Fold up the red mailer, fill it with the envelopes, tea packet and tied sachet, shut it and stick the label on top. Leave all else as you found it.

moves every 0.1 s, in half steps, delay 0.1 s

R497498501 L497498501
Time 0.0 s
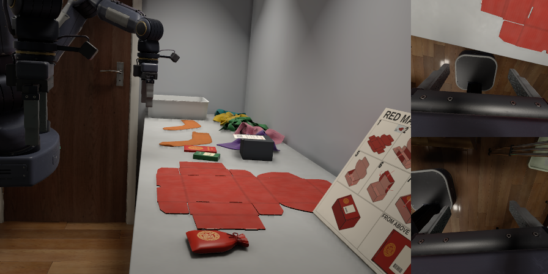C511 R428540425500600500526500403110e381448479 L456540578500600500526500403110e394458620

B501496499
B505487495
L500500500 B510474490
B514461485
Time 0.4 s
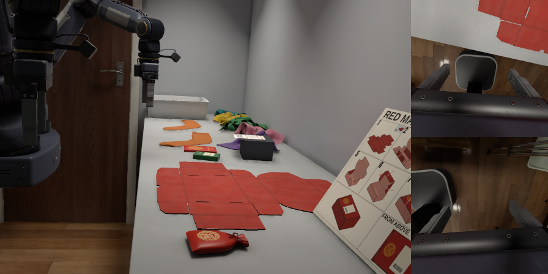C511 R429539422500600500525500403110e382448477 L458540574500600500525500403110e396458618

B517450482
B519443479
B520441478
B521440477
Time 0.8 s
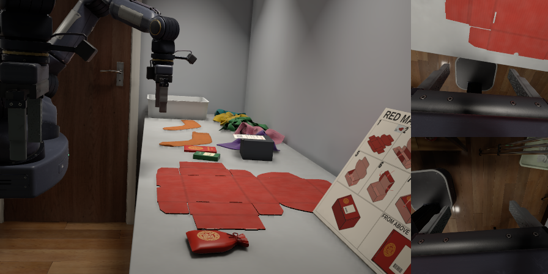C511 R434540399500600500520500402110e390448458 L471540549500600500520500402110e410458599

B520443478
B518449481
B514459485
B510471489
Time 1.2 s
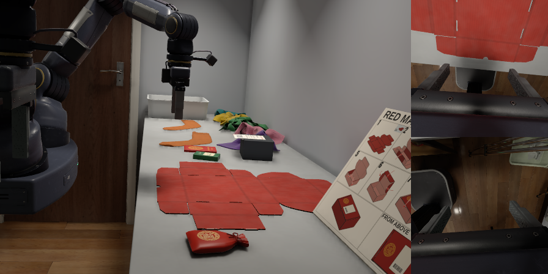C511 R439540374500600500514500401110e398448435 L484540522500600500514500401110e427458574

B505484494
hold
hold
hold
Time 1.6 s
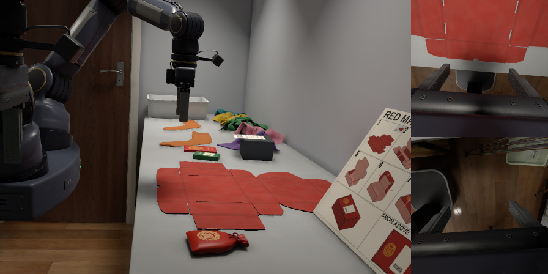C511 R439540368500600500512500401110e400448427 L487540515500600500512500401110e431458566

hold
hold
hold
R498498503
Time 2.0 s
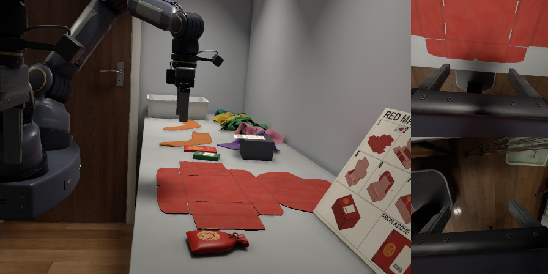C511 R439540368500600500512500401110e400448427 L487540515500600500512500401110e432458565

hold
hold
hold
R497504501 L499504502
R497518501e501518498 L499518502e500518500
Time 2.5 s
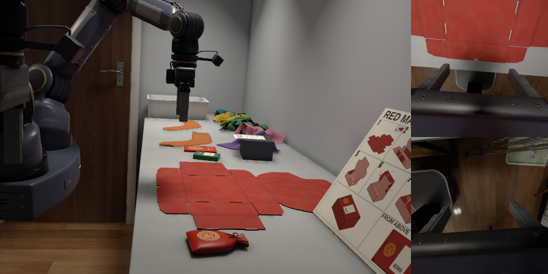C511 R439540368500600500512500401110e400448427 L487540515500600500512500401110e432458565

R498534503e500536500 L496536502e500536500
R498548503e500548500 L496550502e500548500
R497552501e502546497 L497552501e503548499
R499546502e501544498 L499546502e503544499
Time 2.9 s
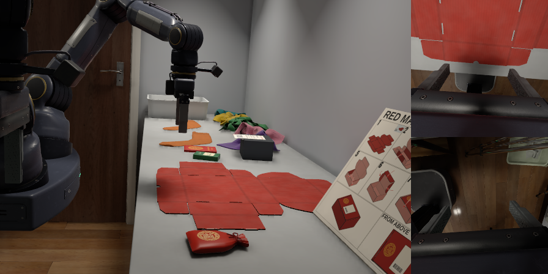C511 R439548368500600500512500401110e400454427 L487549515500600500513500401110e432464565

R499538502e499542502 L499538502e500542500
R497524501e497540505 L498526503e494538501
R497510501 Le497522501
hold
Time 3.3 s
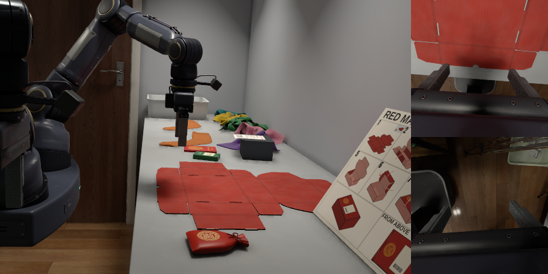C511 R439556368500600500512500401110e400463427 L487556515500600500513500401110e432473565

hold
hold
L497500501
R503500514500500500460 L497500508500500500460
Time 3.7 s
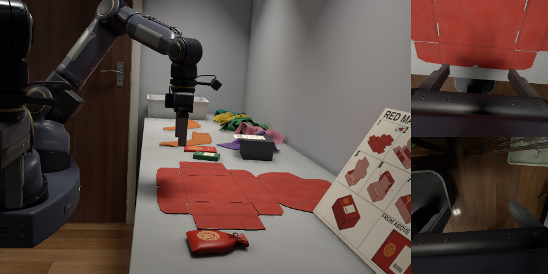C511 R439555368500600500512500401110e400464427 L487556515500600500512500401110e432474565

R524504551500500500460 L492504531500500500460
R545506586500500500460 L487508553498500499460
R552508604 L485510564
R551510602503500499460 L486510562498500499460
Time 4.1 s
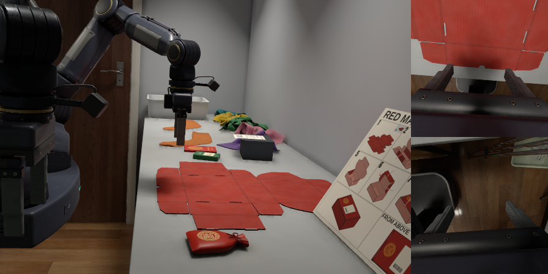C511 R446557380499600500512500401090e398463430 L486557522500600499512499401089e429473569

R552510600503500499460 L487510561500500500460
R552510600503500499460 L487510561500500500460
R553510603501500498460 L486510562499500502460
R552510604501500498460 L486510562497500501460
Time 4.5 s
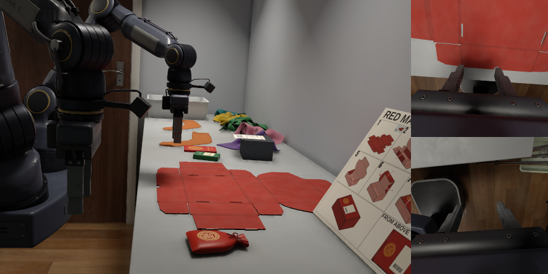C511 R457559400499600501512501401057e395462431 L483559535500600499512499401051e424471575

R553510603503500499460 L487510561498500499460
R553510603503500499464 L487510561500500500470
R552510600 L487510561
R553510603 L486510562500500500500
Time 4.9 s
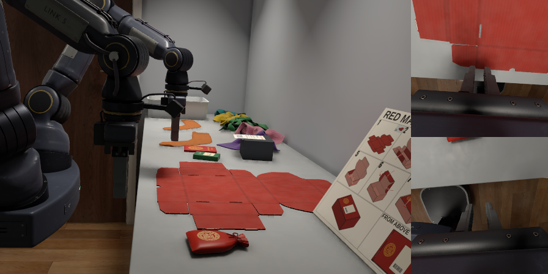C511 R468561422500600502512502401016e399464427 L481562547500600498512498401009e418470581

R554510601503500499500 L487508561
R552510600 L486510560
R553510603 L486510562498500499500
R552510600 L487510561
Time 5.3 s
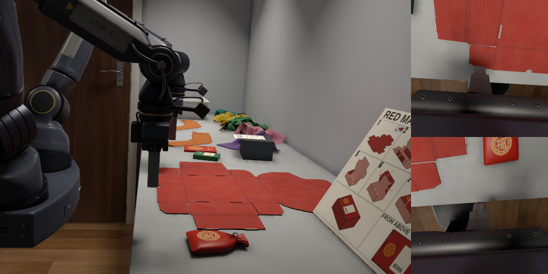C511 R480564442499600502512503401000e412467422 L479564560500600498512498401000e413470585

R554510601 L486510562
R548510592503500499500 L487510553
R527506555 L491504532
hold
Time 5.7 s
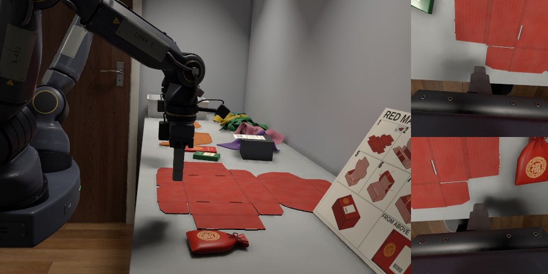C511 R490566462499600503512503401000e429472423 L477566572501600497512497401000e409469588

L498498499
hold
hold
hold
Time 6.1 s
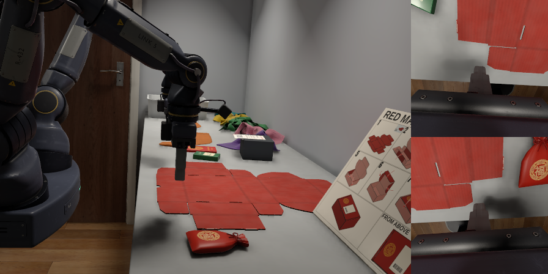C511 R490566463500600504512504401000e431472424 L476566572501600497512497401000e409469588

R497498498
hold
R498498499
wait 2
R499536502 L499536497
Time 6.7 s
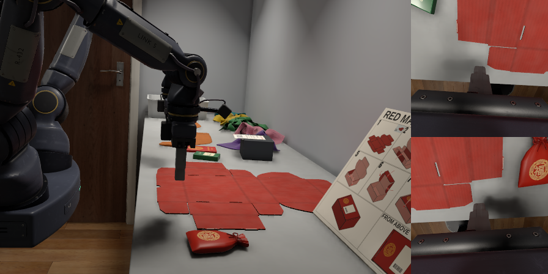C511 R490566462500600504512504401000e430472424 L477566572501600497512497401000e409469588

R498576503 L499576494499500502500
R498598506 L500598493499500502500
R498590506 L500590493
R498560506498500499500 L497560493e537524509
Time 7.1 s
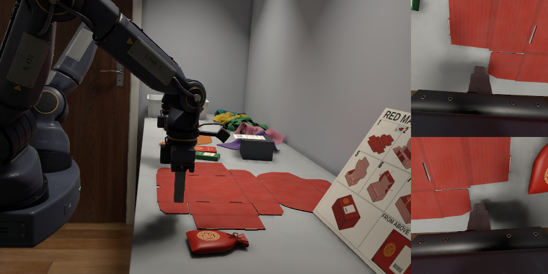C511 R490581463499600504512504401000e437476424 L477581571500600496512496401000e416473589

R496530507 L498528492
R497512508 L498512492
R498510503 L499510494
R499510502 L499510497
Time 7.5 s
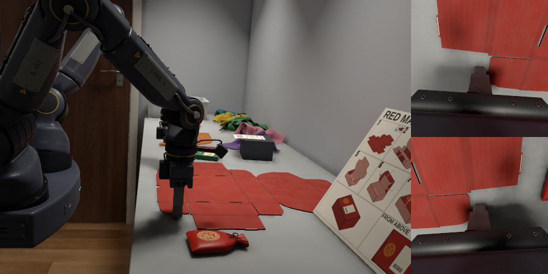C511 R490588465499600503512503401000e443479425 L477588569500600496512496401000e422476590

R498510503 L500510496
R496510514 L501510487
R495508523 L502508478
R495500526 L502500475
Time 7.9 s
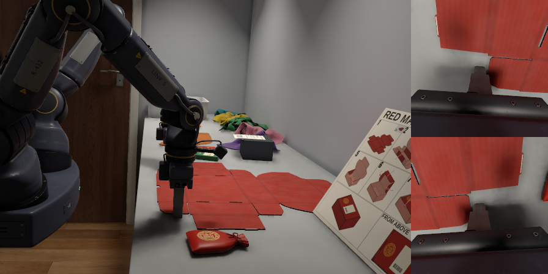C511 R490588465500600501512501401000e444479426 L477588569500600498513498401000e423476589

R497492519 L501492479
R497478512e492498490 L500478486
R495464516 L501464484
R495454523507498500500 L501454477494500498500
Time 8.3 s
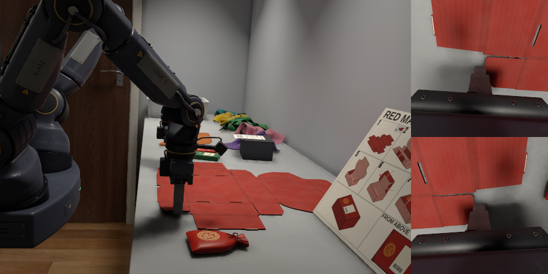C511 R490586467500600501512501401000e444479427 L477586567500600498513498401000e422476588

R497458524509498501500 L501458477491500499500
R500490500513498501500 L497490501487500499500
R501528472515500502500 L494530527485502498500
R501544472515500502500 L495544526485500498500
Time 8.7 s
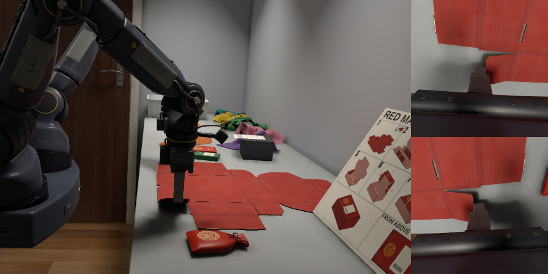C511 R490582467499600507513507401000e440477425 L477581567501600492513492401000e418474589

R497536493516500501500 L498536506485500498500
R496518514512500500500 L500518486487500499500
R496500521509500501500 L500500478491500499500
R497476524513500501500 L501476477488500497500
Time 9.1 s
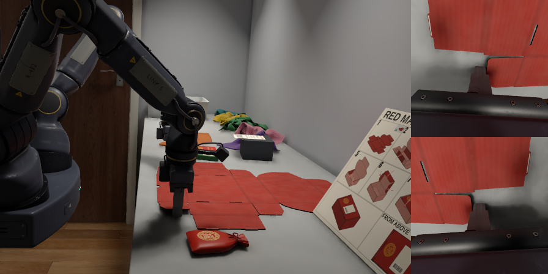C511 R490588467498599516513516402000e442480421 L477588567502599483512483402000e420477594

R495456526521500501500 L502456475481500497500
R493448536527500503500 L504448464473500497500
R493454545528500504500 L505454456472500496500
R490466556527500503500 L507464445473500497500
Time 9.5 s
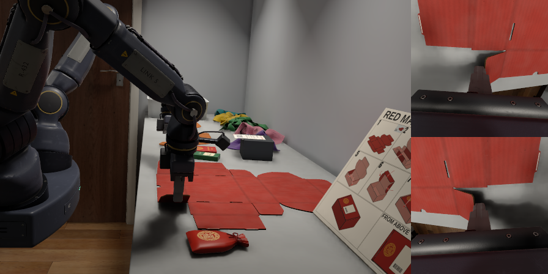C511 R489579471496595530512530405000e438479418 L478579563503595470512470406000e416476595

R492474561521500501500 L508472439479500496500
R489488569506500502500 L508488432492500497500
R489504573493500500500 L507506426507500500500
R488524571484500499500 L506524428517500504500
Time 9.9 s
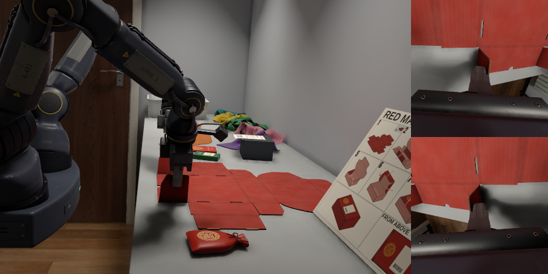C511 R488575485495592539511539409000e439480418 L480575549505592460511460409000e416476596

R489536562481500497500 L505534437519500503500
R490542548481500497500 L505542451519500503500
R493544533483500496500 L503544466516500501500
R496534517 L499532483
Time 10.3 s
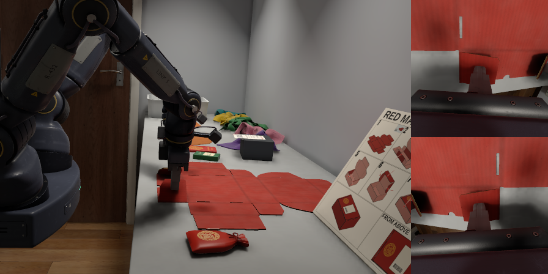C511 R486583497496597526512526404000e448480430 L481583537502596473512473404000e426477586

R497514508 L498512492503500499500
R498468503e491496492 L499468494
R498430506 L499430494
R499406497 L499406502
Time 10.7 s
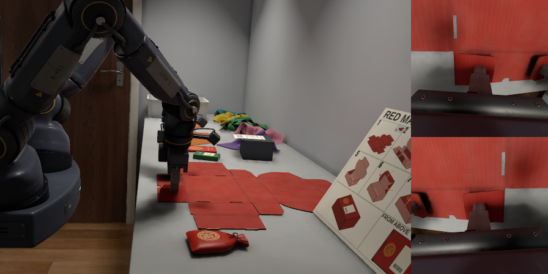C511 R486582498497597523512524404000e450481434 L481582536503597476512476404000e429477583

R502410485 L499410516
R522442455497500501500 L511442550503500499500
R545474426493500500500 L524474584506500502500
R558494409491500499500 L531494603508500503500
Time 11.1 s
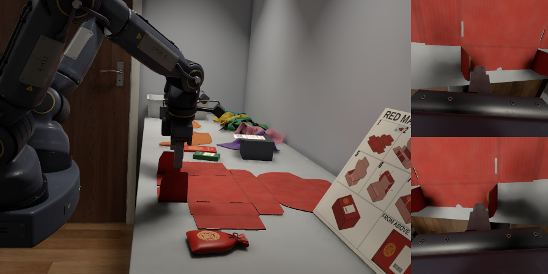C511 R489567492497597522512523403000e441475430 L483567542503597477512477403000e419472584

R559498407491500499500 L533500604509500501500
R559508407489500498500 L533510604512500500500e515520524
R559518412489500498500 L535520601512500500500
R561528416489500498500 L539528599511500502500
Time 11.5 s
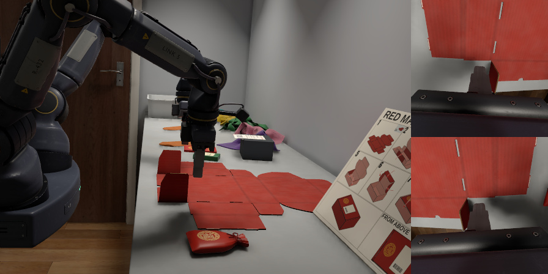C511 R501568474498599516512516402000e442478426 L490568564502599483512483402000e420474589

R563532417488500500500 L540534597511500502500
R562534418489500498500e539538487 L539536594512500500500
R559538419488500497500e537540486 L536538592512500500500
R547552426489500498500 L527550584512500500500
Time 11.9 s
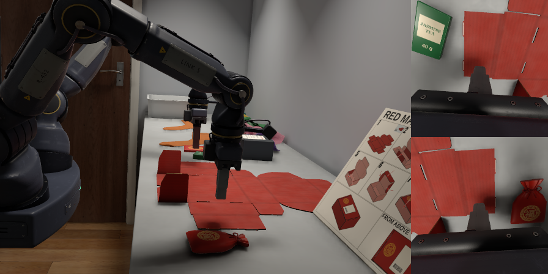C511 R515575456498600509512509401000e448484424 L499575584501600491512491401000e427481593

R531560444491500499500 L514560564509500501500
R514542464494500498500 L504544538
R504516486
hold
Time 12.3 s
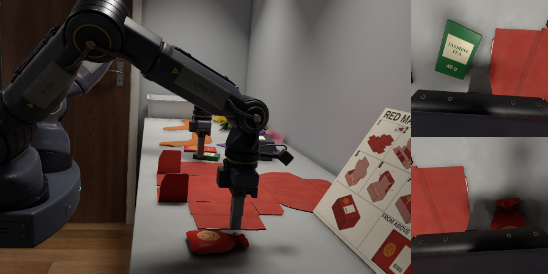C511 R521585446499600503513503401000e454491421 L502585595500600495512495401000e433488596

R497498501 L497496498501500498500
L498498499
hold
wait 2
L498498499
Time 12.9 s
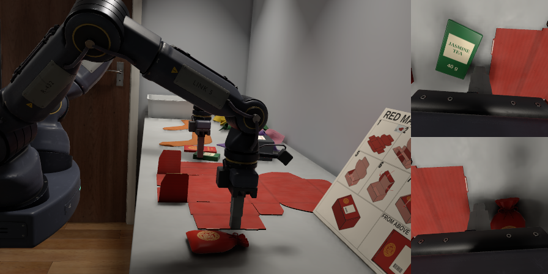C511 R520585446499600503513503401000e454491422 L502585595500600496512496401000e433487596

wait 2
R500510504501500498500 L500508496
R499518509 L503518492
R499520509 L501520491502500501500
R498514506 L499514494
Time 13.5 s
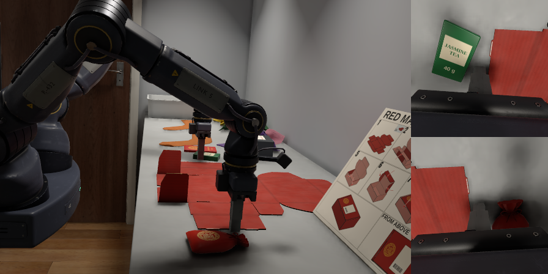C511 R521587447500600503513503401000e455491422 L502587594500600496512496401000e434488596

R498512503 L498510496
R498510503 L499510497
R497510512 L500508488
R496510521 L500508481
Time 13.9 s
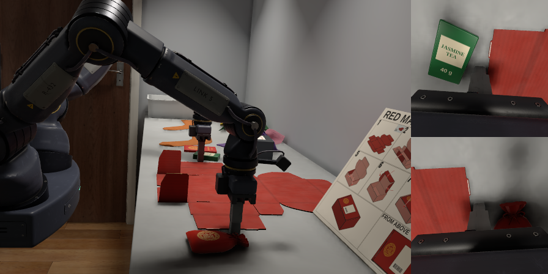C511 R521588448500600503513503401000e456492422 L502588593500600497512497401000e435489595

R494510532 L500508486
R492508538 L498506496
R493502533 L497500501
R495492523 L498490499
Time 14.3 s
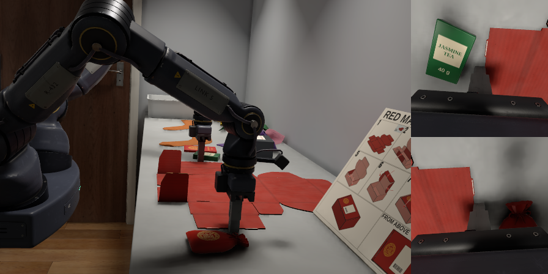C511 R520588450500600501512501401000e457492424 L502588593500600498512498401000e435489595

R494476520507500500500 L499476494496500500500
R495460518509500501500 L500460486494500498500
R494448525509498501500 L502448475492500497500
R495442534509498501500 L504442464492500497500
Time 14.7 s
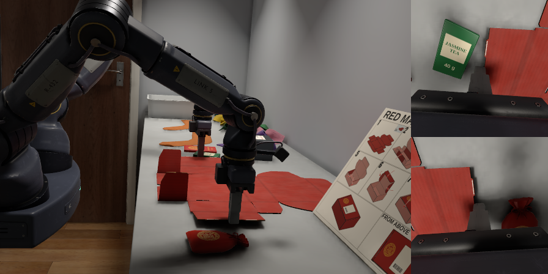C511 R520583453499600504512504401000e455490424 L502583593500600497513497401000e433487595

R493446545 L506446454
R491456551 L506456447496502500500
R491470551 L506470449
R493482541 L504482460
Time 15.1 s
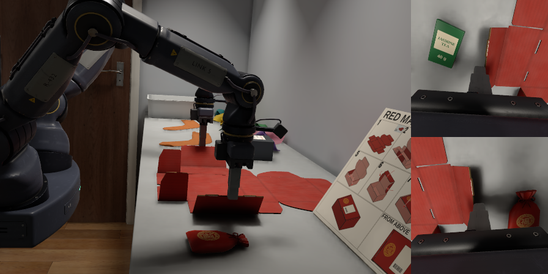C511 R519573460499600506512506401000e453486426 L503572586501600494513494401000e431483592

R494476520 L503476481
R503466507 L505466496
R531478508 L532478502
R561506516e552544519 L564508500
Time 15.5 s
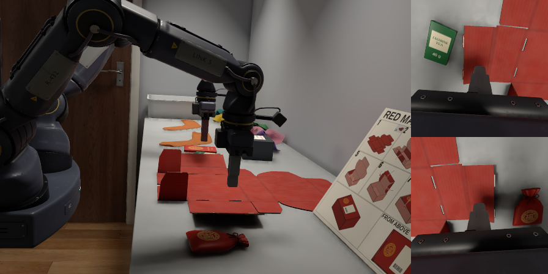C511 R520567463499600507513507401000e452485428 L504567583501600493513493401000e430482590

R580528523 L585530497
R582532524 L585532497
R575530524 L579530496
R566536523 L570534495
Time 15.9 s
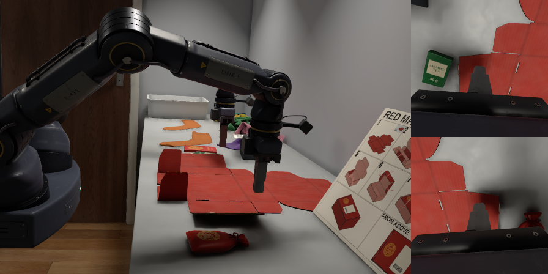C511 R536573468499600507513507401000e464495434 L522573582500600493512493401000e443492588

R548552521497500498500 L551552490504500500500
R529566521492500497500 L534566488507500500500
R513546513 L514548490
R504516505
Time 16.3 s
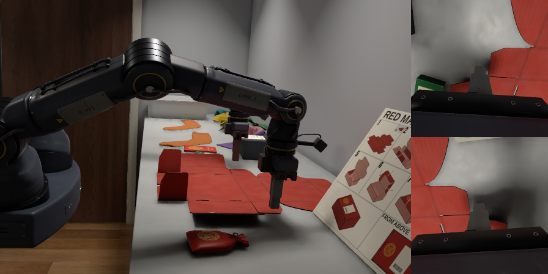C511 R545584473499600504513504401000e473507443 L532584580500600496512496401000e455505583

R498498499 L497498501
hold
hold
R497510505 L501512498
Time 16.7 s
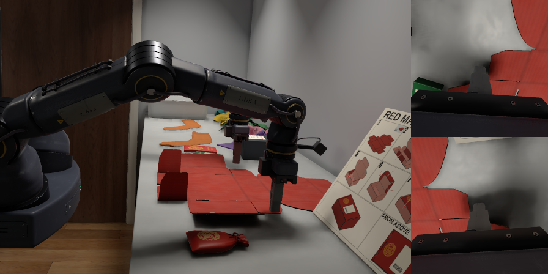C511 R545585473500600504513504401000e473509444 L532584580500600496512496401000e455506582

R495520508500502500500 L502522497503500499500
R496522510 L500522496
R497514505 L499514494
R498508503 L498510496
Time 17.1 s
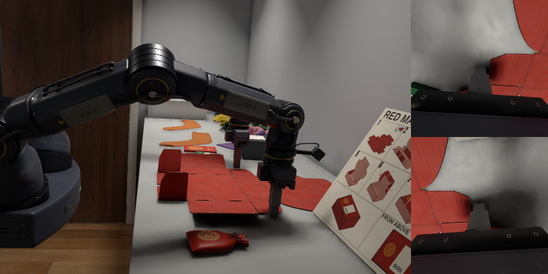C511 R545588474499600504512504401000e474510444 L532588579500600497513497401000e456507582

R497510505 L499510494
R496510514 L500512486
R495508523 L501510477
R494502525 L502502475
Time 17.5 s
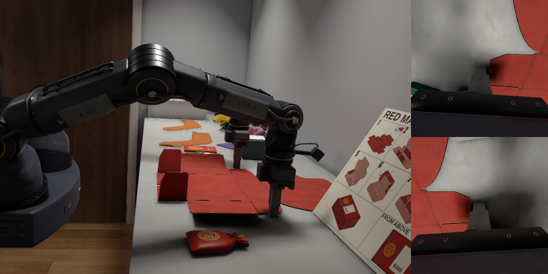C511 R545588475500600502512502401000e474510445 L532588579501600499513499401000e457508581

R495492518 L501494477
R495478511 L500480486e498500503
R495464516 L499464483
R492454523 L499454476494502498500
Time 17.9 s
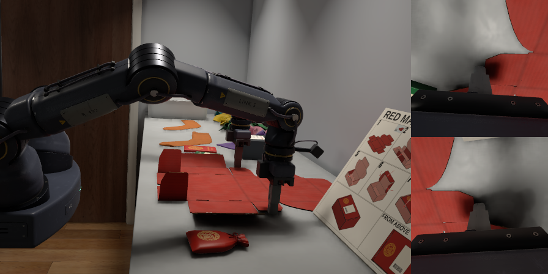C511 R545586476500600502512502401000e474509446 L533586577500600499513499401000e457507580

R494458525507500500500 L500458474491502499500
R497490501513500501500 L497490498487502499500
R501528472517498504500 L494528525484500499500
R501546472517498504500 L495546526484500499500
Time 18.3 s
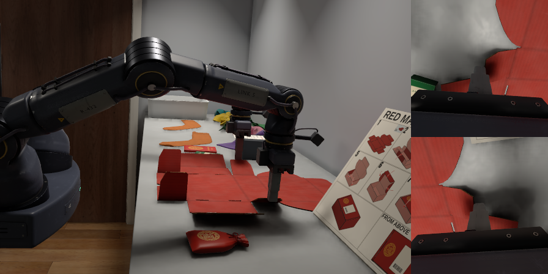C511 R545582477499600507512507401000e473507446 L533582577501600493512493401000e456505581

R499534494514500500500 L500534504485500498500
R496516514512500500500 L499516487488500497500
R496500521509500501500 L500500478492500497500
R495476523513500501500 L502476475488500497500
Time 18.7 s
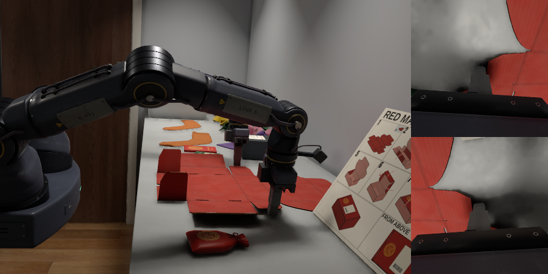C511 R545588476498599516512517402000e474511441 L533588577502599484512484402000e455510587

R494456525521500501500e497500482 L501456472481500497500
R492448535527500503500 L502448463473500497500
R491454547528500504500 L504454453472500496500
R491464558527500503500 L504466441472500496500
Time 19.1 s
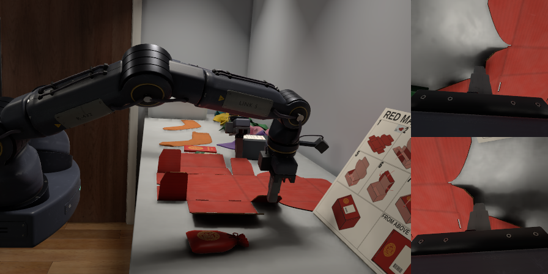C511 R544579481497595530511530405000e473510438 L533579573504596471512471405000e454508588

R490474565522500502500 L506476435478500498500
R489488569509500501500 L506488431493500500500
R489504573493500500500 L507504426507500500500
R488524571482498498500 L506522428516500501500
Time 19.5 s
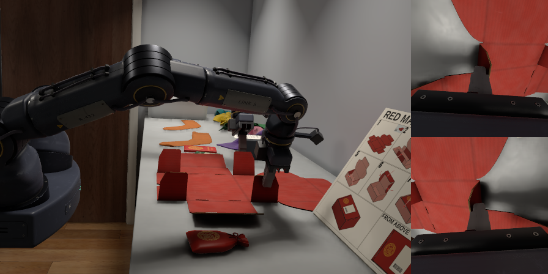C511 R543575494495592540511540409000e473510439 L535576559505592461511461409000e455508587

R491536563479500496500 L505536437521500501500
R492544550481500497500 L504544450519500503500
R494544532485500498500 L502544468515500502500
R496534517491500499500 L500534481509500501500
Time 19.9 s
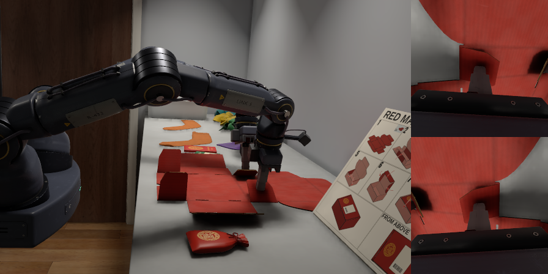C511 R541583506497596527511527404000e475511452 L536583547503596474512473404000e458508577

R497512508 L499514490
R497470505 L499470494
R497430505 L498432492
R498406496 L497406501
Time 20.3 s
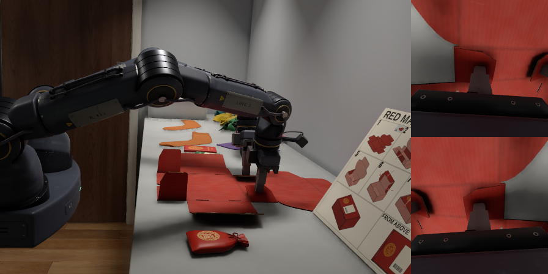C511 R541582508497597524511524404000e476512456 L537583545503597476512476404000e460509573

R493410488501498498500 L493412507501502498500
R470438483500484496500e481462471 L484444506500516496500
R442464479500470493540e471450446 L473478497500530493500
R425480476501462491540 L467498493499538490500
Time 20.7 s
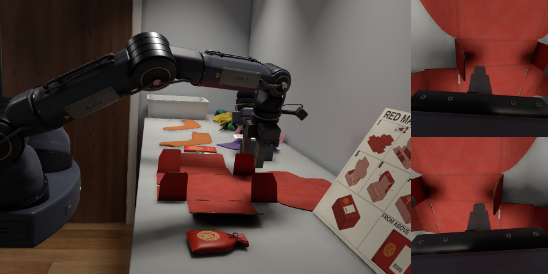C511 R537567506497597524519524405000e472504454 L535568546503597476504476403000e456502573

R426484479501460491540 L468500494499538490500
R438490482498460492540 L471502493499538490500e487492525
R447494483494462494540 L472506492499538490540
R453498484494462494540 L478506493501538491540
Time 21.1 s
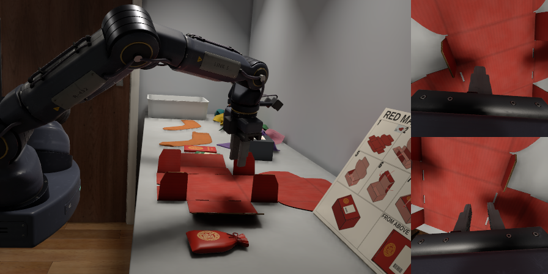C511 R523564502497597522547521414036e464493442 L529569544504597475476477406000e452497578

R455498485494462494540 L484506492501538491540
R453498484494460494540 L487508494501538491540
R454498487494460494528 L489510495501538491540
R452498486494460494500 L490510494502538489540
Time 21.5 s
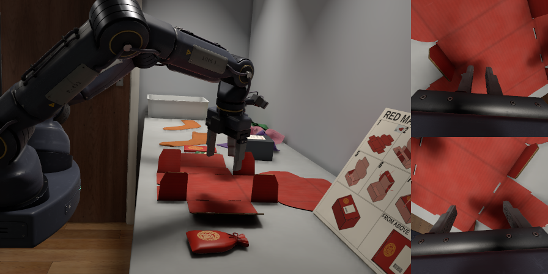C511 R514564499496598517570515430094e460489438 L526571543503597475450479416030e451497581

R455500485494462494500 L493510493502538489540
R455498485494462494500 L493512493502538489540
R455498485493462496500 L493514496501536491535
R453498484494462494500 L493514496499536490500
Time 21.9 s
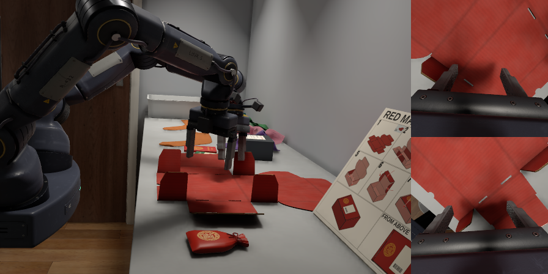C511 R505564496497599512587509451100e455485434 L524573542503597475427485433087e451498582

R454500487494462494500e481490481 L493514496499538490500
R454500487494460494500 L494518494502540489500
R456502486494462494500 L499522494502538489500
R456510486493462496500 L499528497502536489500
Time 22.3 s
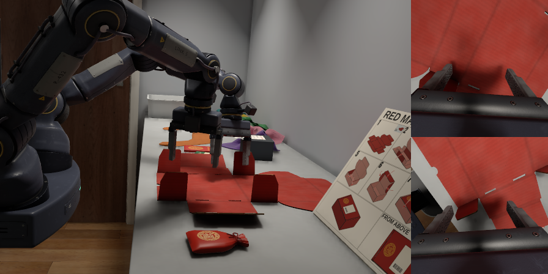C511 R496564493498600508597503477100e450482431 L524577541503597475411491455101e451500584

R458520485493462496500 L499532497502538489500
R459534486492462497500 L502532497502538489500
R464542486490462496500 L503532499501536491500
R475532494494476498500 L502518501500522493500
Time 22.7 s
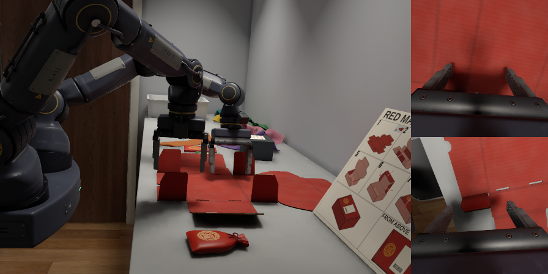C511 R487570490500600502600500505100e447481428 L524584540503597475402498481101e453503585

L500506500499508497500
hold
L498498499
hold
hold
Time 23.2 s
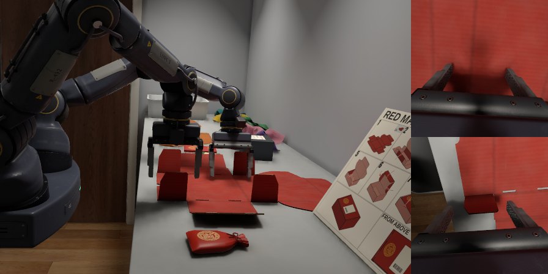C511 R486573489500600500599500512100e448481429 L525585540503597475401500488101e454505585

R503516502 L494504501
R510530504 L493510503
R512532503 L495512504
R516520501 L496512502
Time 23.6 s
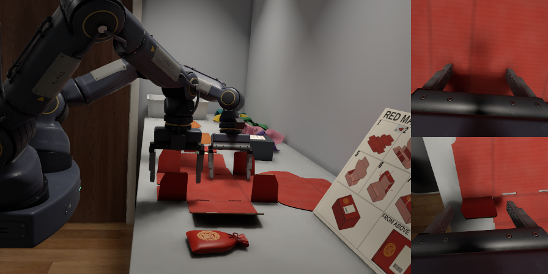C511 R487577490500600500599500512100e450483429 L524587540503597475401500488101e454506586

R518508502500500500500 L497516501
R522496502 L497524501
R526484505 L497526501
R530472505
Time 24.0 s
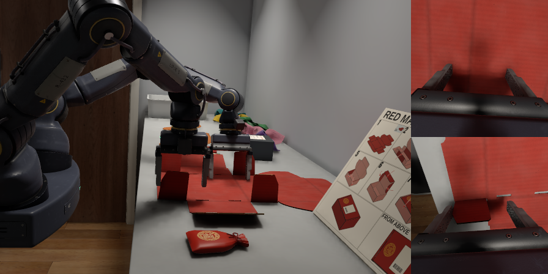C511 R491578490500600500599500512101e454485430 L524587541503597474401500488100e454506586

R539466506
R546466506e514512504
R555472507
R559480507
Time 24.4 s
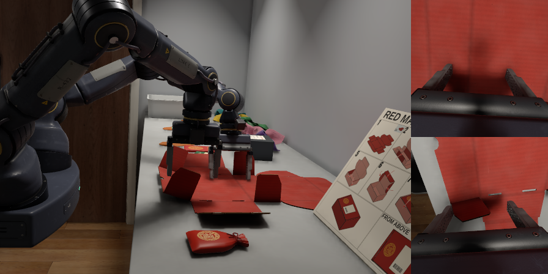C511 R498571491498600500599502512102e455486432 L524587541504597474401500486100e454506586

R562490507
R562500507
R561512506
R550518508
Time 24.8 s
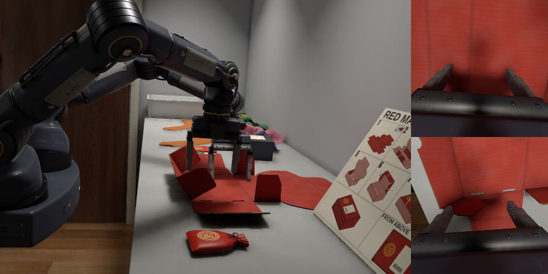C511 R510568493498600500599502512101e461491435 L524587541504597474401500486100e454506586

R517512518503506495500
R480500532507514493500
R460492541507516493500
R452488541509518494500
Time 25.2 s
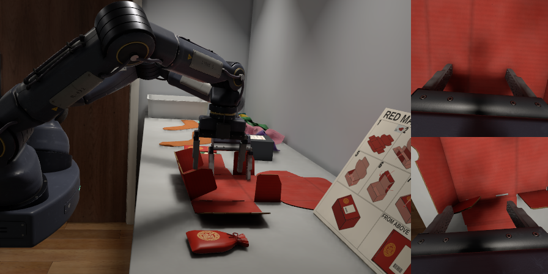C511 R511569497498600502600501506101e463493438 L524587541504597474401500486100e454506586

R433494545512526493500
R414506542512532493500
R420516536508528495500
R437520528506524499500e485484505
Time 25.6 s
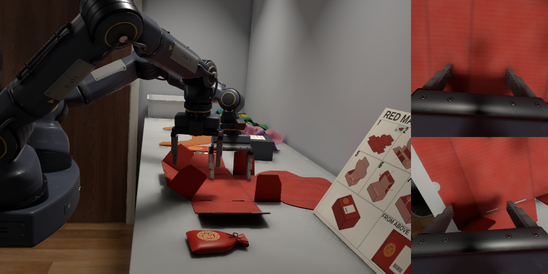C511 R496569506504600509599497487100e457486438 L524587541504597474401500486100e454506586

R448522526504520500500e493492507
R451528525504520500500e495494511
R458554528507526497500
R470574528507534497500
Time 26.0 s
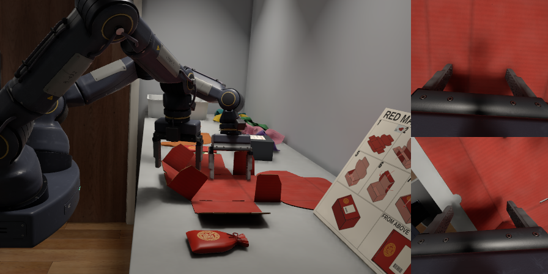C511 R486575512506599511596497472100e454483440 L524587541504597474401500486100e454506586

R494556520507538500500
R519518512505538503500
R532486502503534507500
R533474500501530513500
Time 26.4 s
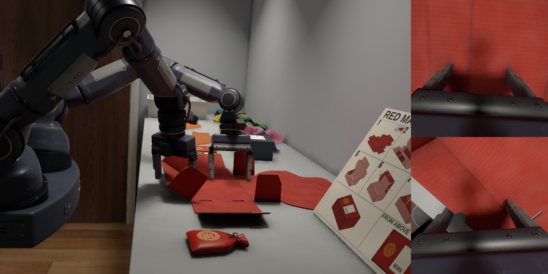C511 R486584515508599513585500447101e457484446 L524587541504597474401500486100e454506586

R542474501500518514500
R546486503499506513500
R541506503498500511500
R534522503497500508500
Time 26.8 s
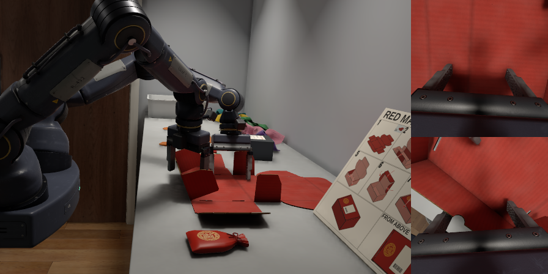C511 R494579516500599513579508439101e459487446 L524587541504597474401500486100e454506586

R525532502498500506500
R516532501500500504500
R506526499
R501520498
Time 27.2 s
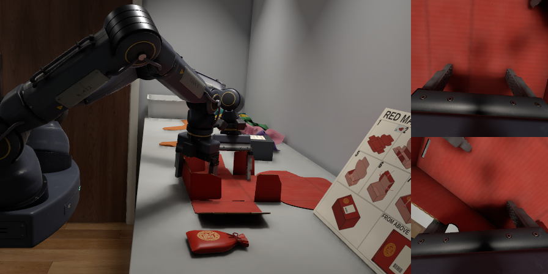C511 R498585516495599512579511439101e465493448 L524587541504597474401500486100e454506586

R501520498
R501524498 L494518498502504501480
R501524498499500502500 L496484500506504502500
L500442500513504501500
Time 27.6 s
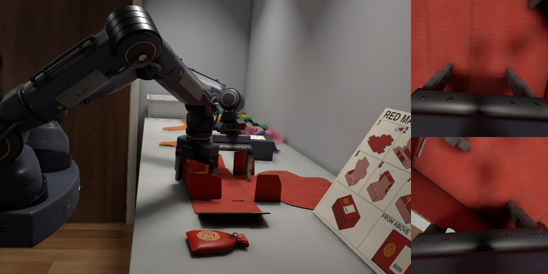C511 R498586516497599511579509439100e465493449 L524587541503597475401500486100e454506585

L508408503516502501500
L511406512516500501500
L524432532518500502500
L540458556519500503500
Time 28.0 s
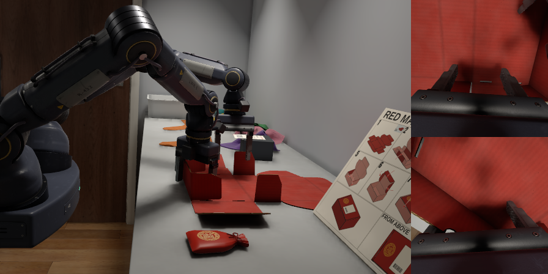C511 R498587516498600510579508439100e465493450 L526570543502599485401501488080e453500580

L550484575521500504500
L552492578519500503500
L535500553513500501500
hold
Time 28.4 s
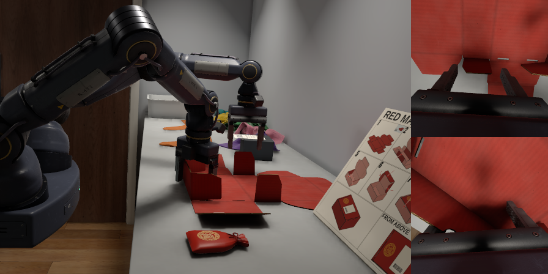C511 R498587516498600509579508439100e465493450 L536567557500600499401499488080e459506573

R498520499 L501500503
hold
R498520499505500508500 L500506500
R500520500506506506500 L503536502500496500500
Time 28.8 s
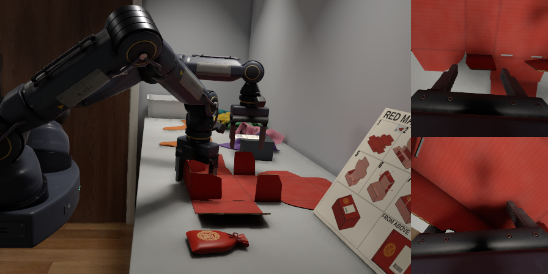C511 R498587516498600509579507439100e465493450 L537567558500600500401500488080e460508571

R502522504506512506500 L504566505500494500500
R502522504506514506500e515520495 L498562503
R501522503505510508500 L488536500e495502523
R499522502505506508500 L481508497
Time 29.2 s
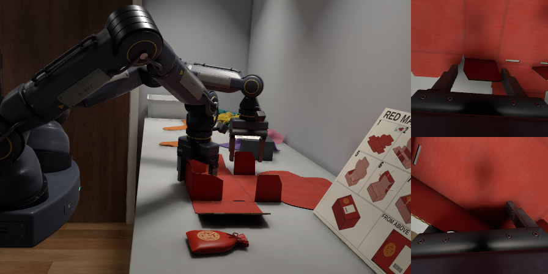C511 R499587517499600510574507433100e465493451 L537578559500600500401500485080e461511573

L474496495
R497522501507504507500 L471484498
R497522501507506507500 L462476497
L454474494
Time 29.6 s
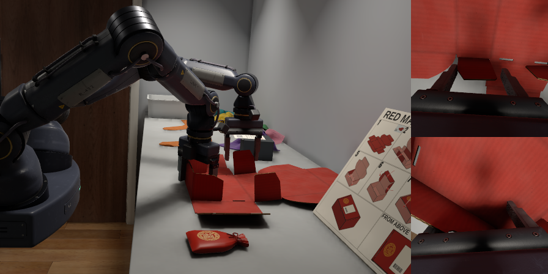C511 R499587517499600509573507432100e465493451 L533576559502600500401502485082e457506578

L447474490500500504500
L441480488
L437486488
L435494487
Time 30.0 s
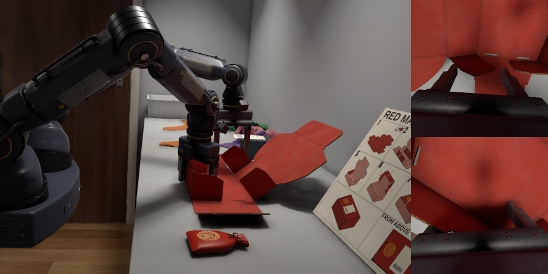C511 R499587517499600509573507432100e465493451 L524570557503600500401503484081e450497582

L436502485
L438512486
L444520488
L455522493
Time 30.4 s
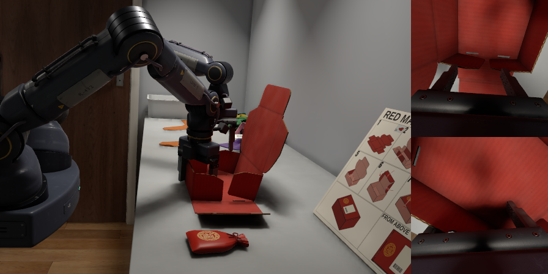C511 R499587517499600509573507432100e465493451 L512569555502600500401502485080e443490585

R497518501 L468520494
R497502498507498504500 L477520495
R495484492507490504500
R498464489505484503500 L485520498
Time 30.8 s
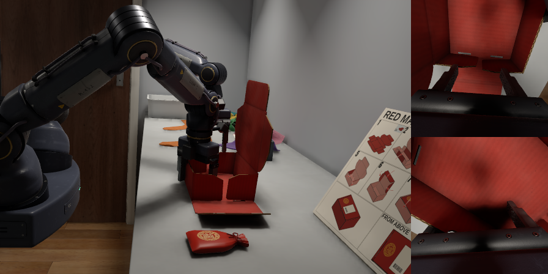C511 R499587517500600510575507434101e465493451 L508570554502600500401502485079e440487586

R496446488504484500500
R495424492508498503500
R499408490507512507460
R510414473509520508460
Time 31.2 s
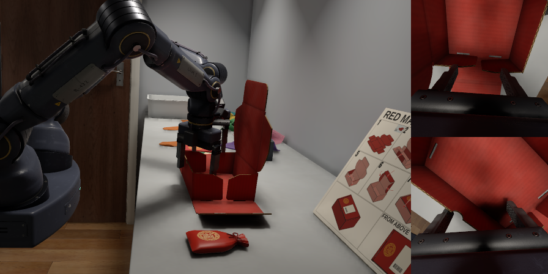C511 R499574515498599514578511438100e461489446 L507570554500600500401500485079e440487586

R519444452509522508460
R530470427509522508500e485500445
R537490412509520508500e492510442
R544498402508520510460
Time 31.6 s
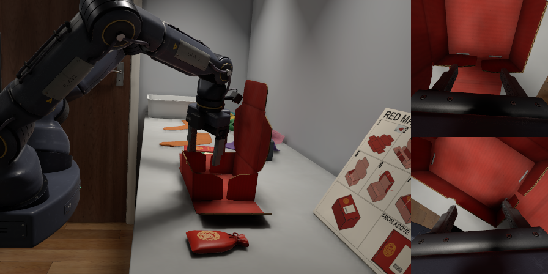C511 R504563503494598521567519428078e456485437 L507570554500600500401500485079e440487586

R542500405509520508460
R542502405507520507460
R539504406507520507460
R538508408509524508460
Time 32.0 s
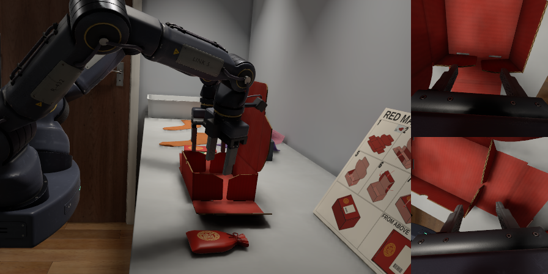C511 R513564483492596528555527421057e454488426 L507570554500600500401500485079e440487586

R534514410510526511460
R526518419511528512465
R522522421511532512500
R520526425512534510500e500532460
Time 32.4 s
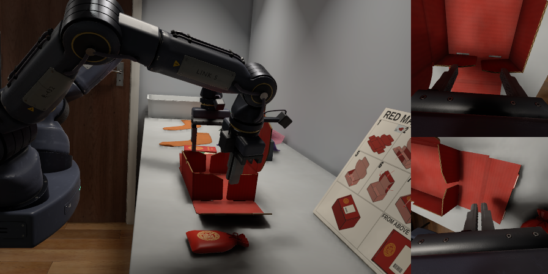C511 R520567465491593537536538415000e454492418 L507570554500600500401500485079e440487586

R520532427512532510500
R513550442511524509500
R509562460506514506500
R503548481502508504500
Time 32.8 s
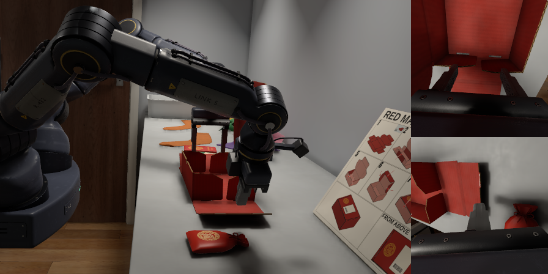C511 R523576452492589546515547413000e454499411 L507570554500600500401500485079e440487586

hold
R500500500
hold
R499502502 L493520500500500500493
R500522507503498499500
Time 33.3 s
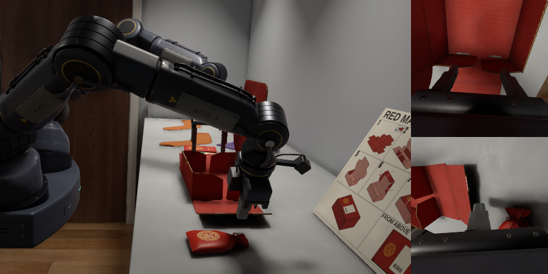C511 R524580450493588546513547413000e455502409 L507570554500600500401500485079e440487586

R503540514507498500500
R500534526510498499500
R493514536510500499500 L496520500
R491482537513500501500 L494518498
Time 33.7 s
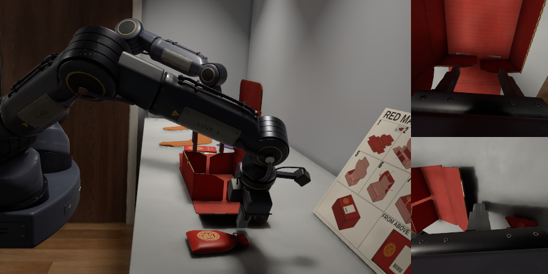C511 R524586452492586550514551415000e457506409 L507571554500600500401500485072e440487586

R493458533517500504500
R493448545519500503500
R488454559518500502500
R487476561513500501500
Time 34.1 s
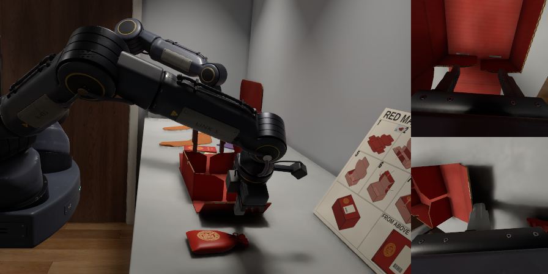C511 R523580460491580559513560421000e457506408 L507571554500600500401500485072e440487586

R489494555509500501540
R489494555506498502540e510506506
R489482557506498502540
R491482540502500501540
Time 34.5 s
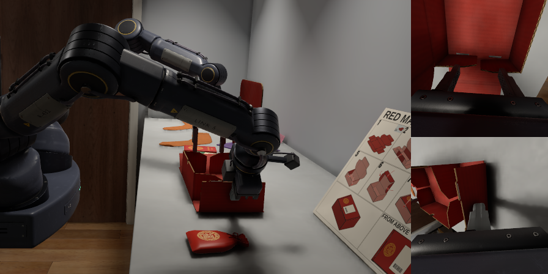C511 R521576471490575565513566426000e457505409 L507571554500600500401500485072e440487586

R495492516500500500540 L494518498
R498498503500500500535
hold
hold
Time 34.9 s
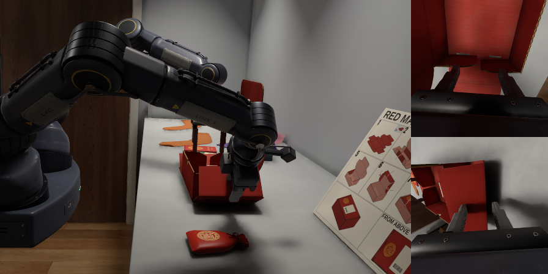C511 R520574476490575566512566426054e457504410 L507571554500600500401500485072e440487586

hold
R497504512515500502500
R498506522530498505500
R497504527533498504500
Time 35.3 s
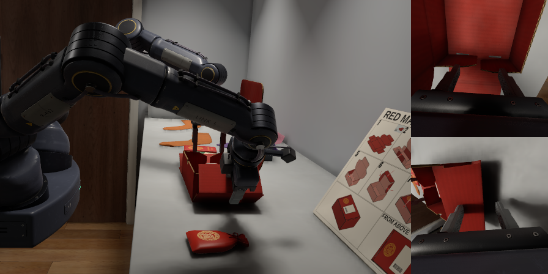C511 R520574477489572568512569429060e458506410 L507571554500600500401500485072e440487586

R496494533524500503500
R492484538503500499500
R492476542483500496500
R493474545472500496500
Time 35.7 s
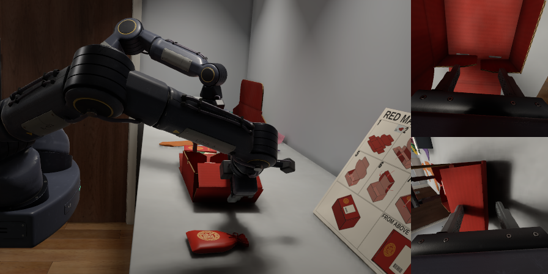C511 R520574483487560579510580441060e460511407 L507571553500600500401500485072e440487586

R496480547470502495500
R498488548471500493500
R499498547473500494500
R500506538472504492500
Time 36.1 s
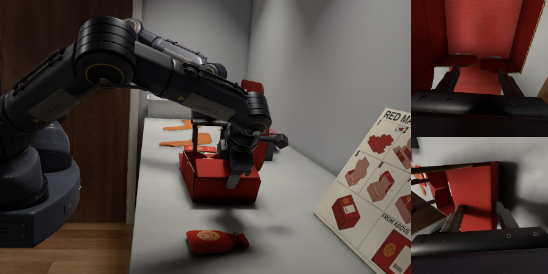C511 R519569492490575565513566426060e460501418 L507571553500600500401500485072e440487586

R502510527471508486500
R504512517470508481500
R505514510470508476500
R506518506470508476500
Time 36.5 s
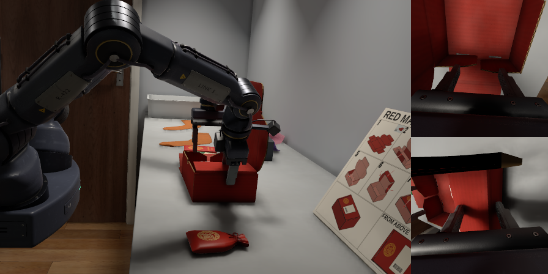C511 R519571498499587549515548414060e459493428 L507571553500600500401500485072e440487586

R506520502470508476500
R507524500470506476500
R506526499470504476484
R505524496476504478500e494484543
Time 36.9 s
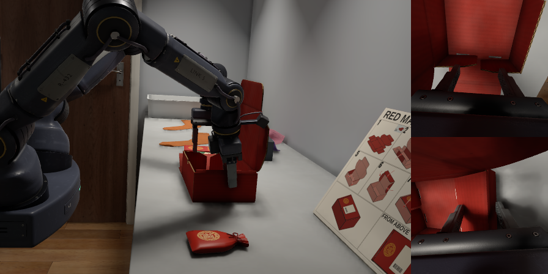C511 R521575499517594529516526405060e456485438 L507571553500600500401500485072e440487586

R504518493484504480500
R504516490487502482500
R504516490486502481500
R504518486485502476500
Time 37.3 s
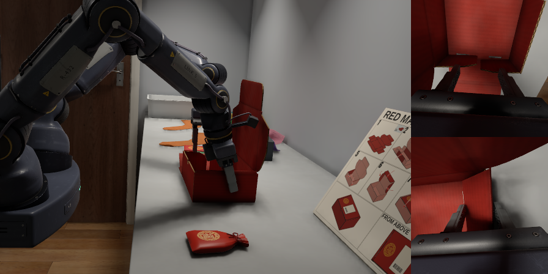C511 R522580498531594516517511402045e455482445 L507571553500600500401500485072e440487586

R502518482486502474500
R501516479492500483500
R500512481
R501510484
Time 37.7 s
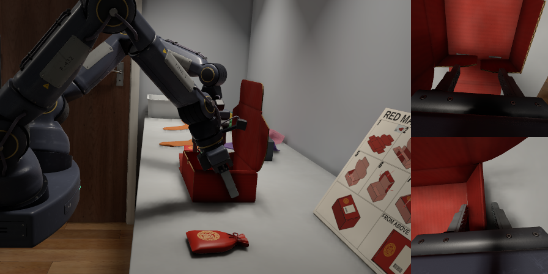C511 R523583496545589508517500401044e451478454 L507571553500600500401500485072e440487586

hold
R499504494
R499504494497502501464
hold
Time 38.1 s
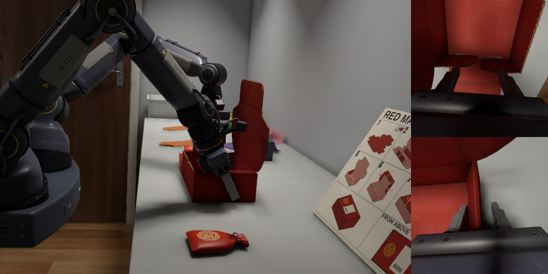C511 R523584494546589508517500401044e451478453 L507571553500600500401500485072e440487586

hold
hold
R502500494
hold
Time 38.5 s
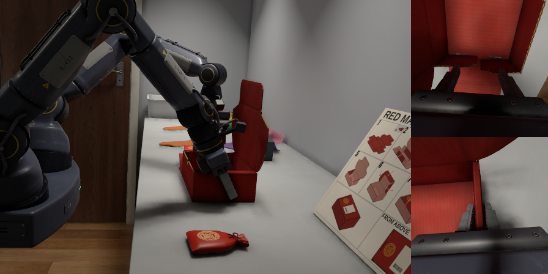C511 R523584495545589508517500401013e451479454 L507571553500600500401500485072e440487586

hold
R502502494
R502508494
R502514494
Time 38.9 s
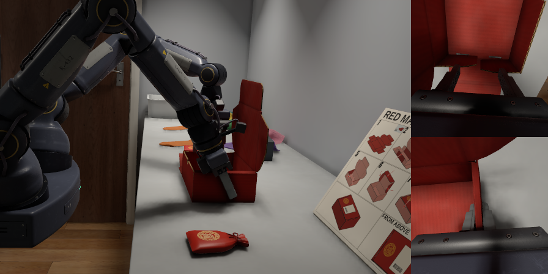C511 R523584494545589507516500401010e451479454 L507571553500600500401500485071e440487586

R502522494
R502528494
R502534494
R502538494
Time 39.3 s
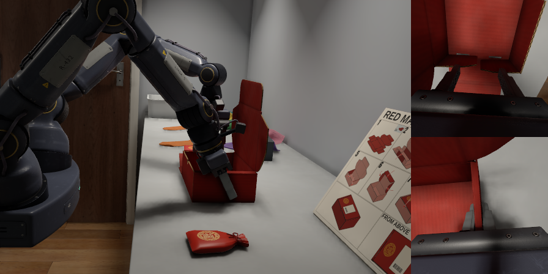C511 R523585494546589507516499401009e452479455 L507571553501600500401501485071e440487586

R503542492
hold
R503538492
hold
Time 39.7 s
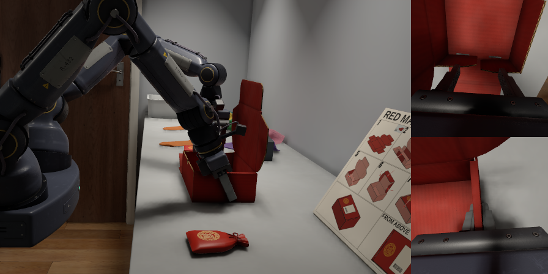C511 R523586494544589507516500401010e453479455 L507571553501600500401500484072e440487586

hold
R504526493 L496498500498486503500
R504518493 L494476501493470507460
R504516493 L495462504490464508460
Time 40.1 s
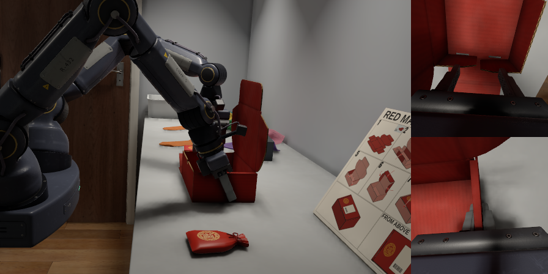C511 R522586494543590507516500401010e453480454 L507570553499600499402499481072e440488586

L497460512490462505460
L493476522488462507460
L492490531488462507460
L491496537490462508464
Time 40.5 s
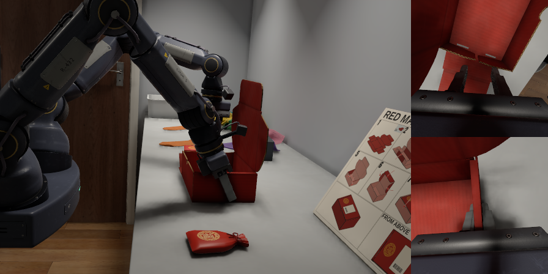C511 R522586494543590507516500401009e453480454 L506564556495599491411492456037e437486587

L490498538490462508500
L490500538490464508500
L490502538488464507500
L490502538488462507500
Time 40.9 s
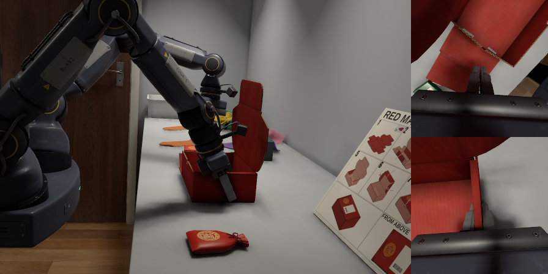C511 R522586494543590507516500401009e453480454 L504564564494598482426483435000e434486592

L490504538490462508500
L489508540490462508500e484506528
L487508539488462507500
L487510539488462507500
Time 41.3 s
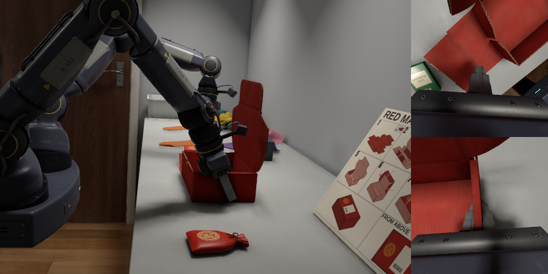C511 R522586494543590507516500401009e453479454 L502565572495596472448474419000e431486597

L490510538490464508500
L490512538490464508500
L489514540490462508500
L486516541488462507500
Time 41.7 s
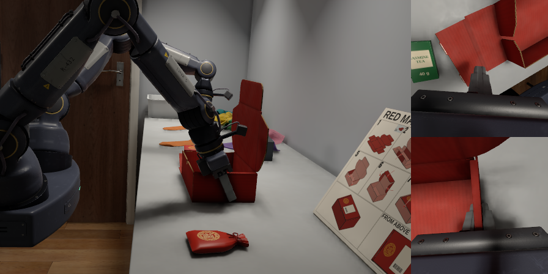C511 R522586494543590507516500401009e453479454 L500567581498593464473465410000e427486601

L487516542488462507500
L487516539490464508500
L488520537490466508500
L491540532491472506500
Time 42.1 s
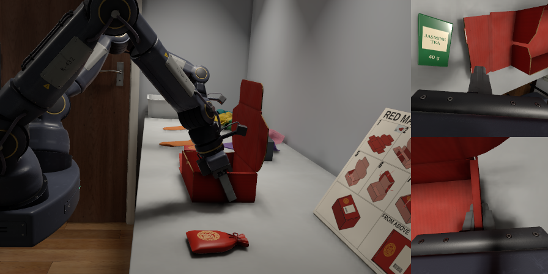C511 R522586494543590507516500401009e453479454 L497570590504590457500457410000e423487605

L492558528495480504500
L496544514
L498516503500498500500
hold
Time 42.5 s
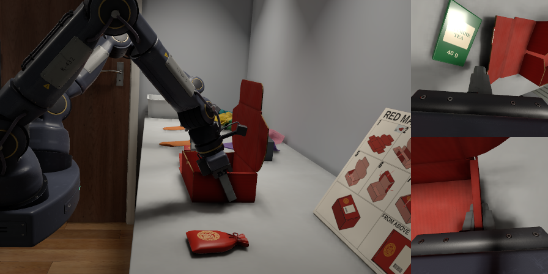C511 R522586494543590507516500401009e453479454 L496580596508588454514453413000e424491609

hold
hold
L500522493496500500500
L500542486494500498500
L502538468491500499500
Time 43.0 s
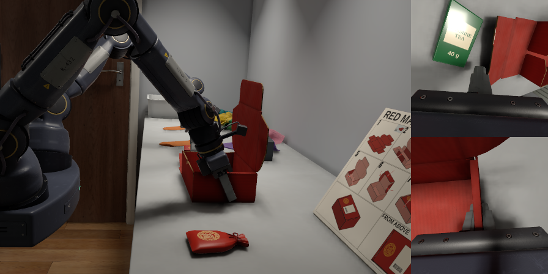C511 R522586494543590507516500401009e453479454 L496581595508588453514452413000e424492609

L506514454489500498500
L508486458486500496500
L504466467483500496500
L504452460482500498500
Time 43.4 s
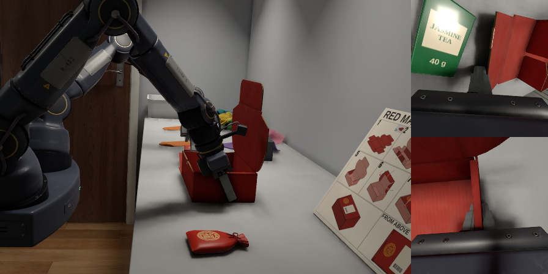C511 R522586494543590507516500401009e453479454 L497585588509584446513445417000e426495611

L508448446482500498500
L508468443488500497500
L507490448492500497540
L508492443494500498540
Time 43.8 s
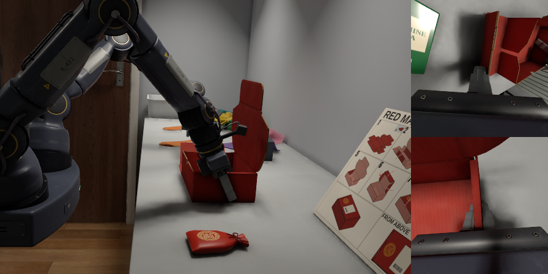C511 R522586494543590507516500401009e453479454 L498577579511577437512436424000e424493610

L509482442494500498540
L505482458496500500540
L502492482499500502540
L500498496500500500540
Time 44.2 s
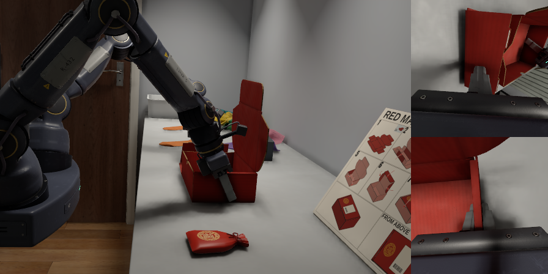C511 R522586494543590507516500401009e453479454 L500574570511574434512433427000e425492609

L499500497500500500540
L499500497500500500540
L499500497500500500540
L499500497501500498531
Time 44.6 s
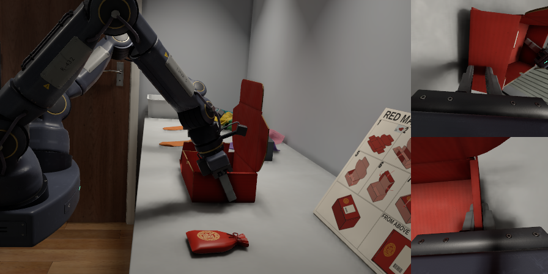C511 R522586494543590507516500401009e453479454 L500574569511574434512433427029e425492608

hold
L499498497500500500500
hold
hold
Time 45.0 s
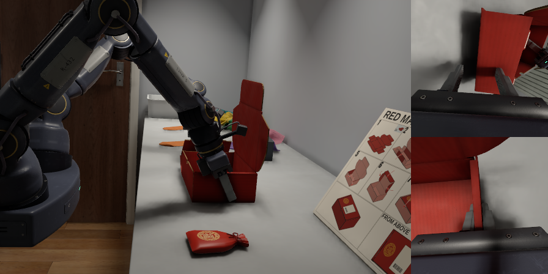C511 R522586494543590507516500401009e453479454 L500574569511574434512433427060e425492608

hold
L499500497
L503502492494500498500
L507506481479502496500
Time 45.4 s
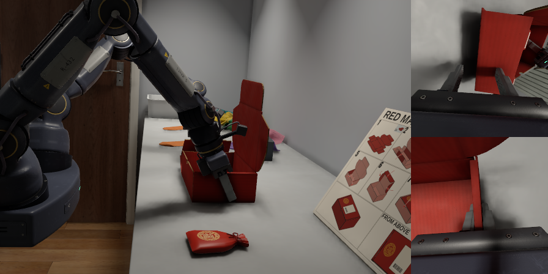C511 R522586494543590507516500401009e453479454 L500574569511574434512433427060e425492608

L508506472470502495500
L507500467470502495500
L507488464485500498500
L507478459507500500500
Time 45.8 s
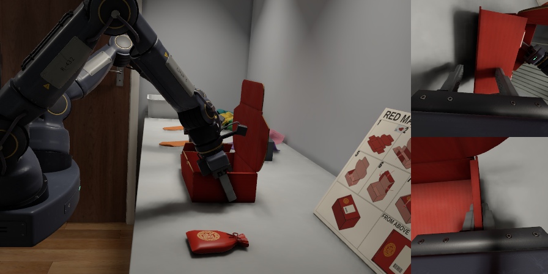C511 R522586494543590507516500401009e453479454 L501575565512561422509421440060e427499613

L509474456524500503500
L513478454530500505500
L519484455530498505500
L522492455527498503500
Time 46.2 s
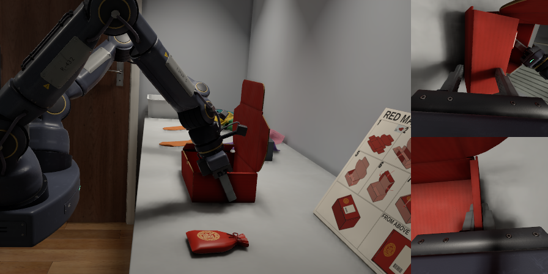C511 R522586494543590507516500401009e453479454 L503570557511569429510428431060e429492606

L520502461527498503500
L519508470530496498500
L517510480533492493500
L515512491536490488500
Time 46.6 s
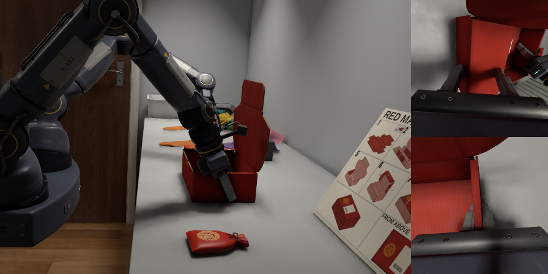C511 R522586494543590507516500401009e453479454 L508570549511582444513443419061e433487596

L515516495536490488500
L515520498536492488500
L513524501537494486500
L512528503537494486500
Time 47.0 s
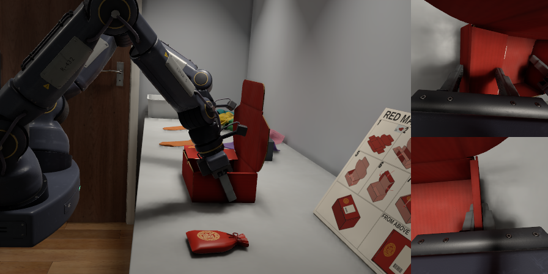C511 R522586494543590507516500401009e453479454 L511573548521592468514465408060e433481585

L511526505535496487484
L507520507525496487500
L506516509519498489500e501494469
L504518512518498487500
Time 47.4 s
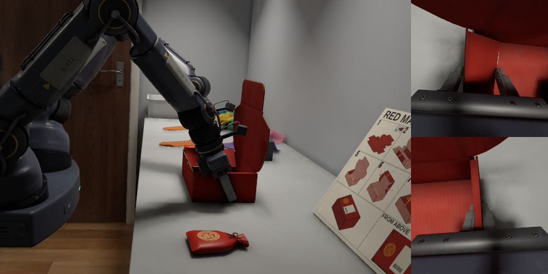C511 R522586494543590507516500401009e453479454 L513578548531595490515485402054e434477574

L502518511520498484500
L499520516522498481500
L495518518518498483500
L495514518511500490500
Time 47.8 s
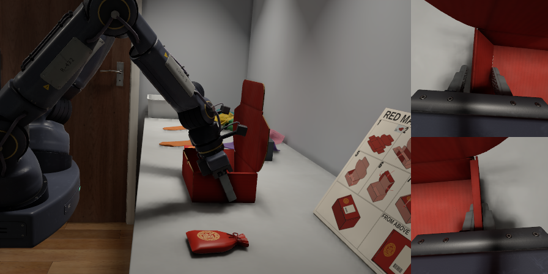C511 R522586494543590507516500401009e453480454 L514582551541591503515496401045e434476565

L495510516
hold
L497506508
L497504505502498501464
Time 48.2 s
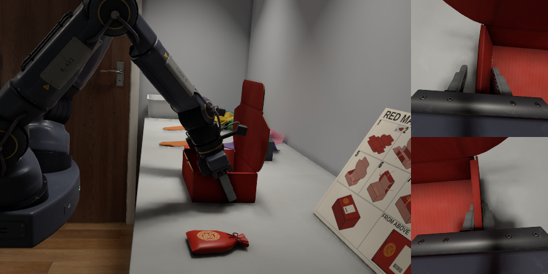C511 R522586494543590507516500401009e453480454 L514583553546589506515500401045e434475561

L497504505
hold
hold
hold
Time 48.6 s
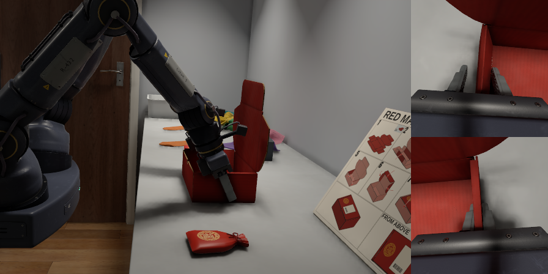C511 R522586494543590507516500401009e453480454 L514584553546589507515500401045e434475560

hold
hold
hold
hold
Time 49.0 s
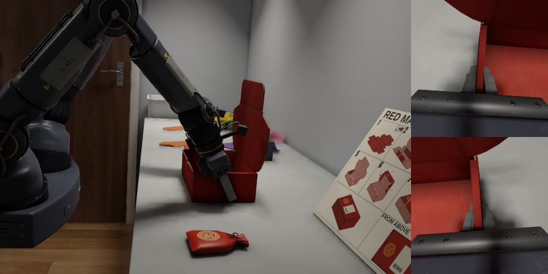C511 R522586494543590507516500401009e453480454 L513584553545589507515500401011e434475560

L500504507500500500497
L500508507
L500514507
L500522507
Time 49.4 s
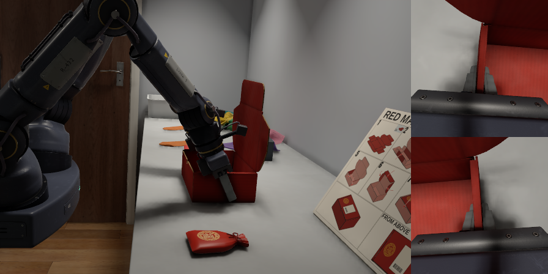C511 R522586494543590507516500401009e453480454 L513584553545589507515499401010e434475561

L500530507
L499536509
L499540509
L499542509
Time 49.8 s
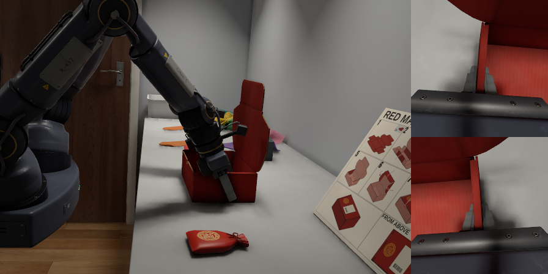C511 R522586494543590507516500401009e453480454 L514585553546589507516500401010e435476560

L499540509
hold
hold
hold
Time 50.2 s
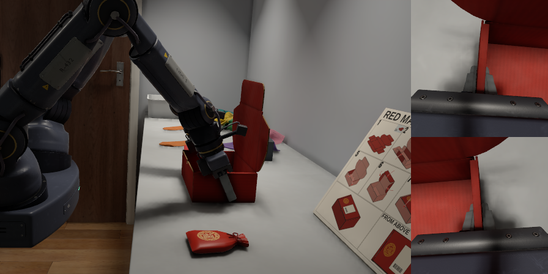C511 R522586494543590507516500401009e453480454 L513586553545589507516500401010e436476560

R503508495 L500518507
R503500492 L500504507
R497498486 L497500501501502498500
R490498479502502494526 L493500496501504498527
R483500475500504496500 L488500490501504498500
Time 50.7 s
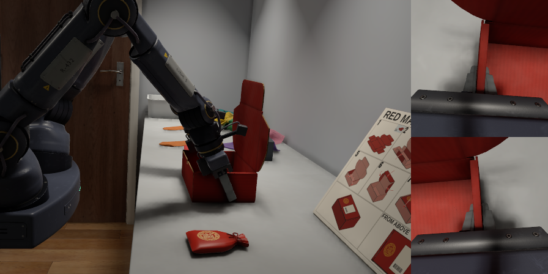C511 R522586494543590507516500401010e452479454 L513586553545589507515500401010e435476560

R482500476 L487500491501504498500
R487500482500500496500 L490504494
hold
R499504497
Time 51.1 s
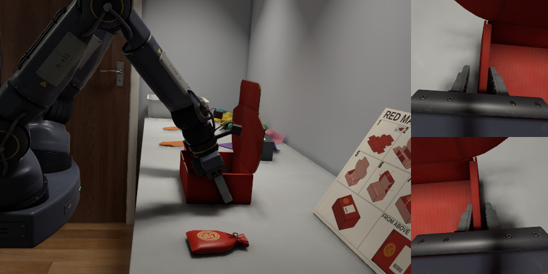C511 R519585490545589506513500401028e449477453 L512585551545589506513500401037e434475559

R498498499 L497496501
R489464498 L487460499
R479424496 L478420498
R470400495 L472396496
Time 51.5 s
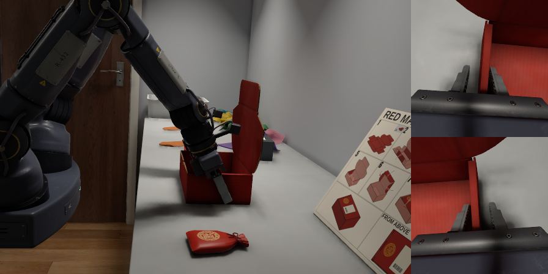C511 R518583489545589506514500401036e447475452 L511583551545589506513500401037e431473560

R472404492499500502540 L472402503499500502540
R482426476498502511540 L480434532500502507540
R489448457497502519540 L487464568500502512540
R495466437496500528540 L493488593499502513540
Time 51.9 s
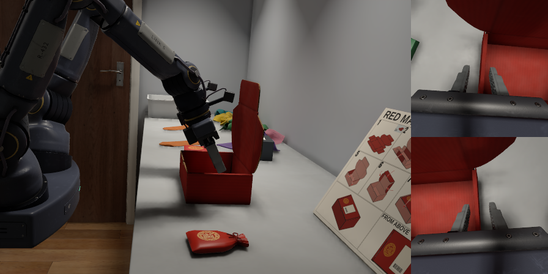C511 R513564487544590505513499401036e436469443 L505564553544590506512500401037e418467568

R500480426496500533540 L495500601498502515540
R503484417496500536540 L494504610499504516540
R502486418496500536533 L495504608499504516540
R501484420496502536500 L495504608499502516534
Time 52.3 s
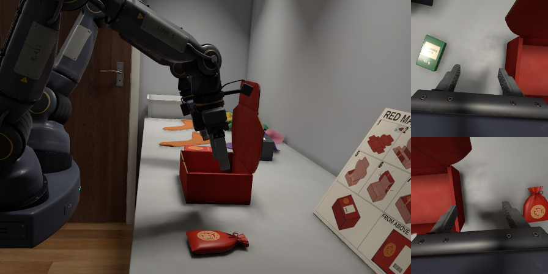C511 R513559472523597502513500401091e436471436 L504563574534594504510500400077e416469579

R500486422495502534500 L495506611498502518500
R501492451496500521500 L495506608498504518500
R499496483 L493504607499504516500
L493502612499502516500
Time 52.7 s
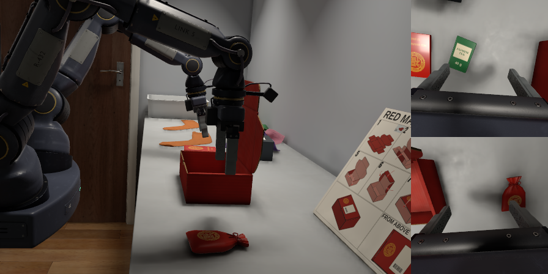C511 R514556458501600500513500401110e442475434 L504564596522597502507500400110e420473586

L494504610499502516500
R498500499 L494504610501502517500
L495504608501502517500
L495504608499502516500
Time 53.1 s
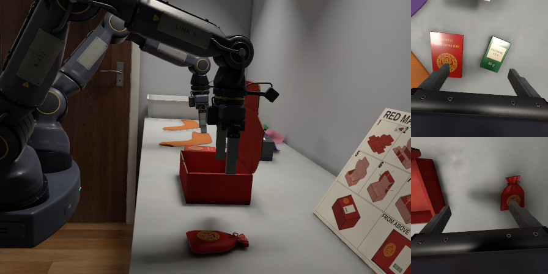C511 R514556458501600500513500401110e442475434 L503565619510599501505500400110e427481593

L494504603500504514500
L494502565501502510500
hold
hold
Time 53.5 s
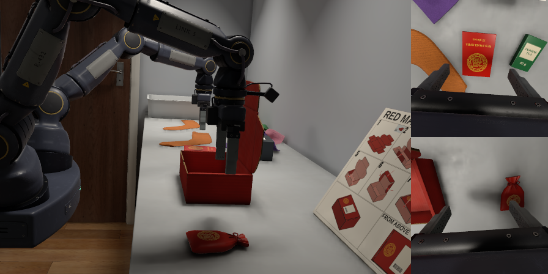C511 R514556458501600499513499401110e442475434 L502566639500600500503500400110e435492600

hold
R498500499 L503538499501500498500
L504578498
L502602497
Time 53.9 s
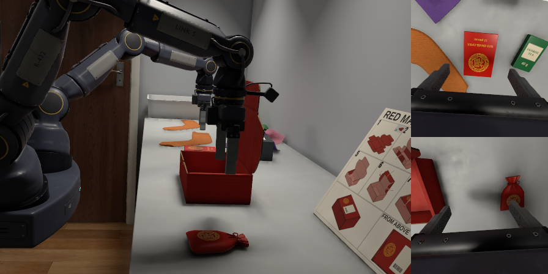C511 R514556458501600500513499401110e442475434 L502568639500600500504500400110e435493600

L499592497
L498562499
L498534499
L498510499
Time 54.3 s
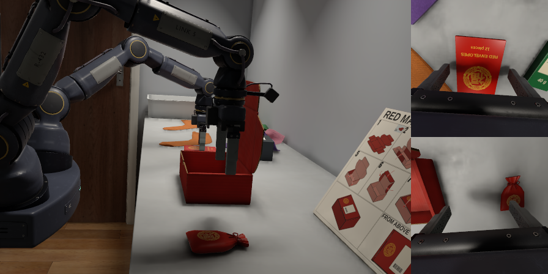C511 R514556458501600500513499401110e442475434 L503586638500600500504500400110e439499603

L498502499
hold
L498498499500500500467
hold
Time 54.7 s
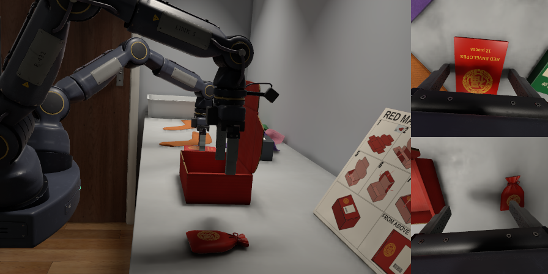C511 R514556458501600500513499401110e442475434 L503588638500600500504500400110e439500603

hold
hold
hold
hold
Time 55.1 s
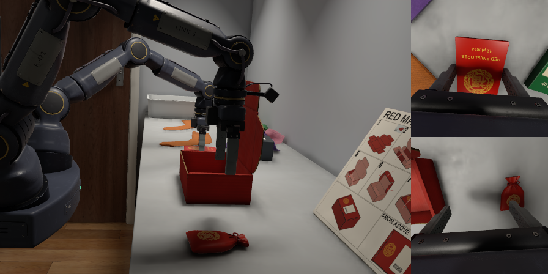C511 R514556458501600500513499401110e442475434 L503588638500600500504500400084e439500603

hold
L498498499500502500493
hold
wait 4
L498478499500498500504
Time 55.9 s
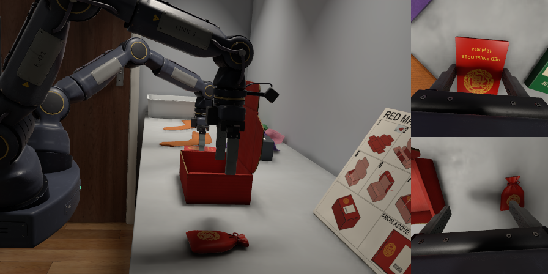C511 R514556458501600500513499401110e442475434 L503588638500600500503500400083e439500603

L497458498
L497438498
L498432499
L498426499
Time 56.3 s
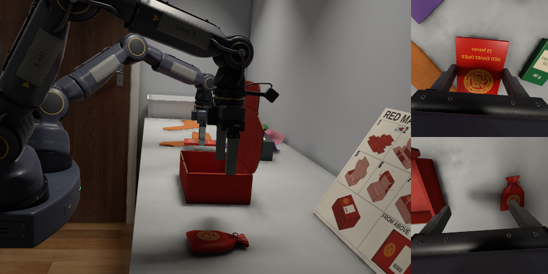C511 R514556458501600500513499401110e442475434 L502579638500600500504500400083e437497602

L498430499
L498454499
hold
hold
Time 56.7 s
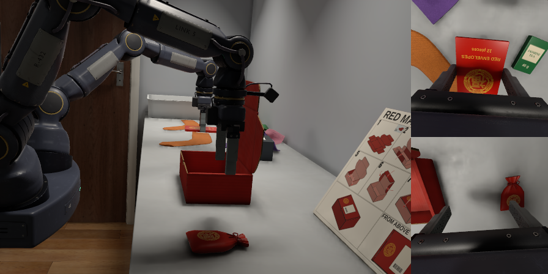C511 R514556458501600500513499401110e442475434 L502568638500600500504500400084e435493600

hold
L497494453
L495490407
L494486382501498498500
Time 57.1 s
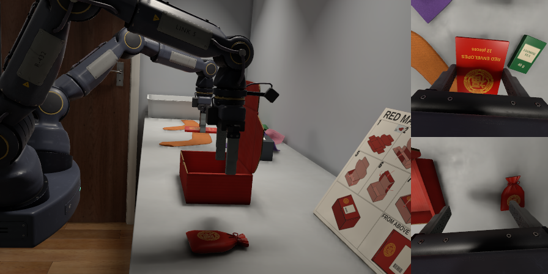C511 R514556458501600499513499401110e442475434 L502568632500600500504500400084e435492599

L494488382
L494488382500498500500
L494486382499498502500
L495486385
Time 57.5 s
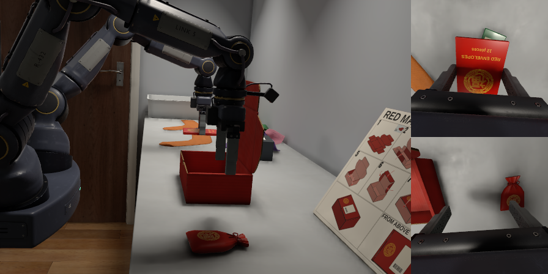C511 R514556458501600500513499401110e442475434 L502565608501600501505501400084e430481590

L494488382498498499500
L494488387500496500500
L497488386
L501490384
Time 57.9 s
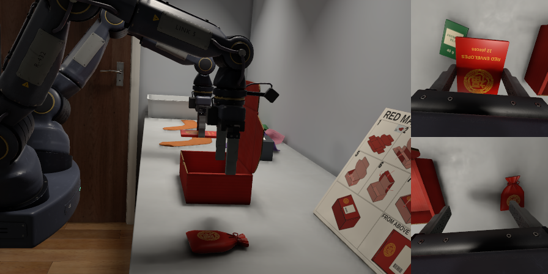C511 R514556458501600500513499401110e442475434 L501563584500600501508501400084e427476582

L504494386498498499500
L510494385498496499500
L514496385
L520498387
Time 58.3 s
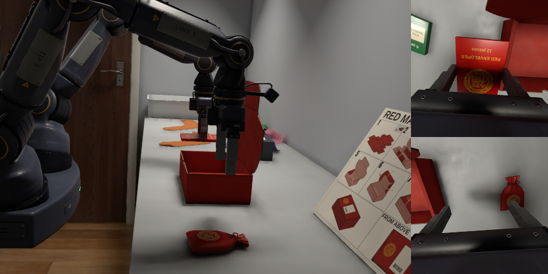C511 R514556458501600500513499401110e442475434 L502562561501600501510501400084e429474573

L523500386500498500500
L523502389
L522510395498498499500
L516540427498498499500e539528465
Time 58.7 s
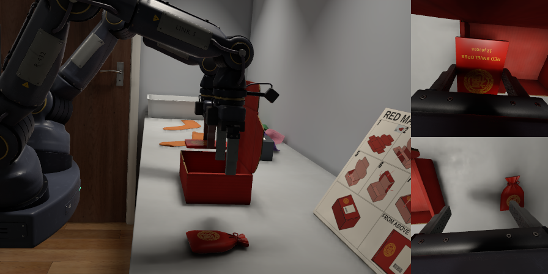C511 R514556457501600500513499401110e442475434 L507563537500600501511501401084e436477562

L509574463
L506598487
L504602498
L501576503
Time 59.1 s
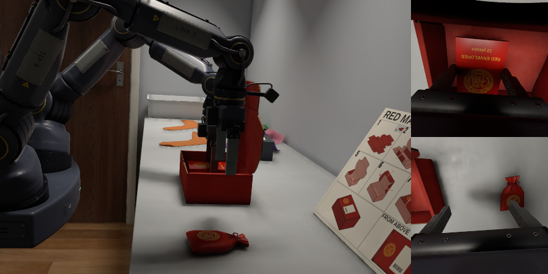C511 R514556457501600500513500401110e442475434 L510579529500600500511500401084e444483556

L501546503500500500514
L499516502
hold
hold
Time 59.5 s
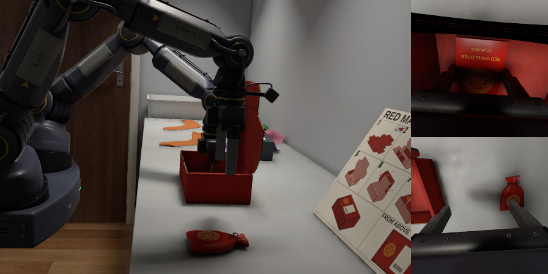C511 R514556457501600500513500401110e442475434 L510587530500600500512500401084e448487555

hold
hold
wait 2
L496454500
L491410499
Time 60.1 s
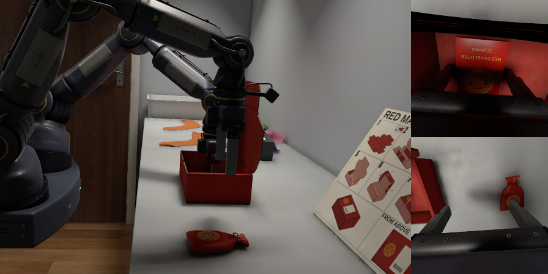C511 R514556457501600500513500401110e442475434 L510587530500600500512500401098e448488555

L488388500
L487394509500500500486
L486422534500504500500
L483454563500508500500
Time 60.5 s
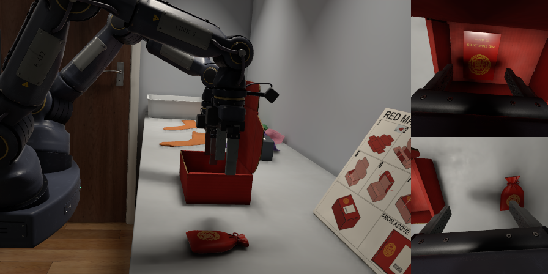C511 R514556457501600500513500401110e442475434 L508568530501600500512500401098e440480558

L480478591500510500500
L477492606500512500500
L478500609500512500500
L482500610500512500500
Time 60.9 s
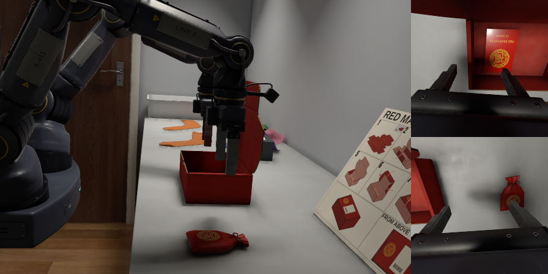C511 R514556458501600500513500401110e442475434 L505561547501600500504500400084e433475567

L487502610502512501500
L493504607502512501500
L502506608500512500500
L510506606500514500500
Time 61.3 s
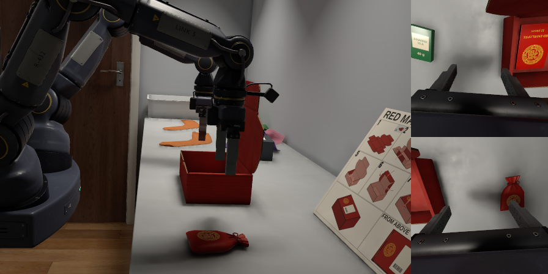C511 R514556458501600500513500401110e442475434 L502562569500600500495500400084e429475577

L515508607500514500500
L518510609500512500500
L520512610500512500500
L519512600500512500500
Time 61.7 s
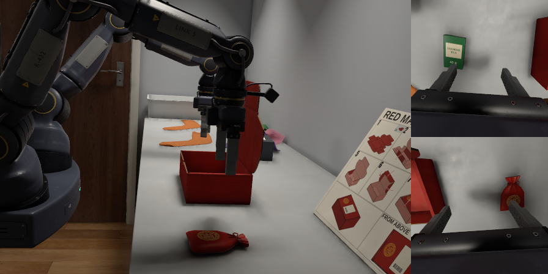C511 R514556458501600500513500401110e442475434 L505564592500600499486499401084e431480585

L512506560
L504500524
L499498502503500499500
hold
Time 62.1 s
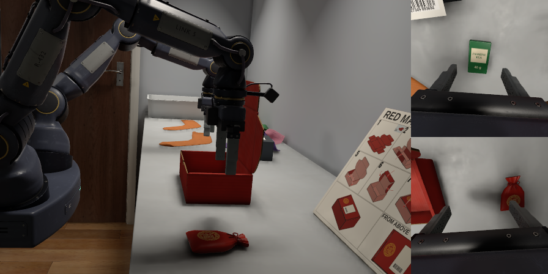C511 R514556458501600500513499401110e442475434 L508566606500600499481499402084e435485590

hold
L502536497500502500500
L503574495
L502594497500502500500
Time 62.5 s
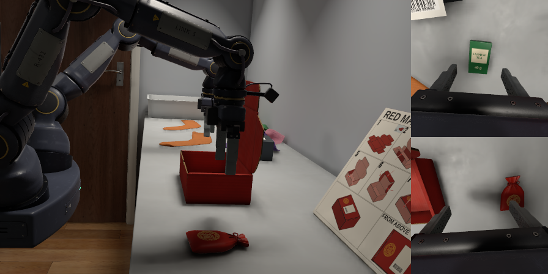C511 R514556458501600500513499401110e442475434 L509568606500600500480500402084e435485590

L498588499
L498562499
L498534499
L500510500
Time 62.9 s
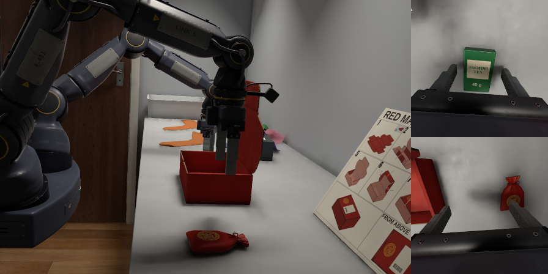C511 R514556458501600500513499401110e442475434 L509586605500600500479500402084e440491591

hold
hold
L498498499501500498464
hold
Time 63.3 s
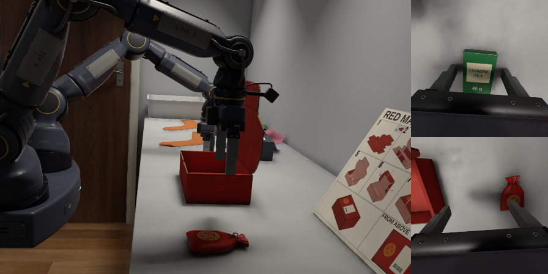C511 R514556458501600500513499401110e442475434 L509588605500600500479500402084e441492591

L498498499500500500500
hold
L498498499
hold
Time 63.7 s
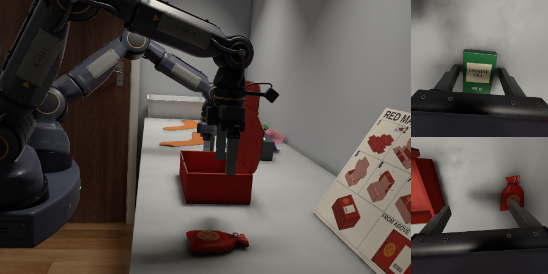C511 R514556458501600500513499401110e442475434 L509588605500600500479500402068e441492591

hold
hold
L498498499500500500492
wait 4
L497478501
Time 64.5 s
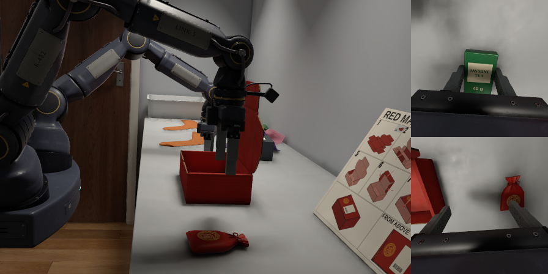C511 R514556458501600500513499401110e442475434 L509587605500600500479500402054e441492591

L497458501
L497440501
L497432501
L499424502
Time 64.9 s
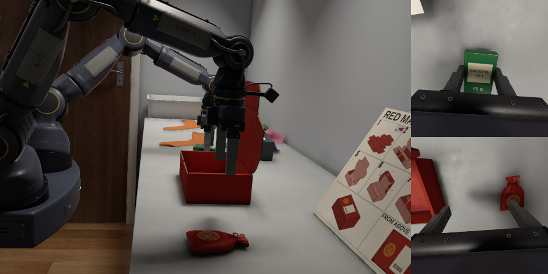C511 R514556458501600500513499401110e442475434 L509579605500600500479500402054e439489591

L498430499
L498456499
L498482499
hold
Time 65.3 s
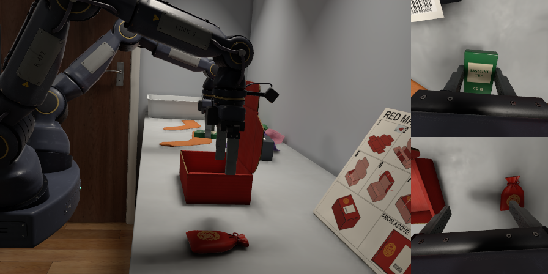C511 R514556458501600500513499401110e442475434 L509567605500600500479500402054e435485590

hold
L489492457500496500500
L478486415500492500500
L473480390501490498500
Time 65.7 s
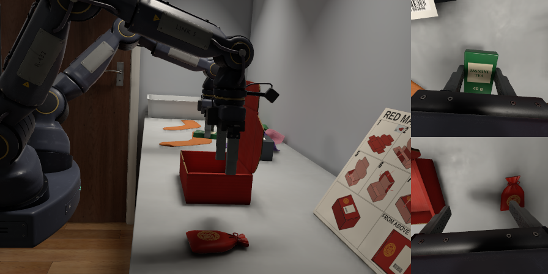C511 R514556458501600499513499401110e442475434 L508567600500600500481500402054e435484589

L474480393500490500500
L478482393500490500500
L482484394499490502500
L489488395497490501500
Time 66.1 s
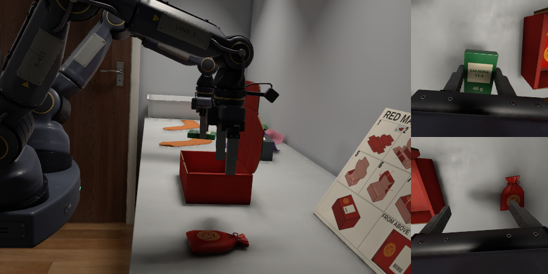C511 R514556458501600500513499401110e442475434 L503563578501600501488501401054e430477581

L495488390498490499500
L504494393500490500500
L511496393500492500500
L515498391500492500500
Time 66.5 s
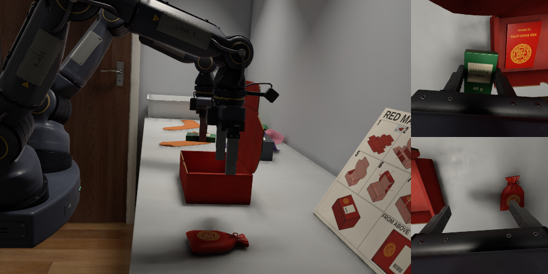C511 R514556458501600500513499401110e442475434 L503562555500600500496500400054e431475572

L516498394498490499500
L517498392498490499500
L519498393498490499500
L517498395500490500500
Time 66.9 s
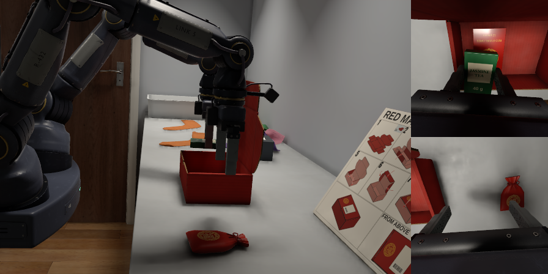C511 R514556457501600500513499401110e442475434 L507562533500600500502500400054e437477561

L517500392500490500500
L515504398498490499500
L515512405498490499500
L511540438
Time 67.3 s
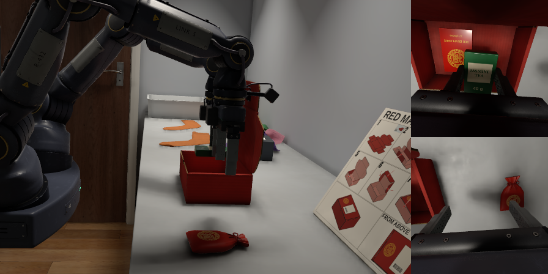C511 R514556457501600500513499401110e442475434 L511562511500600500510500401054e443482548

L508574469
L505598492
L504600500
L501576503
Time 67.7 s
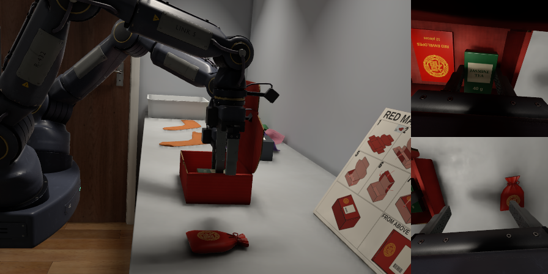C511 R514556457501600500513500401110e442475434 L513578504500600500512500401054e448489541

L499542502500500500514
L498516503
L498504503
hold
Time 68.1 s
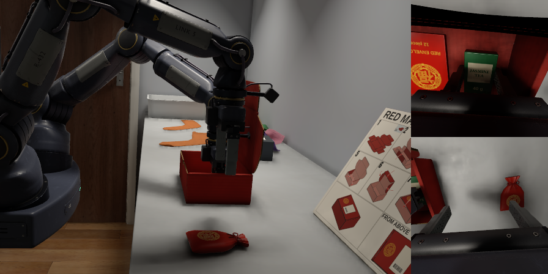C511 R514556457501600500513500401110e442475434 L513587505500600500512500401055e451494539

hold
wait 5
Le504502509
hold
L498498503
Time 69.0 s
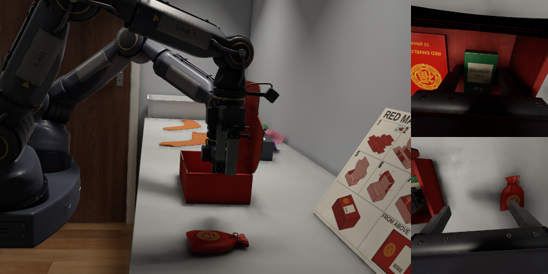C511 R514556457501600500513500401110e442475434 L513587504500600500512500401068e452494540

hold
hold
L494452501
L490406501
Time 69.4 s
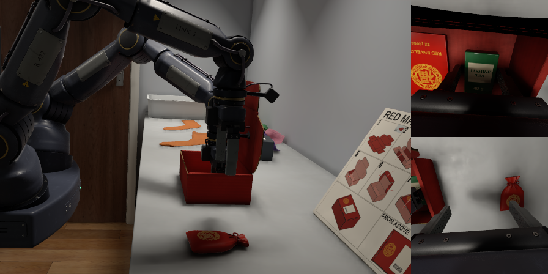C511 R514556457501600500513500401110e442475434 L513586505500600500512500401068e452494541

L489384502
L486396510500502500473
L486424526498514499500
L481454545499528497500
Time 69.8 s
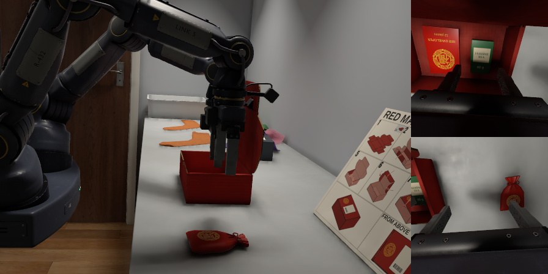C511 R514556457501600500513500401110e442475434 L511564506500600500510500401068e446486543

L478480560499536497500
L478488564498538496500
L479492570497540498500
L478492571498540499500
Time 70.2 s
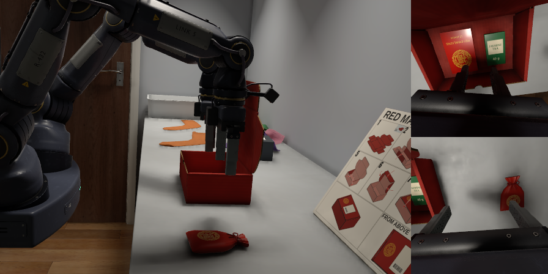C511 R514556457501600500513500401110e442475434 L507560518503600498485498401041e440479553

L476490570499540497500
L476490568499540497500
L477490566499540497500
L479492570498540499500
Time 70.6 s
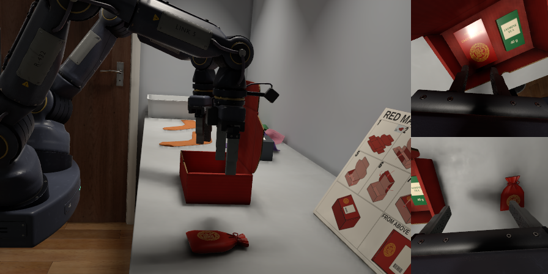C511 R514556457501600500513500401110e442475434 L502558532504600496457498410041e434475565

L478492567497538498500
L480490568497538498500
L483488567499540497500
L487488568499540497500
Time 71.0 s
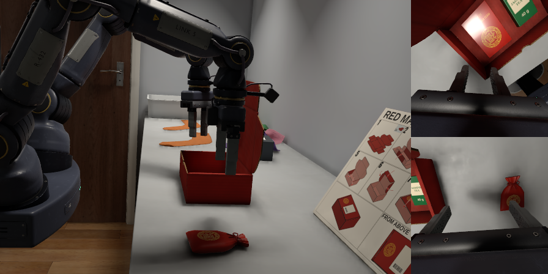C511 R514556458501600500513500401110e442475434 L499557546504600493433497426041e427473575

L490488567499540497500
R497500493 L492486568497540498500
R490510463 L497484567497540498500
R483522430500498500500 L500482567499538497500
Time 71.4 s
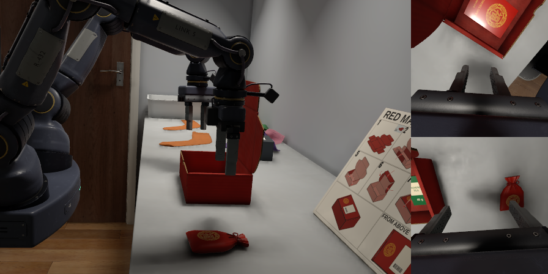C511 R514556457501600500513500401110e442475434 L497554560503599490415498448041e422473583

R478530412502496501500e483504460 L502480568499540497500
R478530408502494501500 L503480569499540497500
R479530411 L506482568498540496500
R480528416500496500500 L505484563499536497500
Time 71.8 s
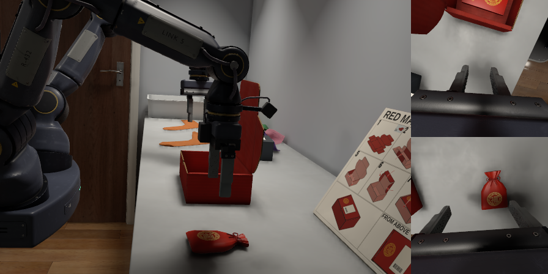C511 R510563439500600500516500401110e438475427 L498550574503599489403500474041e420474588

R486518448 L502488542499524497500
hold
hold
hold
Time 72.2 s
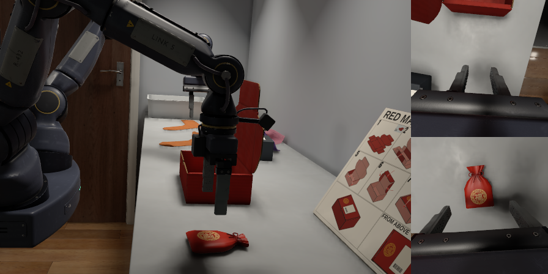C511 R508566430500600501517501402110e436475423 L499549581502599488401501488041e420476591

hold
R498498499
L498500499
hold
hold
L498498499
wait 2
R497538501499500502490
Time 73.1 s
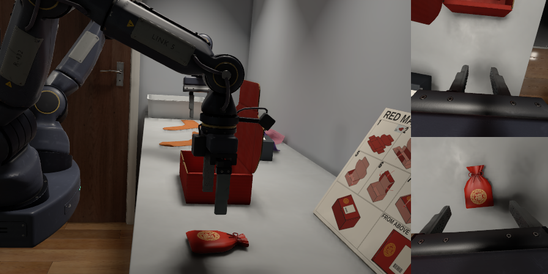C511 R508566430500600500517500401110e436475423 L499549581502599488401501488041e420476591

R498576503
R497598501
R497590501
R497564501499500497500
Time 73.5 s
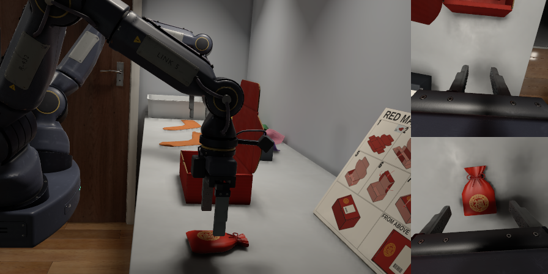C511 R508578430499600500517500402103e442479423 L499549581502599488401501488041e420476591

R497532501
R498510499
hold
hold
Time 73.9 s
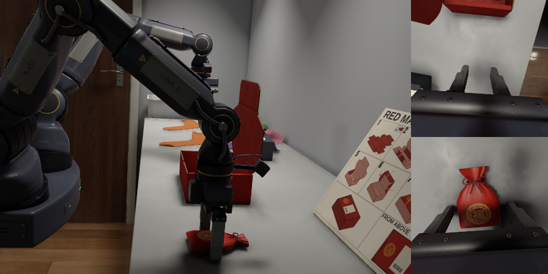C511 R507588430500600500517500402100e445482423 L499549581502599488401501488041e420476591

R499498502500500500473
hold
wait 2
R498498499
hold
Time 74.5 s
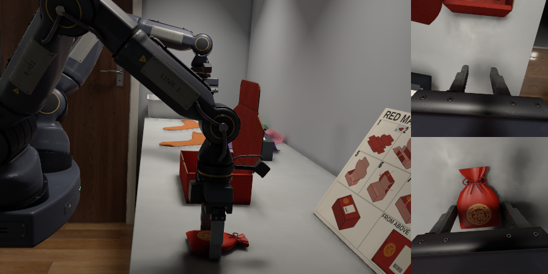C511 R507588430500600500517500402078e445482423 L499549581502599488401501488041e420476591

hold
hold
R499498502500500500495
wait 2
R498498499
hold
R498496499
R498478499
R498458499
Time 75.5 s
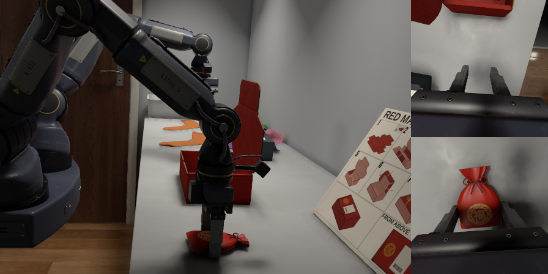C511 R508588430500600500517500401076e445482423 L499549581502599488401501488041e420476591

R500440500
R499432502
R497428501
R498432499
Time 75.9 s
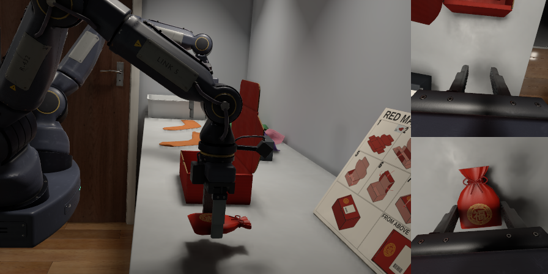C511 R508577430500600500517500402076e441478423 L499549581502599488401501488041e420476591

R498456499
hold
hold
hold
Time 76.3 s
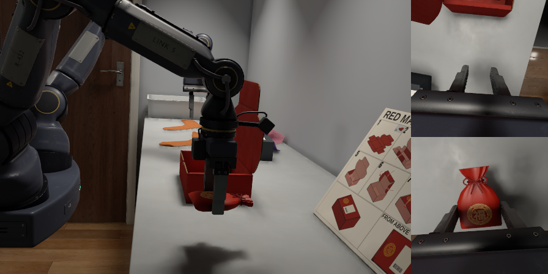C511 R508568430500600500517500402076e437475424 L499549581502599488401501488041e420476591

R496494547
R493488593
R491484618
R492486613500502500500 L497500501
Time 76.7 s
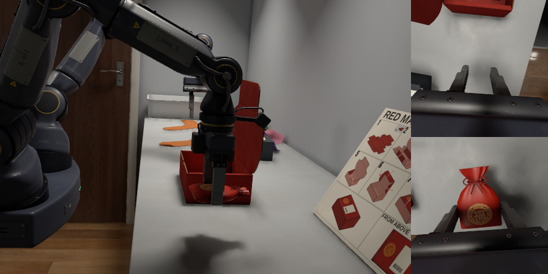C511 R507566442500600499517499402076e437475427 L499549581502599488401501488041e420476591

R492486613
R492486616503502499500
R492484616
R493486612500502500500e526508538
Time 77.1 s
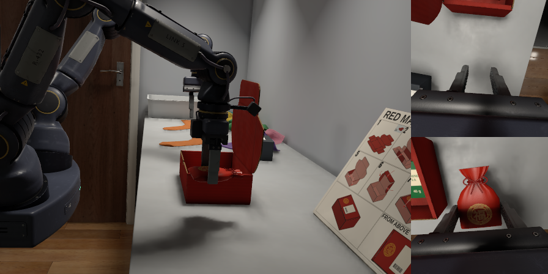C511 R506564466500600500516500401076e440473434 L499549581502599488401501488041e420476591

R493488612500502500500
R494492613
R495494615501502498500
R495496615
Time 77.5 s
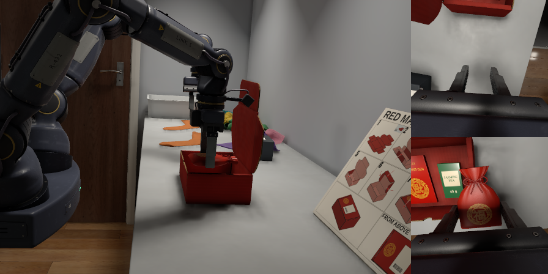C511 R505562489500600500515500401076e445475443 L499549581502599488401501488041e420476591

R496498614500502500500
R496500614
R497500612
R499504606503502499500
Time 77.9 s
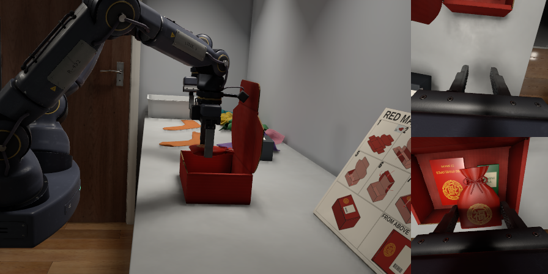C511 R504562513500600499513499401076e452479458 L499549581502599488401501488041e420476591

R499530583
R502560553
R504588524501500498500
R503598507
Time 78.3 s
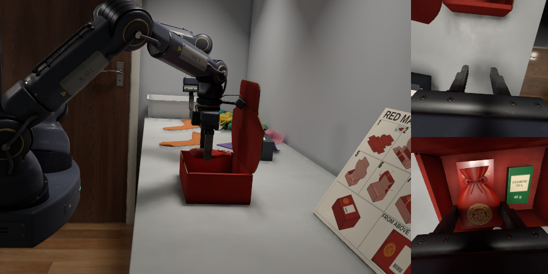C511 R505570529500600500513500401076e456485471 L499549581502599488401501488041e420476591

R501578498
R499546497500500500516
R499516497
hold
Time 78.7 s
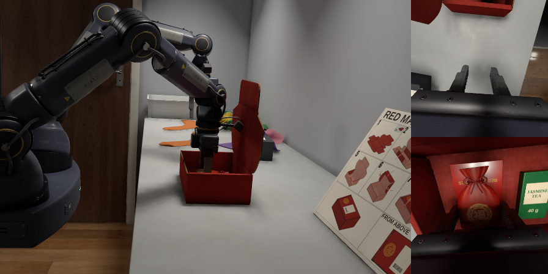C511 R505584529500600500513500401076e461491474 L499549581502599488401501488041e420476591

hold
hold
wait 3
R498452499
R498408496501500498460e482472479
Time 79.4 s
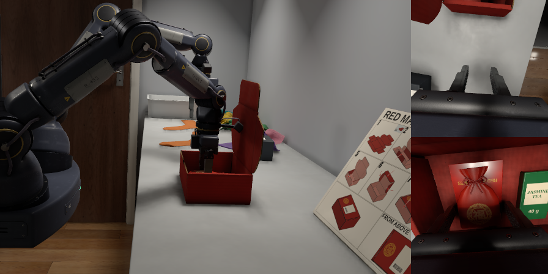C511 R505585529500600500513500401092e461491474 L499549581502599488401501488041e420476591

R498386492501500498460
R500402481500496500460
R504430464500482500500
R506458447503470499500
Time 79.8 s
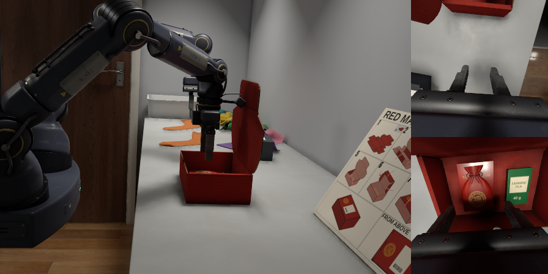C511 R505565527501600500514500401091e456485470 L499549581502599488401501488041e420476591

R507476433503462499463
R508482429504460498500
R507482426502460497500
R507482426502462497500
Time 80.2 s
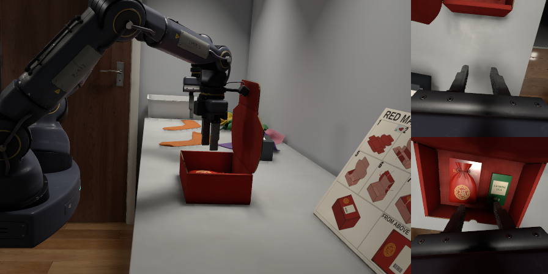C511 R507559515501600502538502407052e454481459 L499549581502599488401501488041e420476591

R508484429501462498500
R509484427503462499500
R509484427503462499500
R507482426501460498500
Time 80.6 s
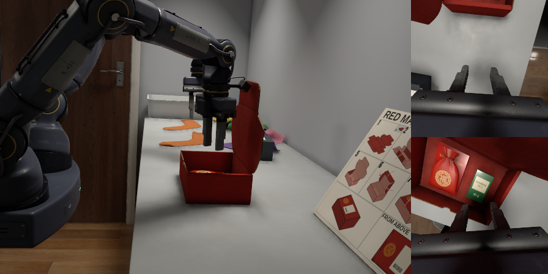C511 R509555500502600505562502421040e450478447 L499549581502599488401501488041e420476591

R506484428502460497500
R509482427502460497500
R510484433503462499500
R513484439503462499500
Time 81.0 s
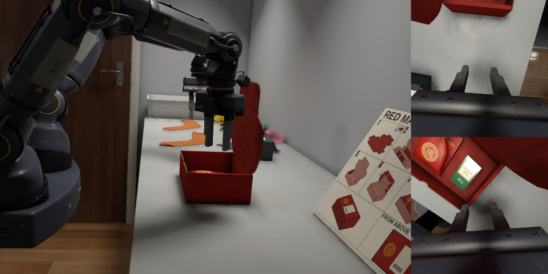C511 R511552485502600507581502442040e446477437 L499549581502599488401501488041e420476591

R520484446502462497500
R529484455502460497500 L504498498
R539484465502460497500 L531492489
R550484477501460498500 L562486478
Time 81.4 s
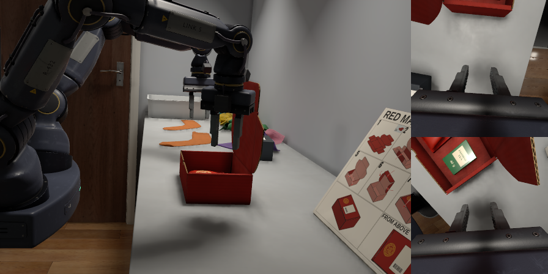C511 R515549474501600509594502467040e446479432 L499549581502599488401501488041e421476591

R560484491501460498500 L580484471501500503500
R567484500504460498500 L583484470
R569484506504460498500 L580482471
R564484508502464497500 L574482474
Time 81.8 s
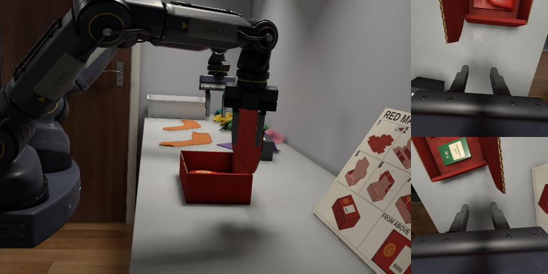C511 R527546471500599511600501495040e455486433 L514546576501599488401499488041e435483587

R539490506501478498500 L547490482
R513496501
hold
hold
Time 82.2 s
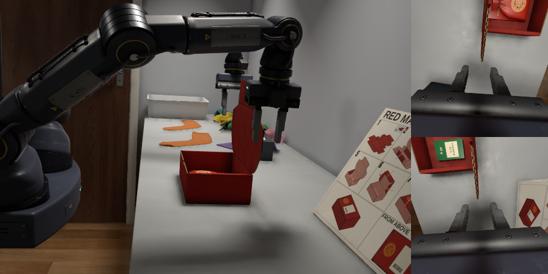C511 R537544472498599513599501512040e463493439 L525544572501599488401499488041e445491581

hold
hold
hold
Le505510510
Le507516519
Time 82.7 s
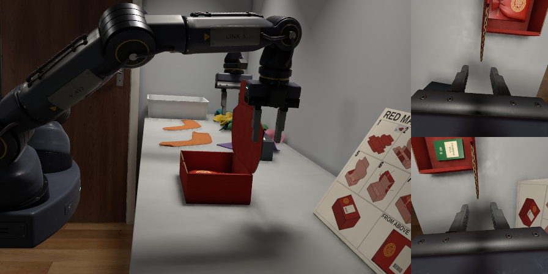C511 R537544472498599512599500512040e463493439 L524544572501599488401500488041e445491581

Le506518520
hold
hold
hold
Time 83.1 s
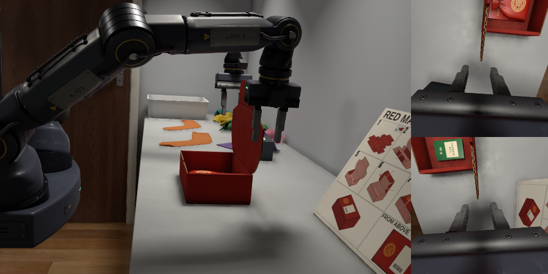C511 R537544472498599512599500512040e463493439 L524544572501599488401500488041e445493585

R493498529500498500490 L501498469500500500490
R490496556499498502480 L503498443499498502480
R490496560 L503498440
R494498539 L500498462
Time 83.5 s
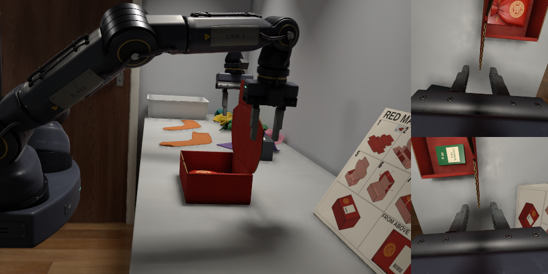C511 R536544478498599512599501513036e464493442 L525544567501599488401499488031e447493582

R495498516 L499498483
hold
R497500501 L498498499
R497500501500500500480 L498498499500500500480
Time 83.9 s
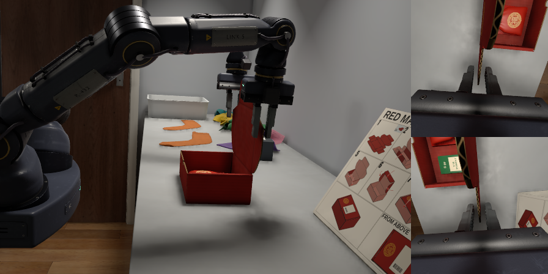C511 R535544483497599512599501513020e465493445 L525544562500599488401499487021e448493580

hold
hold
hold
hold
hold
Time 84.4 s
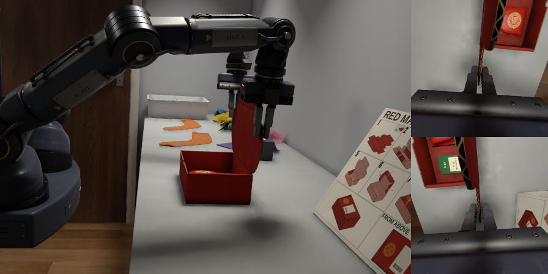C511 R535544483497599512599501513004e465493445 L525544562500599488401499487003e448493580

R496498500501502498500 L496498500500498500500
R491498499501516498500 L489498498501486498500
R484498499499530497500e484484480 L483498496501470498500e479482515
R481498500499538497500 L481498497501462498500e477480514
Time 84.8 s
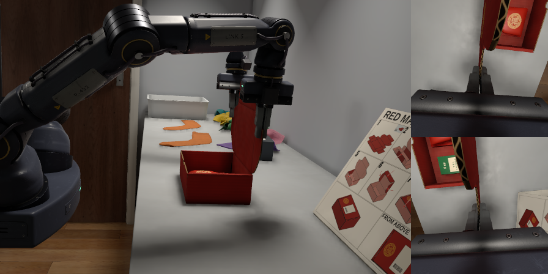C511 R535544483498599512600501509002e464492444 L525544561501599488401499484003e447492580

R480498501501540498500 L482498495501460498500e479482508
R482498503500538500500 L483498494500460500500
R482498503500538500500 L484498492500460500500
R483498504500540500500 L485498490500462500500
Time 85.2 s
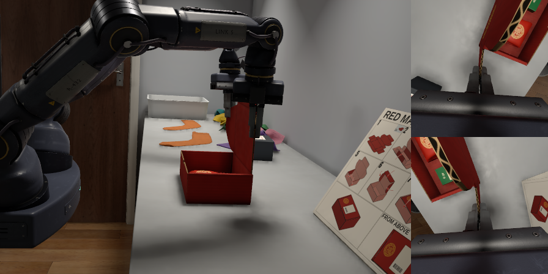C511 R531544483503599512598499481002e459488441 L522544560506599489410500457003e441487583

R482498505500540500500 L485498490500460500500
R481498507501540498500 L483498489500460500500
R481500507502538497500 L483498489501462498500
R480500509502538497500 L483500486499462497500
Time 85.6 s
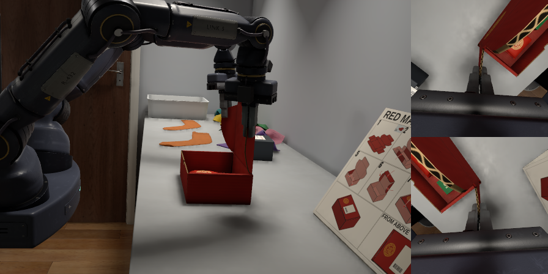C511 R528544484506599511589499454002e455484440 L519544559509599491426500433003e437483582

R482500510502538497500 L484500488499462497500
R484500511502540497500 L485500486499460497500
R484500511503538495500 L485500486500462496500
R482502510502538494500 L486500484499462494500
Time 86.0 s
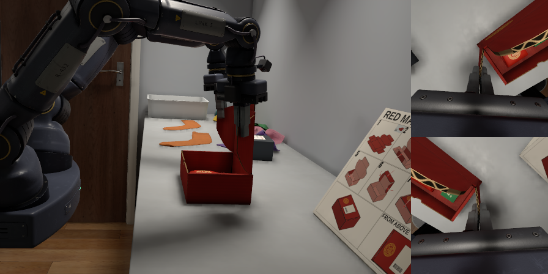C511 R525544486512599509573498431002e450479440 L516544556514599494447502415003e432479581

R481502511503538492500 L485502483499462494500
R482502513504538493500 L485502483500462493500
R482504513505538492500 L485502483498462492500
R482504513505536492500 L486504484496464491500
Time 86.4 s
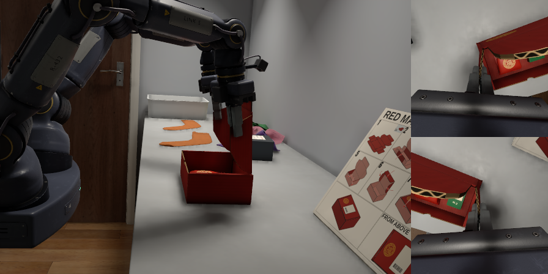C511 R521545488519598507551497414002e445475441 L513545553520598498473503404003e428475578

R484504514506536490500 L486504484496464491500
R484506514508536488500 L487504482496464488500
R482508513509536487500 L486506484495464485500
R481510511509532482500 L485510483496468481500
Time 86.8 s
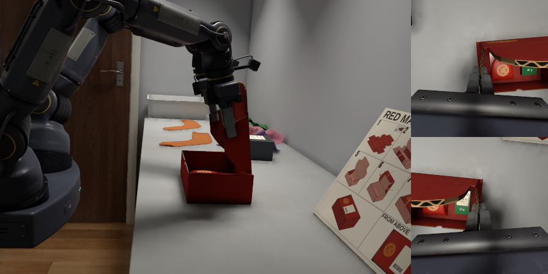C511 R518546491527596505526498404002e440472442 L511546550528596502499502400003e423471576

R477514509510528478500 L481512485498472477500
R475518505509522470500 L477516488498478470500
R475522503509514468500 L475520491499486468500
R475526498507506464500 L474524495504494464500
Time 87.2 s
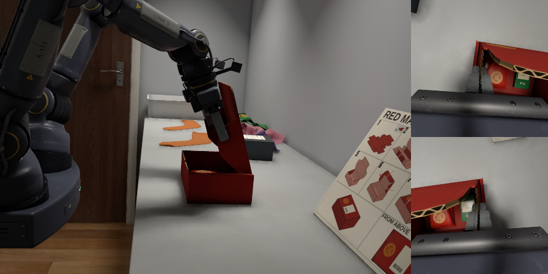C511 R514549493544590504506502400002e433468443 L508549547543590506519498402003e416467574

R475528494505500463500 L475526498505500466500
R478528493503498466500 L478526500506502468500
R483526494501496469500 L480526501507502471500
R484526495499496471500 L483524501507502474500
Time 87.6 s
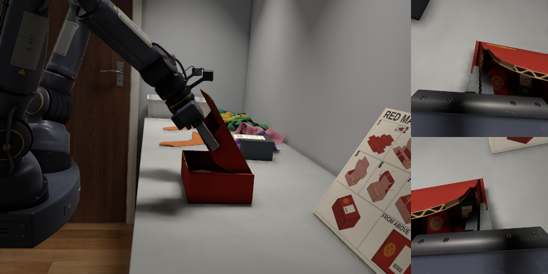C511 R510554492565576507506504400002e425465444 L503554546565576509519495402003e409464570

R487526494500498474500 L486524500506502475500
R489526495501500472500 L489524502507502474500
R490530496502500471500 L489528502507500471500
R490534496503500466500 L490532501506500468500
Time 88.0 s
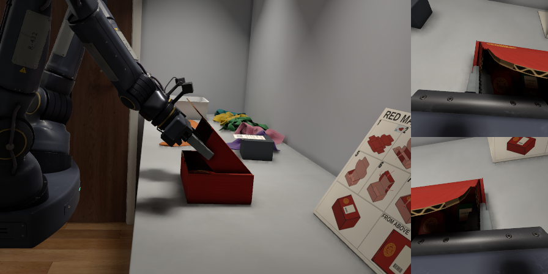C511 R507560491579561509509503400002e427465448 L500560546579561511516497401003e411464566

R492528497504500472500 L492526497504500472500
R496514500502500485500
L498500499500500496500
L498498499500500500500
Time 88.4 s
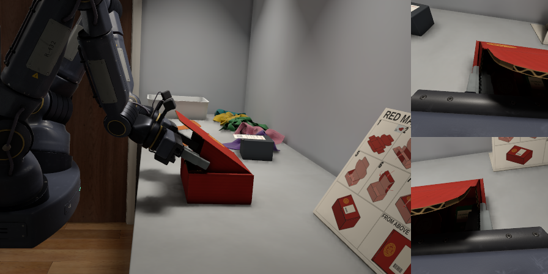C511 R506565491589545511511503401002e437469453 L499565546588545512515497401003e422468564

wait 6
R498498499500500500520
hold
hold
hold
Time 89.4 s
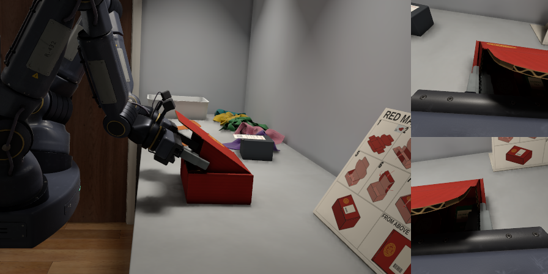C511 R506565491589545511511502401002e437469453 L499565546588545511514497401003e422468564

R500498500
hold
R488500497498500506500
R455506488494498520500
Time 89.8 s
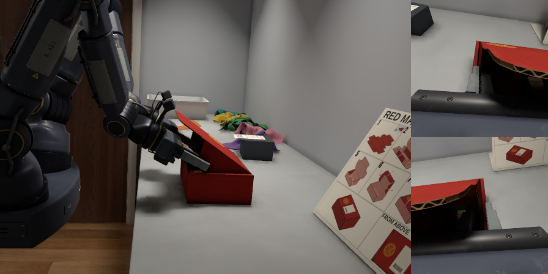C511 R505565491589545511511503401022e437469453 L499565546588546511514497401003e422468564

R438508475491496532500
R453508463494498539500
R479506455499502539500
R495502459500502533500
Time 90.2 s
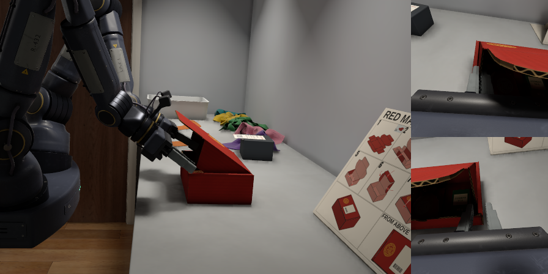C511 R496567486578562510512500401022e426465446 L499565546588546512514497401003e422468564

R500500462501502529500
R505498466502502527500
R508498469503502525500
R510498473501502524500
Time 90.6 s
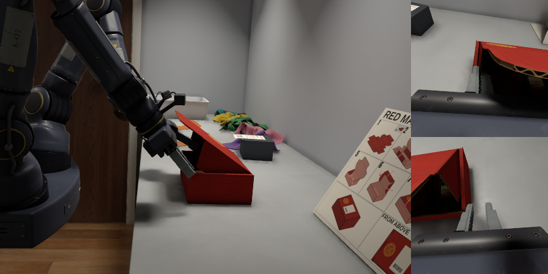C511 R497567478563577509510504401022e419463440 L499565546588546512514497401003e422468564

R510500478501498524540e514510471
R517498485508488521540e520516458
R527496491514478516540
R539494499519470512540
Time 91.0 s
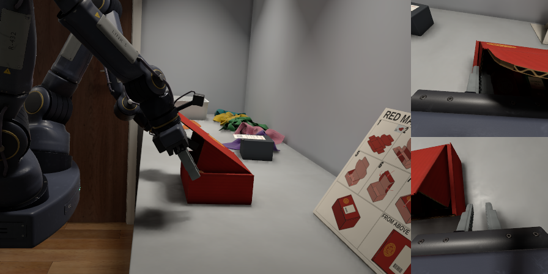C511 R500567474549586512511508401022e421465434 L499565546588546512514497401003e422468564

R545492507521468511540
R548490510524466511540
R547490511522466510540
R547490511522468510540
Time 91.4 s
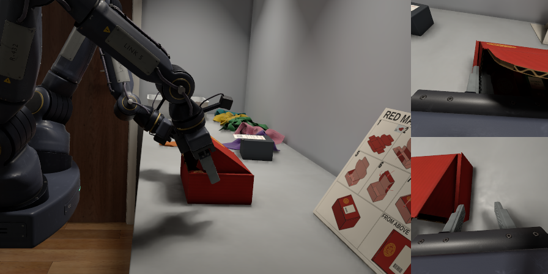C511 R509565475536587535530524408062e429472424 L499565546588546512514497401003e422468564

R547488511522468510534
R544490516522468510500
R540492523521468511500
R536494537521466511500
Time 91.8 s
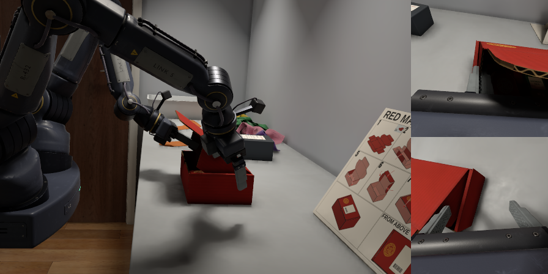C511 R519563477520581555548540422110e442483417 L499565546588546512515497401003e422468564

R530494550520466510500
R524498563520468510500
R520498572519468512500
R514498582519470512500
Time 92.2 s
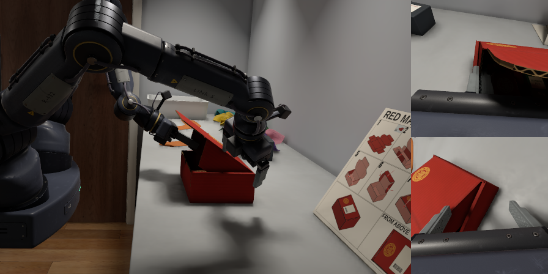C511 R526562485498573568561555442109e457497417 L499565547588546514517497401003e422468564

R507502585516474508500
R494508591511484505500
R482512598 L497498501500500500520
R478512571
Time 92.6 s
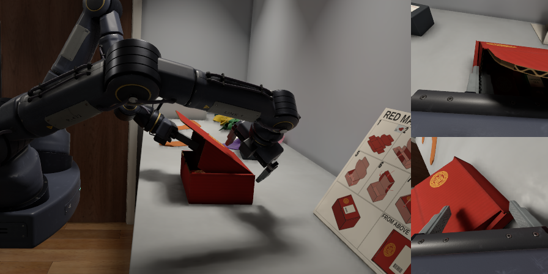C511 R528563502480564574566565461110e469509427 L499565546588546512515498401003e422468564

R483512527498500499500 L494496498
L463482491501502506500
L428464482503504514540
L419454479502504523540
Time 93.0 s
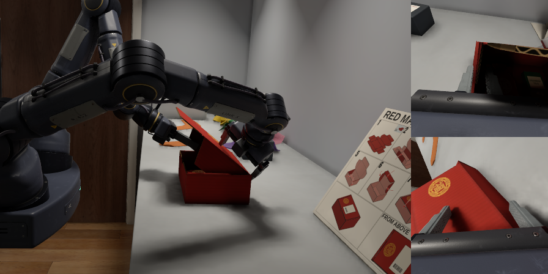C511 R525566512480564574566565461110e470509431 L496564545587547512514498401023e419467564

L431456477498502529540
L450460478496500533529
R500502500 L458460476495500534500
L463460476495500534500
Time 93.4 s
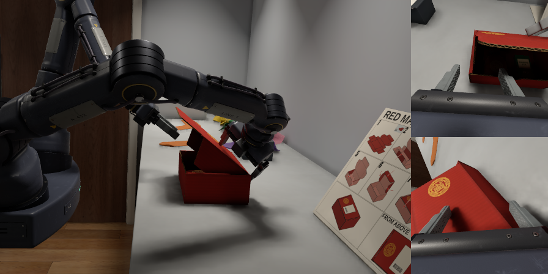C511 R525565511480564574566565461110e470509431 L482555541577563511513501401080e397462572

L461458475494500539500
L464460470494500539500
L472462466495500542500
L481470467496500540500
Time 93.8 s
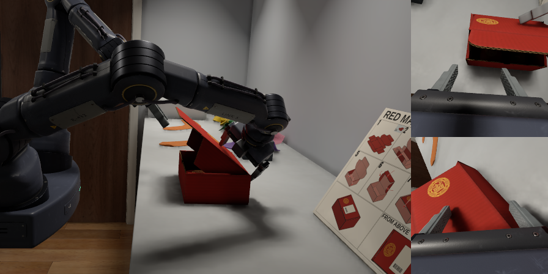C511 R525566511480564574566565461110e471509431 L475547536558581508513500401080e389462578

L488480471496500540500
L493486474494500539500
L498488473494500539500
L502490471494500539500
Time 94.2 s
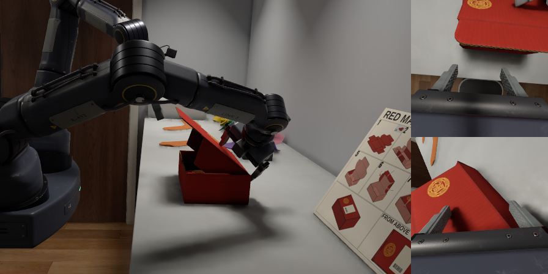C511 R525566511480564574566565461110e471509431 L472542529534594505513500401080e395462574

L505492470495500537500
L508492469495500537500
L509490470495500537500
L509490470494500539500
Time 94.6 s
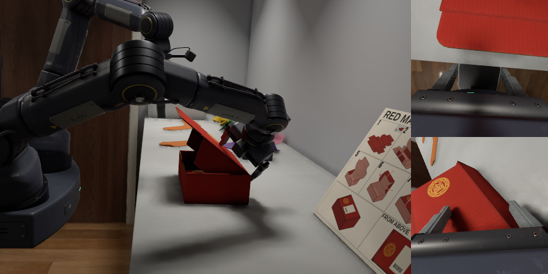C511 R525566511480564574566565461110e470509431 L473540523506600501513500401080e408463567

L508490469494500539500
L508490469495500537500
L508490469497500538500
L509490470497500538500
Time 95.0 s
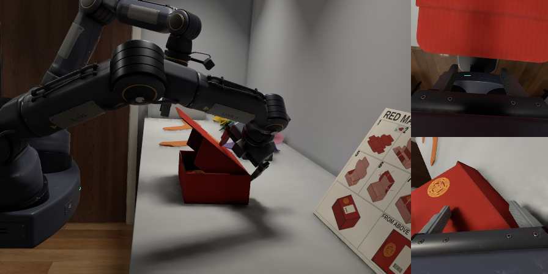C511 R525566511480564574566565461110e470509431 L475538516479598497512500401080e422468559

L509488470494500539500
L507490478496500528500
L502494489499500513500
L497498498
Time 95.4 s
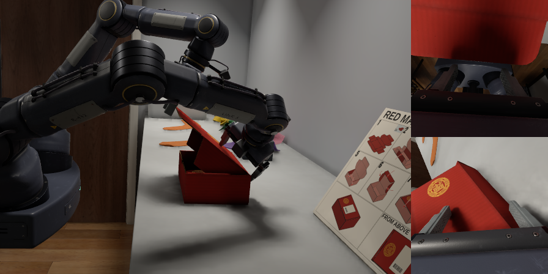C511 R525566511480564574566565461110e470509431 L478536511454589495512500401080e436477552

hold
hold
hold
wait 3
R493498500 L506498506
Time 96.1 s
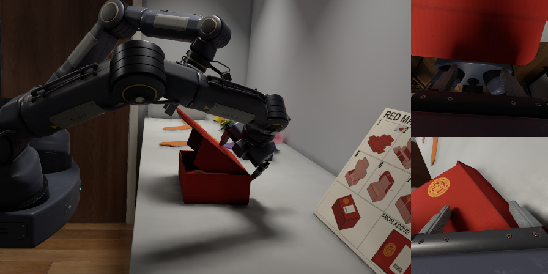C511 R525566511480564574566565461110e470509431 L478536510453588495512500401080e437477552

R488498500500502500500 L515500510498500499500
R490500501 L522508510
L520516506
L514522504
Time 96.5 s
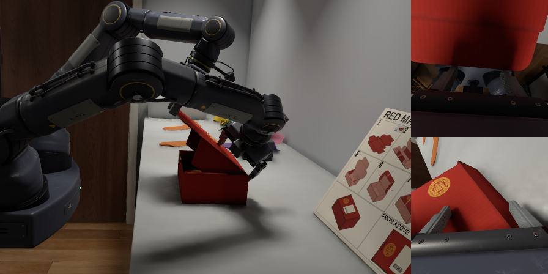C511 R524565511481564574565565461110e470508429 L481537511453588494512499401080e438478552

L507526504
L501532503501498498500
L496536502
L493550500502498489500
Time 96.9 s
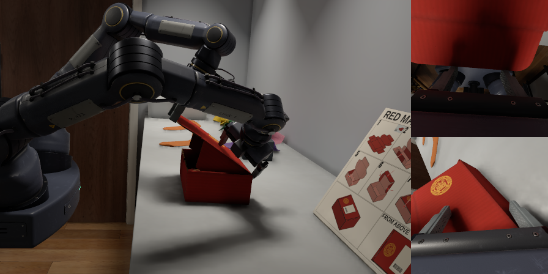C511 R525566511482564575566564461110e470508429 L481541511452588494511499401080e440480551

L493564500503498481500
R487500501 L503574502505498470500
L519576503506496461500
L531572503503490459500
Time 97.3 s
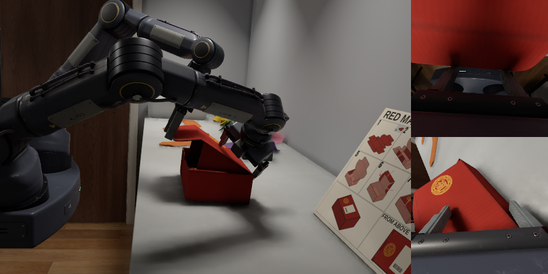C511 R525566511482564574567563461110e470508429 L479554511464593495511499401080e437477553

L537562505496484462500
L534546505493478467500
L527534503489476472500
L521526501487474475500
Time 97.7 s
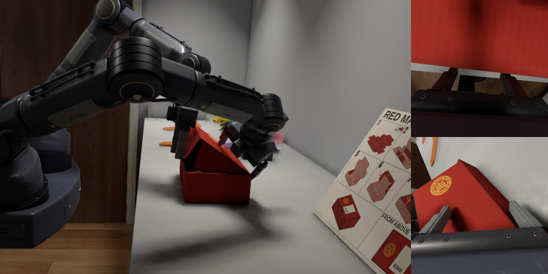C511 R524566511481564574566564461110e470508429 L486565512488599490521493403080e433474555

R494500501499498502500 L519522500488476478500
R493506500501496498500 L511512502495486482500
R491512499502494494500 L504506500499492487500
R489518498503492492500 L500502500499496490500
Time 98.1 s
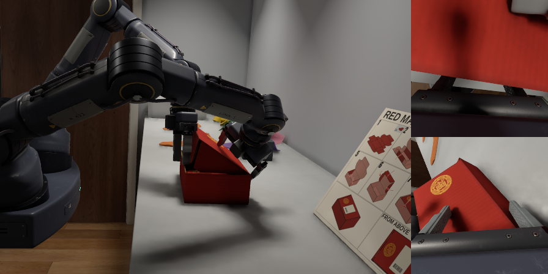C511 R524566511481564575567564462110e470508429 L489570511503599484531483407080e430472557

R489522498501490491500 L502498501498498492500
R490526496500490488500 L499496502500504493500
R490526496499490487500 L496496502500510493500
R490526494499488487500 L494496501500516493500
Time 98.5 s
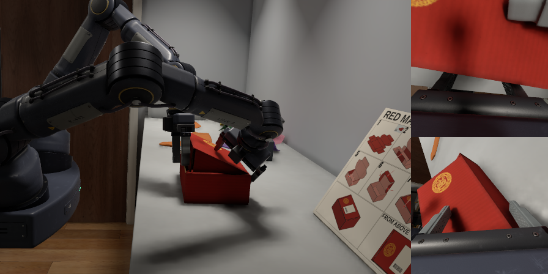C511 R523569511481563575573561468110e470510428 L488570512507598484529482406080e428471557

R490526496501488487500 L493494503502522494500
R490528496500490488500 L492494502502526494500
R490526496500492488500 L490496501502524494500
R495522497498494492500 L490498501502516497500
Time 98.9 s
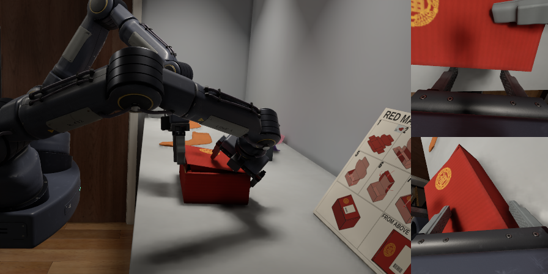C511 R522573510480563575579556474110e470512426 L487570512509598483513482402080e427470559

R498520499499496494500
hold
hold
hold
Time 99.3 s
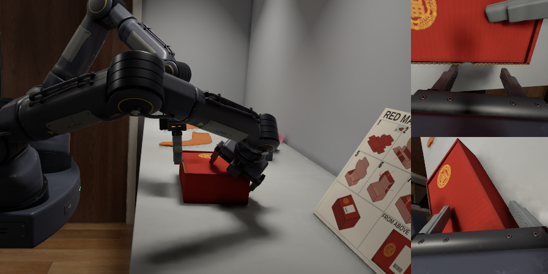C511 R521576509480563575581554476110e471513425 L486570512509598484508483402080e426470559

L482478536488490497500
R501498498e501504498 L466460571477480495500
R508462488 L467460588471474493500
R514424478497502498460 L479474584469474492500
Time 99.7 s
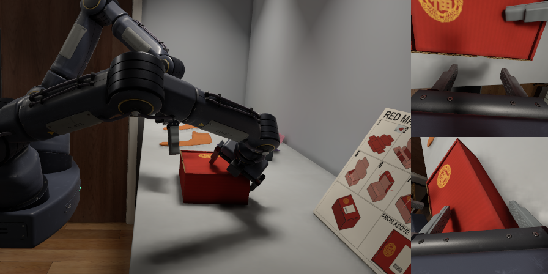C511 R522575509480564574581554476110e471514425 L482565521513596475516473405080e419468567

R511420476491508499460 L489482583469474492500
R500450481482516503460 L493484581471474493500
R498472485476524504500 L495486582474474493500
R497482486473526504500 L494486584472474492500
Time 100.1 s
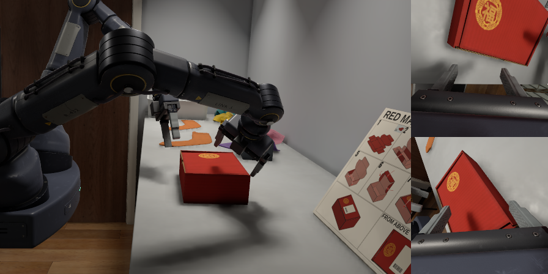C511 R523562505485570570578552465103e466505425 L481561538525587458531452418080e405466581

R497486486472528506460 L494486584471474493500
R495488485472528506460 L497486586471474493500
R494486484472528506468 L501488584471476493500
R492486483472528506500 L507490583472476492460
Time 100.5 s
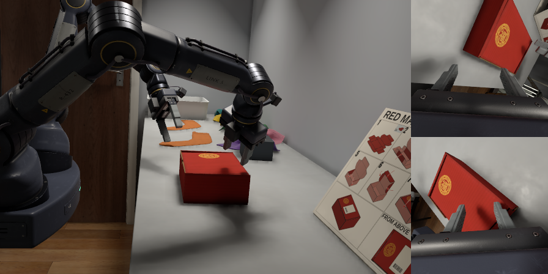C511 R523560502495582557566545440046e461494429 L480558556538576447542435437080e396466587

R492486483472528506500 L516492586474478493460
R490488482472528506500 L528496594477482495460
R490486482472526506500 L542502598481486497460
R490486482472526506500 L551506594482488495472
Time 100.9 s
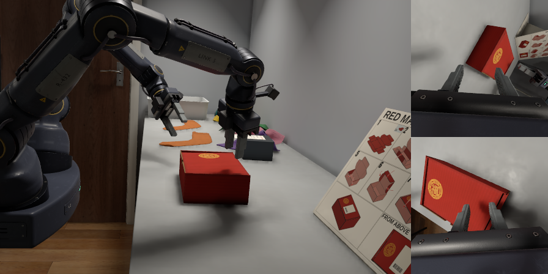C511 R521557498501592540550534420035e456486435 L485557575549564441547423456052e397468591

R491486480471528505500 L554508597482488495500
R489486481471528505500 L556508598482488495500
R489484481472528506500 L556508598483488496500
R489484481472528506500 L558508599483488496500
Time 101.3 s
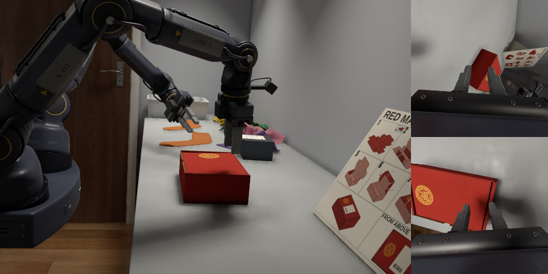C511 R520554494503598520532518407035e452481442 L497559595556554437548417471031e409477600

R489484481472528506500 L557508596483488496500
R489486481472526506500 L557508596482488495500
R491490487483516504500 L558506599482488495500
L558506599482486495500
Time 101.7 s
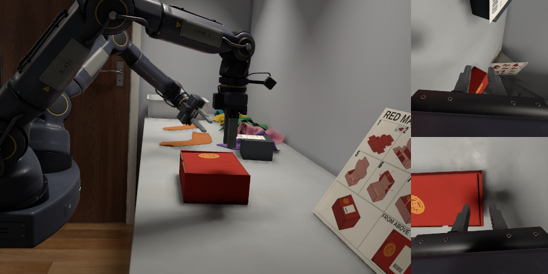C511 R518551491501600501513501401035e451479449 L509561615562545435548413485031e419490610

L559506597482486495500
L554506589484488495500
R499500497500500500500 L534502558490492496500
L511498519
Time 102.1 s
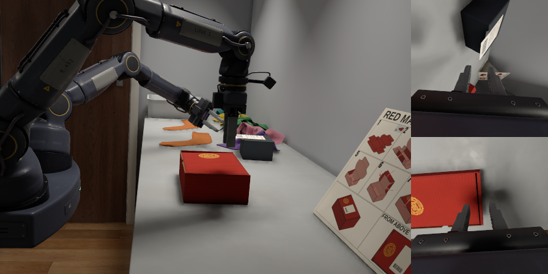C511 R518551491501600500512500401035e451479450 L520563635568536436546411500031e428511619

R498498496
L499496497
hold
L503498495500500500497
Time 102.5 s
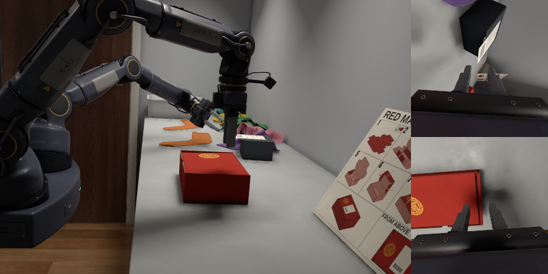C511 R518551491501600500512500401035e451479450 L521563636569535436546411501031e429515620

L520504477
L538512460
L548518450501502498500
L550518451
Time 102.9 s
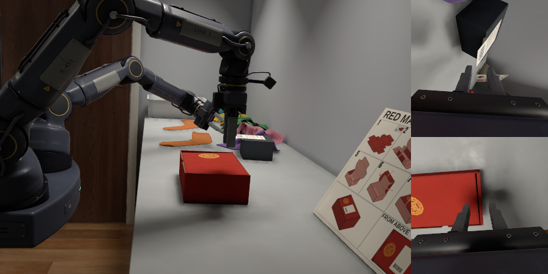C511 R518551491501600500512500401035e451479450 L526565631569535436546411501028e432515619

L540516459
L528510471
L512504484
hold
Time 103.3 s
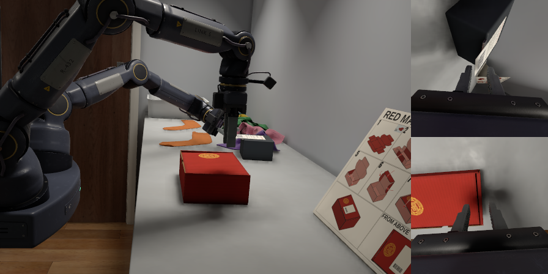C511 R518551491501600500512500401035e451479450 L534568624568535436545411500028e437518616

hold
L498496499500500500473
hold
hold
hold
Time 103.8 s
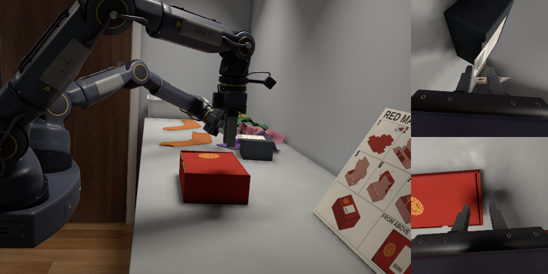C511 R518551491501600500512500401035e451479450 L534568624568535436545411500019e437518616

hold
hold
hold
hold
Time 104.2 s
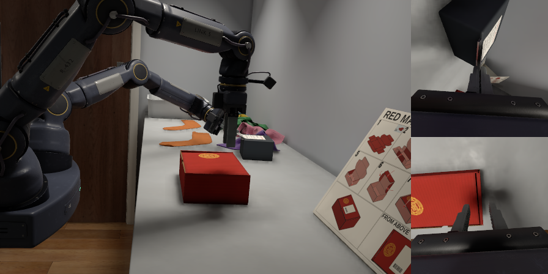C511 R518551490501600500512500401035e451479450 L535566624569533436544410500000e437518616

L497498498
L499484497
L504460498
L508436498
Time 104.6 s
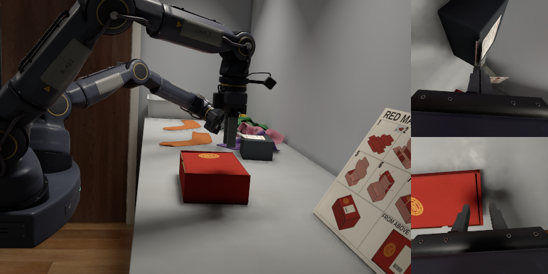C511 R518551491501600500512500401035e451479450 L535565624568534436545411500000e437518616

L513418499
L514414497
L509440496
hold
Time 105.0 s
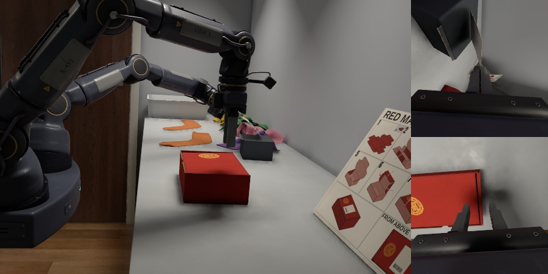C511 R518551491501600500512500401035e451479450 L538549624568535436545411500000e438514614

hold
hold
hold
hold
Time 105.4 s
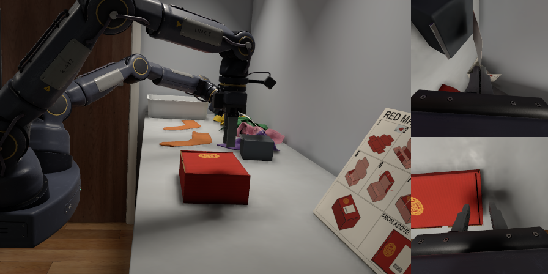C511 R518551491501600500512500401035e451479450 L538548624568535436545411500000e438513613

L498496496
hold
hold
L498498496
hold
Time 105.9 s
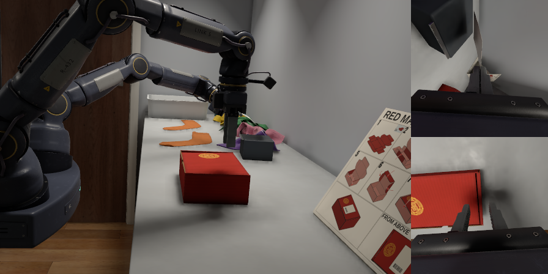C511 R518551491501600500512500401035e451479450 L538548624568535436545411500000e438513613

hold
L488496464e487456482
L475496427501498498500e473416471
L467494403e461404465
L465498399502498501500
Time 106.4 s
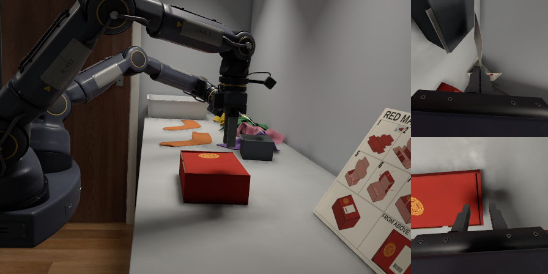C511 R518551491501600500512500401035e451479450 L536548616569534436545411501000e435504610

L467498396499498502500
L465498392
L465496395500498500500
L464496396
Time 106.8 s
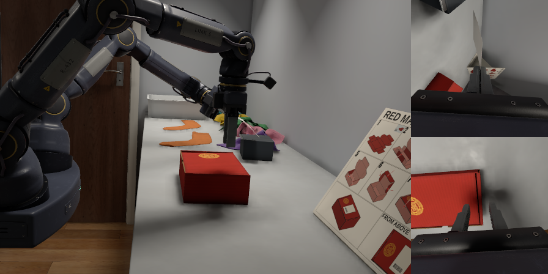C511 R518551491500600500512500401035e451479450 L530548596570534437545411502000e426489604

L464498396502498501500
L464498396
L466498397500498500500
L467496396
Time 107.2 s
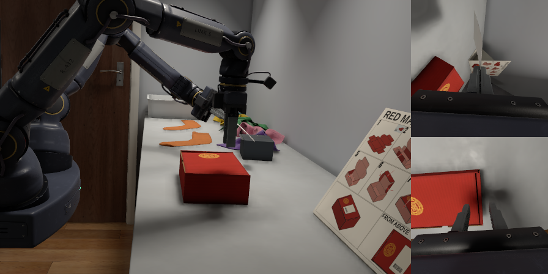C511 R518551490501600500512500401035e451479450 L523547574571535439545411502000e419480599

L466496397500498500500
L466498397
L465498395
L468496399500498500500
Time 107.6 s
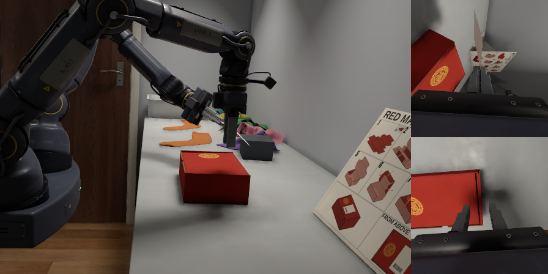C511 R518551490501600500512500401035e451479450 L516547553572534440545411503000e415475595

L468498399
L465498399500498500500
R499502516 L465498399
R501508539 L465498399500498500500
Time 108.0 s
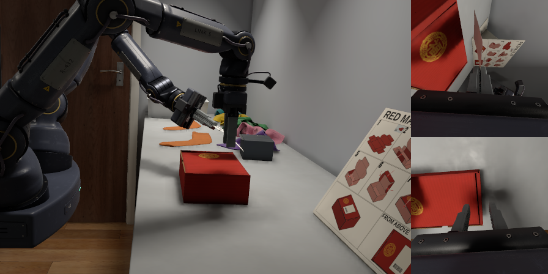C511 R518551490501600500512500401035e451479450 L509547532573534441545411503000e415473590

R505512555500502500500 L472516413
R505514555 L482538439500498500500
R506514558500502500500 L485550464
R506514558500502500500 L484544485
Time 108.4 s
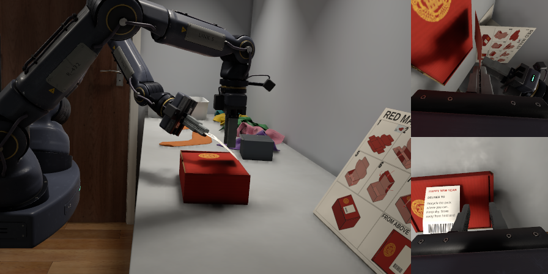C511 R519553500500600500511500401035e455481456 L504550514573535441545411504000e420471580

R505512555500502500500 L482534498
R503514554 L479534499
R502524544 L482534498
R499534531 L485532498
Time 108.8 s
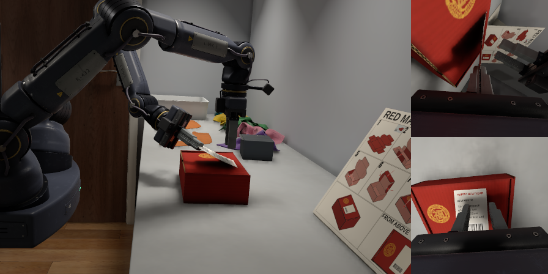C511 R520557512500600500510500400035e458486465 L500559512574535442545411504000e426473577

R499544516500502500500 L489522498
R497552505
R497548498e513516494 L498500499
R497534498
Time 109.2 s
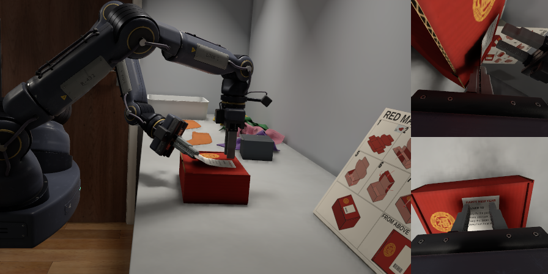C511 R520566516500600500509500400035e461490468 L498564512574535442545411504000e430475576

R497518501
hold
hold
L498500499500500500514
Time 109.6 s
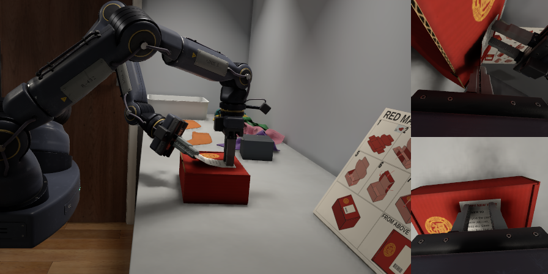C511 R520569516500600500509500400035e462491467 L498564512574534442545411504000e430476576

hold
hold
hold
hold
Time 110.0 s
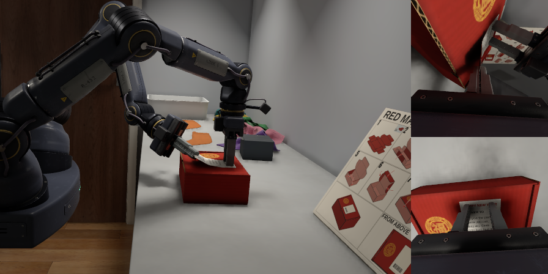C511 R520569516500600500509500400035e462491467 L498564512574535442545411504000e430476576

hold
L486498507502500501500
L453496529507504500500
L428496546513510499500
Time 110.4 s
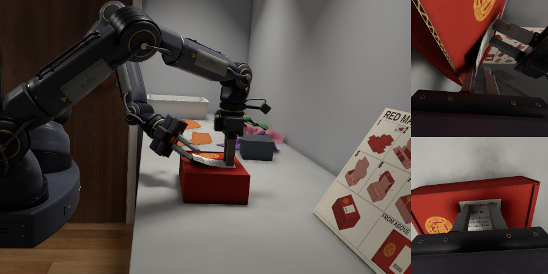C511 R520569516500600500509500400035e462491467 L497564512573535442545411503015e430475576

L431508541518516497500
L451522525521518497500
L473536509525522497500
R493510500 L488542497528524497500
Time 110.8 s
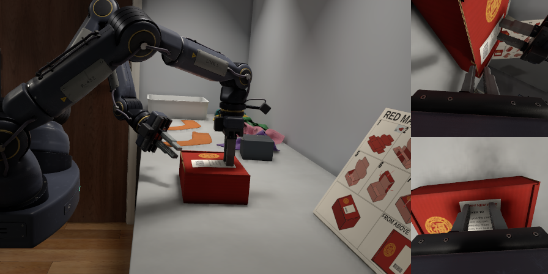C511 R520569516500600500509500400035e462491467 L485566520569541440543411489015e421472581

R478512498 L504546486531526496500
R460512496 L512540481528522497500
R449512494 L509522487515512498500
R448512495 L505506496
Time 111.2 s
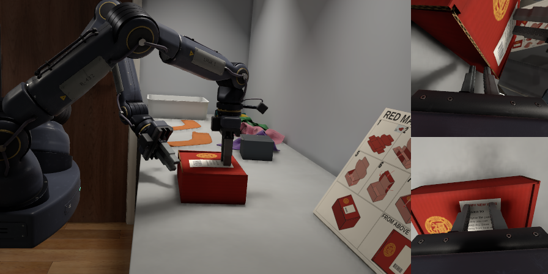C511 R517569516501600500509500400035e460488466 L485575518559552438537414463014e426474578

R447510497
R448510495
R448510495
R449510494 L503500499502500501500
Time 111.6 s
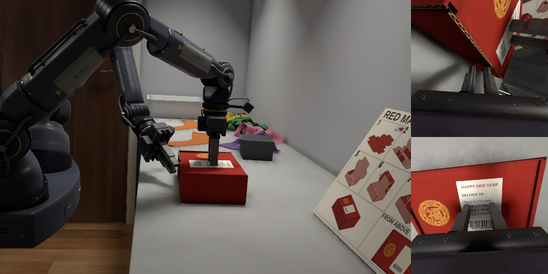C511 R509569515502600500509500400035e455483463 L485575518558552438535415461015e427474578

R447508494
R451508495
R469508497
hold
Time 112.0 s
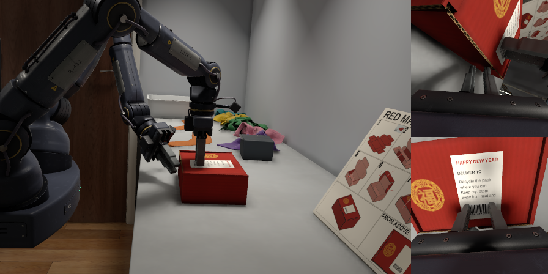C511 R500570514501600500509500400035e451479461 L485575518558553438535415461015e427474578

hold
R499464487 L486480536
R503426473501498503540 L477458573500498500540
R506408449500500500540 L474442597500498500540
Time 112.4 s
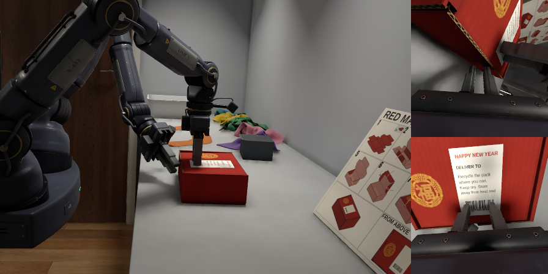C511 R499568513500600500509500400035e450478460 L485575520558553438536415461015e425473580

R505428425500500500540 L483444594500500500540
R505448403500500500540 L495448597500500500540
R505458396499500502540 L501450595500500500540
R502458392499500502540 L503446599500500500540
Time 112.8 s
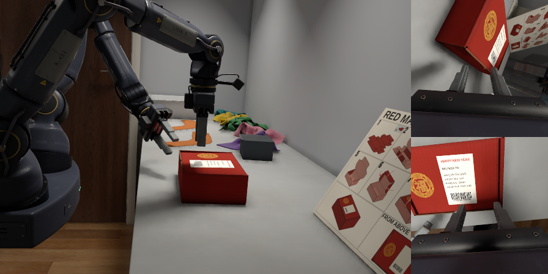C511 R500553500501600500509500400059e443473450 L481563539558553438536415461049e404468588

R501458394500500500536 L502448596499500502540
R501458391 L501448598499500502540
R501460398 L501450591500500500529
R501476439 L499468557
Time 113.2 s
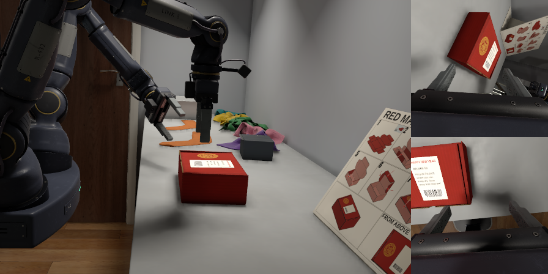C511 R501544477500600500509500400110e434469439 L482552560558553438536415462096e393466587

R500490474
hold
hold
hold
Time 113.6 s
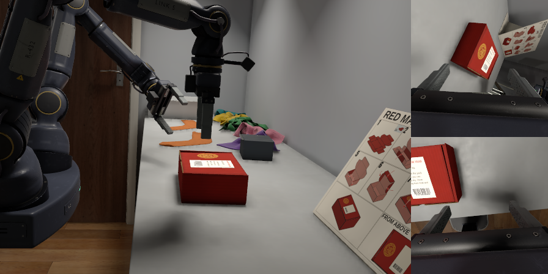C511 R501541469500600500509500400110e431469436 L482549568558553438536415461110e391466587

L498498499
L500498500
hold
hold
hold
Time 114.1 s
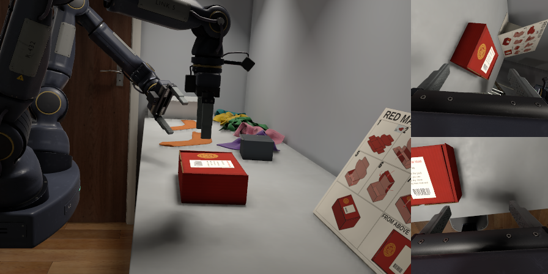C511 R501541469500600500509500400110e431469436 L482549568558553438536415461110e392466587

hold
hold
hold
hold
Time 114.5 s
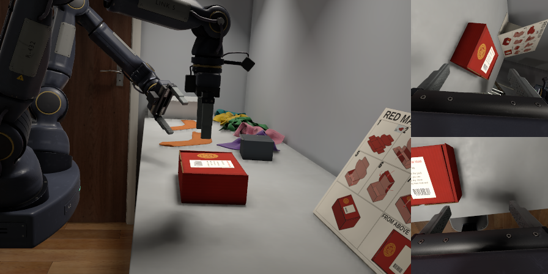C511 R501541469500600500509500400110e431469436 L482549568558553438536415461110e392466587

hold
hold
hold
hold
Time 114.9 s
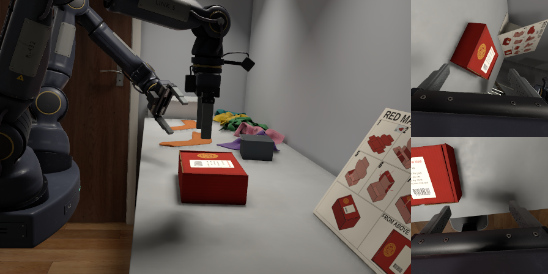C511 R501541469500600500509500400110e431469436 L482549568558553438536415461110e392466587

done
